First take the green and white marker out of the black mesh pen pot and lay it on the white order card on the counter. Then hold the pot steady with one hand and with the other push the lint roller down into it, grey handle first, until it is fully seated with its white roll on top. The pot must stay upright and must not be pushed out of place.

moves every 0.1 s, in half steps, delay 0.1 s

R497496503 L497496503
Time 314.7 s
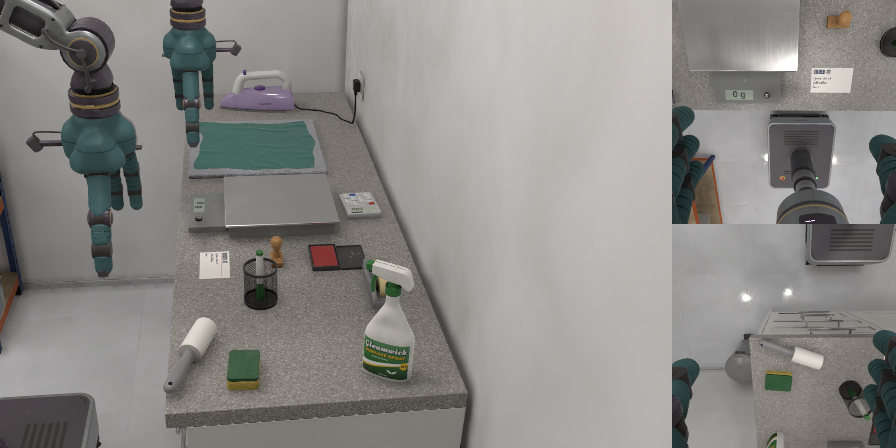C530 R400687572500600500486500599202t500381732i537616735m500616735r463616735e297553568 L415691717499600501513501401202t500620732i537383734m500383734r463383734e314562738

Li500497499r500497499
Li500483493r500483493
Li500472487r500472487
Li500462478r500462478
L497498500i500473482r500473482
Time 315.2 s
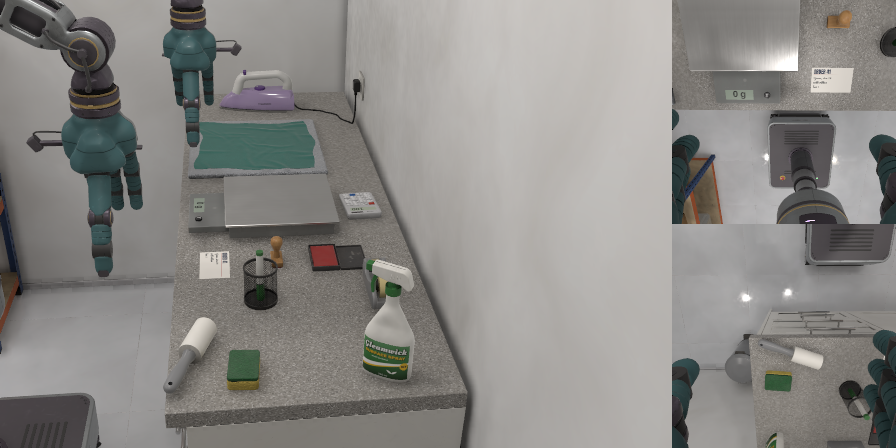C530 R400687572500600500486500599202t500381732i537616735m500616735r463616735e297553568 L415691717499600501513501401202t500620732i537356722m500383734r463356722e314562738

Li500481485r500481485
Li500490491r500490491
hold
hold
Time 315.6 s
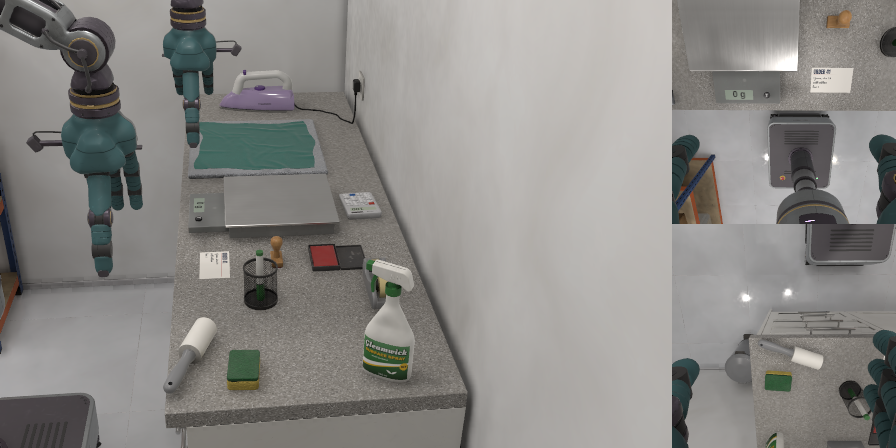C530 R400687572500600500486500599202t500381732i537616735m500616735r463616735e297553568 L415691717499600501513501401202t500620732i537338708m500383734r463338708e314562738

Le506502492
Le505498479
Le505494470
Le505494468
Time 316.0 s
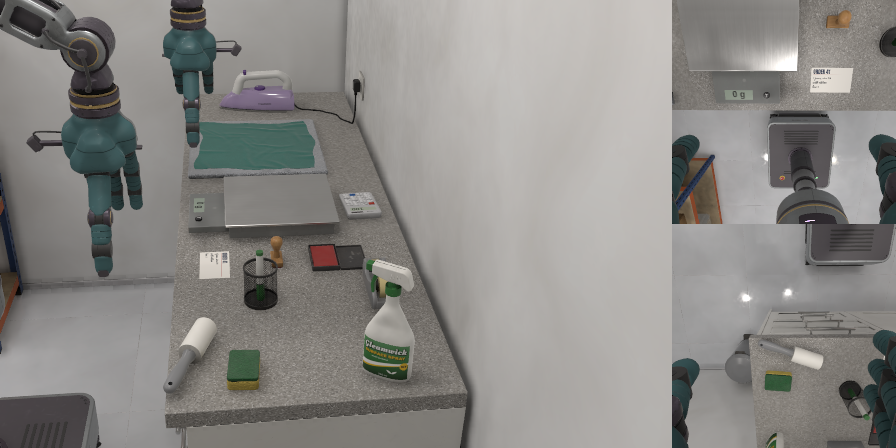C530 R400687572500600500486500599202t500381732i537616735m500616735r463616735e297553568 L415691717499600500513500401202t500619732i537336706m500383734r463336706e314561735

Le505496465
Le505496465
Le505496465
Le507498463
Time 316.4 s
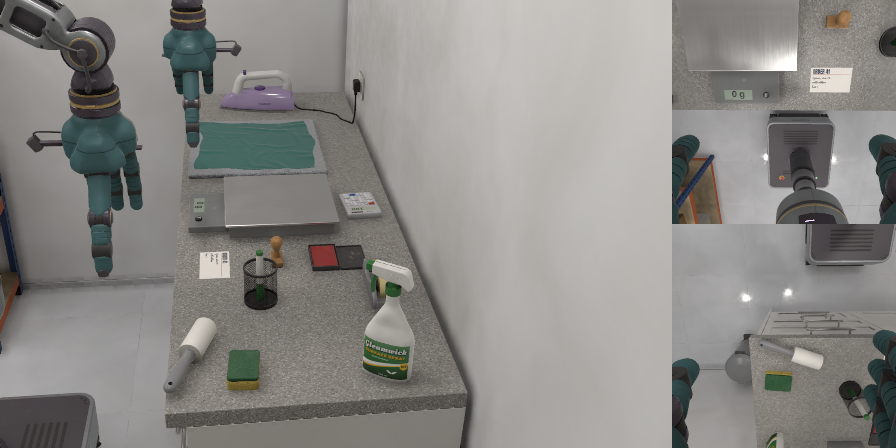C530 R400687572500600500486500599202t500381732i537616735m500616735r463616735e297553568 L415691717499600500513500401202t500619732i537336706m500383734r463336706e313559728

Le507500463
Le508500462
Le508500462
Le508500462
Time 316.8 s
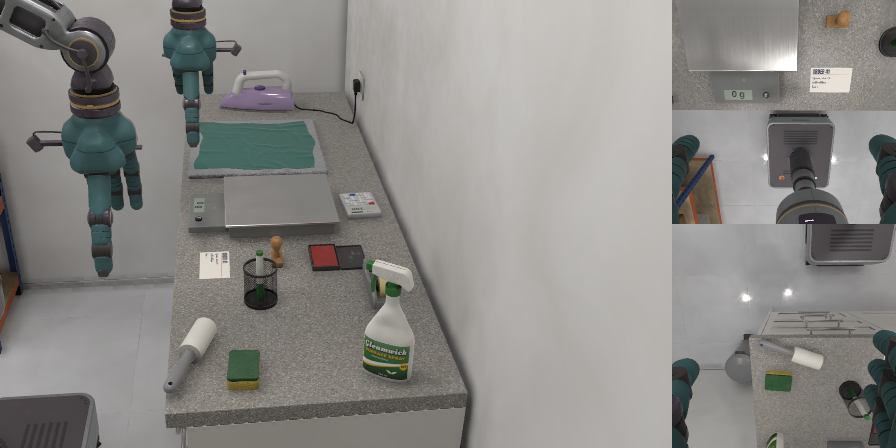C530 R400687572500600500486500599202t500381732i537616735m500616735r463616735e297554568 L415691717499600500513500401202t500619732i537336706m500383734r463336706e313558720

Le508500459
Lm500501500e510502458
L499502496500500497500t500494500m500506500
L502504490502502493500t500488500m500512500
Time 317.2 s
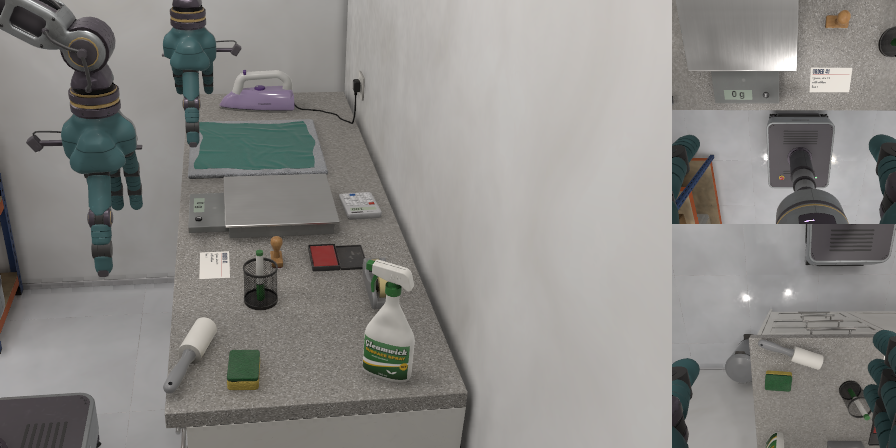C530 R400687572500600500486500599202t500381732i537616735m500616735r463616735e298553568 L416691716500600500513500401202t500618732i537336706m500385735r463336706e313557714

L504514477502502487500m500512500e491494481
L508526456501502477500t500490500m500511500
R497496500 L513538438501504469500t500493500m500511500
L516542430503506462500t500494500m500511500
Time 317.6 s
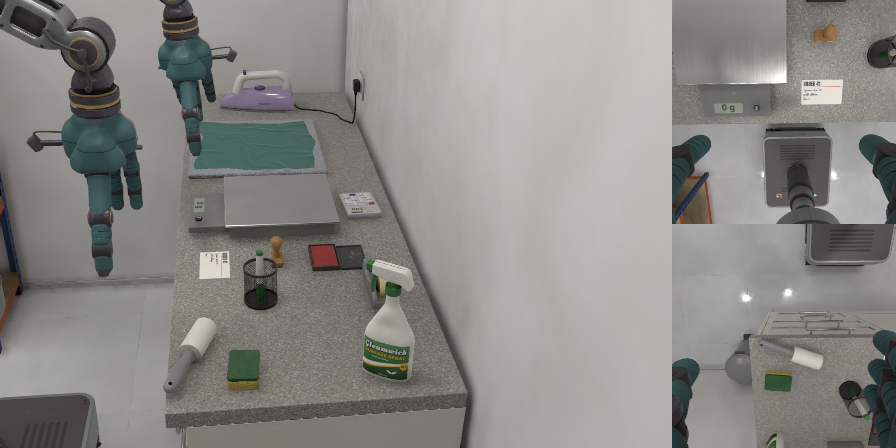C530 R400687572500600500486500599202t500381732i537616735m500616735r463616735e297553568 L418696709512599500511499401179t500606732i537336706m500399735r463336706e310556711

L518546426501506460500t500494500m500511500
L517548424501506460500t500493499m500511500
L518550426500504459500t500492499m500511500
L518548423500506459500t500492499m500511500
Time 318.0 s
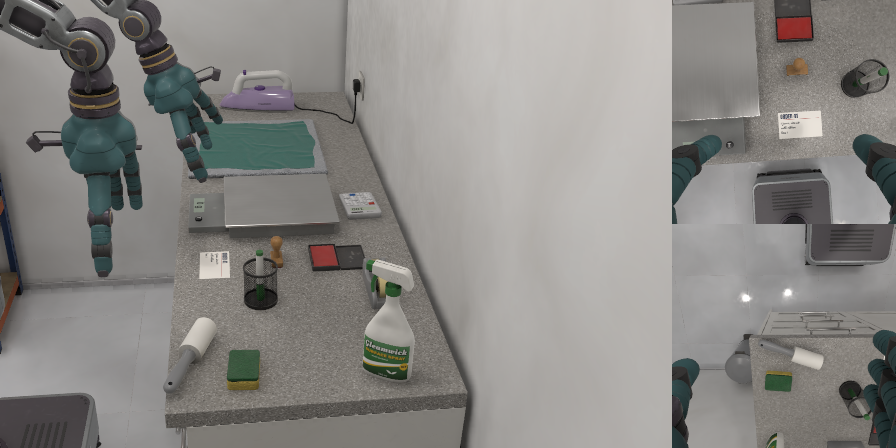C530 R400687572500600500486500599202t500381732i537616735m500616735r463616735e298553568 L425708691542591500506498400155t500597732i537336706m500414735r463336706e306554698

L518550423500506459500t500492500m500512500
L518550423500506459500t500491500m500512500
L517552424501506460500t500491500m500512500
L518552426501506460500t500490500m500512500e539572373
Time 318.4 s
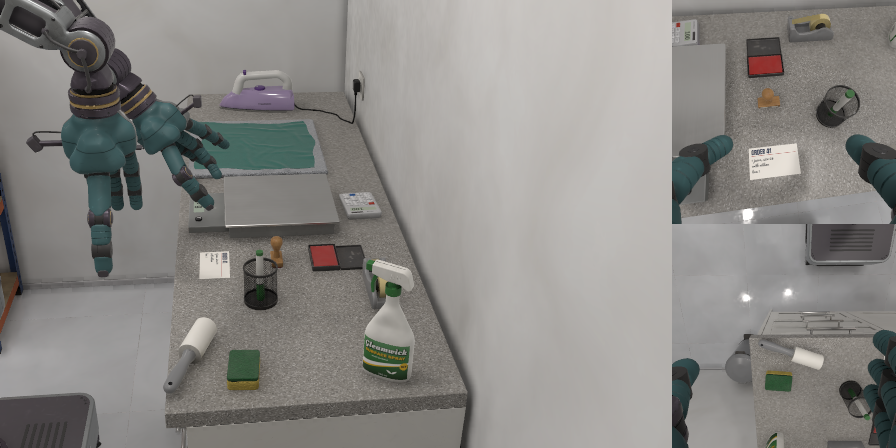C530 R400687572500600500486500599202t500381732i537616735m500616735r463616735e298553568 L431719673566575498500497400131t500588732i537336706m500428735r463336706e310562673

L518552426500506459500t500490500m500511500e556582399
L521554429500504459500t500490500m500505500e572592424
L519554430500506462500t500490500m500504500e579600435
L518552434500506465500t500490500e584606455
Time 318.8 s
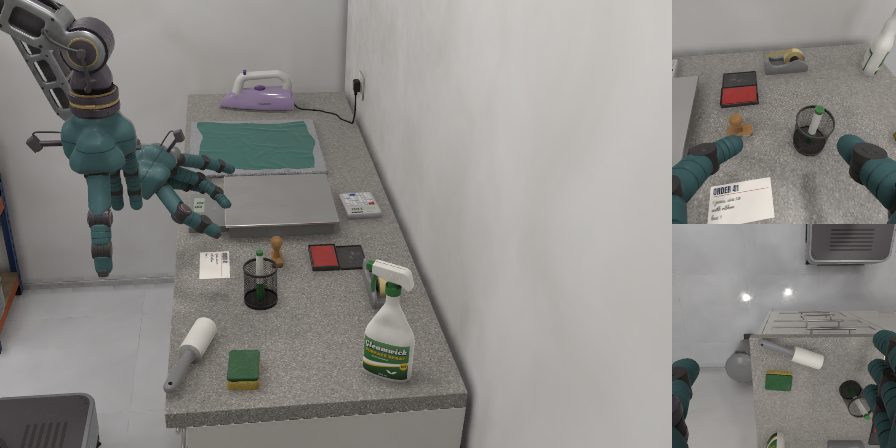C530 R400687572500600500486500599202t500381732i537616735m500616735r463616735e297554568 L436729659583556496496499400113t500578732i537336706m500437735r463336706e319575658

L513542444498506469500t500490500e572596468
L507532461498504477500t500489500e549580470
L502516476499504487500t500498500i500501502m500507499r500501502e528550480
Lt500490499i500505505m500520497r500505505e513520493
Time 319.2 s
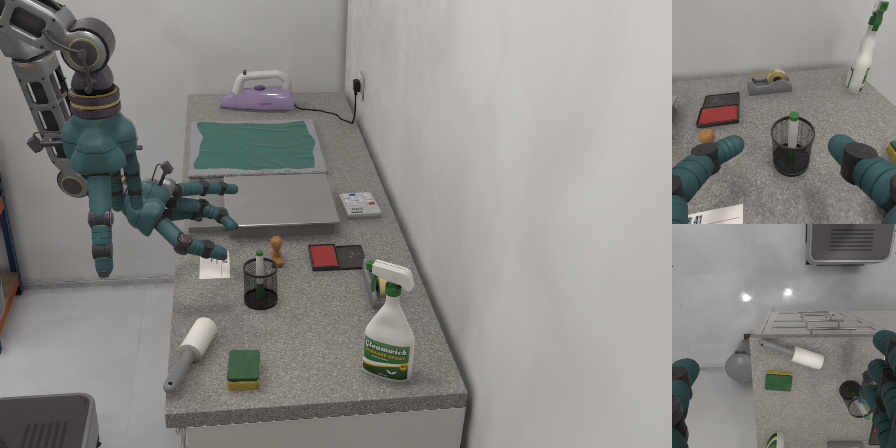C530 R400687572500600500486500599202t500381732i537616735m500616735r463616735e297553568 L439737648592538494493501400099t500567732i537336706m500440735r463336706e332596647

Lt500497500i500500501m500499500r500500501
L497498503497502500500i500499499m500494501r500499499
L499498501
Lt500499500m500500501
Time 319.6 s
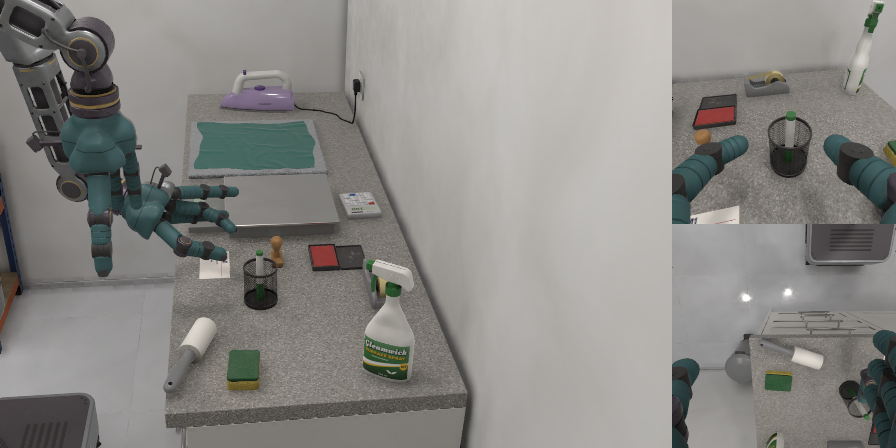C530 R400687572500600500486500599202t500381732i537616735m500616735r463616735e297553568 L439737647592537493492500400094t500563732i537336707m500441735r463336707e333596647

L503498500t500494500m500509500
L507500499t500488500m500512500
L519506496t500488500m500512500
L534512493t500488500m500512500
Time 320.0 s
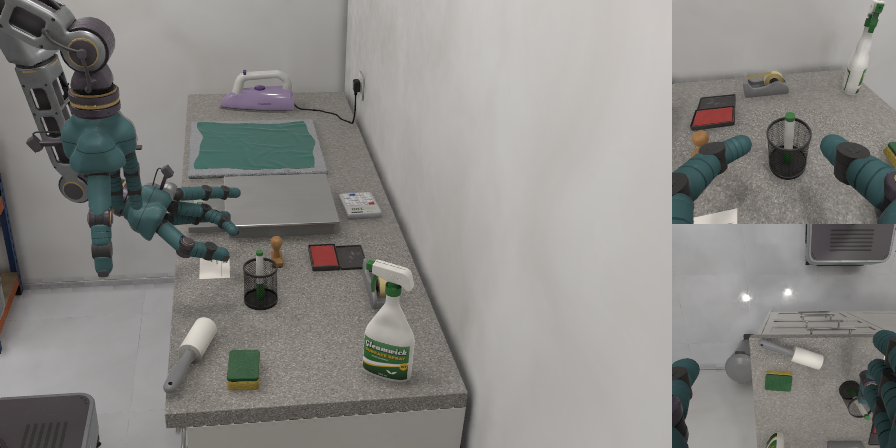C530 R400687572500600500486500599202t500381732i537616735m500616735r463616735e297553568 L442738647593537492492500400075t500555732i537336707m500451735r463336707e334598648

L544518492t500488500m500513500e520532495
L546520490t500488500m500513500
L541518491t500488500m500512500
L534514495t500488500m500506500
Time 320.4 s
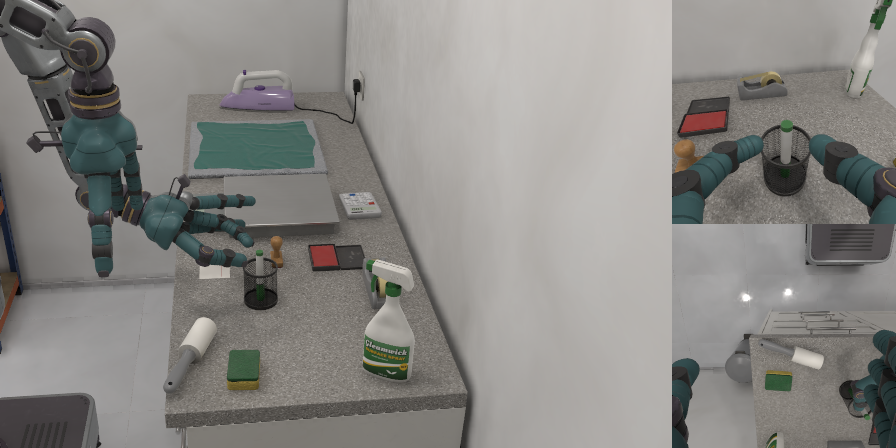C530 R400687572500600500486500599202t500381732i537616735m500616735r463616735e297553568 L451742644593537493492500400051t500543732i537336707m500464735r463336706e337603647

L527510499t500499499m500502499
L523508501t500492498i500505504m500513496r500505504
L517504501t500497500i500500499m500502500r500500499
L508502500t500495499i500501501m500506498r500501501
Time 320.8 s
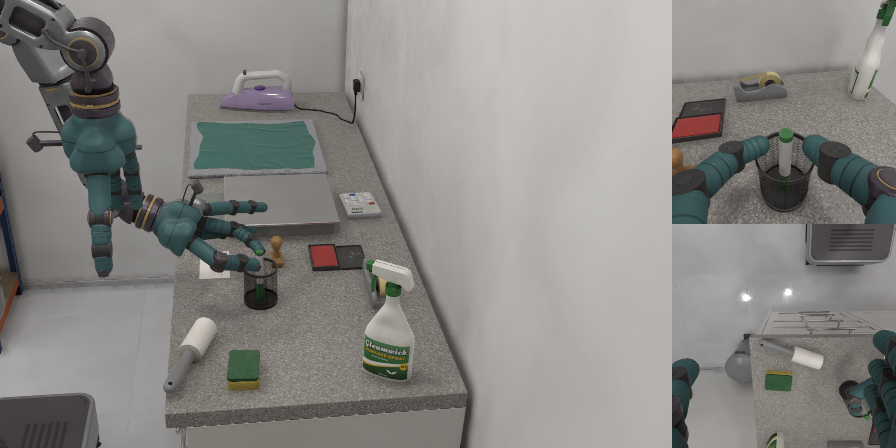C530 R400687572500600500486500599202t500381732i537616735m500616735r463616735e297553568 L458746644593537493492500400031t500534731i537339709m500475733r463339709e341608648

L503498500t500488497i500507506m500515495r500507506
Lt500501500i500498499m500498500r500498499
L497496503t500501502m500493503
Lt500504502
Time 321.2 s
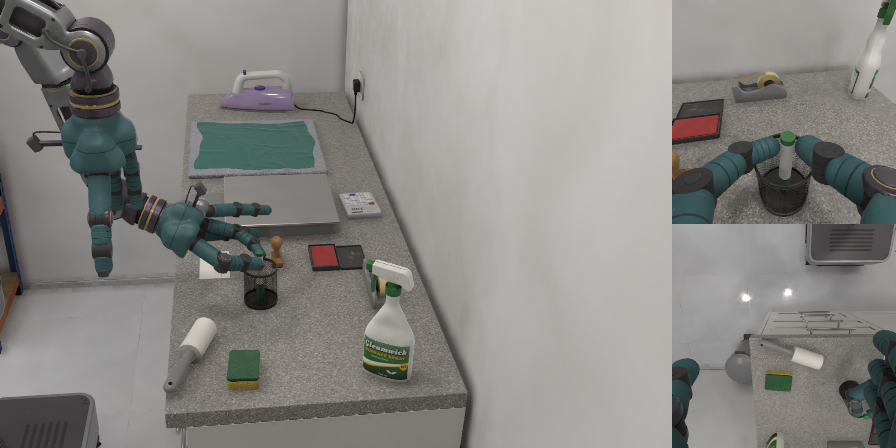C530 R400687572500600500486500599202t500381732i537616735m500616735r463616735e297553568 L459746643592537492492500400026t500531731i537337708m500477733r463337708e342608648

hold
hold
Lm500499500
L497492503e497504491
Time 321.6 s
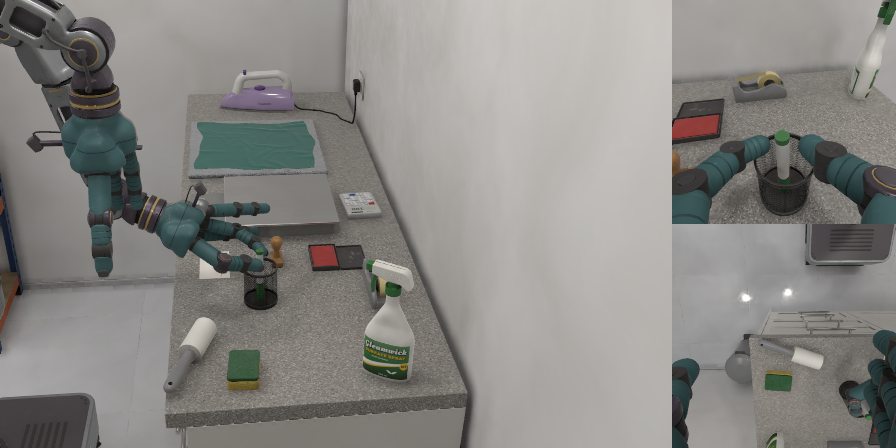C530 R400687572500600500486500599202t500381732i537616735m500616735r463616735e297553568 L459746644592537492492500400033t500532732i537335706m500471735r463335706e342608648

L496492504e496502493
Le500504497
hold
hold
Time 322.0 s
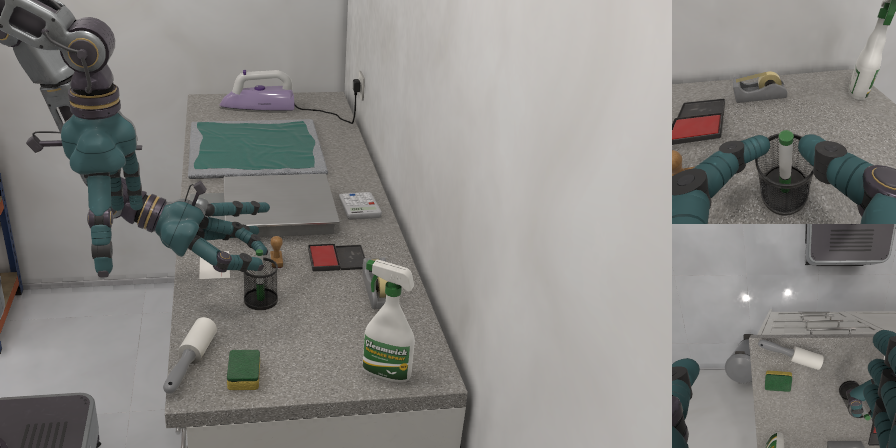C530 R400687572500600500486500599202t500381732i537616735m500616735r463616735e297553568 L459746644592537492492500400034t500532732i537335706m500470735r463335706e341608648

hold
hold
hold
hold
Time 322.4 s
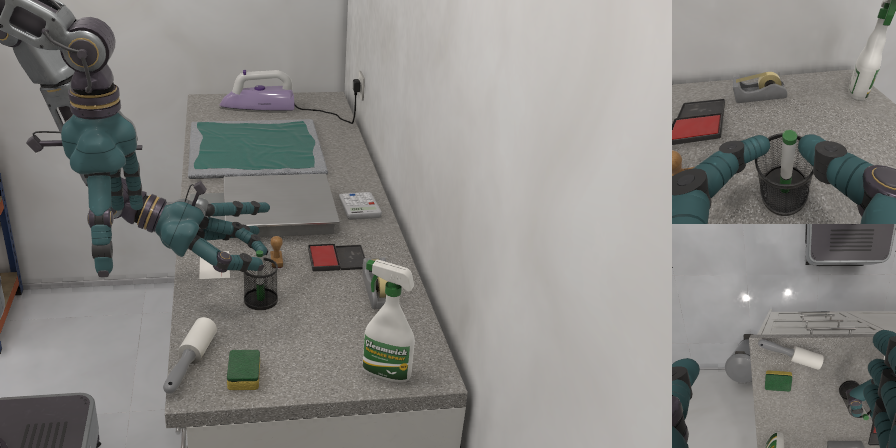C530 R400687572500600500486500599202t500381732i537616735m500616735r463616735e297553568 L459746644592537492492500400034t500532732i537335706m500470735r463335706e341608648

hold
hold
hold
Lt500497500m500504500
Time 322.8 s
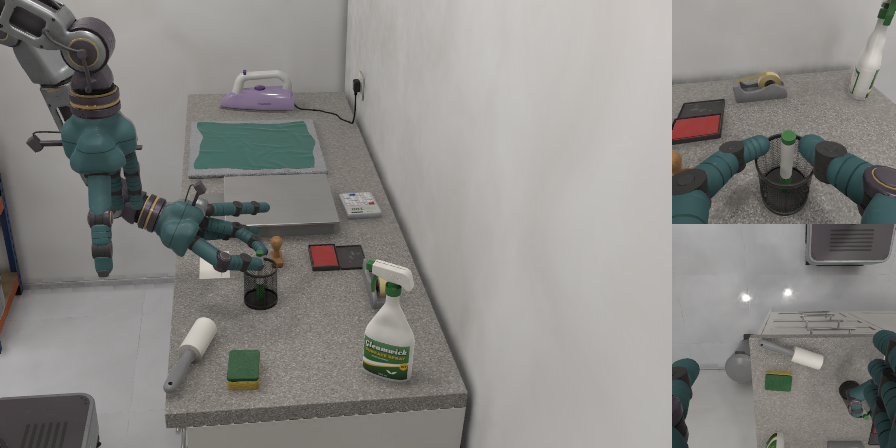C530 R400687572500600500486500599202t500381732i537616735m500616735r463616735e297553568 L459746644592537492492500400034t500532732i537335706m500470735r463335706e341608648

Lt500496500m500505500
Lt500496500m500505500
Lt500496500m500505500
Lt500496500m500505500
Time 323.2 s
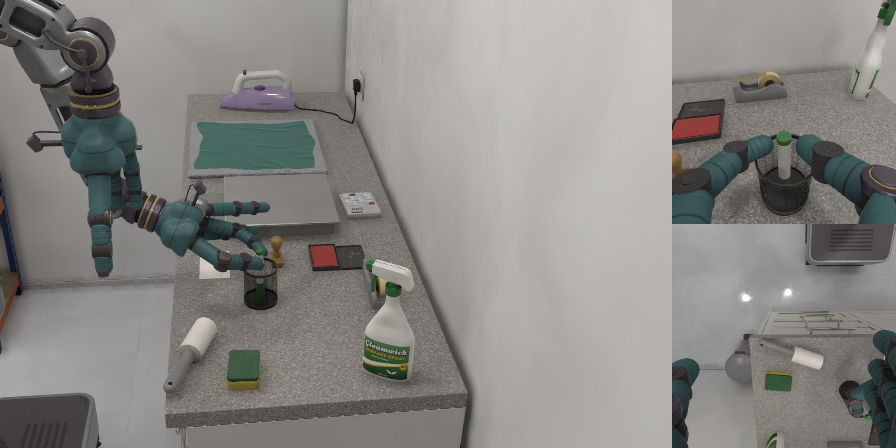C530 R400687572500600500486500599202t500381732i537616735m500616735r463616735e297553568 L459746644592537492492500400024t500528732i537335706m500476735r463335706e341608648

Lt500496500m500505500
Lt500496500m500505500
Lt500496500m500505500
Lt500496500m500505500
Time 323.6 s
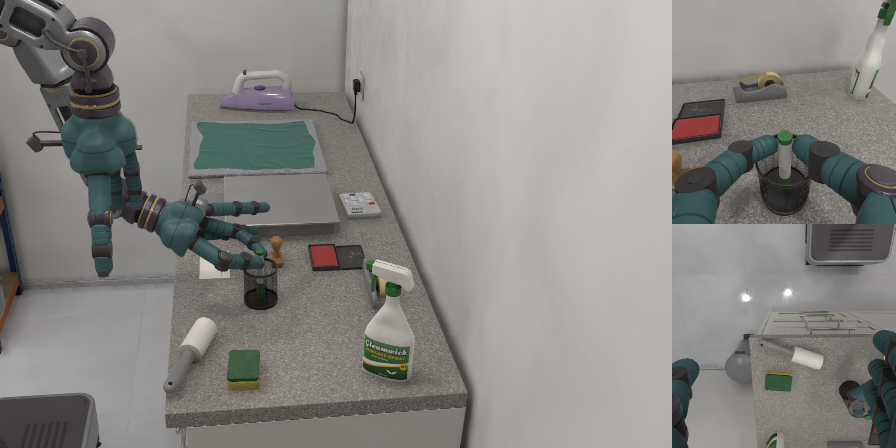C530 R400687572500600500486500599202t500381732i537616735m500616735r463616735e297553568 L459746644592537492492500400016t500525732i537335706m500481735r463335706e341608648

Lt500499500m500502499
Lt500498499i500503503m500506497r500503503
Lt500497498i500509508m500507496r500509508
Lt500495498i500512510m500508497r500512510
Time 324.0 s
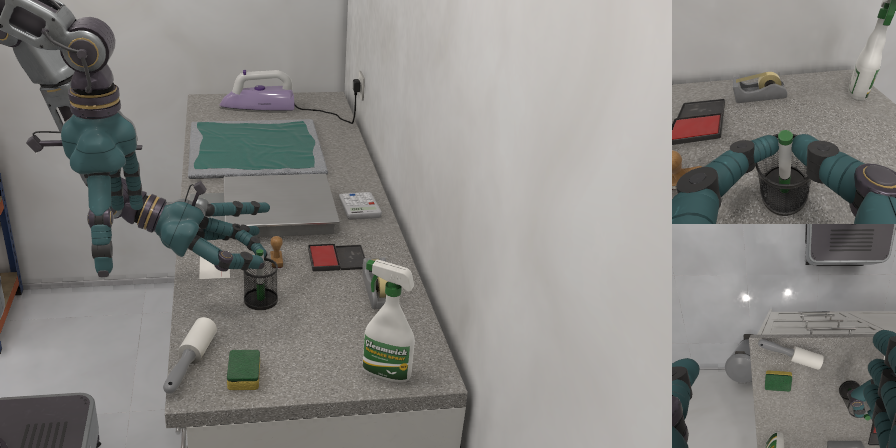C530 R400687572500600500486500599202t500381732i537616735m500616735r463616735e297553568 L459746644592537492492500400013t500524732i537337708m500482734r463337708e341608648

Li500512509r500512509
Li500509507r500509507
Li500509507m500506498r500509507
Li500511507r500511507
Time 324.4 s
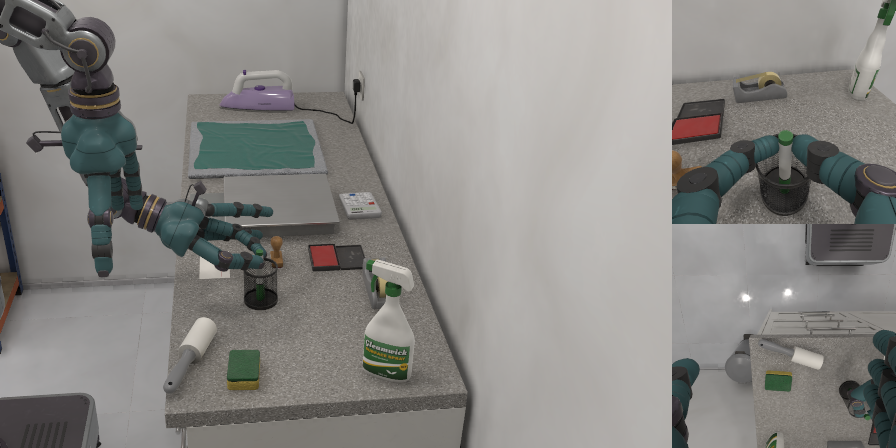C530 R400687572500600500486500599202t500381732i537616735m500616735r463616735e297553568 L459746644592537492492500400012t500523731i537350718m500483734r463350718e341608648

Li500505504r500505504
L499490501
L497482500500498500500i500502501r500502501
L497464500500496500500i500499499r500499499
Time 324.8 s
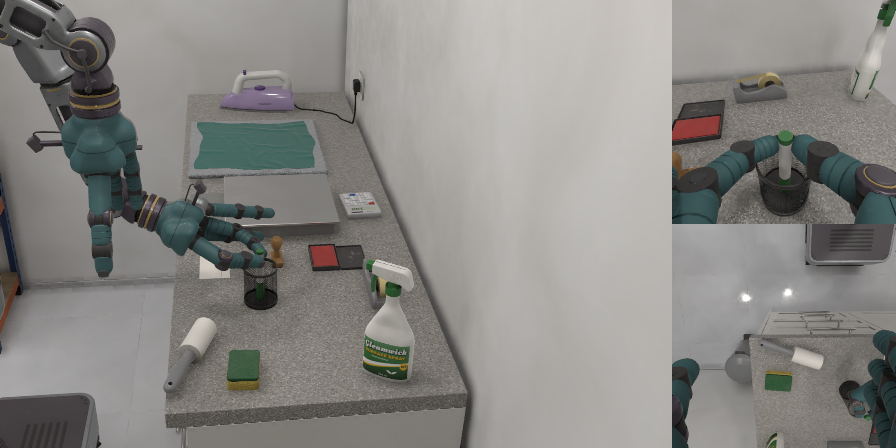C530 R400687572500600500486500599202t500381732i537616735m500616735r463616735e297553568 L459744644592537493492500400013t500523731i537358724m500483734r463358724e340607648

L496444498500490500500
L499422499500480500500e446454471
L496412496501472501500
L494408497500468503500
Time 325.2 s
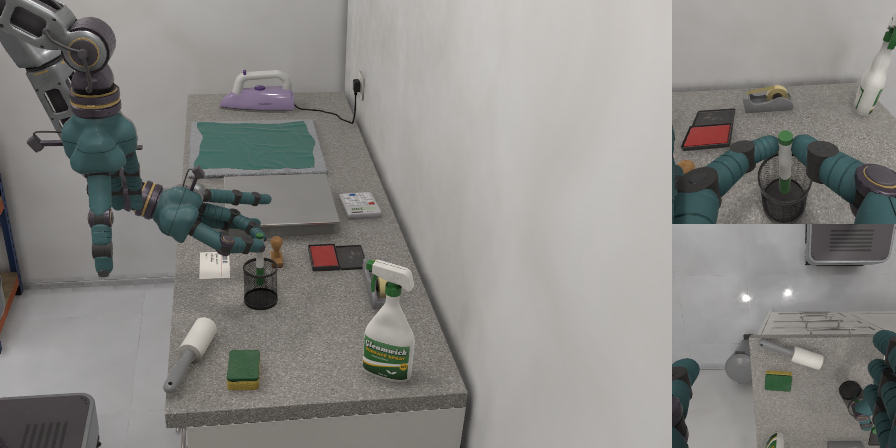C530 R400687572500600500486500599202t500381732i537616735m500616735r463616735e297553568 L459732644593537502502500400012t500523731i537360726m500483734r463360726e334599646

L491412503494468505500
L490426515490472512500e441452490
L485438528484474518500
L482446536481478521500
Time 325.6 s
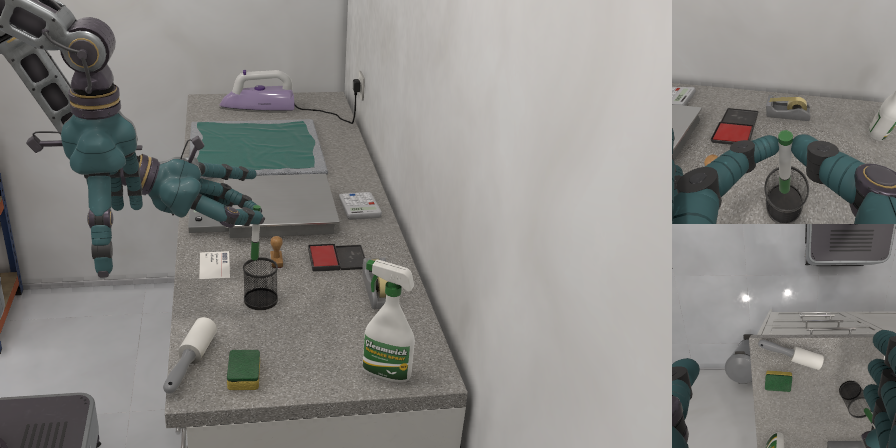C530 R400687572500600500486500599202t500381732i537616735m500616735r463616735e298554568 L457714647586547521526494404012t500523731i537360725m500483734r463360725e316584643

L479454539478480523500
R497496503 L480464540477480525500
L482472539477480525500
L483478540478482523500
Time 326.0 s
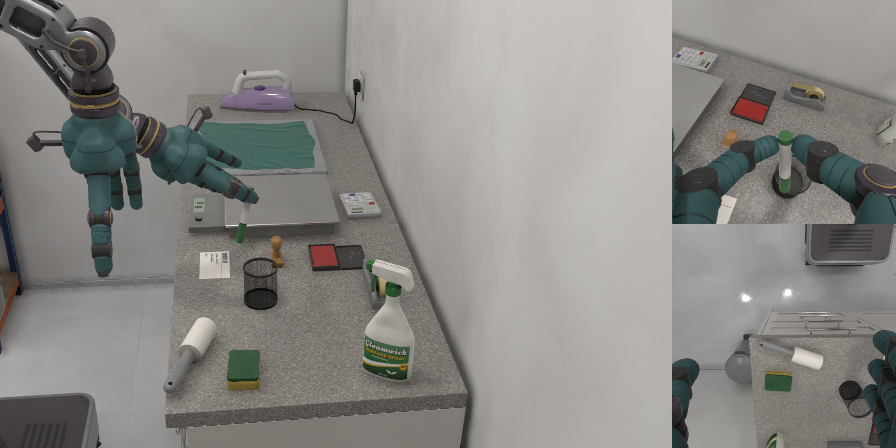C530 R400687572500600500486500599202t500381732i537616735m500616735r463616735e298554568 L453708654575562523540485410012t500523731i537360725m500483734r463360725e312574652

L483486543477482525500
L480492546477480525500
L480500546475482526500
R496496501 L482508545475482526500
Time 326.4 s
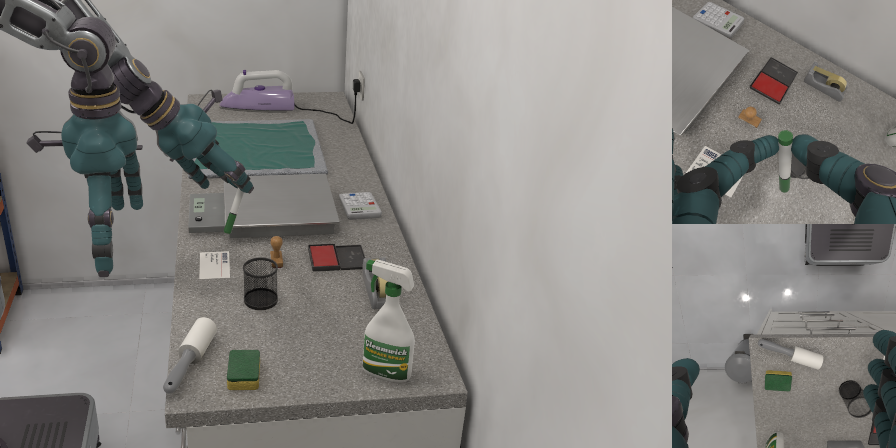C530 R400687572500600500486500599202t500381732i537616735m500616735r463616735e297554568 L448707663557580521558479421012t500523731i537360725m500483734r463360725e320566681

L482512545475482526500
L482520545475482526500
L482528545475482526500
L481538548474482525500
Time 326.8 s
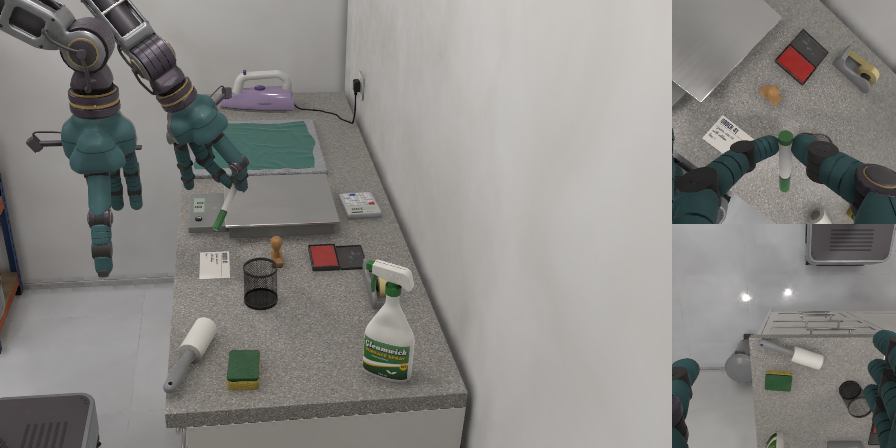C530 R400687572500600500486500599202t500381732i537616735m500616735r463616735e297553568 L443712672539591513573478435012t500523731i537360725m500483734r463360725e328568702

L481544548474482525500
L481550548474482525500e547544579
L480558546475482526500e549550575
L479568547475482526500e550560577
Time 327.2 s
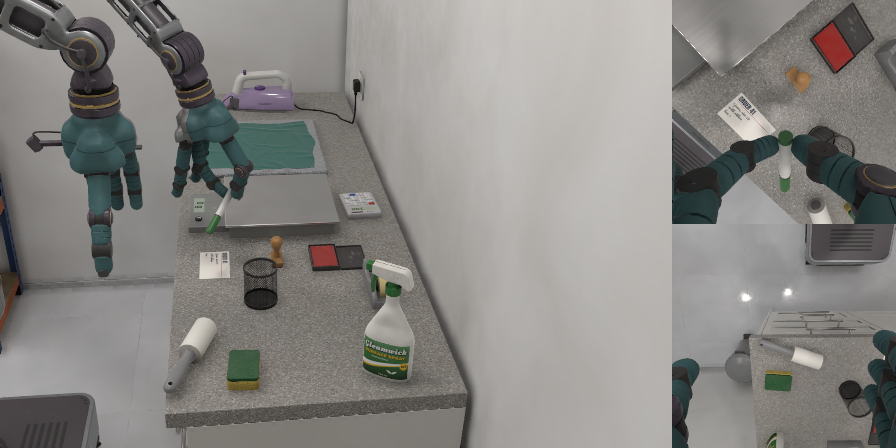C530 R400687572500600500486500599202t500381732i537616735m500616735r463616735e297553568 L439724681520598501585483450012t500523731i537360725m500483734r463360725e336576718

L481574548474482525500e550568579
L480582549474482525500e550576579
L480586549475482523500e548582578
L480590546475482520500
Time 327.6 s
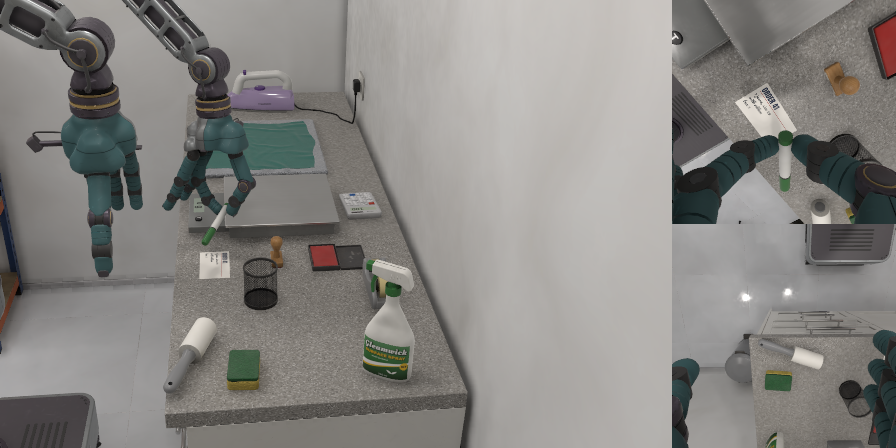C530 R400687572500600500486500599202t500381732i537616735m500616735r463616735e297553568 L434742689503599485593492465012t500523731i537360725m500483734r463360725e346590733

L482584542477484519500e540596583
L486564532483488514500e527586576
L488540522488492508500e515562557
L491516511e509536530
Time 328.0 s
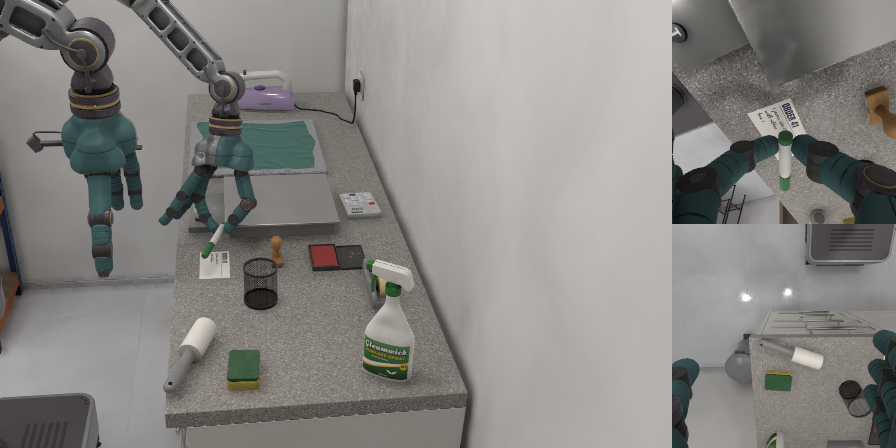C530 R400687572500600500486500599202t500381732i537616735m500616735r463616735e297553568 L432756695494596473597499474012t500523731i537360725m500483734r463360725e351603745

L496500504499498501500
hold
hold
hold
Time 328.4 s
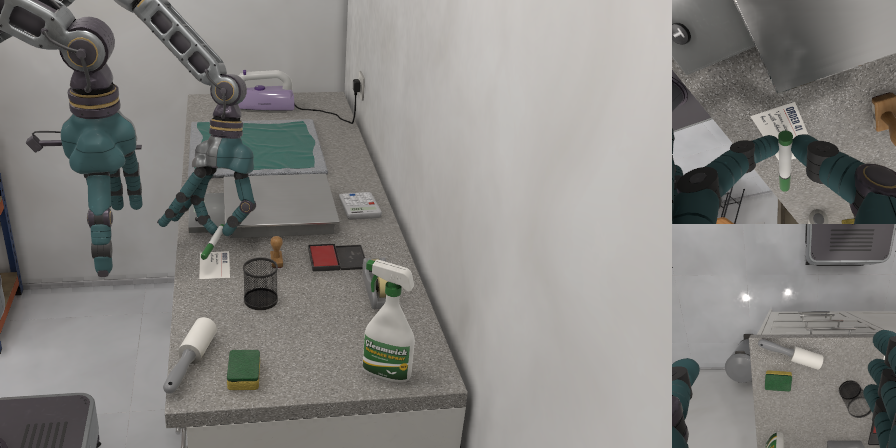C530 R400687572500600500486500599202t500381732i537616735m500616735r463616735e297554568 L431757696493596472597500475012t500523731i537360725m500483734r463360725e352607749

hold
L497498500
L497498500
hold
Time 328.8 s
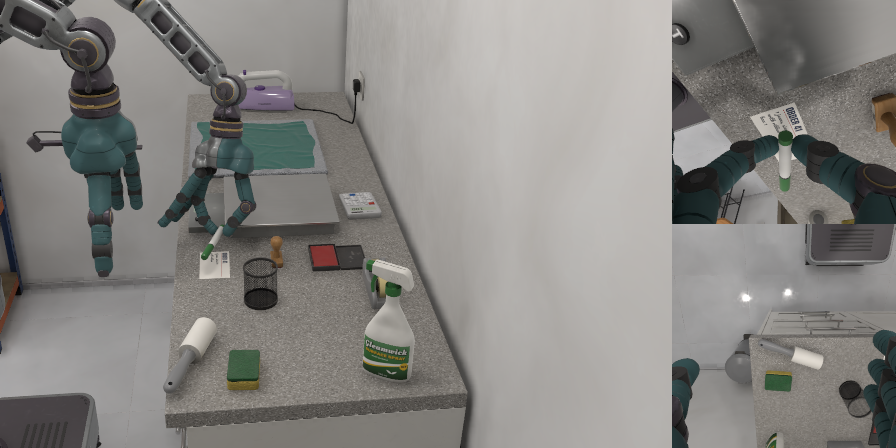C530 R400687572500600500486500599202t500381732i537616735m500616735r463616735e297554568 L431757696493596472597500475012t500523731i537360725m500483734r463360725e352607749

hold
L499502501
L499508501e507522513
L496520501499500499500e509536524
L497530503e510544526
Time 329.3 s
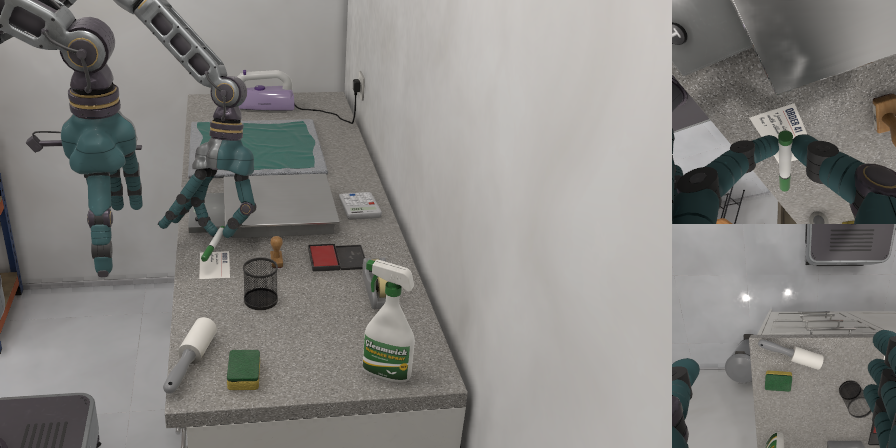C530 R400687572500600500486500599202t500381732i537616735m500616735r463616735e297553568 L431759695493596472597500475012t500523731i537360725m500483734r463360725e352610752

L497534500497500500500e512550527
L497532500e510548526
L497524503e509542522
L496518501e507534516
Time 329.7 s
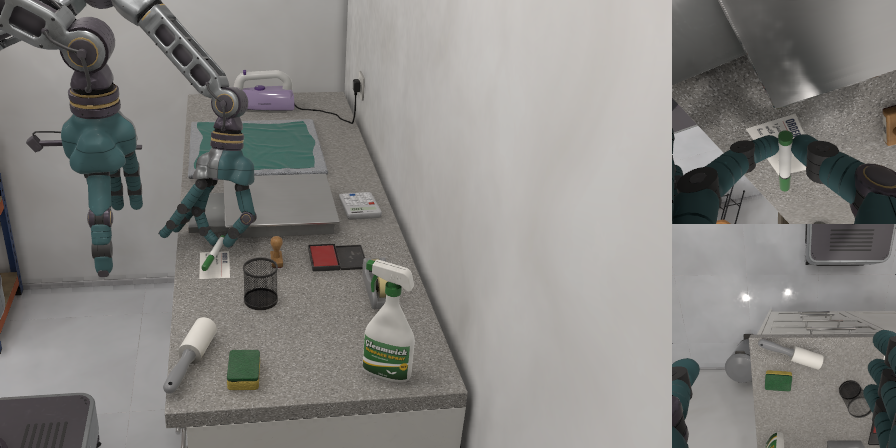C530 R400687572500600500486500599202t500381732i537616735m500616735r463616735e297553568 L431767695492595471597500475012t500523731i537360725m500483734r463360725e354619757

L499510501499500499500e505526511
L497506500e504522510
Le503516506
hold
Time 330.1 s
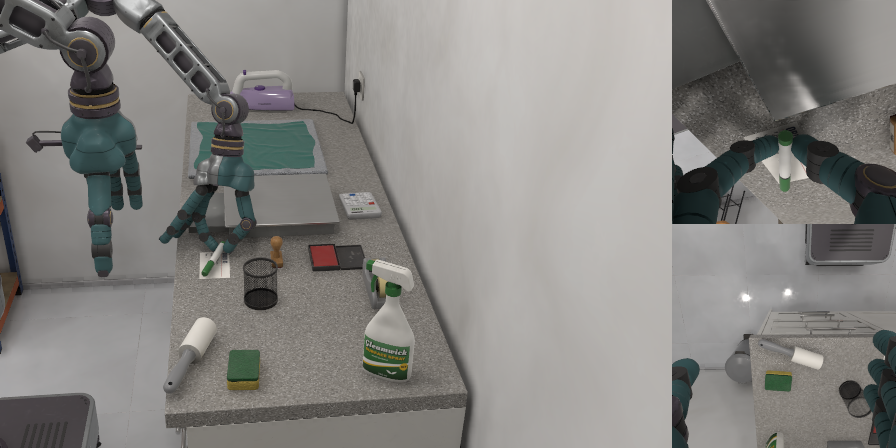C530 R400687572500600500486500599202t500381732i537616735m500616735r463616735e297553568 L431769695492595471597500475012t500523731i537360725m500483734r463360725e354622759

hold
hold
hold
R500502503500498500500t500502500i500498500m500498500r500498500 Lt500496499i500496497m500504499r500496497
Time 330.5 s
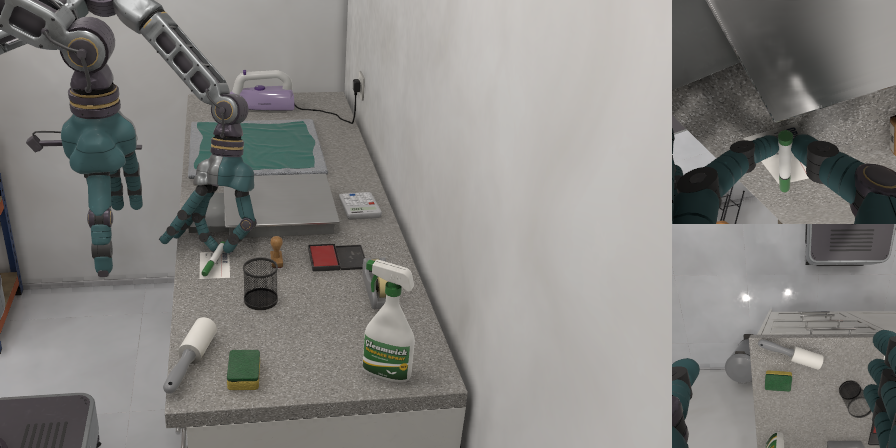C530 R400687572500600500486500599202t500381732i537616735m500616735r463616735e297554568 L431769695493595471597500475012t500523731i537360725m500483734r463360725e354622759

R503508506499494499500t500508500i500492500m500492500r500492500 Lt500499500i500498499m500501500r500498499
R508518512499488499500t500512500i500488500m500488500r500488500 Lt500501500i500499500m500499500r500499500
R514528517499482499500t500511500i500489500m500489500r500489500 Lt500502500
R519538518499476499500t500508499i500489499m500489499r500489499 Lt500502500m500498500
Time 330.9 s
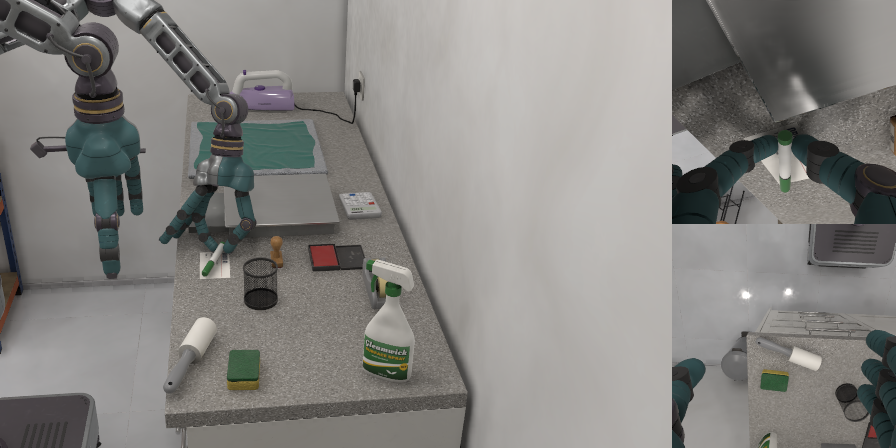C530 R402692574500600500478500597184t500392732i537605735m500605735r463605735e301555568 L431769695493595471597500475015t500524732i537360726m500481735r463360726e354622759

R522542521497474497500t500507499i500489499m500489499r500489499 Lt500503500m500498500
R522542521497474497500t500506500i500489500m500489500r500489500 Lt500504500m500496500
R522542521499474496500t500507500i500488500m500488500r500488500 Lt500503500i500489492m500495500r500489492
R521542519499474496500t500507500i500487500m500487500r500487500 Lt500501500i500490493r500490493
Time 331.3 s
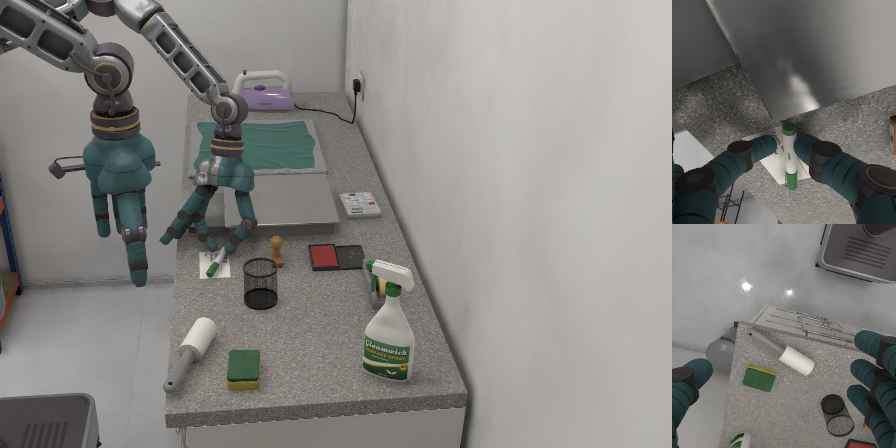C530 R408702578501600498458502591163t500399732i537591735m500591735r463591735e310558568 L431769695493595471597500475022t500528732i537360726m500478735r463360726e354622759

R522542521497474494500t500508500i500488500m500488500r500488500 L496492501i500482487r500482487e503516509
R522542521497474494500t500509500i500488500m500488500r500488500 L497484500i500486490r500486490e500516514
R521542522499474496500t500510499i500488500m500488500r500488500 L497474503i500490492r500490492e497508514
R521544522499472496500t500510499i500488500m500488500r500488500 L497460500500502497500i500493494r500493494e492498515
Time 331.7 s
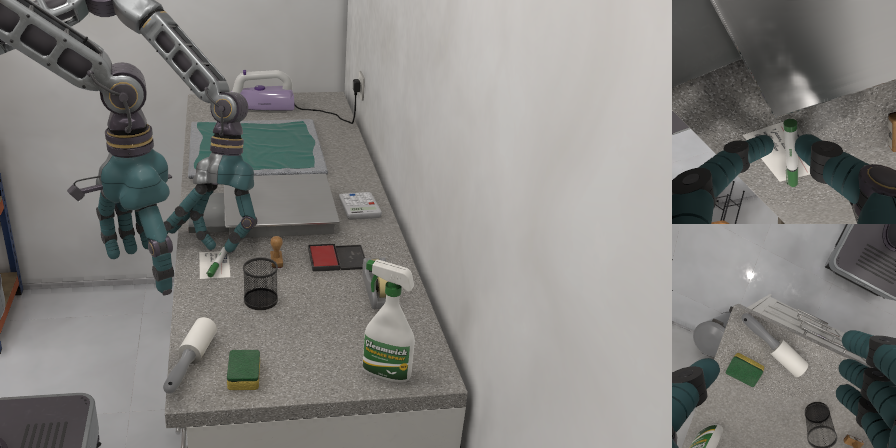C530 R414712582503600497440504580139t500409732i537576734m500576734r463576734e318562568 L431767695493595471597500475025t500528732i537346715m500475735r463346715e353622762

R522542521499472496500t500511500i500488500m500488500r500488500 L497450497502506496500i500490492r500491492e487490515
R521542519499474496500t500511500i500488500m500488500r500488500 L499452490505510487500r500491493e489476502
R521542519499474496500t500512500i500488500m500488500r500488500 L499458484508516482500
R522542518499474496500t500512500i500495500m500495500r500495500 L498464477511520476500
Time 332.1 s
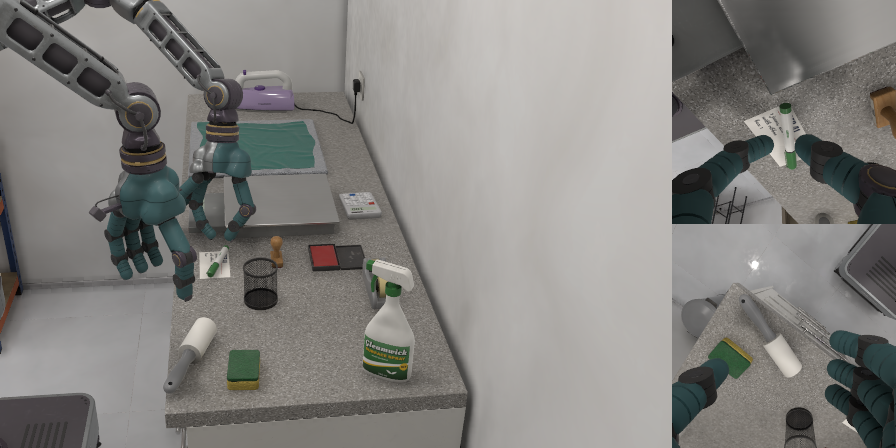C530 R419723586505600497425506566112t500421732i537562734m500562734r463562734e327567568 L432757693500597474594492467025t500528732i537336707m500475735r463336707e349615763

R522544518499474496500t500512500i500495500m500495500r500495500 L499468476512522475500
R521544519499474496500t500512500i500496500m500496500r500496500 L498472474514522474500r500499499
R522542521497474494500t500512500 L499474476512522472500
R522542521497474494500t500501500i500499500m500499500r500499500 L498474477512522472500
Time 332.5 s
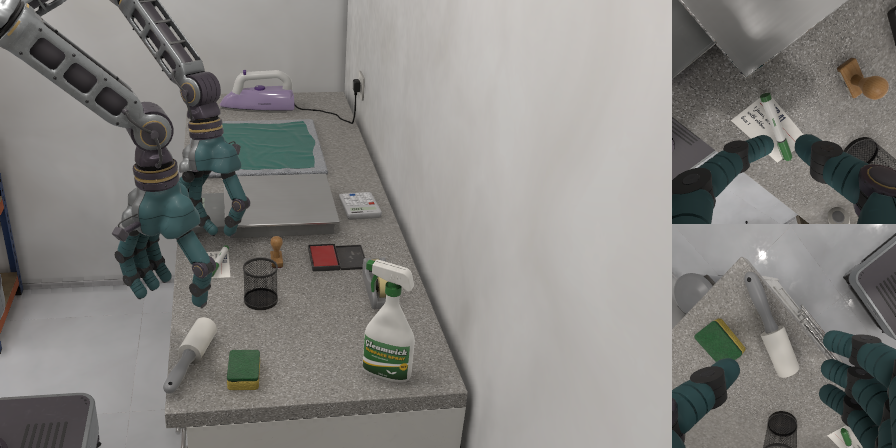C530 R425733590508600497413508549093t500435732i537556734m500556734r463556734e336574568 L433752688517597482583477450025t500528732i537336707m500475735r463337708e345601757

R522542521499474496500t500506500i500495500m500495500r500495500 L499476479514522474500r500498498
R521542519499474496500t500502500i500499500m500499500r500499500 L498478477514522474500
R521540519499474496500t500505500 L499480476512520475500
R515532516499480496500t500503500i500500499m500500499r500500499 L498482480511518476500r500497497
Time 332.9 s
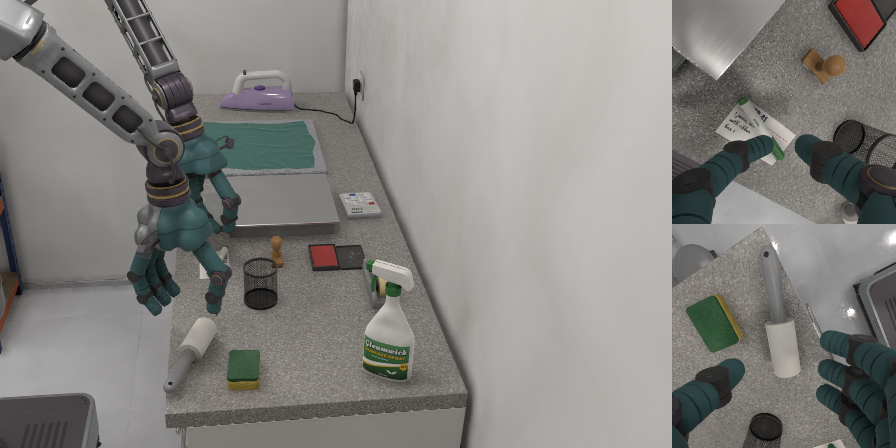C530 R430744594510600497405510530088t500438732i537554735m500554735r463554735e344581569 L434748683534593486567466435025t500528732i537336707m500475735r463338709e341589745

R512522513499486496500t500510498i500495499m500495499r500495499 L498486486511516479500
R508514509499490496500t500502500i500501500m500501500r500501500 L496488487510514482500e497476448
R504508507500492497500t500501500 L496490487509512483500e503496480
R501502504 L498494489509512483500r500496496e509516516
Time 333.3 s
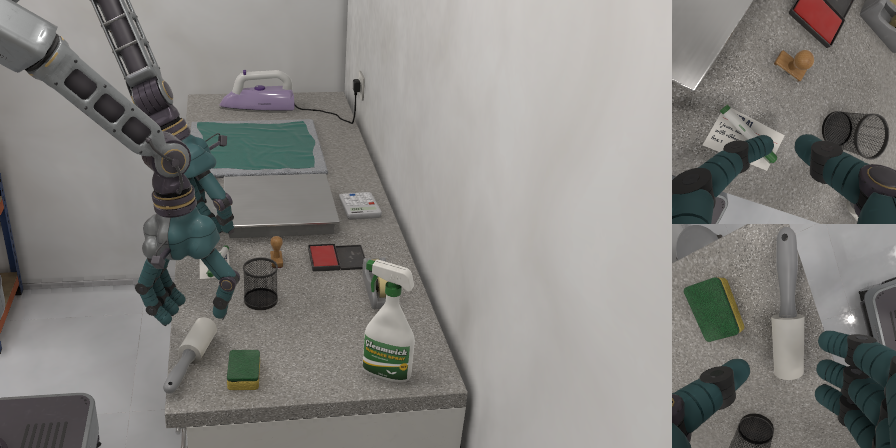C530 R432748596511599498403511521083t500443731i537554734m500554734r463554734e347584569 L434745679546588487553461425025t500528732i537336707m500475735r463339709e339582736

R500498503 L497496491509514483500e513530540
L499492487509516480500e514536547
R497496503 L501490483509520475500e517540544
L501492480509522472500
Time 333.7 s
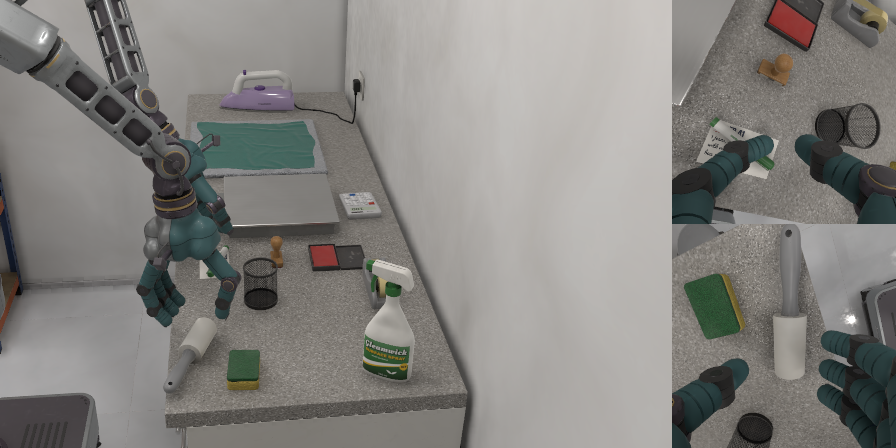C530 R433749597512599498403512521084t500442732i537555734m500555734r463555734e347584569 L435744676557581488537461416025t500528732i537336707m500475735r463339710e341588744

L499494479511522471500
L501496480511522471500
R499496501 L501496480511522471500
L501500483509522472500
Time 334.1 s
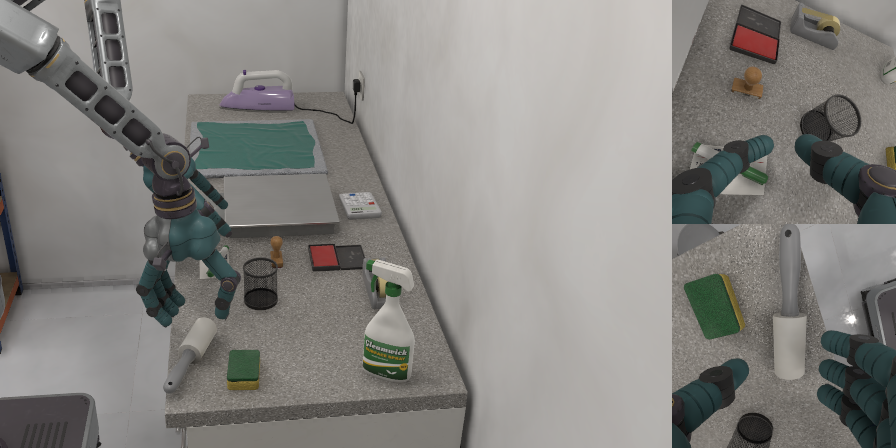C530 R433749596512599498403512521084t500442732i537555734m500555734r463555734e347584569 L436743670571569483513464408025t500528732i537336707m500475735r463339710e345597750

L501502483509522472500
L503504483511524471500
L502506482511524471500
L501506483511522471500
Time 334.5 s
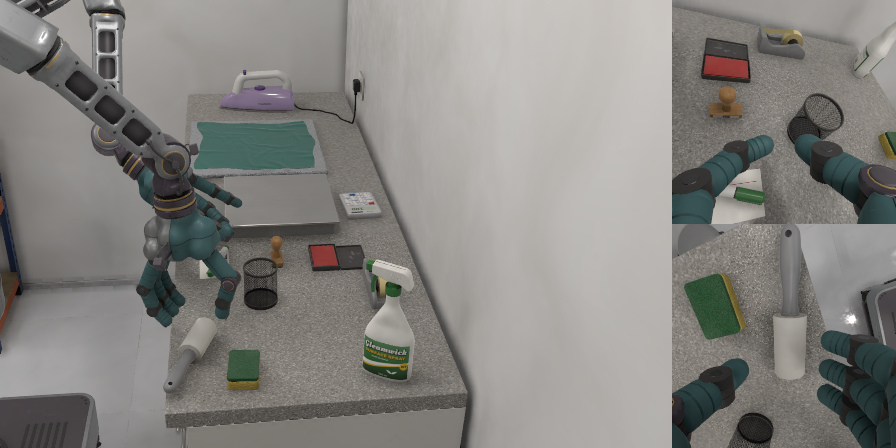C530 R433749596512599498403512521084t500442732i537555734m500555734r463555734e347584569 L437743665580554475489472405025t500528732i537336707m500475735r463339710e350608754

L502508484511522471500
L502510484511522471500
L502512484511522471500
L503514486512522472500
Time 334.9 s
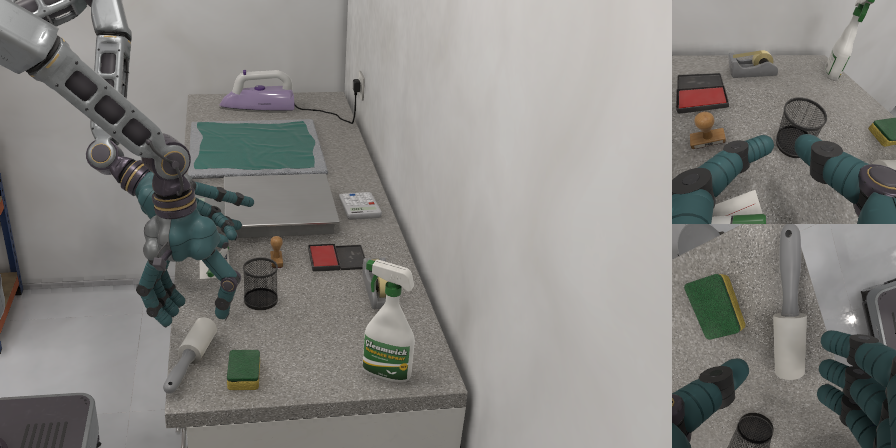C530 R433749596512599498403512521084t500442732i537555734m500555734r463555734e347584569 L438744660585539464468485407025t500528732i537336707m500475735r463339710e355620756

L503514486511522473500
L502512490509518478500
L502508493506512483500
L500504497505508490500
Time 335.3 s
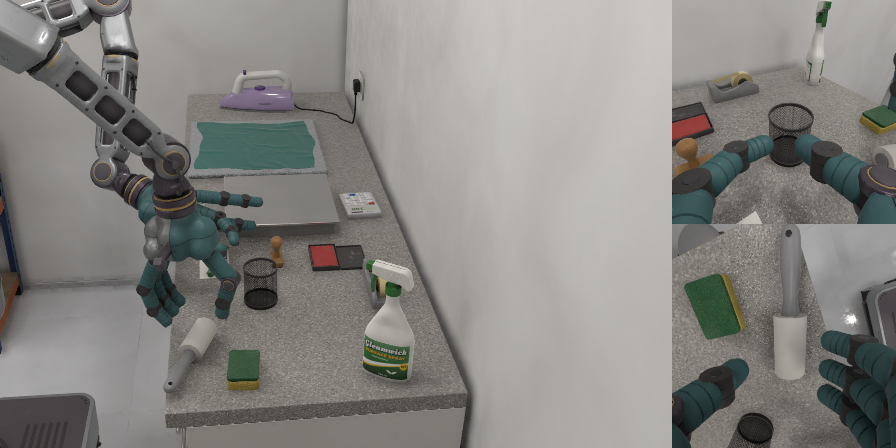C530 R433749596512599498403512521084t500442732i537555734m500555734r463555734e347584569 L439747656585527455453498412025t500528732i537337707m500475735r463339710e358630756

L499500501
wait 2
L499498501
hold
R497494503
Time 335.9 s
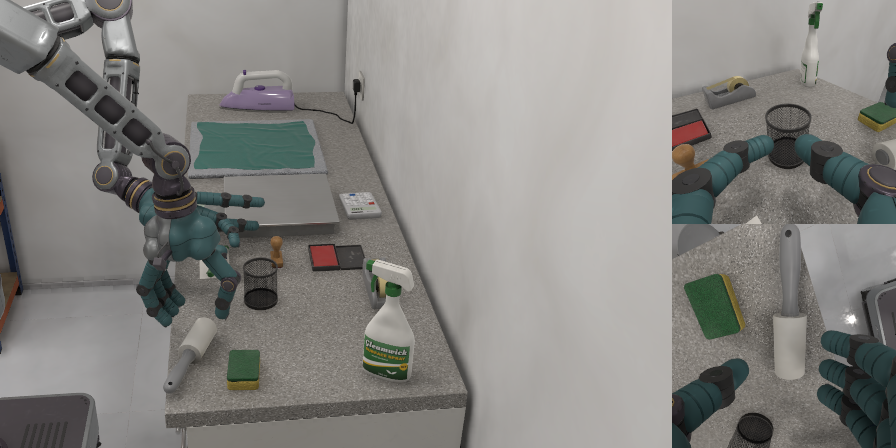C530 R433749596512599498403512521084t500442732i537555734m500555734r463555734e347584569 L439747656585526454452500412025t500528732i537337707m500475735r463339710e358631757

R496492504
hold
hold
hold
Lt500502501m500498500r500496496
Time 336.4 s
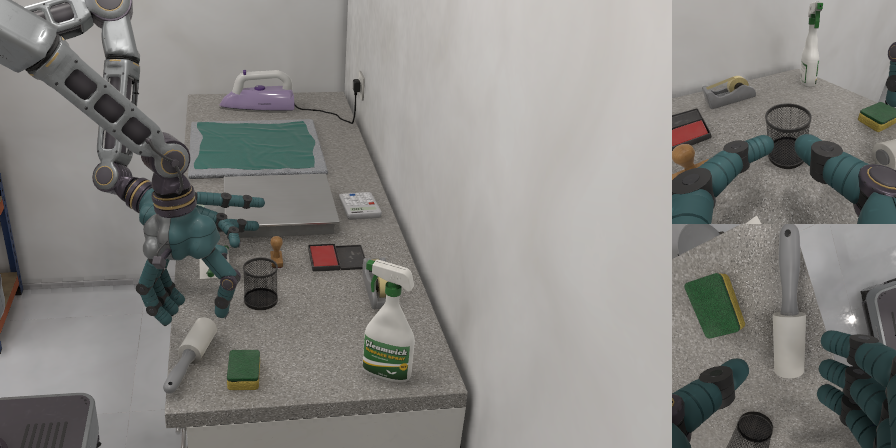C530 R433748597512599498403512521084t500442732i537555734m500555734r463555734e347583569 L439747656585526454452500412025t500528732i537337707m500475735r463339710e358631757

Lt500518506i500508506m500482505r500503502
Lt500543509i500524517m500454508r500514511
Lt500574504i500536523m500437505r500535521
Lt500575496i500527515m500430496r500530517
Lt500554492i500515506m500452493
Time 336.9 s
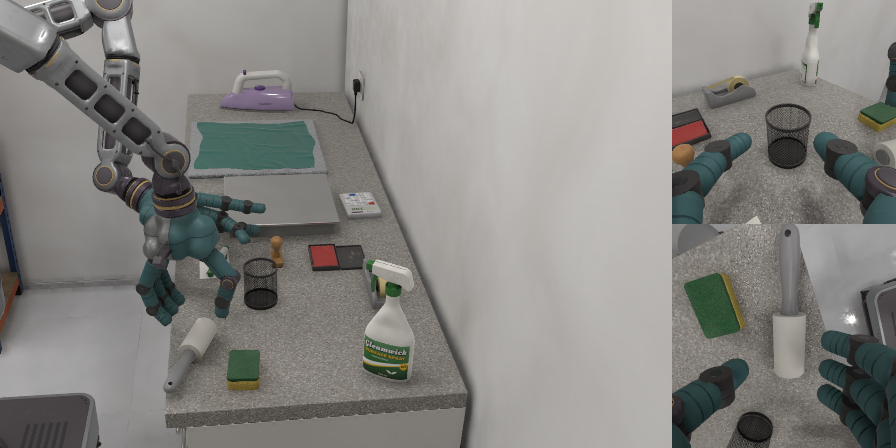C530 R433748597512599498403512521084t500442732i537555734m500555734r463555734e347583569 L439747656585526454452500412101t500564741i537361726m500435743r463356723e358631757

Lt500528492i500509503m500470493r500512504
Lt500513495i500508502r500508502
hold
Lm500498499
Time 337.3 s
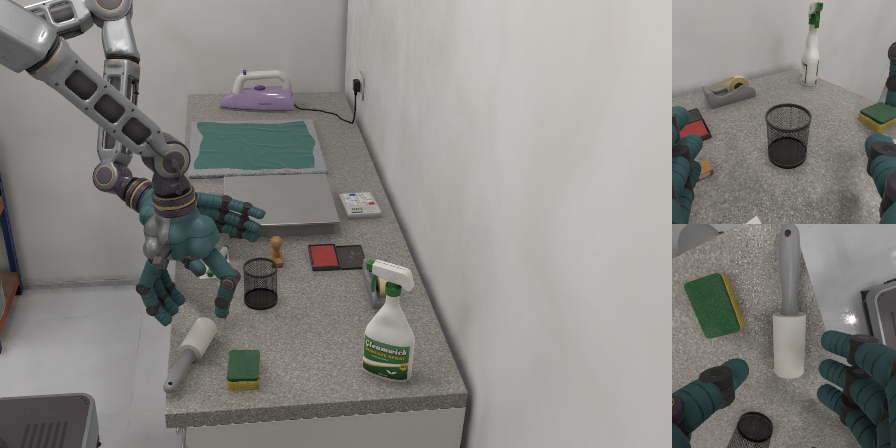C530 R433748597512599498403512521084t500442732i537555734m500555734r463555734e347583569 L439747656585526454452500412202t500617733i537381734m500384735r463383735e358631757

R497498500t500504500i500496500m500496500r500496500 Lt500493499i500504500m500503499r500504500
R497504500500498503500t500505500i500495500m500495500r500495500 Lt500488500i500509500m500509499r500509500
R497514500501498507500 Lt500488500i500512500m500511500r500511500
R499532499502500511500t500505500i500495500m500495500r500495500 Lt500491500i500511500m500511500r500511500
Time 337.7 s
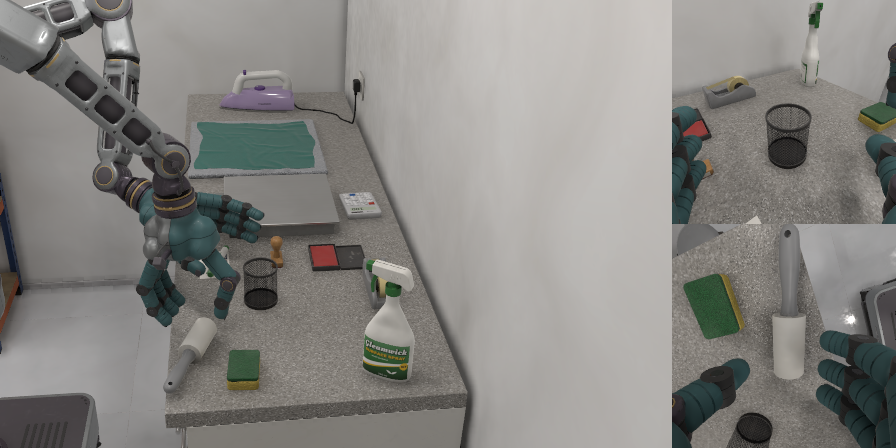C530 R432749597510599498403510520078t500445732i537552734m500552734r463552734e348585568 L439747656585526454452500412192t500610732i537390735m500390735r463390735e358631757

R499550496504500513500t500501500i500499500m500499500r500499500 Lt500493500i500511500m500512500r500511500
R500556497502500511500t500508499i500496500m500496500r500496500 Lt500494500i500511500m500511500r500511500
R499554499501500507500t500503500 L499496501500500497500t500495500i500511500m500511500r500510500
R497542500t500507499i500496500m500496500r500496500 Lt500494500i500511500m500511500r500510500
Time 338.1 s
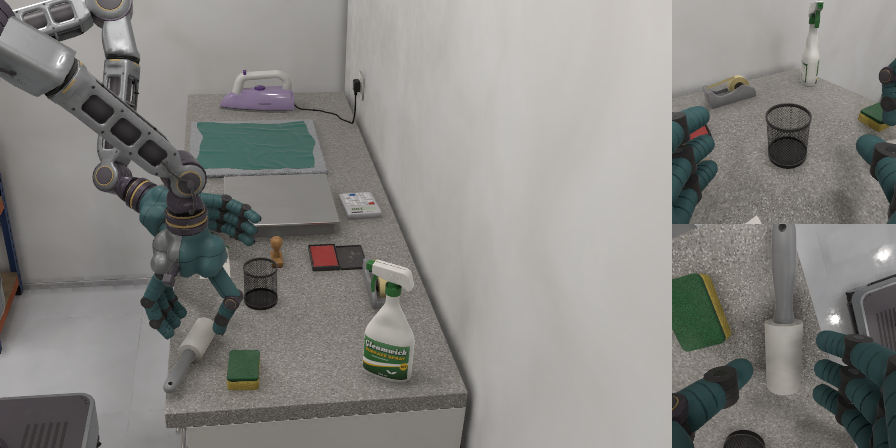C530 R433761596500600500402500521070t500450731i537549734m500549734r463549734e357597566 L439747656585526454452500412169t500602732i537404735m500405735r463404735e359631756

R496530501t500499500i500499500m500499500r500499500 Lt500493500i500511500m500511500r500511500
R496516501 Lt500492500i500511500m500511500r500511500
R497506503t500498501 Lt500491500i500510500m500504500r500511500
Lt500491500i500504500m500504500r500504500
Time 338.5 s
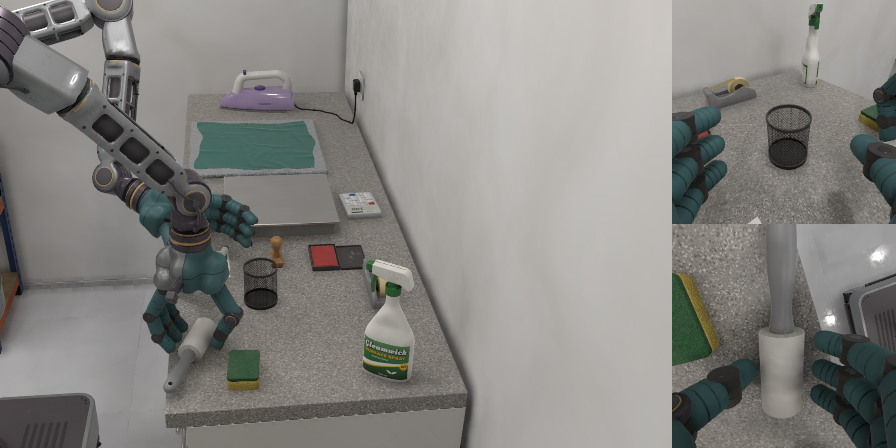C530 R432767595500600500402500520067t500451731i537546734m500546734r463546734e359600567 L439747656585526454452500412148t500594733i537417735m500418735r463417735e359631757

R497496503500500500500 Lt500491500i500503500m500504500r500504500
R499496501 Lt500490500
Lt500498500i500503500m500502500r500503500
Lt500501499i500500499r500500499
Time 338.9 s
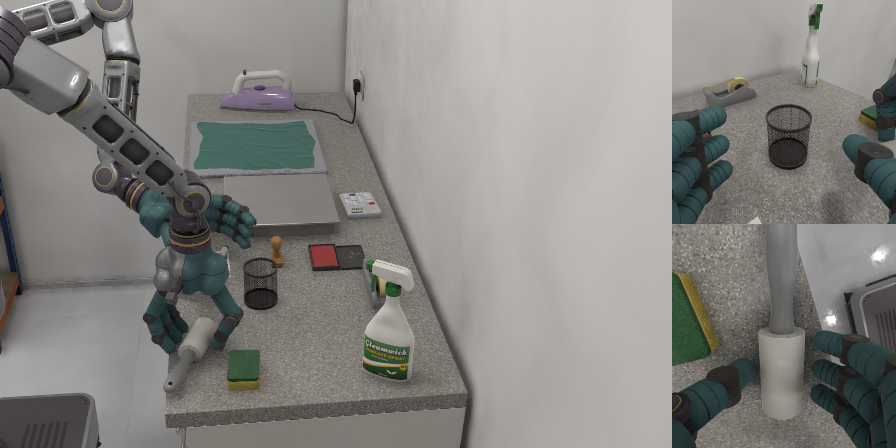C530 R432768596500600500402500520068t500451732i537546734m500546734r463546734e359600567 L439747656585526454452500412136t500585733i537421735m500421735r463421735e359631757

Lt500498499i500501500m500501500r500500499
L496496501t500492500i500504500m500504500r500503500
Lt500498500i500500501m500500499r500500501
Lt500498500i500499500m500499500r500499500
L497496503i500498500m500499500r500499500
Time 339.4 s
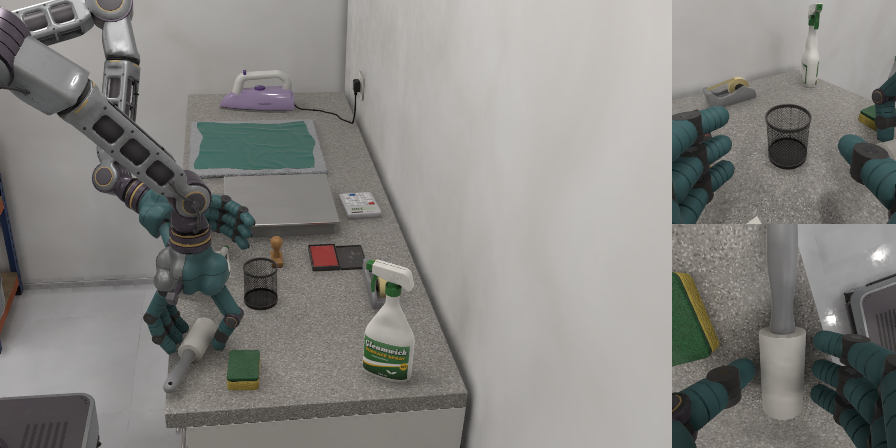C530 R432768596500600500402500520068t500451732i537546734m500546734r463546734e359600567 L439747656585526454452500412129t500581732i537423735m500423734r463423735e359631757

hold
Rt500501500i500499500m500499500r500499500
Rt500505500i500495500m500495500r500495500
hold
Rt500505500i500495500m500495500r500495500
Rt500505500i500495500m500495500r500495500
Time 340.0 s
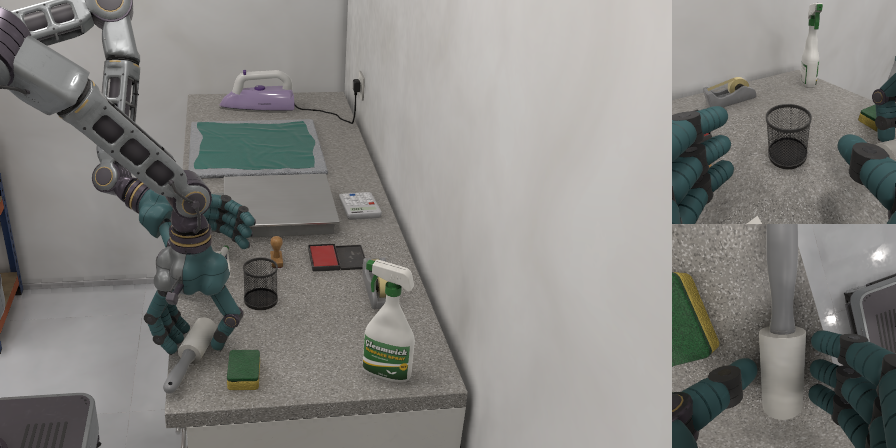C530 R432768596500600500402500520060t500454732i537542734m500542734r463542734e359600567 L439747656585526454452500412130t500581732i537422735m500422735r463422735e359631757

Rt500505500i500495500m500495500r500495500
Rt500505500i500495500m500495500r500495500
Rt500505500i500496500m500495500r500495500
Rt500501500i500496500m500496500r500496500
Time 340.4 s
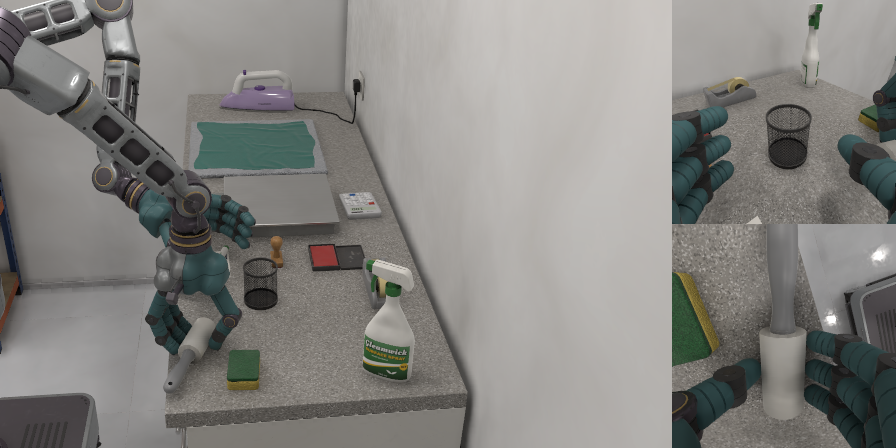C530 R432768596500600500402500520049t500459732i537537734m500537734r463537734e359600567 L439747656585526454452500412130t500581732i537422735m500422735r463422735e359631757

Rt500501499i500500501m500501500r500501500
Rt500506498i500499499m500499499r500499499
Rt500511497i500497499m500497499r500497499
Rt500512497i500495498m500495499r500495499
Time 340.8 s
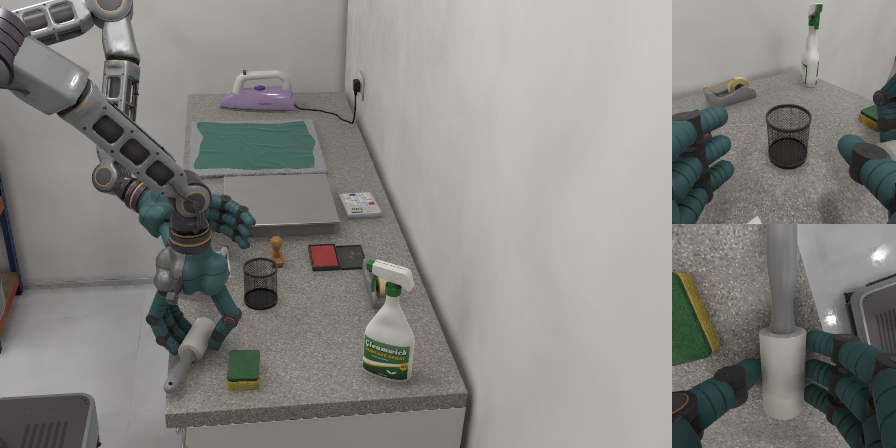C530 R432768596500600500402500520048t500461732i537537734m500537734r463537734e359600567 L439747656585526454452500412130t500581732i537422735m500422735r463422735e359631757

hold
Ri500494499m500494499r500494499
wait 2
R497490503 Lt500495500i500503500m500504500r500504500
R497482503 Lt500490500i500509500m500509500r500509500
R500464506504500499500 Lt500488500i500512500m500512500r500512500
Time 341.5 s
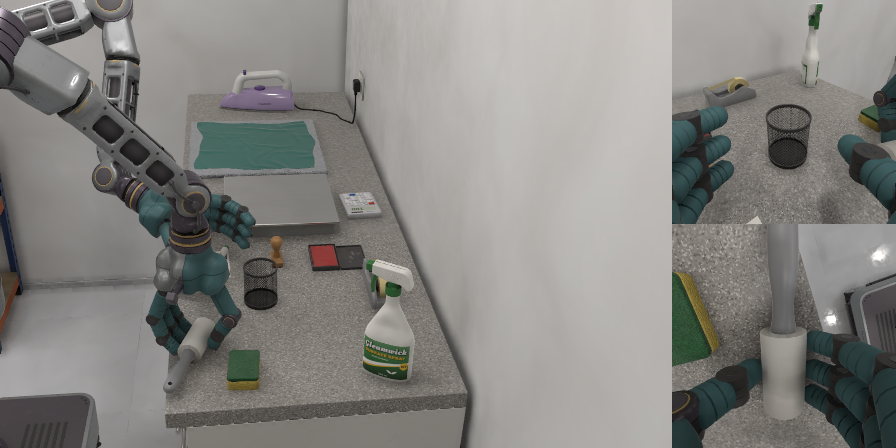C530 R432767596500600500402500520046t500461731i537536735m500536735r463536735e359600567 L439747656585526454452500412129t500580732i537423735m500423735r463423735e359631757

R504446510511502498500 L499496501i500512500m500512500r500512500
R511424517520502495500 L504500496t500494500i500510500m500505500r500505500
R516412526530502494500 L514510492i500505500m500505500r500505500
R520408530536504494500 L530522483t500496500i500503500m500504500r500504500
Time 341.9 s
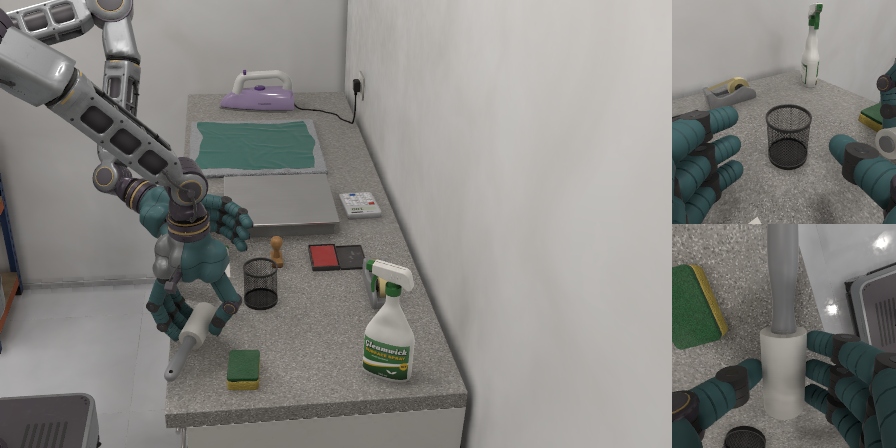C530 R434754599503599511402501521046t500461731i537536735m500536735r463536735e350594558 L440748655585526454452500412105t500569732i537437735m500435735r463435735e359633756

R522412529538504494500 L545530477t500496500
R524418532540504493500 L549534473t500498500i500502500m500501500r500501500
R522426535540504490500 L546532476t500491499i500506499m500504499r500504499
R520434536540502490500 L539524480t500498500i500501500m500501500r500501500
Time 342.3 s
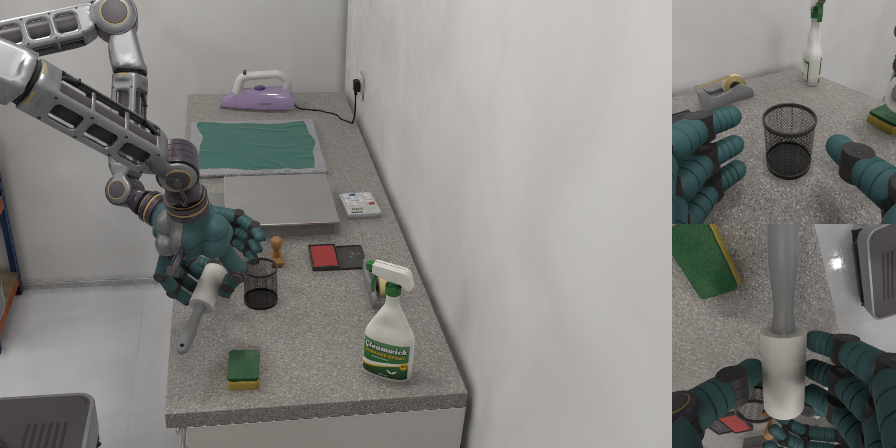C530 R440736607509593536403500525046t500461731i537536735m500536735r463536735e340595545 L450756650585525453452500412099t500566732i537439735m500439735r463439735e363642750

R520438536541502491500e476560424 L529518484t500493500i500503500m500504500r500504500
R521446537543504490500e477586412 L524512488t500502500i500498500m500499500r500499500
R522452535541504489500e478608406 L522510488i500498500m500499500r500499500
R522456535541504489500e479626407 L517506489
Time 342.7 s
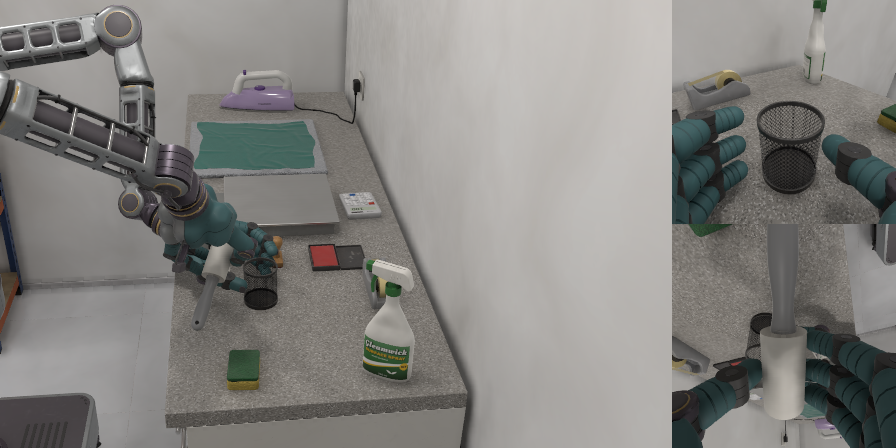C530 R445724616517579560404500527046t500461731i537536735m500536735r463536735e334608528 L457760646585525454452500412092t500561732i537441735m500441734r463441734e365646747

R520460536541504489500e480642414 L511506495
R520466536541504489500e480656423 L504502499
R520468536541504489500e485666437 L501498501
R521470537541504486500e492660456
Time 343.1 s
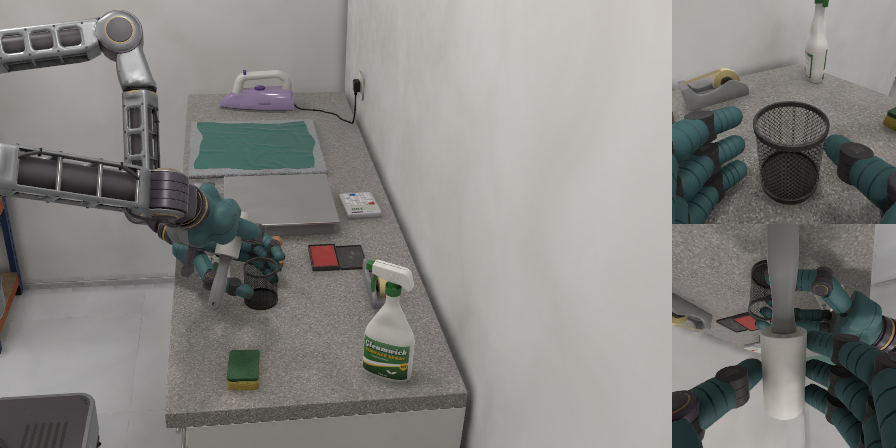C530 R450715623523558578404499529046t500461731i537536735m500536735r463536735e330635513 L460762645585526454452500412095t500563732i537439735m500440734r463440734e366648745

R521476537541504486500e491656470 L499496501
R519480537539504486500e492662483 Le502504496
R517482533536504488500e492668494
R516484532531504490500e494668508
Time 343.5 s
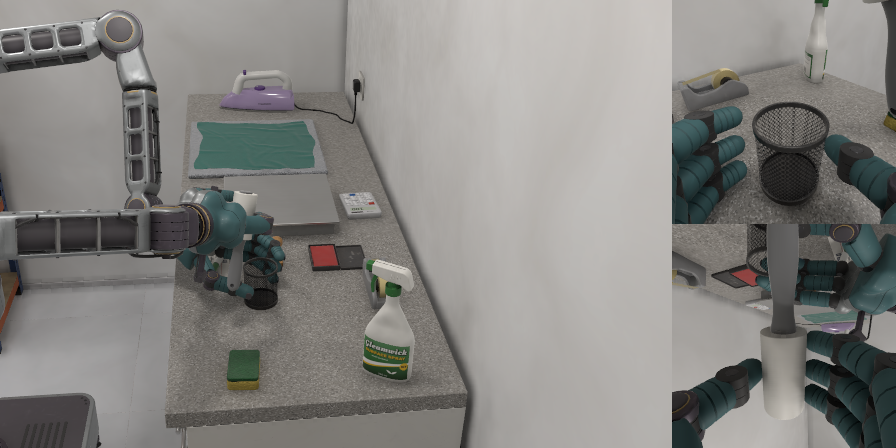C530 R455710631529533590405500531046t500461731i537536735m500536735r463536735e328666509 L460762645585526454452500412095t500563732i537439735m500440734r463440734e366648745

R516484532531506490500e495662521
R515486533531506490500e495656532
R512488530529504490500e497648544
R512490527524504491500e498634551
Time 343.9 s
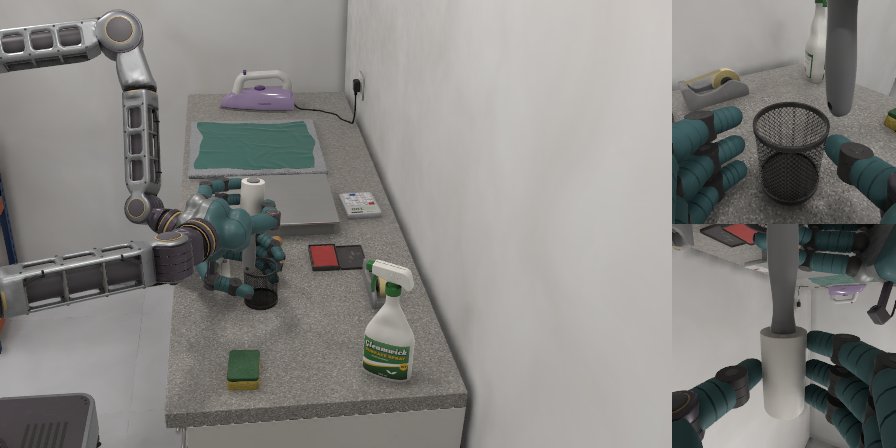C530 R459706638533511594406499533046t500461731i537536735m500536735r463536735e327697515 L460762645585526454452500412095t500563732i537439735m500440734r463440734e366647745

R508490520517504492500e500598544
R502494511510502496500e501554527
Re502524514
hold
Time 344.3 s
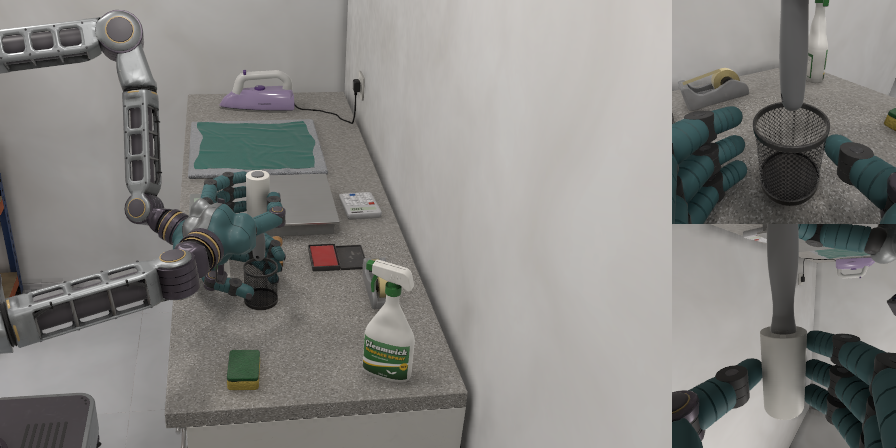C530 R461705641535500594406500535046t500461731i537536735m500536735r463536735e326709520 L460762645585526454452500412095t500563732i537439735m500440734r463440734e366647745

hold
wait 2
Lt500499500i500501500m500501500r500501500
Lt500495500i500505500m500505500r500505500
Rt500509498i500494498
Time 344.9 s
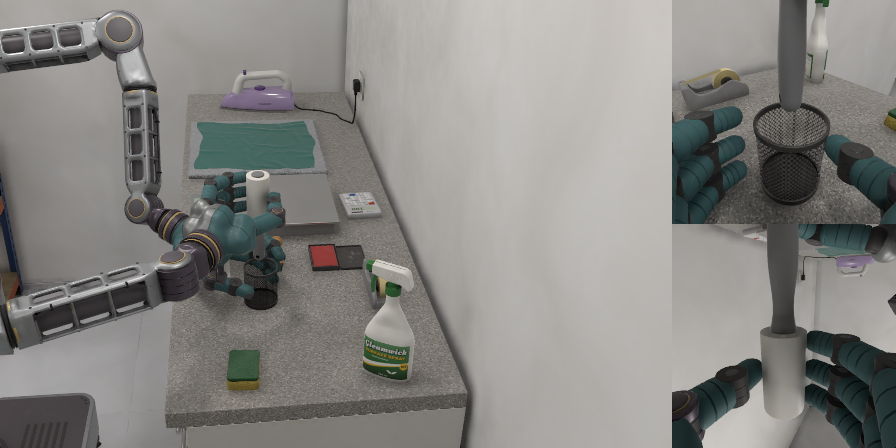C530 R461705641535500594406499535046t500461731i537536735m500536735r463536735e326710520 L460762645585526454452500412094t500563732i537440735m500441734r463441734e366648745

Lt500495500i500505500m500505500r500505500
Lt500495500i500505500m500505500r500505500
Lt500495500i500505500m500505500r500505500
Lt500495500i500505500m500505500r500505500
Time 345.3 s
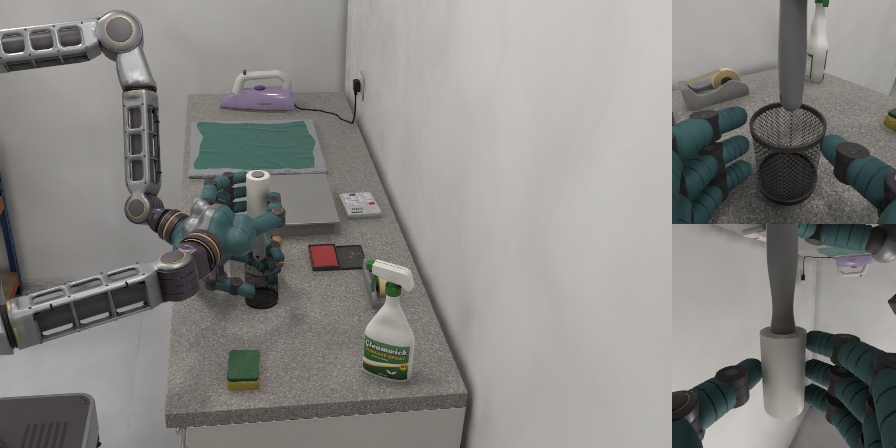C530 R461705641535500594406499535047t500461732i537536734m500536735r463536735e326710520 L460762645585526454452500412084t500558732i537446735m500446734r463446734e366648745

Lt500495500i500505500m500505500r500505500
Lt500495500i500505500m500505500r500505500
Lt500499500i500505500m500505500r500501500
Lt500501500i500505500m500499500r500499500
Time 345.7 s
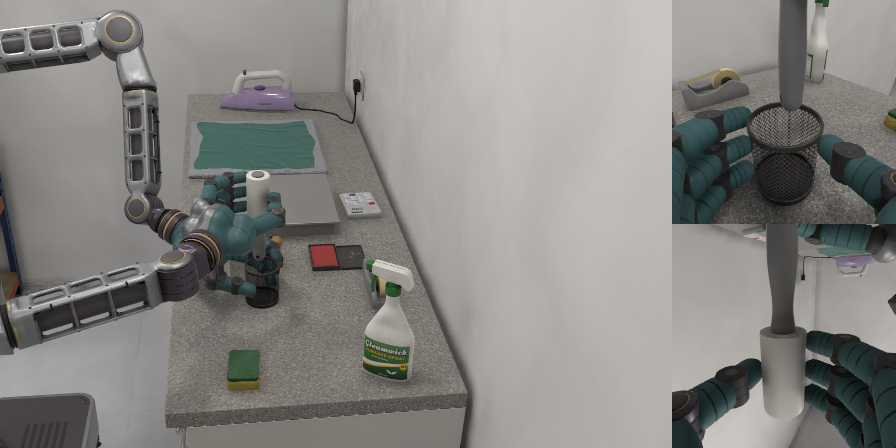C530 R461705641535500594406499535047t500461732i537536734m500536735r463536735e326710520 L460762645585526454452500412075t500554732i537451735m500451734r463450735e366648745

Li500501500m500499500
Lt500495500i500501500m500502500r500502500
Lt500490498i500503499m500505499r500505499
Lt500487498i500505499m500507499r500507499
Lm500506499
Li500506499m500506499
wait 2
R497500503
R497506503
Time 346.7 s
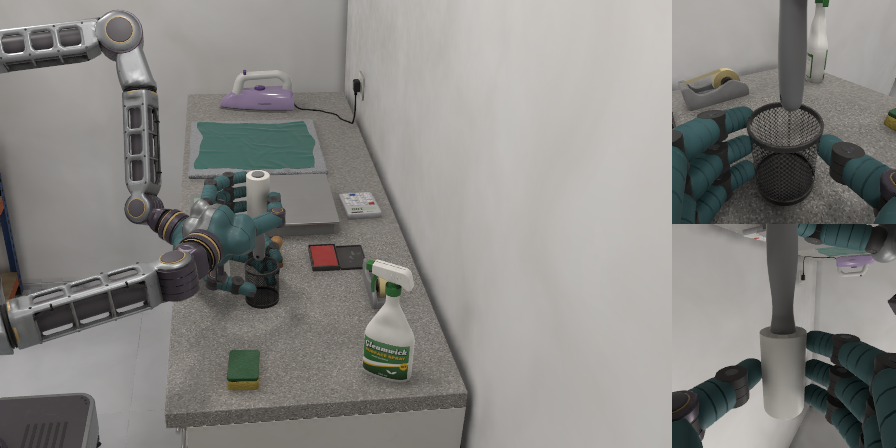C530 R461706641535500594406499535047t500461732i537536734m500536735r463536735e326710520 L460762645585526454452500412074t500553732i537453735m500451734r463451734e366648745

R497522503e501528516
R497538503e496546525
R497554503e493558534
R497560503e493566539
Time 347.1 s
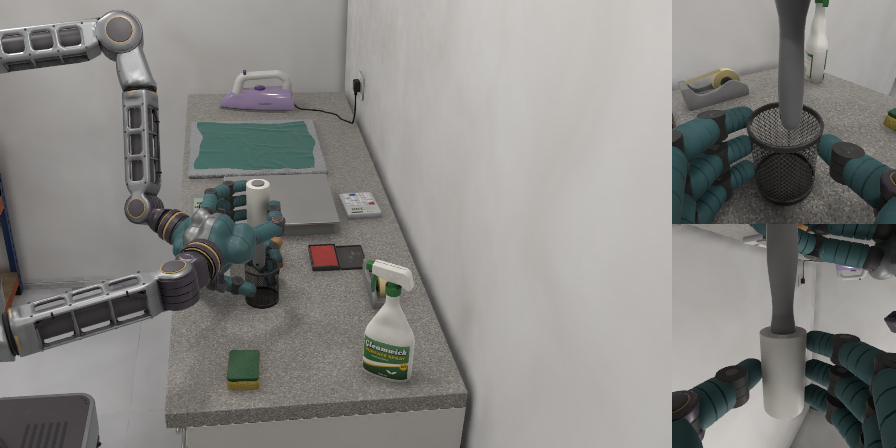C530 R462714641535500594406499535047t500461732i537536734m500536735r463536735e325718524 L460762645585526454452500412074t500553732i537453735m500451734r463451734e366647745

R496564504e493570545
R497562503e493566548
R497552503e494554544
R497540503e497542535
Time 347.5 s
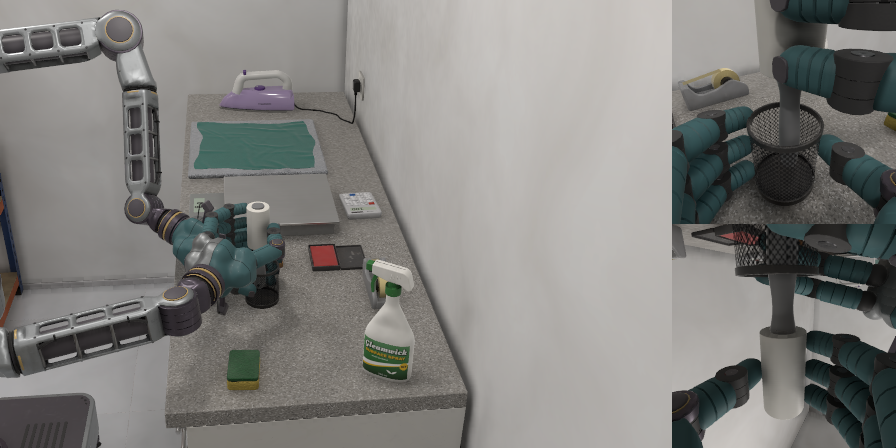C530 R461728641535499594406499535047t500461732i537536734m500536734r463536735e322733534 L460762645585526454452500412074t500553732i537453735m500451734r463451734e366647745

R497526503e499530528
R499518501e502520523
R497512503e504512516
R497508503e504510513
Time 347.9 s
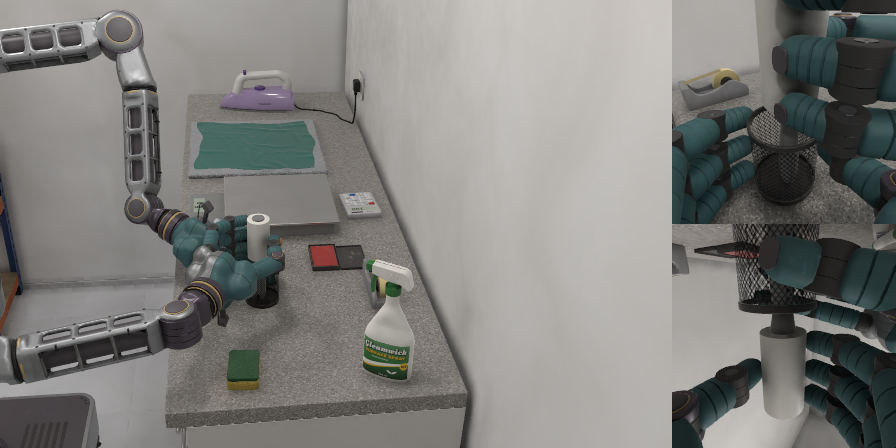C530 R461734641535499594406499535047t500461732i537536734m500536734r463536735e321738538 L460762645585526454452500412074t500553732i537453735m500451734r463451734e366648745

hold
R499502501
hold
hold
R499500501t500508498i500495498 Lt500492498i500504499m500505499r500505499
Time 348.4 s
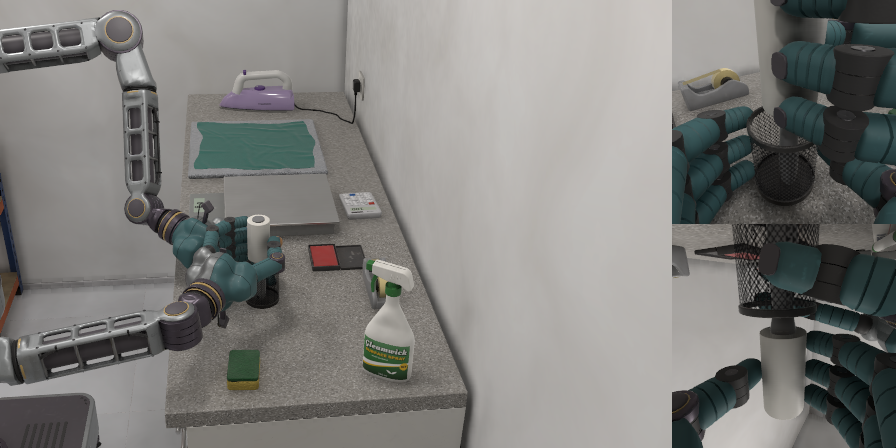C530 R461734641535499594406499535047t500461732i537536734m500536734r463536735e321739539 L460762645585526454452500412074t500553732i537453735m500451734r463451734e366648745

R499496501t500506499i500497499m500496499r500496499 Lt500497500i500501500m500502500r500502500
Rt500504499m500497499r500497499 Lt500501500i500499500m500499500r500499500
R497496503t500503499i500498499m500498499r500498499 Lt500501500m500498500r500498500
Lt500502500i500498500m500498500r500498500
Ri500499500m500499500 Lt500502500i500497500m500497500r500497500
Rt500503499r500499500 Lt500506500i500492500m500494500r500494500
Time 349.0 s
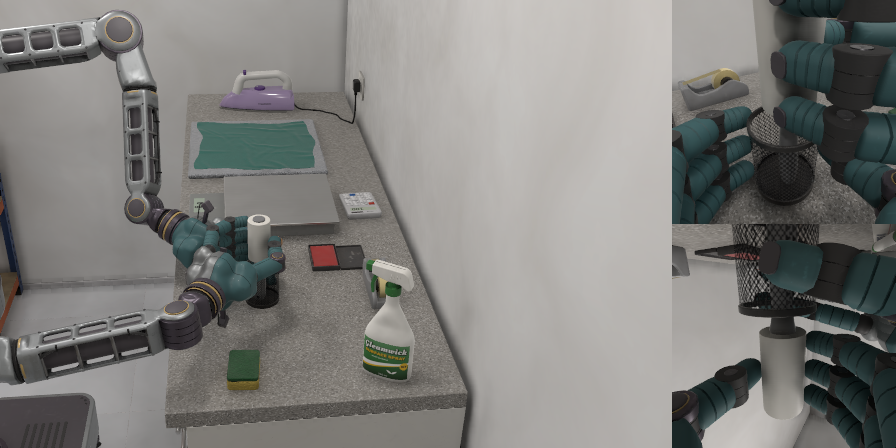C530 R461734641535500594406499535048t500460732i537536734m500536734r463536734e321738539 L460762645585526454452500412078t500555732i537451735m500449735r463449735e366648745

Lt500511500i500487500m500489500r500490500
Lt500508500i500489500r500491500
Rt500502500
Rt500498500i500502500m500502500r500502500
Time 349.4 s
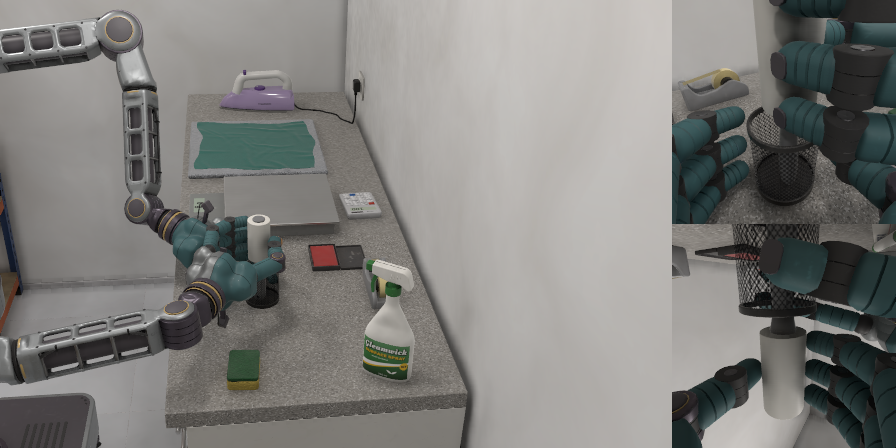C530 R461734641535500594406499535048t500460732i537537734m500537735r463537735e321738538 L460762645585526454452500412096t500564732i537439735m500440735r463440735e366648745

hold
hold
Rt500498500i500502500m500502500r500502500
Rt500498500
Rt500498500i500502500
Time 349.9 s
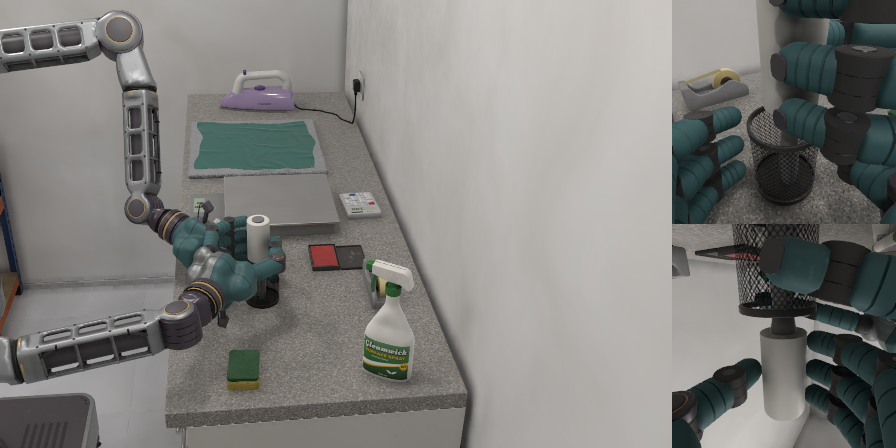C530 R461734641535500594406499535053t500458732i537539734m500539735r463539735e321738538 L460762645585526454452500412097t500564732i537438735m500439735r463439734e366648745

Rt500498500i500502500m500502500r500502500
Rt500498500i500502500
Rt500498500i500502500
Rt500498500i500502500m500502500r500502500
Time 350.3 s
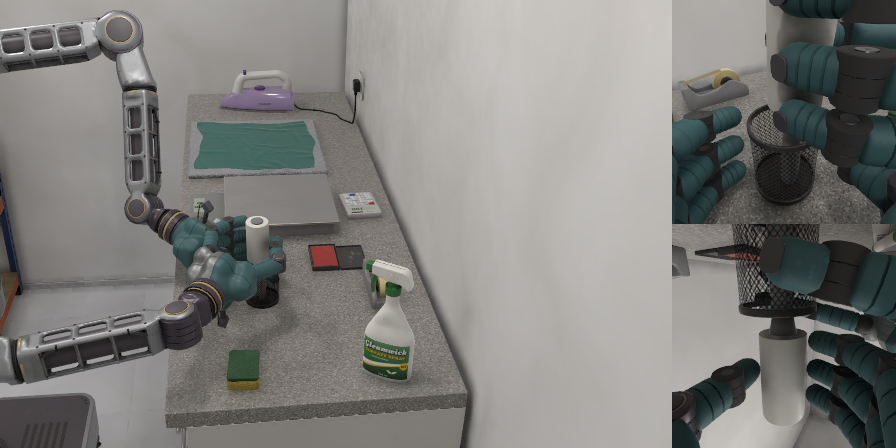C530 R461734641535500594406499535057t500456732i537541735m500541735r463541735e321738538 L460762645585526454452500412097t500564732i537438735m500439735r463439734e366648745

Rt500498500i500502500
Rt500498500i500502500
Rt500498500i500502500m500502500r500502500
Rt500498500i500502500
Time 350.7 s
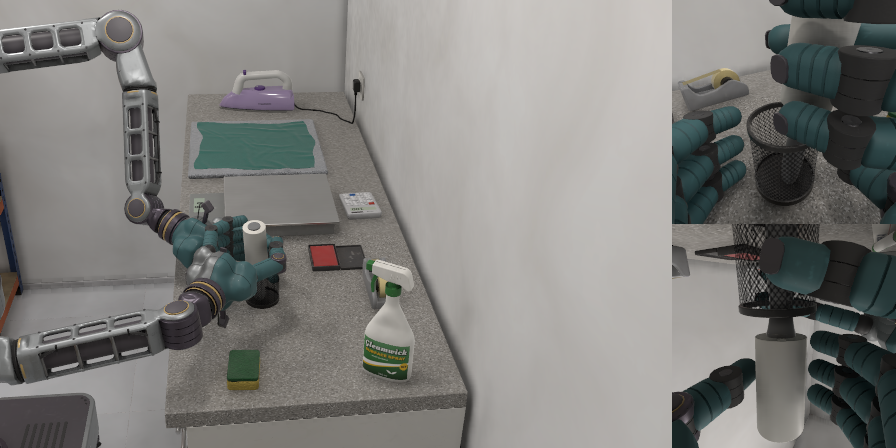C530 R461734641535500594406499535060t500454732i537543735m500542735r463542735e321738538 L460762645585526454452500412097t500564732i537438735m500439735r463439734e366648745

Rt500498500i500502500
Rt500498500i500502500m500502500r500502500
Rt500498500i500502500
Rt500498500i500502500
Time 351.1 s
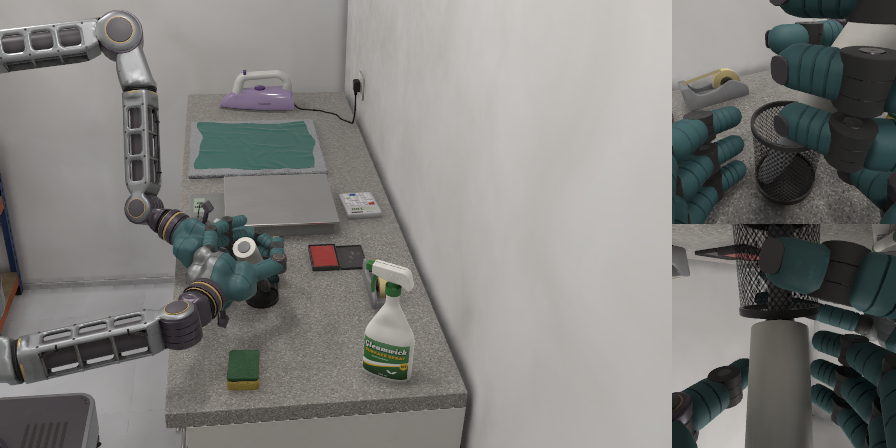C530 R461734641535500594406499535064t500452732i537546735m500544735r463544735e321738538 L460762645585526454452500412097t500564732i537438735m500439735r463439734e366648745

Rm500502500r500502500 Lt500502500i500498500m500498500r500498500
Rm500503500r500503500 Lt500506500i500494500m500494500r500494500
Rt500499500i500501500 Lt500506500m500494500r500494500
hold
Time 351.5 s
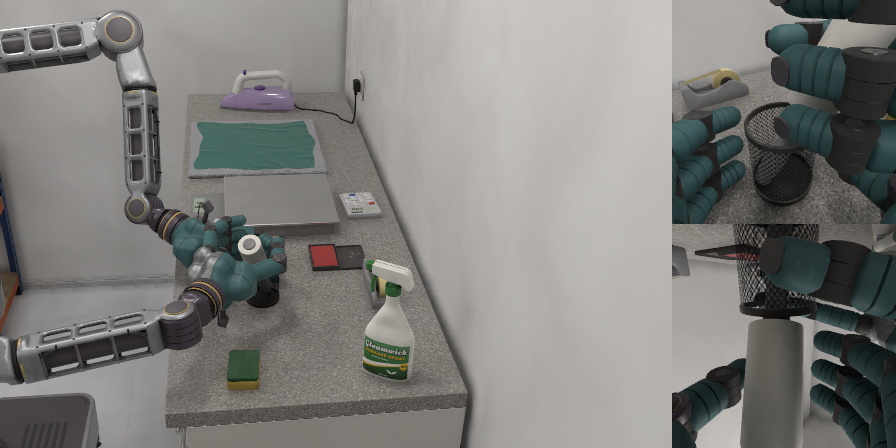C530 R461734641535500594406499535067t500450732i537547735m500546735r463546735e321738538 L460762645585526454452500412101t500566732i537437735m500437735r463437734e366648745

hold
hold
R497496500
R494496497 L493494504
R493494490 L486492508
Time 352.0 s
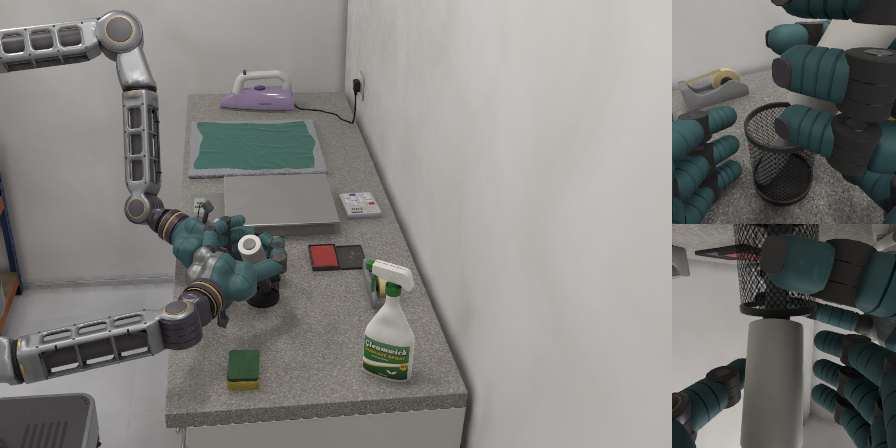C530 R461734641535500594406499535069t500450732i537547735m500548735r463548735e321738538 L460762645585526454452500412109t500570732i537433735m500433735r463433734e366648745

R488492478 L473488515
R483490467 L460484521
R479484457 L451474527e489476521
R479474451 L447464528e487466524
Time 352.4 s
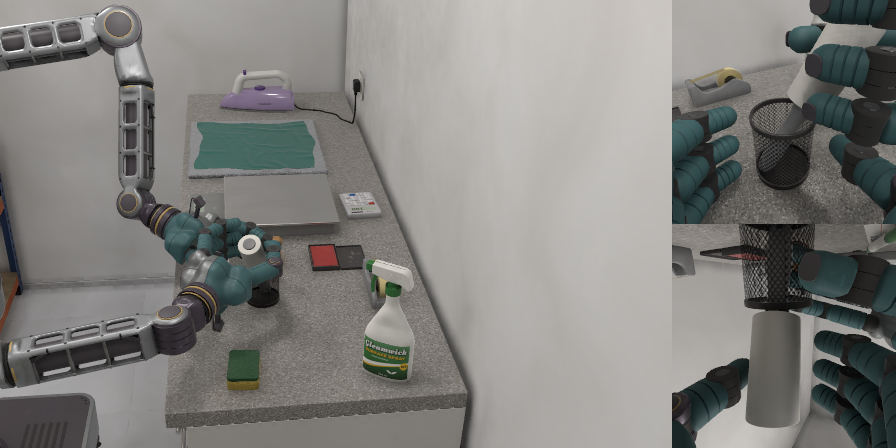C530 R458733633535500594406499535069t500450732i537547735m500548735r463548735e317737535 L452759649585526454452500412109t500570732i537433735m500433735r463433734e364643749

R478460444 L444444531e479450530
R475448438 L442426532e472434534
R472442435 L444416531e466426534
R474442437 L448420527e467430529
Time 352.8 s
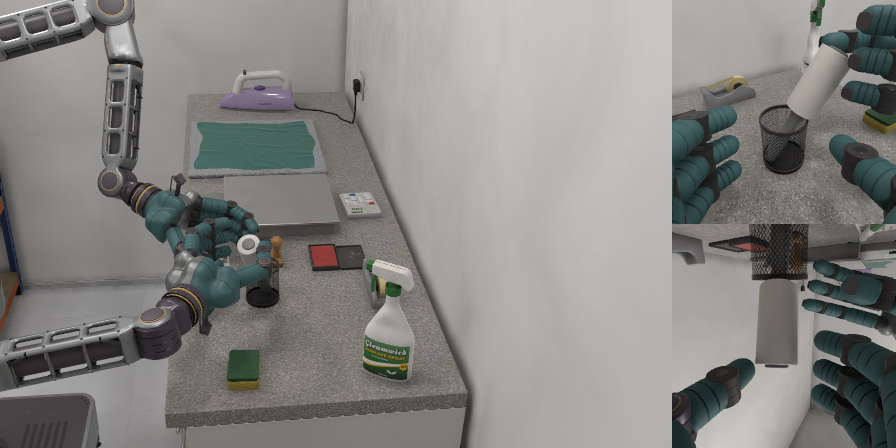C530 R453723620536500593407499536070t500450732i537547735m500548735r463548735e311733527 L440745656585526454453500412109t500570732i537433735m500433735r463433734e358628756

R478450447 L463442519
R484462463 L480466511
R492480483 L494486505
hold
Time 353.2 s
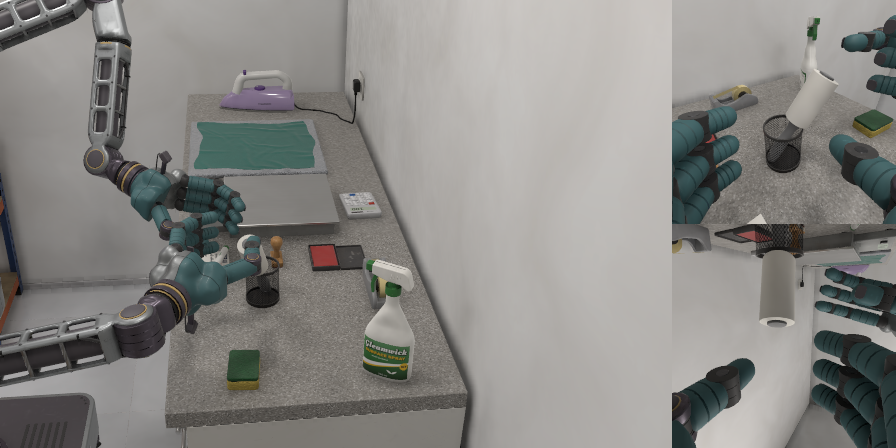C530 R450715610535500594406499535070t500450732i537548735m500548735r463548735e308728522 L435737659585526454452500412109t500570732i537433735m500433735r463433734e354620759

R499496501 L499496501
hold
hold
hold
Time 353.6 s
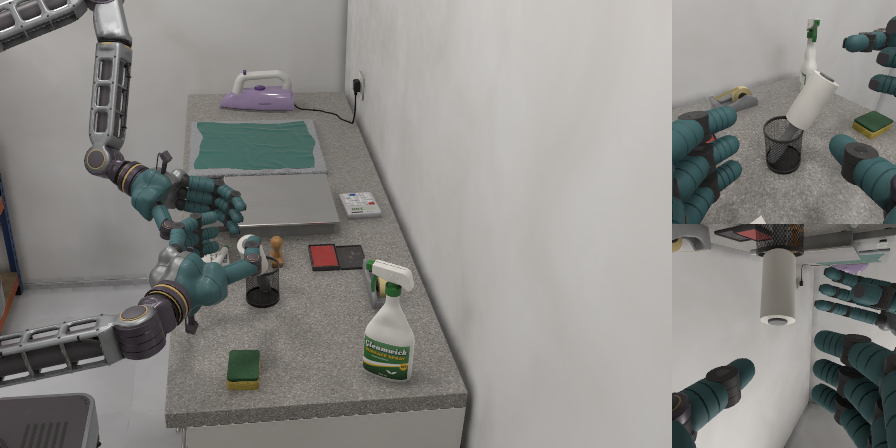C530 R450715610535500594406499535070t500450732i537548735m500548735r463548735e309728522 L435737658585526454452500412109t500570732i537433735m500433735r463433734e354621759

hold
R497494506
R496494504
hold
hold
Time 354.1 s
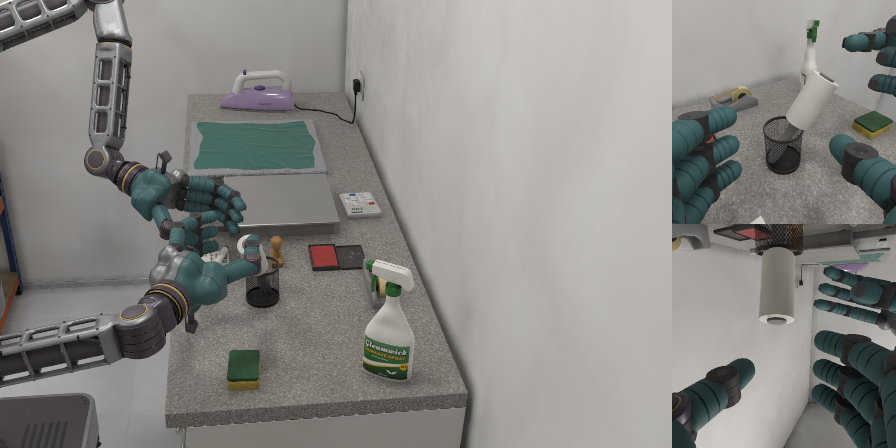C530 R450715610535500594406499535070t500450732i537548735m500548735r463548735e308729522 L435737658585526454452500412109t500570732i537433735m500433735r463433734e354621759

R499496501
R497496503500502500500t500495500i500505500m500504500r500504500 L496498504
R497496506503504500500t500493500i500507500m500507500r500507500 L497498508
R493500510504510502500t500493500 L495500521
R488504517507520504500i500504500 L495504538
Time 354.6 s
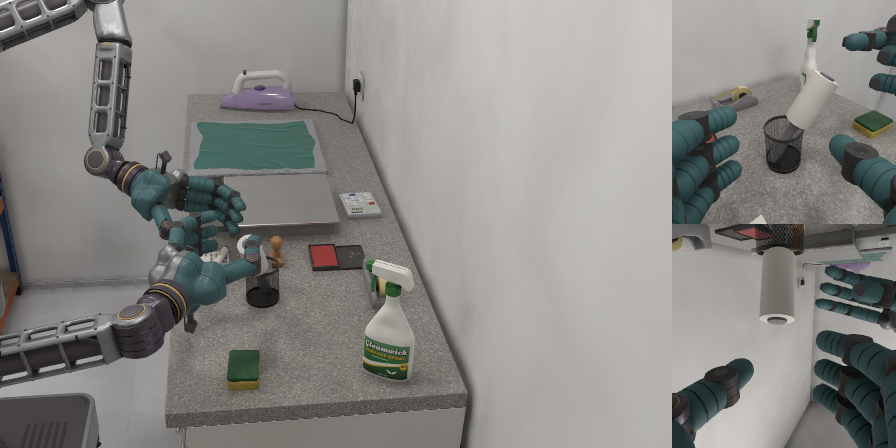C530 R450715611537499593407498537078t500446732i537552735m500552735r463552735e306730522 L435737659585526454452500412109t500570732i537433735m500433735r463433734e353621760

R485506522510528505500e429554515 L493508551
R481506526513532505500 L492510559
R481510526514534506500 L492510565
R484510526514536506500 L492510565
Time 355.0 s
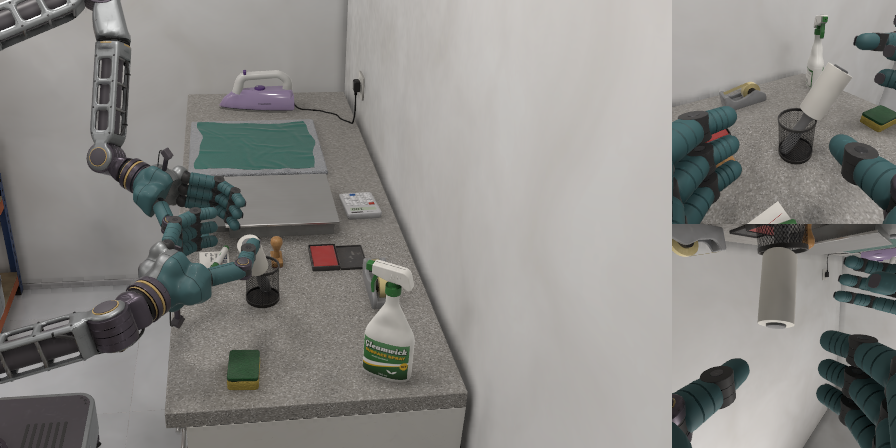C530 R448717615556494583417491556083t500443732i537554735m500554735r463555735e288741525 L433740671585526454452500412109t500570732i537433735m500433735r463433734e349622769

R484512526514536506500 L494510561
R482514528514534506500 L494510555e485504525
R484514526513530505500 L494508544
R485512522510524505500 L496502525
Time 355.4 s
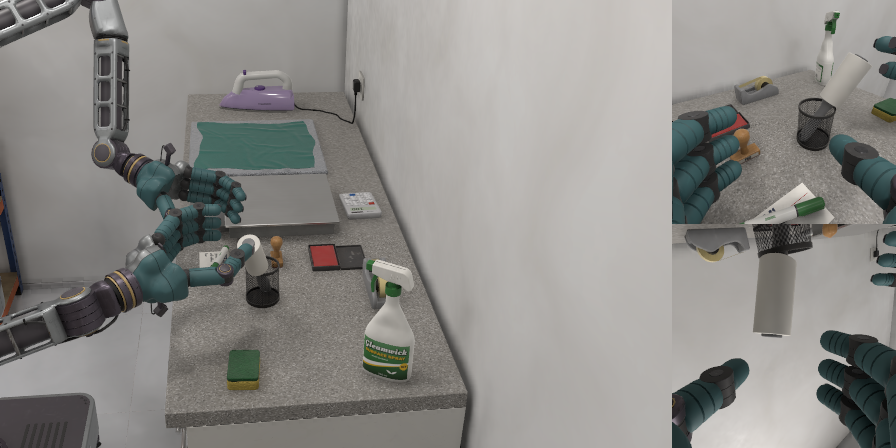C530 R446721620577490563436481575083t500443732i537555735m500555735r463555735e276742523 L432742683585525453452500412109t500570732i537433735m500433735r463433734e345622775

R488508519508520503500e520432445 L498500516
R490506518508518503500e546412438 L497498508
R488508522510520505500e559422455
R488516522510526507500e559458483
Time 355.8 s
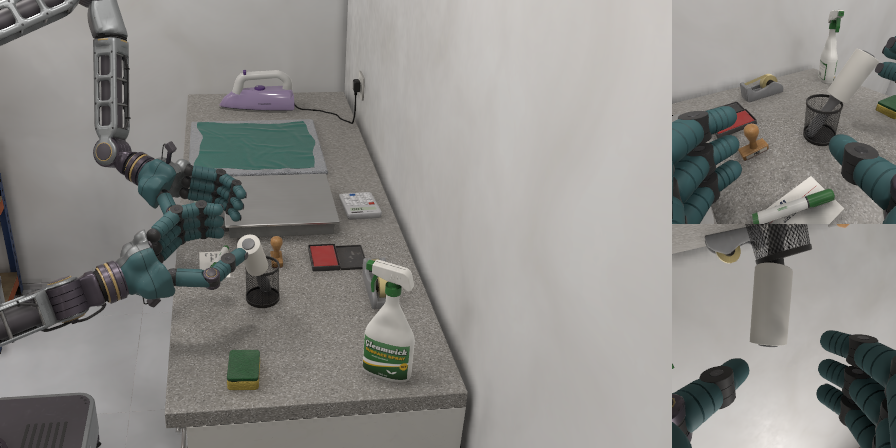C530 R445723623586487550449474582083t500443732i537555735m500555735r463555735e280730514 L432743686585525454452500412109t500570732i537433735m500433735r463433734e344622777

R486520526510530507500e565490508 L499496501
R488524531510532507500e580506524
R491524531512534507500e591518538
R491526531512536507500e596530555
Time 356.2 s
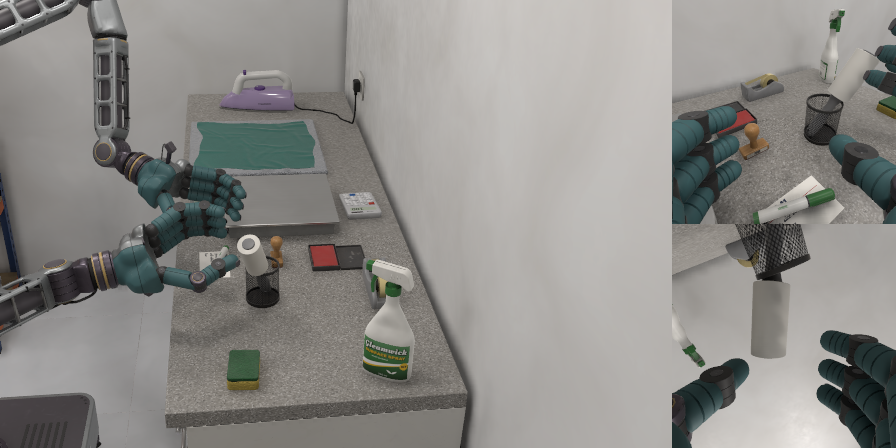C530 R443728627595488528469465588083t500443732i537555735m500555735r463555735e293725514 L432743686585526454452500412109t500570732i537433735m500433735r463433734e344622776

R489526532512534507500e591542571
R491524531512534507500e581552583
R492520524508528506500e564548577
R494514520507520504500e548534560
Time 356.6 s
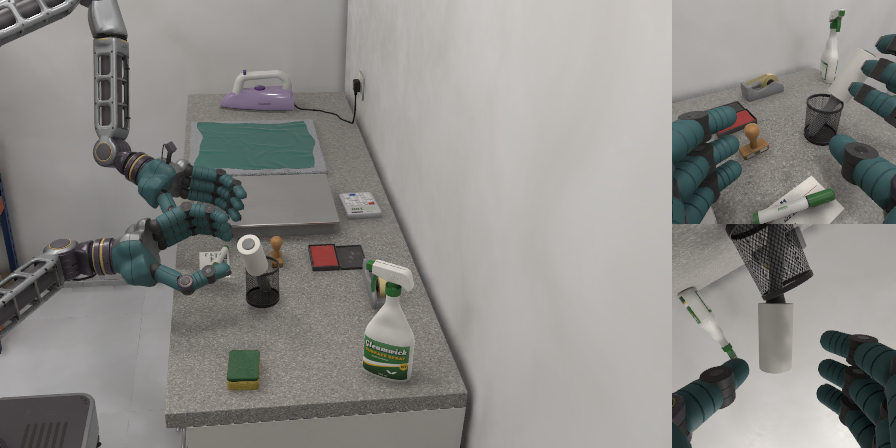C530 R441735632600492500497454589083t500443732i537555735m500555735r463555735e314735531 L432743686585526454452500412109t500570732i537433735m500433735r463433734e344622776

R495508513506512503500e530520538
Re513510520
hold
hold
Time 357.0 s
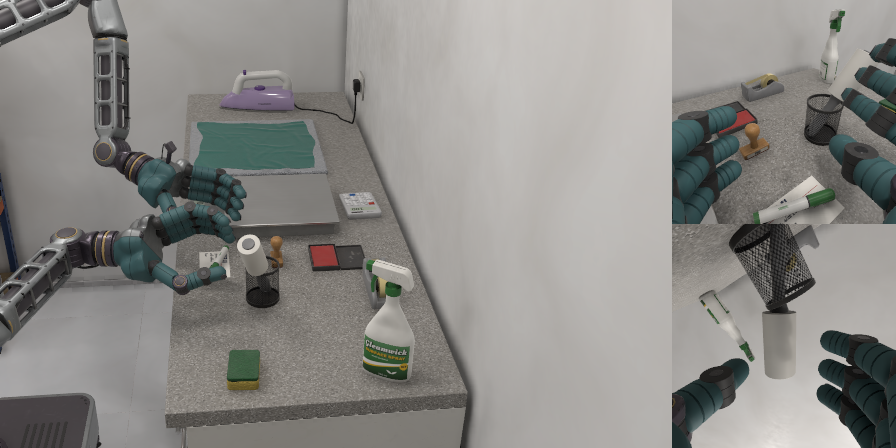C530 R440737634599494492504451587083t500443732i537555735m500555735r463555735e317738536 L432743686585526454452500412109t500570732i537433735m500433735r463433734e344622776

hold
R499496501
hold
R500496500 L497498497
hold
L499496499
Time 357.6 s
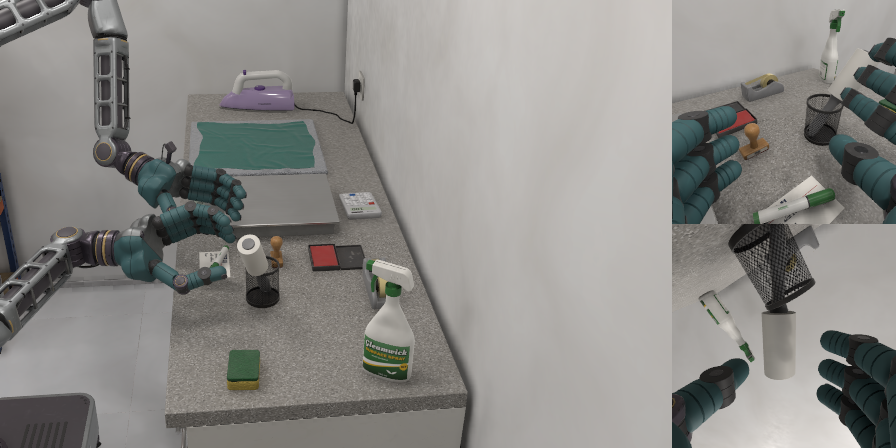C530 R440737634599494492504451587083t500443732i537555735m500555735r463555735e318738536 L432743686585526454452500412109t500570732i537433735m500433735r463433734e344622776

R497498500
hold
Rt500504500i500496500m500496500r500496500
R506496500t500505500i500495500m500495500r500495500e516488499
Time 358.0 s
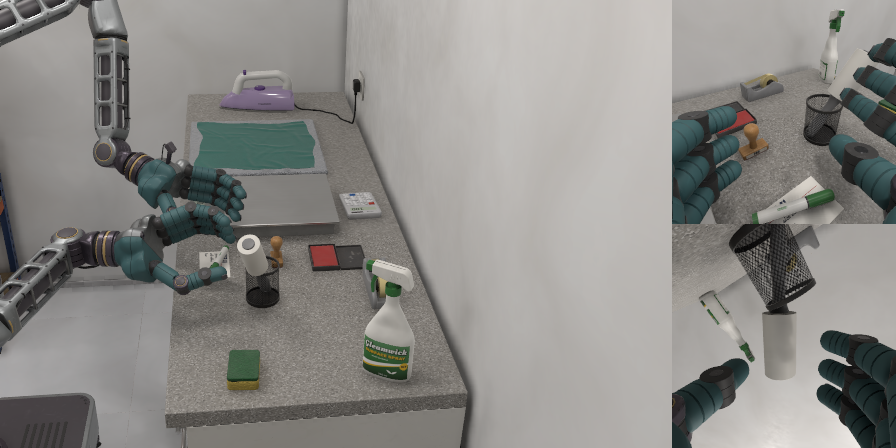C530 R440737634600494492504451587083t500443732i537555735m500555735r463555735e317738536 L432743686585526454452500412109t500570732i537433735m500433735r463433734e344622776

R514498500t500505500i500495500m500495500r500495500e533474497
R530498500t500505500i500495500m500495500r500495500e551458499
R541500500499500501500t500504499i500498499m500497499r500497499e561450501
R547498500t500501500i500499500m500499500r500499500e565444502
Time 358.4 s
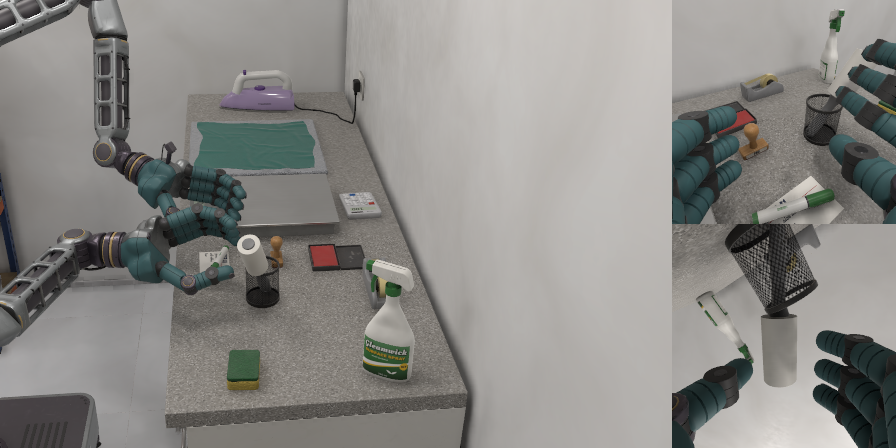C530 R447737634599494492504452588071t500448732i537549735m500548735r463548735e327730535 L432743686585526454452500412109t500570732i537433735m500433735r463433734e344622776

R542498499t500504499i500498499m500498499r500498499e562444505
R534496498t500510498i500495499m500495499r500495499e552448503
R526496498t500501500i500500501m500499500r500499500e532468505
R516494499i500500501
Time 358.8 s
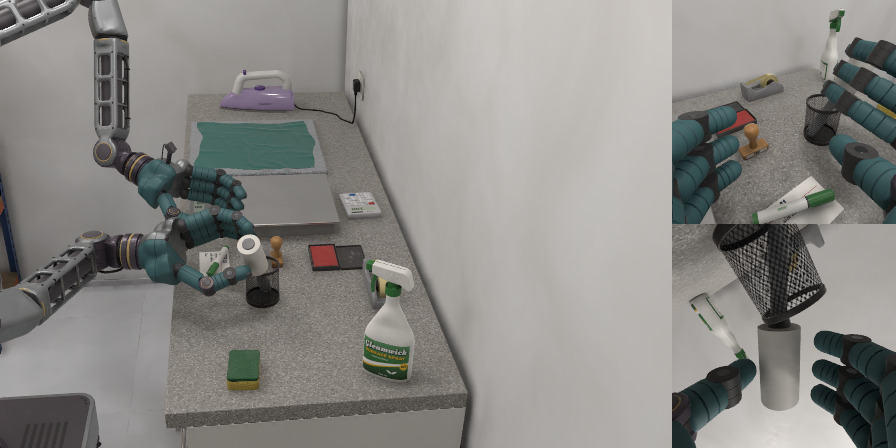C530 R455738634599494492504452588062t500455731i537546734m500545734r463545734e337720536 L432743686585526454452500412109t500570732i537433735m500433735r463433734e344622776

R507496499
R503496500
R500496500
hold
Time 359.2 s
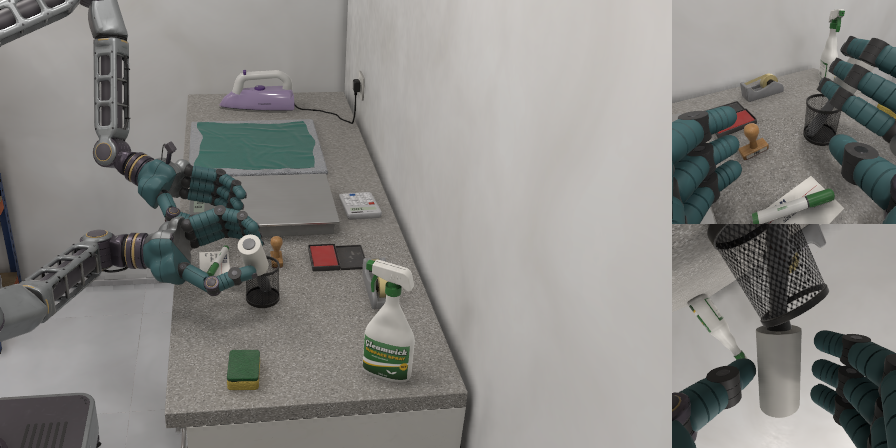C530 R457737634600494492504452588067t500451732i537547735m500546734r463547734e338719536 L432743686585526454452500412109t500570732i537433735m500433735r463433734e344622776

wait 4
R496496498
hold
hold
hold
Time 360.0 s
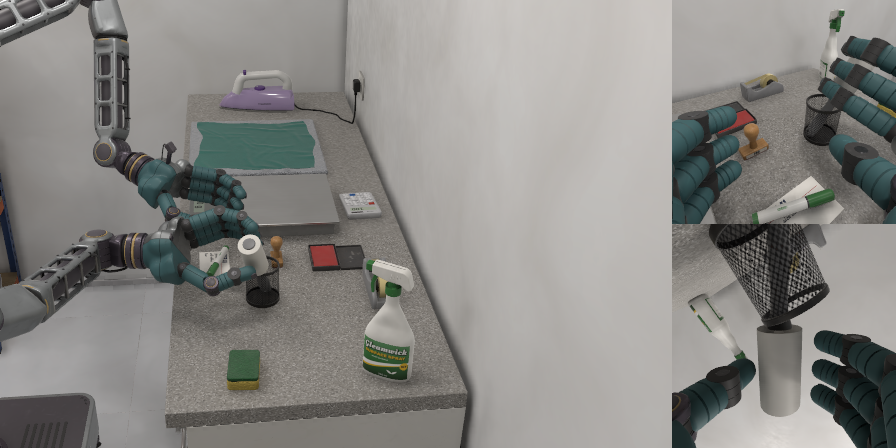C530 R457737633600495492504452588067t500451732i537547735m500546734r463547734e338719535 L432743686585526454452500412109t500570732i537433735m500433735r463433734e344622776

Rt500503500i500496500m500496500r500496500
Rt500504500i500495500m500495500r500495500
Rt500504500i500495500
Rt500504500i500495500m500495500r500495500
Rt500504500i500495500m500495500r500495500
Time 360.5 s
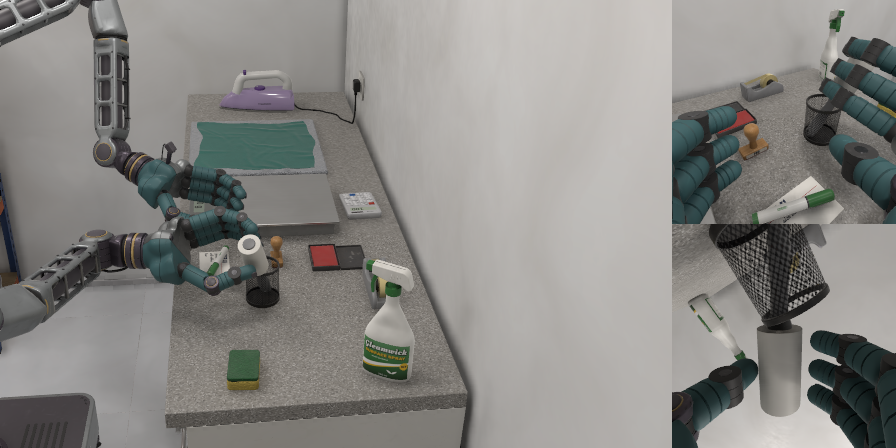C530 R457737633600495492504452588059t500455732i537542735m500541734r463542734e338719535 L432743686585526454452500412109t500570732i537433735m500433735r463433734e344622776

Rt500504500i500495500
Rt500499500i500495500m500495500r500495500
Ri500495500m500496500r500496500
Ri500495500m500496500r500496500
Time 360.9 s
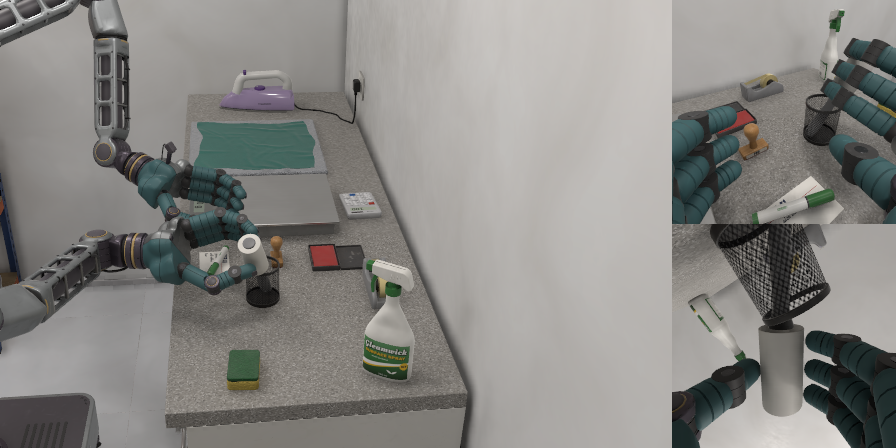C530 R457738633600495492504452588052t500456732i537537735m500536734r463537734e338719535 L432743686585526454452500412109t500570732i537433735m500433735r463433734e344622776

Ri500495500m500496500r500496500
Ri500495500m500496500r500496500
Ri500499500m500496500r500496500
Ri500501500m500495500r500496500
Rm500501500r500495500
Rt500503500i500497500m500499500r500499500
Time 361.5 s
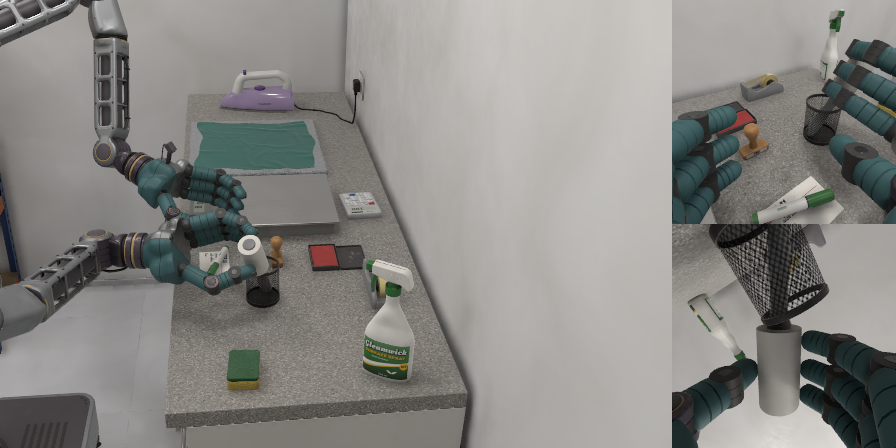C530 R457737633600495492504452588049t500454732i537533735m500532735r463530735e338719535 L432743686585526454452500412109t500570732i537433735m500433735r463433734e344622776

Rt500507499i500494499m500498499r500499499
R499498501t500512497i500493498m500495498r500497498
Rt500510497r500496498
Rt500510498i500493498m500494499r500494499
Rm500494499r500494499
hold
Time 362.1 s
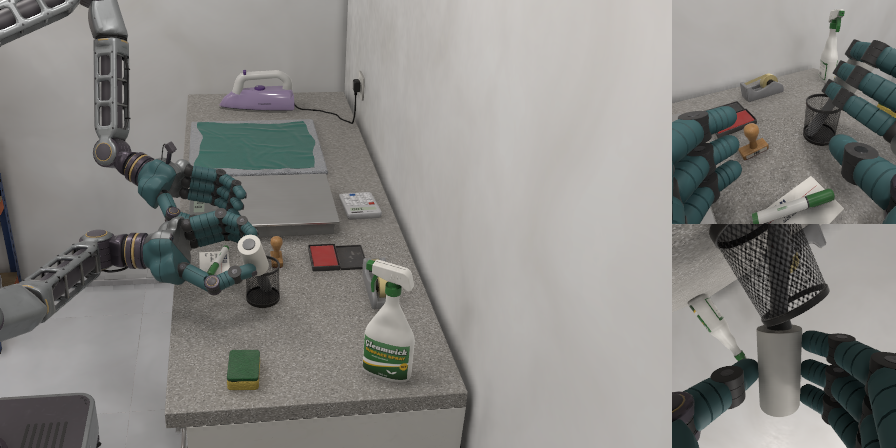C530 R457737633600494492504452588047t500456732i537531735m500531735r463530734e338719536 L432743686585526454452500412109t500570732i537433735m500433735r463433734e344622776

hold
R499494501497500500500 Lt500496500i500504500m500504500r500504500
R498490504493498501500 Lt500495500i500505500m500505500r500505500
R500482508484494501500 Lm500505500r500505500
R501474513479488501500 Li500501500m500501500r500501500
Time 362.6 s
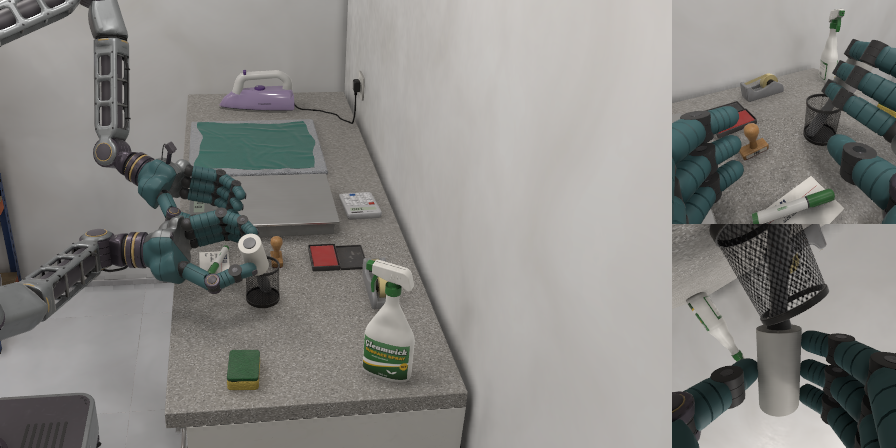C530 R457737634600495494503455589046t500456732i537531735m500531735r463530734e339718535 L432743686585526454452500412103t500567732i537436735m500436735r463436734e344622776

R502470517476484501500e515440475 Lt500490499i500505500m500505500r500505500
R502472517473480501500e514428471 Lt500498500i500501500m500501500r500501500
R501478516473478501500e510420466 Lt500492500i500505500m500505500r500505500
R502482511475474499500e503416465 Lt500503500i500499500m500499500r500499500
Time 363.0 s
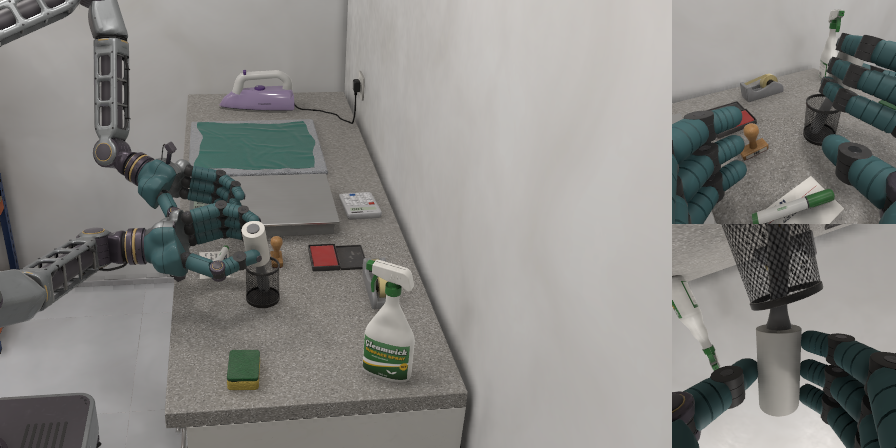C530 R458731638599495509490476597046t500456732i537531735m500530734r463530734e342700528 L432743686585526454452500412094t500561732i537439735m500439735r463439735e344622776

R501484510476472501500e497412462
R501486507480470502500 Lt500504500i500499500m500499500
R501486507483470502500 Lr500499500
R503488506483468502500
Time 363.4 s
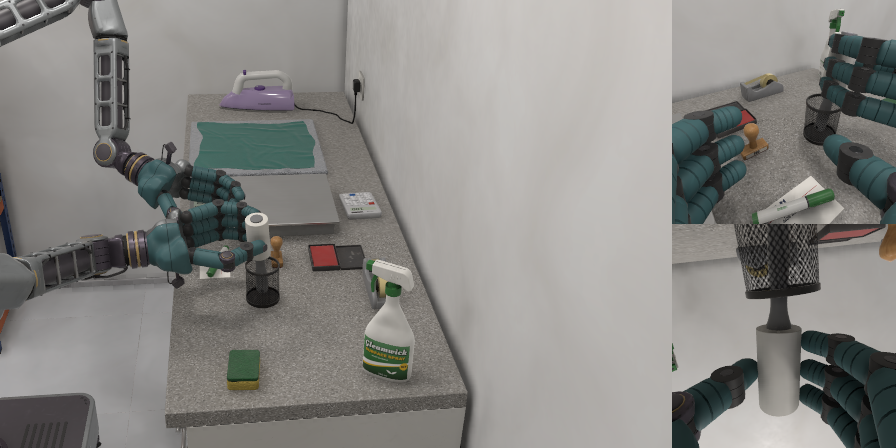C530 R459729641595498531469492595046t500456732i537531735m500530734r463530734e341681520 L432743686585526454452500412096t500563732i537439735m500439735r463439734e344622776

R503490506486466502500e481428474
R501492501489466502500e471442469
R502492496491466503500e466468472
R502494496494464500500e464492473 L499498499
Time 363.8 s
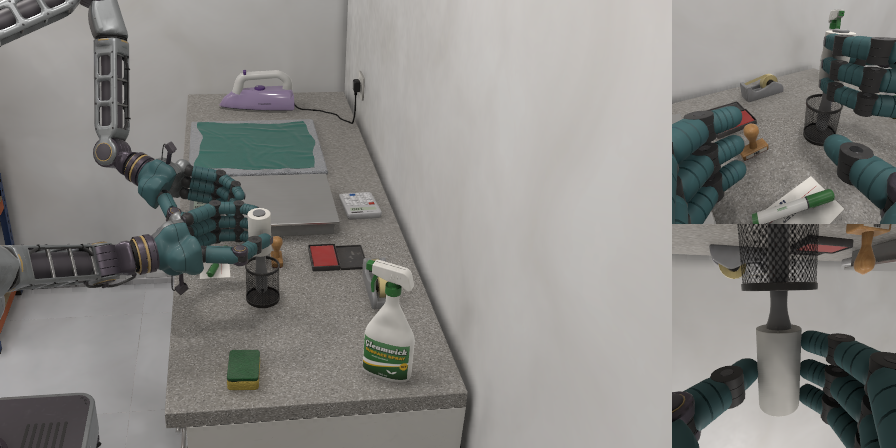C530 R459728643584503553447499585046t500456732i537531735m500530734r463530734e335669514 L432743686585526454452500412096t500563732i537439735m500439735r463439734e344622776

R502494493497468500500e475498482 L502498490
R502500490499472501500e490492493 L502502482
R504496493500474500500e511476506 L507500472
R504498493499474499500e531452518 L511504457
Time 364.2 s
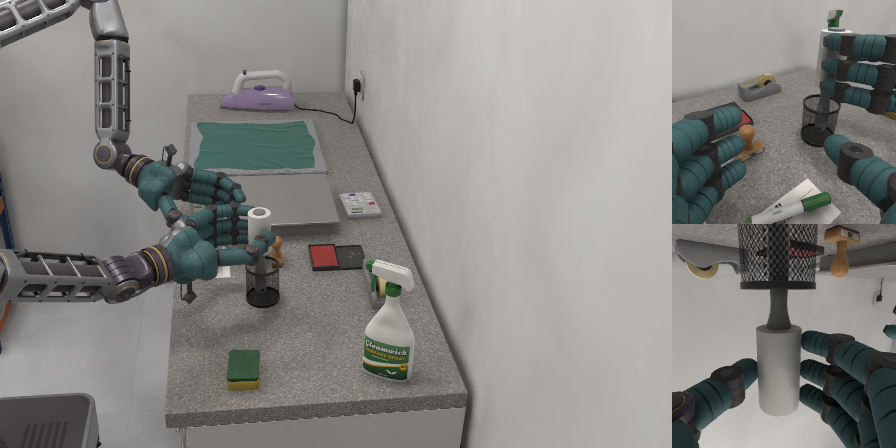C530 R460728642570504571429500570046t500456732i537531735m500530734r463530734e332665512 L434744682585525454452500412096t500563732i537439735m500439735r463439734e346624774

R503500494499474499500e550434536 L515510440
R506492495500472500500 L519508424
R506494497499470501500 L524512414
R503496500499474501500 L527518415
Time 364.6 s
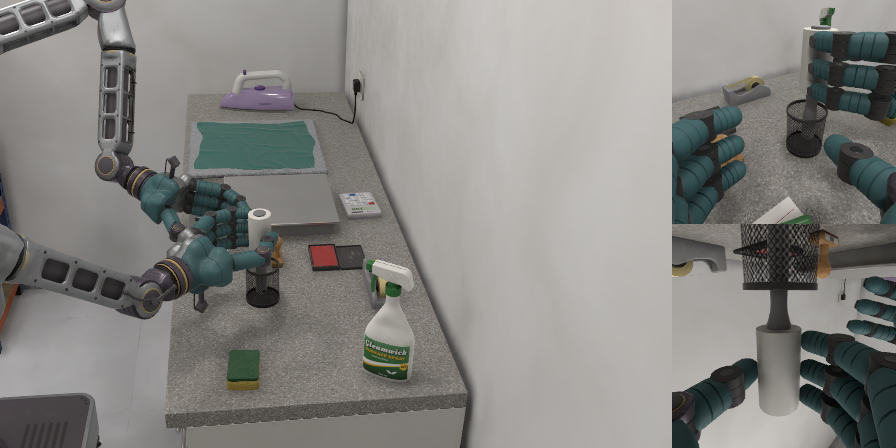C530 R460729641553504585415501553046t500456732i537531735m500530734r463530734e343651520 L438747666585525454452500412096t500563732i537439735m500439735r463439734e355630764

R501494501500484500500 L532520423
R499492501499492499500 L539526439
L545532455e528536451
L546532470
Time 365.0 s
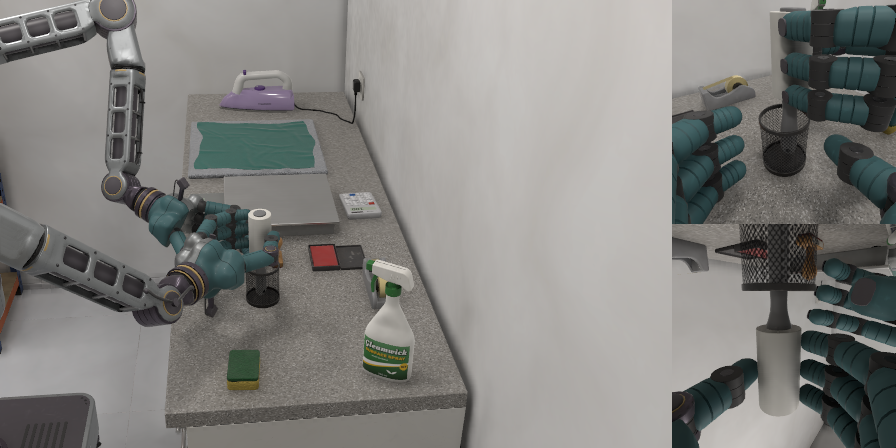C530 R460729640545504589411501545046t500456732i537531735m500530734r463530734e347649524 L446753652585525454452500412096t500563732i537439735m500439735r463439734e361636755

R497496506500502500500 L542528477
L534522484
L526514487
L520510489
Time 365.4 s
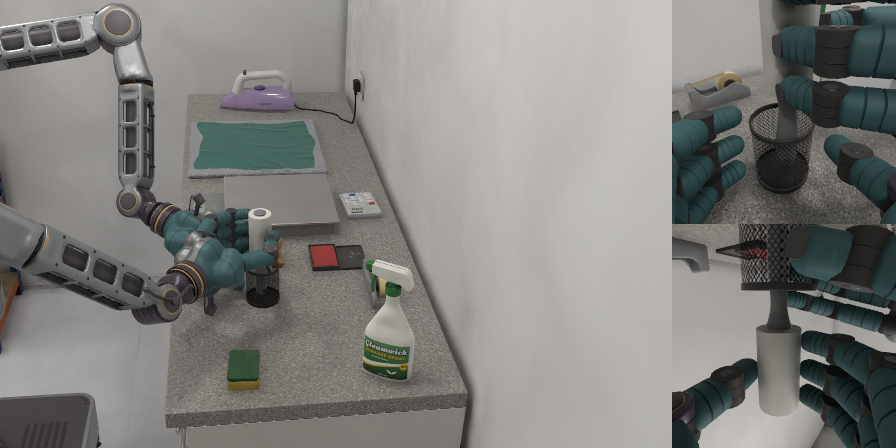C530 R460729641546505588411501546046t500456732i537531735m500530734r463530734e347649524 L456759647585525454452500412096t500563732i537439735m500439735r463439734e365644748

L520508492
L514508495
L509504497
L503500500
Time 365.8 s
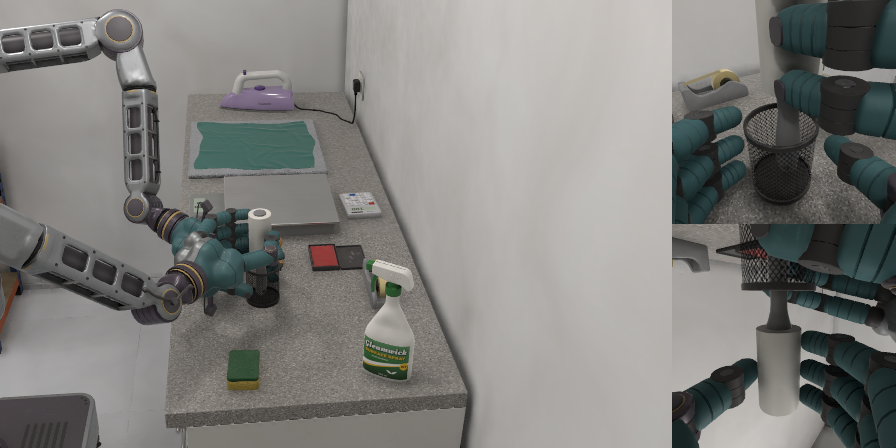C530 R460729641546505588411501546046t500456732i537531735m500530734r463530734e346649524 L460762644585525454452500412096t500563732i537439735m500439735r463439734e366647745

hold
R497496500
L499494501
hold
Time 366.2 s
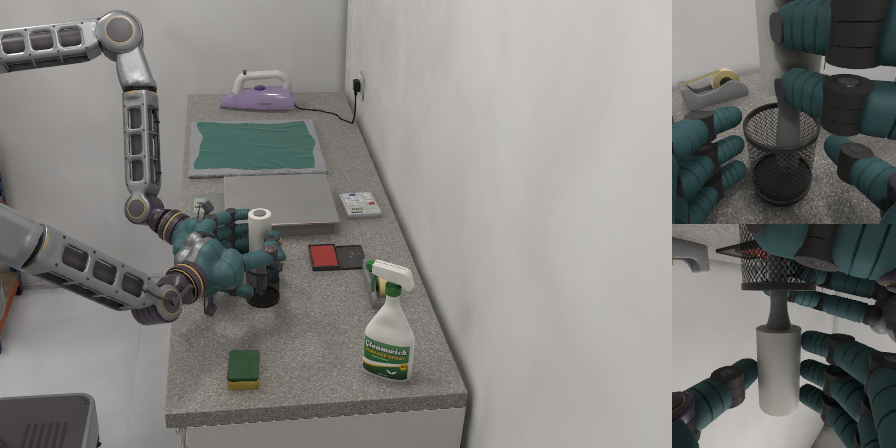C530 R460729641546505589411501546046t500456732i537531735m500530734r463530734e347649524 L460762644585526454452500412096t500563732i537439735m500439735r463439734e366648745

hold
L497496503
R497494506 L497496506
hold
hold
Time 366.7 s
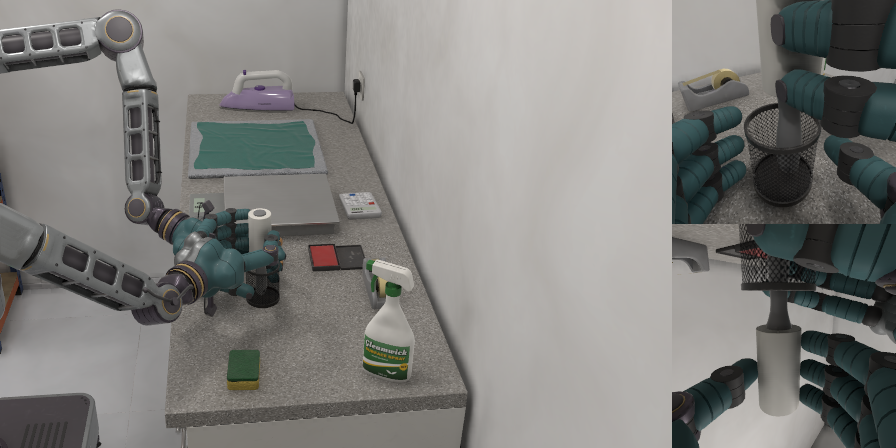C530 R460728641546505589411501546046t500456732i537531735m500530734r463530734e347649524 L460762645585526454452500412096t500563732i537439735m500439735r463439734e366647745

hold
Lt500496500i500504500m500504500r500504500
Lt500495500i500505500m500505500r500505500
Li500505500m500505500r500505500
Lt500495500i500505500m500505500r500505500
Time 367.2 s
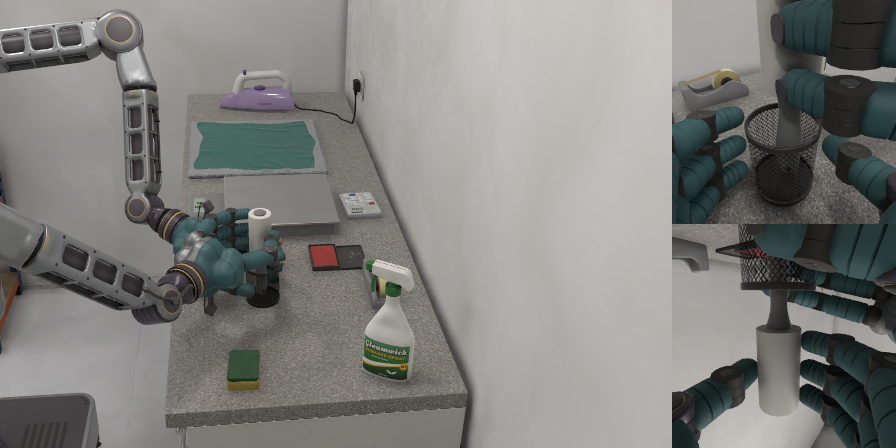C530 R460728641546505589411501546046t500456732i537531735m500530734r463530734e347649524 L460762645585526454452500412089t500560732i537443735m500443735r463443735e366647745

Lt500495500i500505500m500505500r500505500
Lt500495500i500505500m500505500r500505500
Lt500495500i500505500m500505500r500505500
Lt500495500i500506500m500505500r500505500
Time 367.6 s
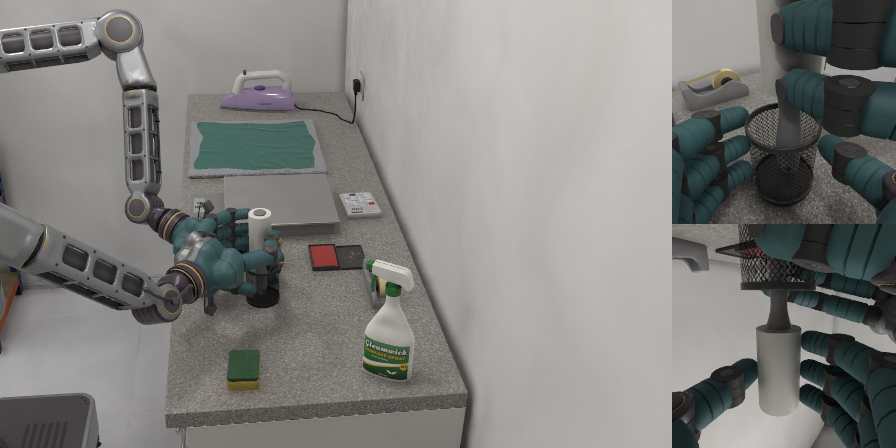C530 R460728641546505589411501546046t500456732i537531735m500530734r463530734e347649524 L460762645585526454452500412079t500555732i537448735m500448735r463448735e366647745

Lt500495500i500506500m500505500r500505500
Lt500500499i500506500m500505500r500501500
Lt500499500i500501500m500501500
Lt500494499i500502499m500502499r500502499
Lt500489498i500503499m500503499r500505499
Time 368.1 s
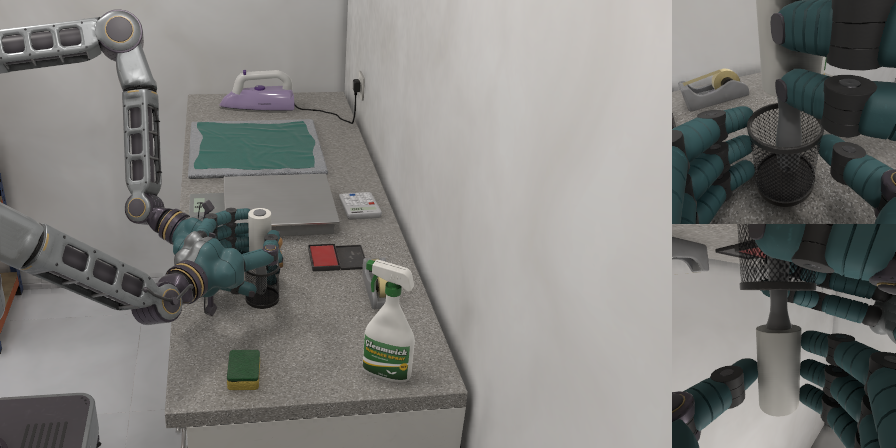C530 R460728641546505589411501546046t500456732i537531735m500530734r463530734e347649524 L460762645585526454452500412075t500554732i537452735m500451735r463450734e366647745

Lt500487498i500505499m500505499r500506499
hold
Lm500506499
Li500506499
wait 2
R497498503
R498500504
R498504504
R500510506
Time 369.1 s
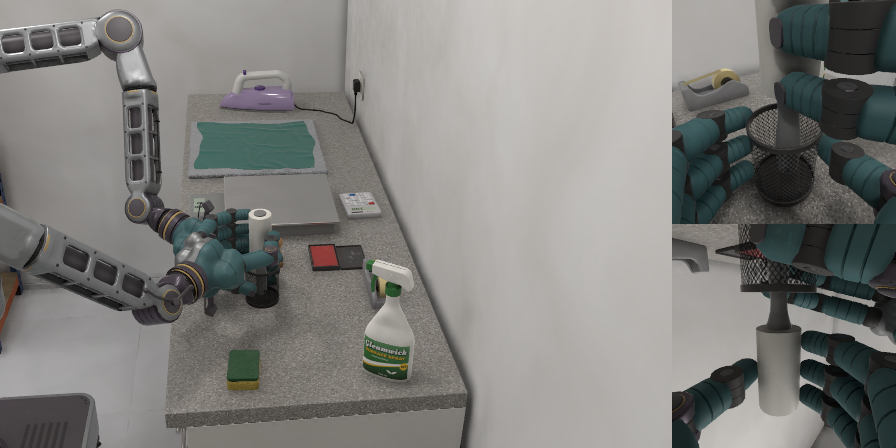C530 R460729641546505589411501546046t500456732i537531735m500530734r463530734e347650524 L460762645585526454452500412073t500553732i537452735m500451735r463450734e366647745

R498512504
R498510504
R497508503
R497504503t500511497i500495499m500496499r500494498
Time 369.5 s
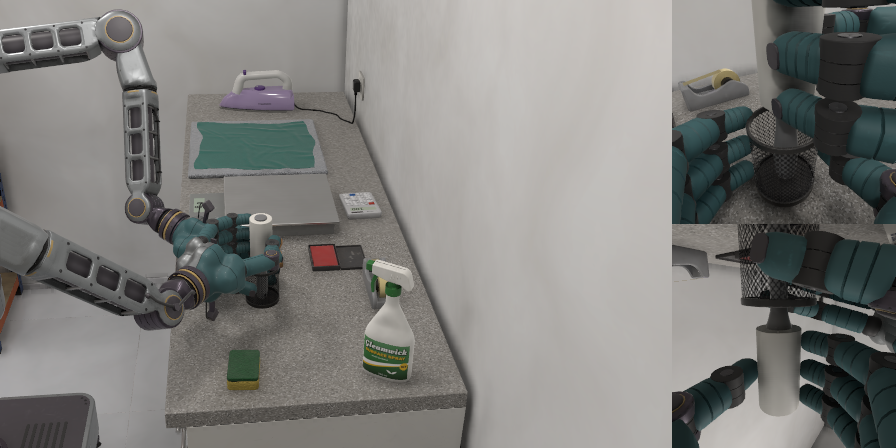C530 R461733642546504589411501546046t500456732i537531735m500530734r463530734e348652525 L460762645585526454452500412073t500553732i537452735m500451735r463450734e366647745

R497500503
hold
hold
R499498501499500501500t500508498i500495499m500497499r500496498 Lt500494499i500503499m500503499r500503499
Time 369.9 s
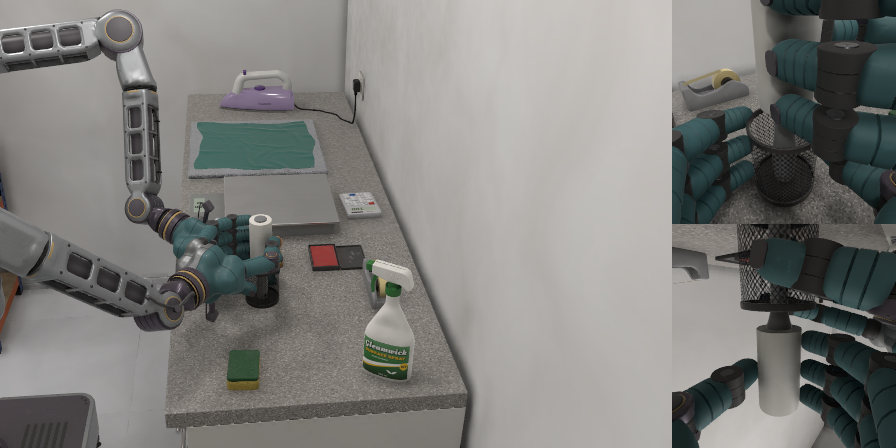C530 R461733642546504589411501546046t500456731i537531735m500531735r463530734e348653525 L460762645585526454452500412073t500553732i537452735m500451735r463450734e366647745

Rt500506499i500496499r500497499 Lt500499500i500501500m500501500r500501500
R497498503t500505499i500497499m500498499 Lt500501500i500499500m500499500r500499500
Rt500504499r500497499 Lt500502500i500498500m500498500r500498500
Rt500503499i500498499m500499499r500498499 Lt500502500i500497500m500497500r500497500
Rm500499500 Lt500503500i500497500m500497500r500497500
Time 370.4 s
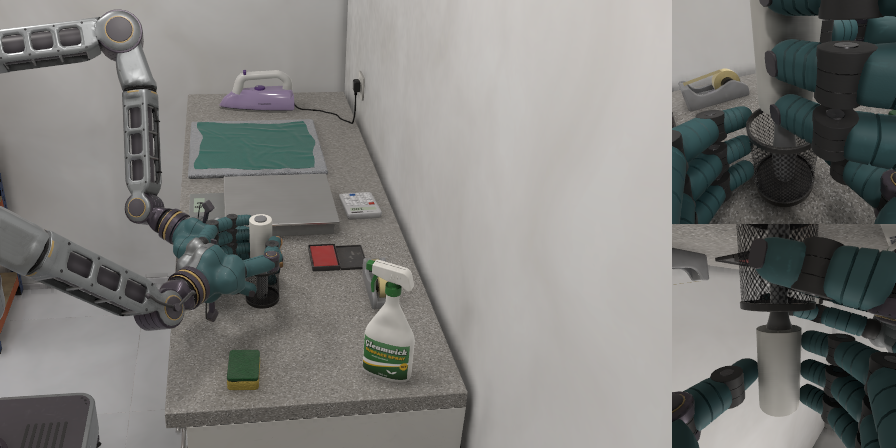C530 R461733642546505589411501546048t500455732i537531735m500531734r463531734e348652525 L460762645585526454452500412078t500555732i537450735m500449735r463448734e366647745

Ri500498500r500498500 Lt500508500i500490500m500491500r500492500
Rt500503500 Lt500509500i500489500m500490500r500491500
Rr500498500
Rt500502500
Rt500497500i500501500m500501500r500501500
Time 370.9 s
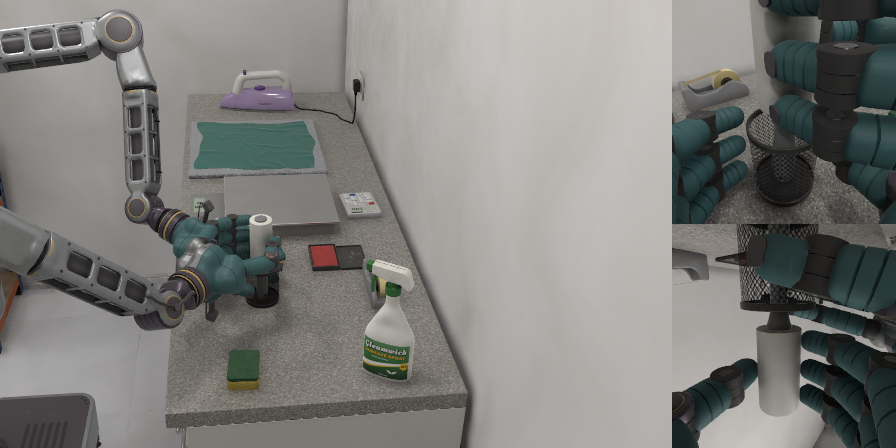C530 R461733642546505589411501546048t500455732i537532735m500532735r463531735e348652525 L460762645585526454452500412096t500563732i537439735m500439735r463439734e366647745

Rt500498500
hold
Rt500498500i500501500m500501500r500501500
hold
Rt500498500m500501500r500501500
Rt500498500i500501500
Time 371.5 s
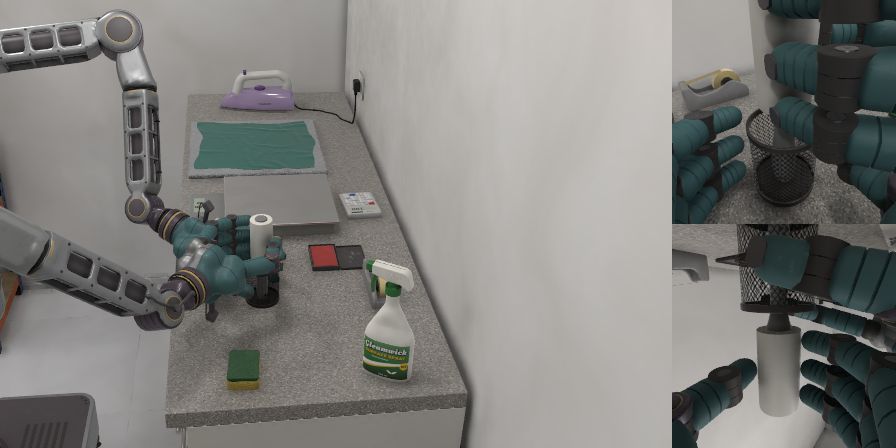C530 R461733642546505589411501546052t500452732i537533735m500533735r463532735e348652525 L460762645585526454452500412097t500564732i537439735m500439735r463439734e366647745

Rt500498500m500501500r500501500
Rt500498500
Rt500498500i500501500m500501500r500501500
Rt500498500
Rt500498500m500501500r500501500
Rt500498500i500501500
Rt500496501m500501500r500501500
Rr500501500
Rt500496501i500501500m500501500r500501500
Rt500497500r500501500
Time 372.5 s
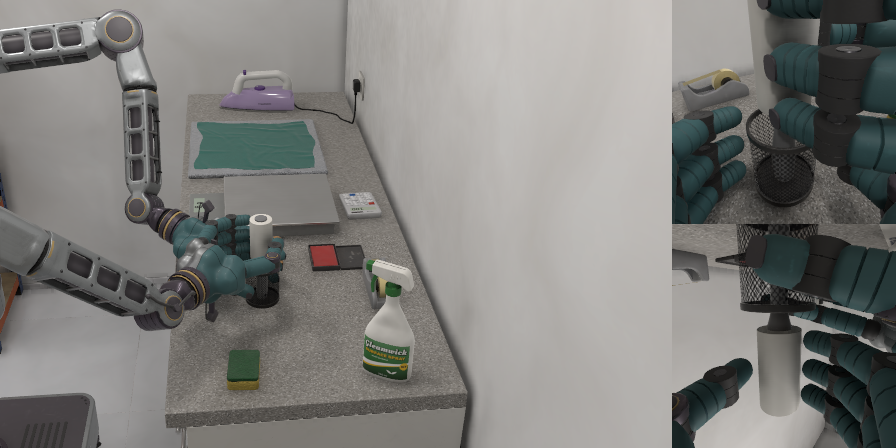C530 R461733642546505589411501546062t500445733i537535736m500535735r463535735e348652525 L460762645585526454452500412097t500564732i537439735m500439735r463439734e366647745

Rm500501500r500501500
Rt500498500i500501500r500501500
Rt500498500m500501500r500501500
Rt500498500r500501500
Ri500501500m500501500r500501500
Rt500498500r500501500
Rt500498500m500501500r500501500
Ri500501500r500501500
Rt500498500m500501500r500501500
Rt500508499i500511498m500511499r500511499 Lt500503500i500497500m500497500r500497500
Rt500503499i500516498m500516499r500516499 Lt500507500i500493500m500493500r500493500
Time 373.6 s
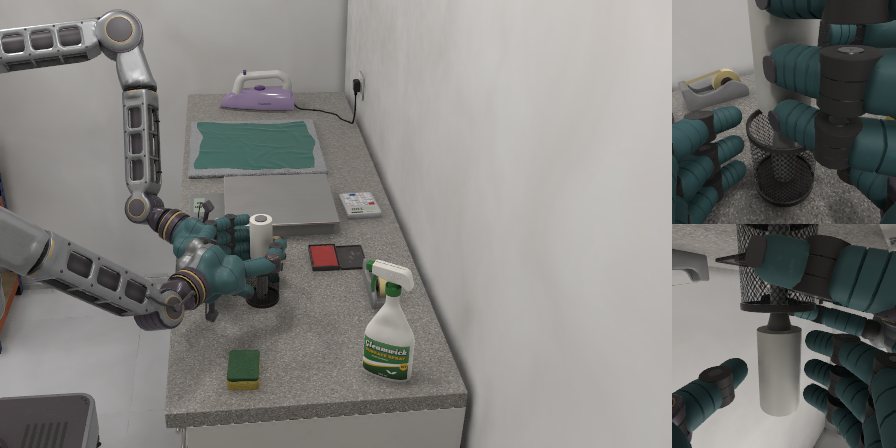C530 R461733642546505589411501546068t500441733i537538736m500538735r463537735e348652525 L460762645585526454452500412097t500564732i537439735m500439735r463439734e366647745

Rt500497499i500520499m500520499r500520499 Lm500494500
Rt500492500i500515500m500515500r500515500 Lr500496500
Rt500493500
Ri500504500
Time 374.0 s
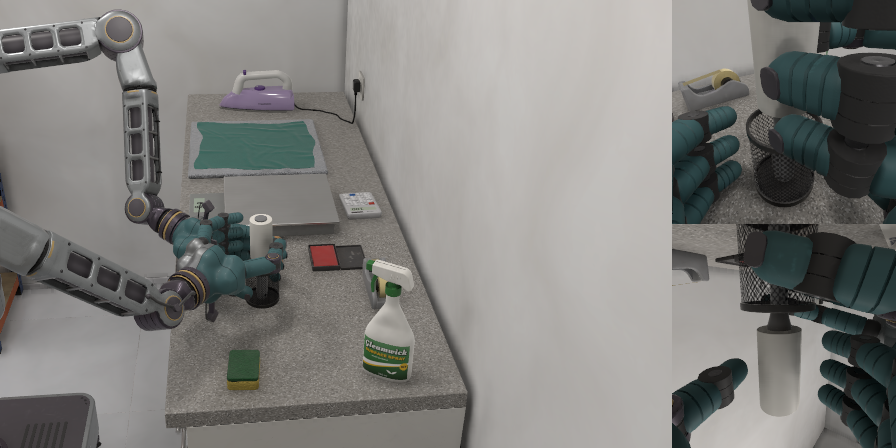C530 R461733642546505589411501546092t500439732i537559734m500559734r463559734e348652525 L460762645585526454452500412109t500570732i537432735m500433734r463433734e366647745

hold
Rr500501500
hold
R496494498 L497496503
R493494493 L493494504
R487494480e493504493 L481490509
R480492470e483496485 L470488517
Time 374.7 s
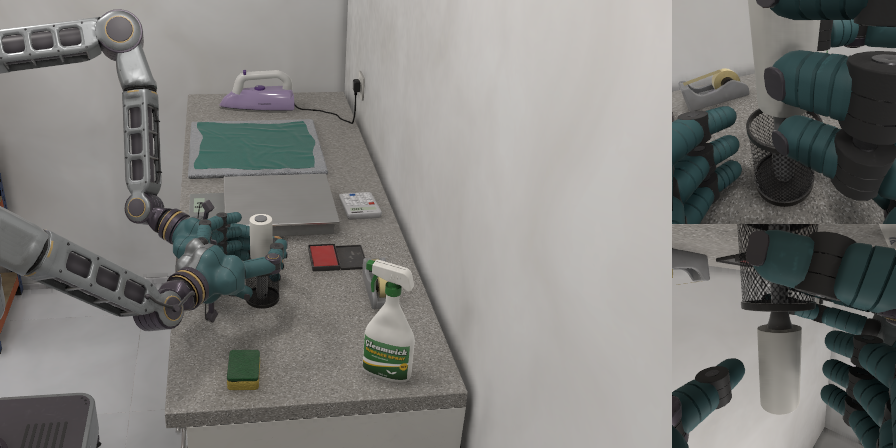C530 R460733641546505589411501546094t500437732i537560734m500560734r463560734e347651524 L459762645585526454452500412109t500570732i537432735m500433734r463433734e366646746

R476486460e483492485 L458484523
R473478457 L454478524
R469468449 L452466525
R467454441 L451452527
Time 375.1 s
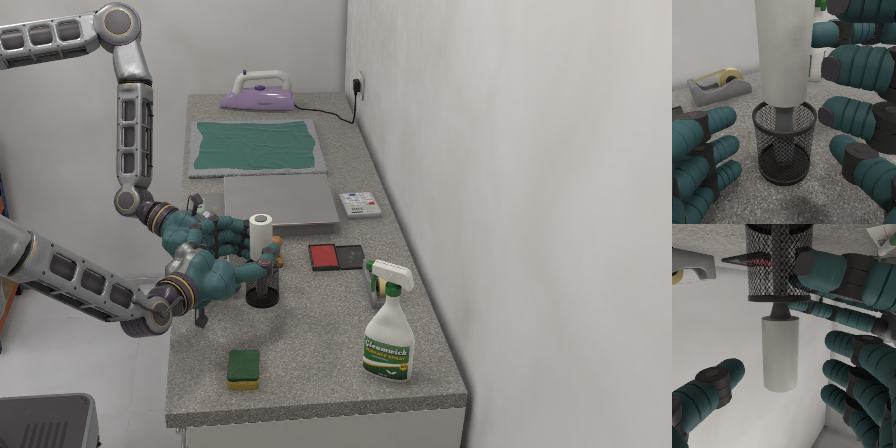C530 R455730631547505588412501547094t500437732i537560734m500560734r463560734e340646519 L451758650585526454452500412109t500570732i537432735m500433734r463433734e363641751

R464446438 L451438527
R464444438 L451428527
R466448444e467462485 L452428525e471434522
R472454450 L458434523
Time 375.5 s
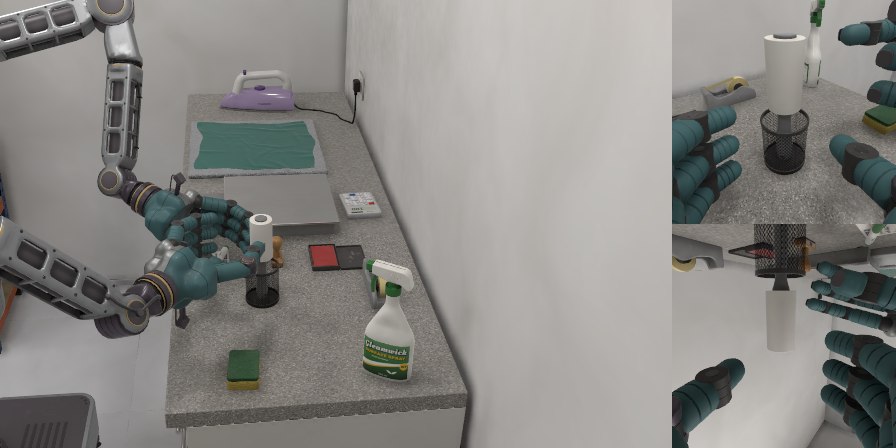C530 R448720617547506588412501547094t500437732i537560734m500560734r463560734e331633515 L440745656585526454453500412109t500570732i537432735m500433734r463433734e357627757

R481470468 L471452513
R493484487 L484472509
L494488505
hold
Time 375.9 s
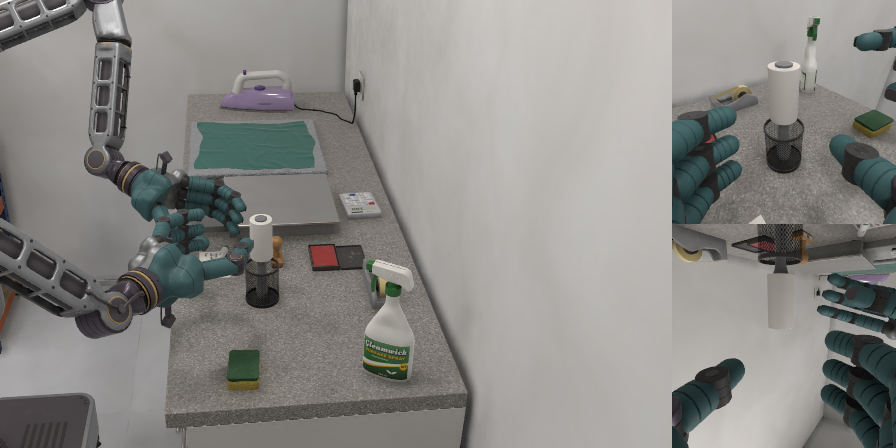C530 R444715611546506588411501546094t500437732i537560734m500560734r463560734e328629514 L435737659585526454452500412109t500570732i537432735m500433734r463433734e354621759

R497494503
hold
hold
hold
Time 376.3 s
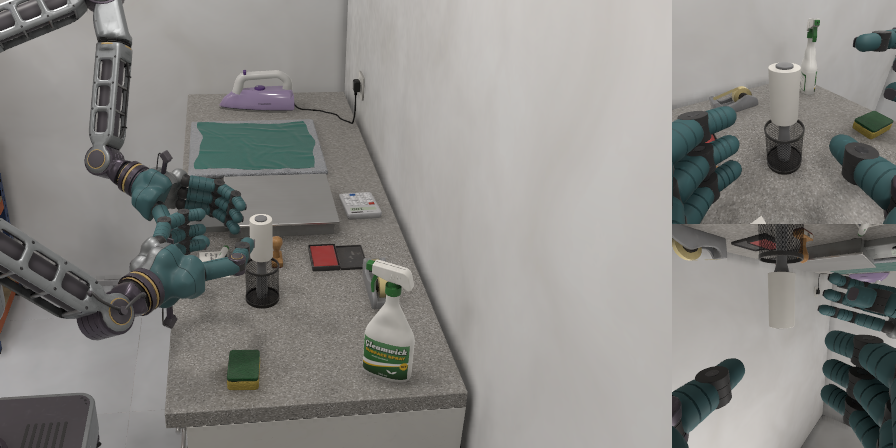C530 R445715611546505589411501546094t500437732i537560734m500560734r463560734e328630514 L435737659585526454452500412109t500570732i537432735m500433734r463433734e354621760

hold
hold
hold
R496496501
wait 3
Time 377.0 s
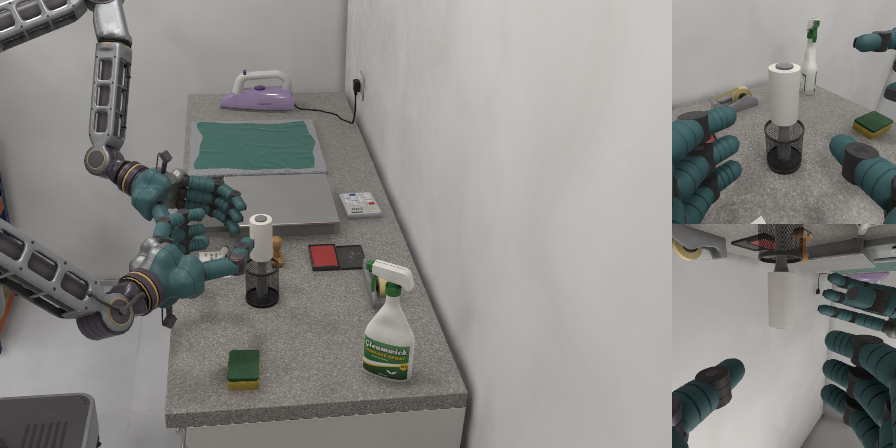C530 R444715611546505589411501546094t500437732i537560734m500560734r463560734e328630514 L435737659585526454452500412109t500570732i537432735m500433734r463433734e354621760

hold
hold
hold
hold
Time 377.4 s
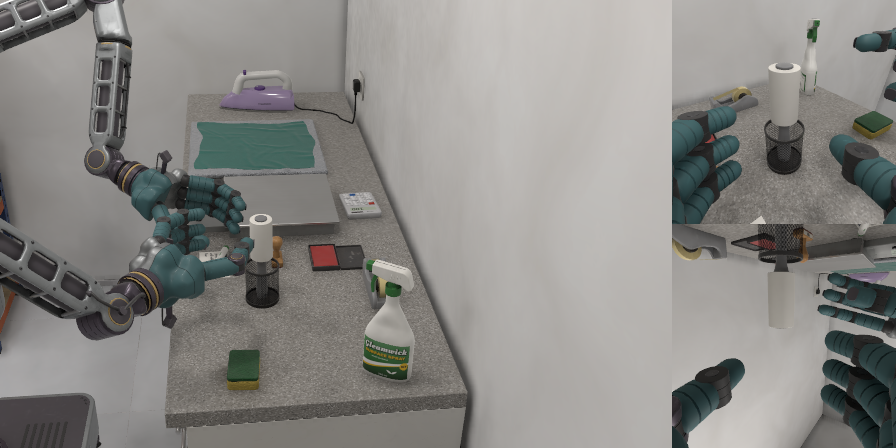C530 R444715611546505589411501546094t500437732i537560734m500560734r463560734e328630514 L435737659585526454452500412109t500570732i537432735m500433734r463433734e354621760

hold
hold
hold
hold
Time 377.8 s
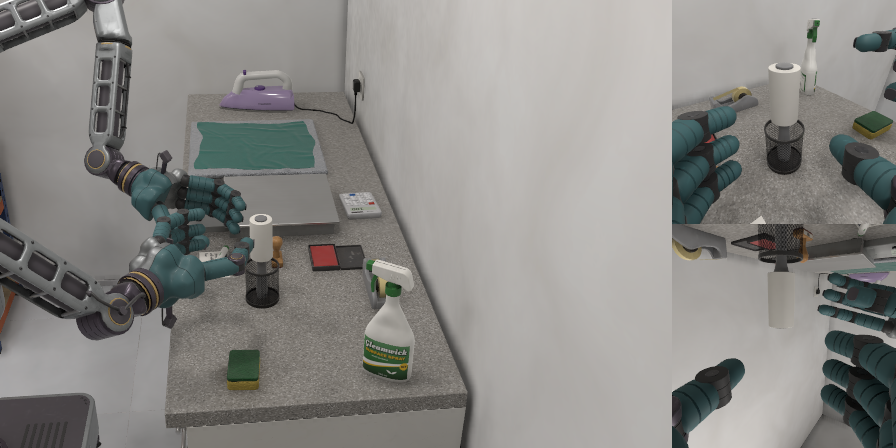C530 R444715611546505589411501546094t500437732i537560734m500560734r463560734e328630514 L435737659585526454452500412109t500570732i537432735m500433734r463433734e354621760

done
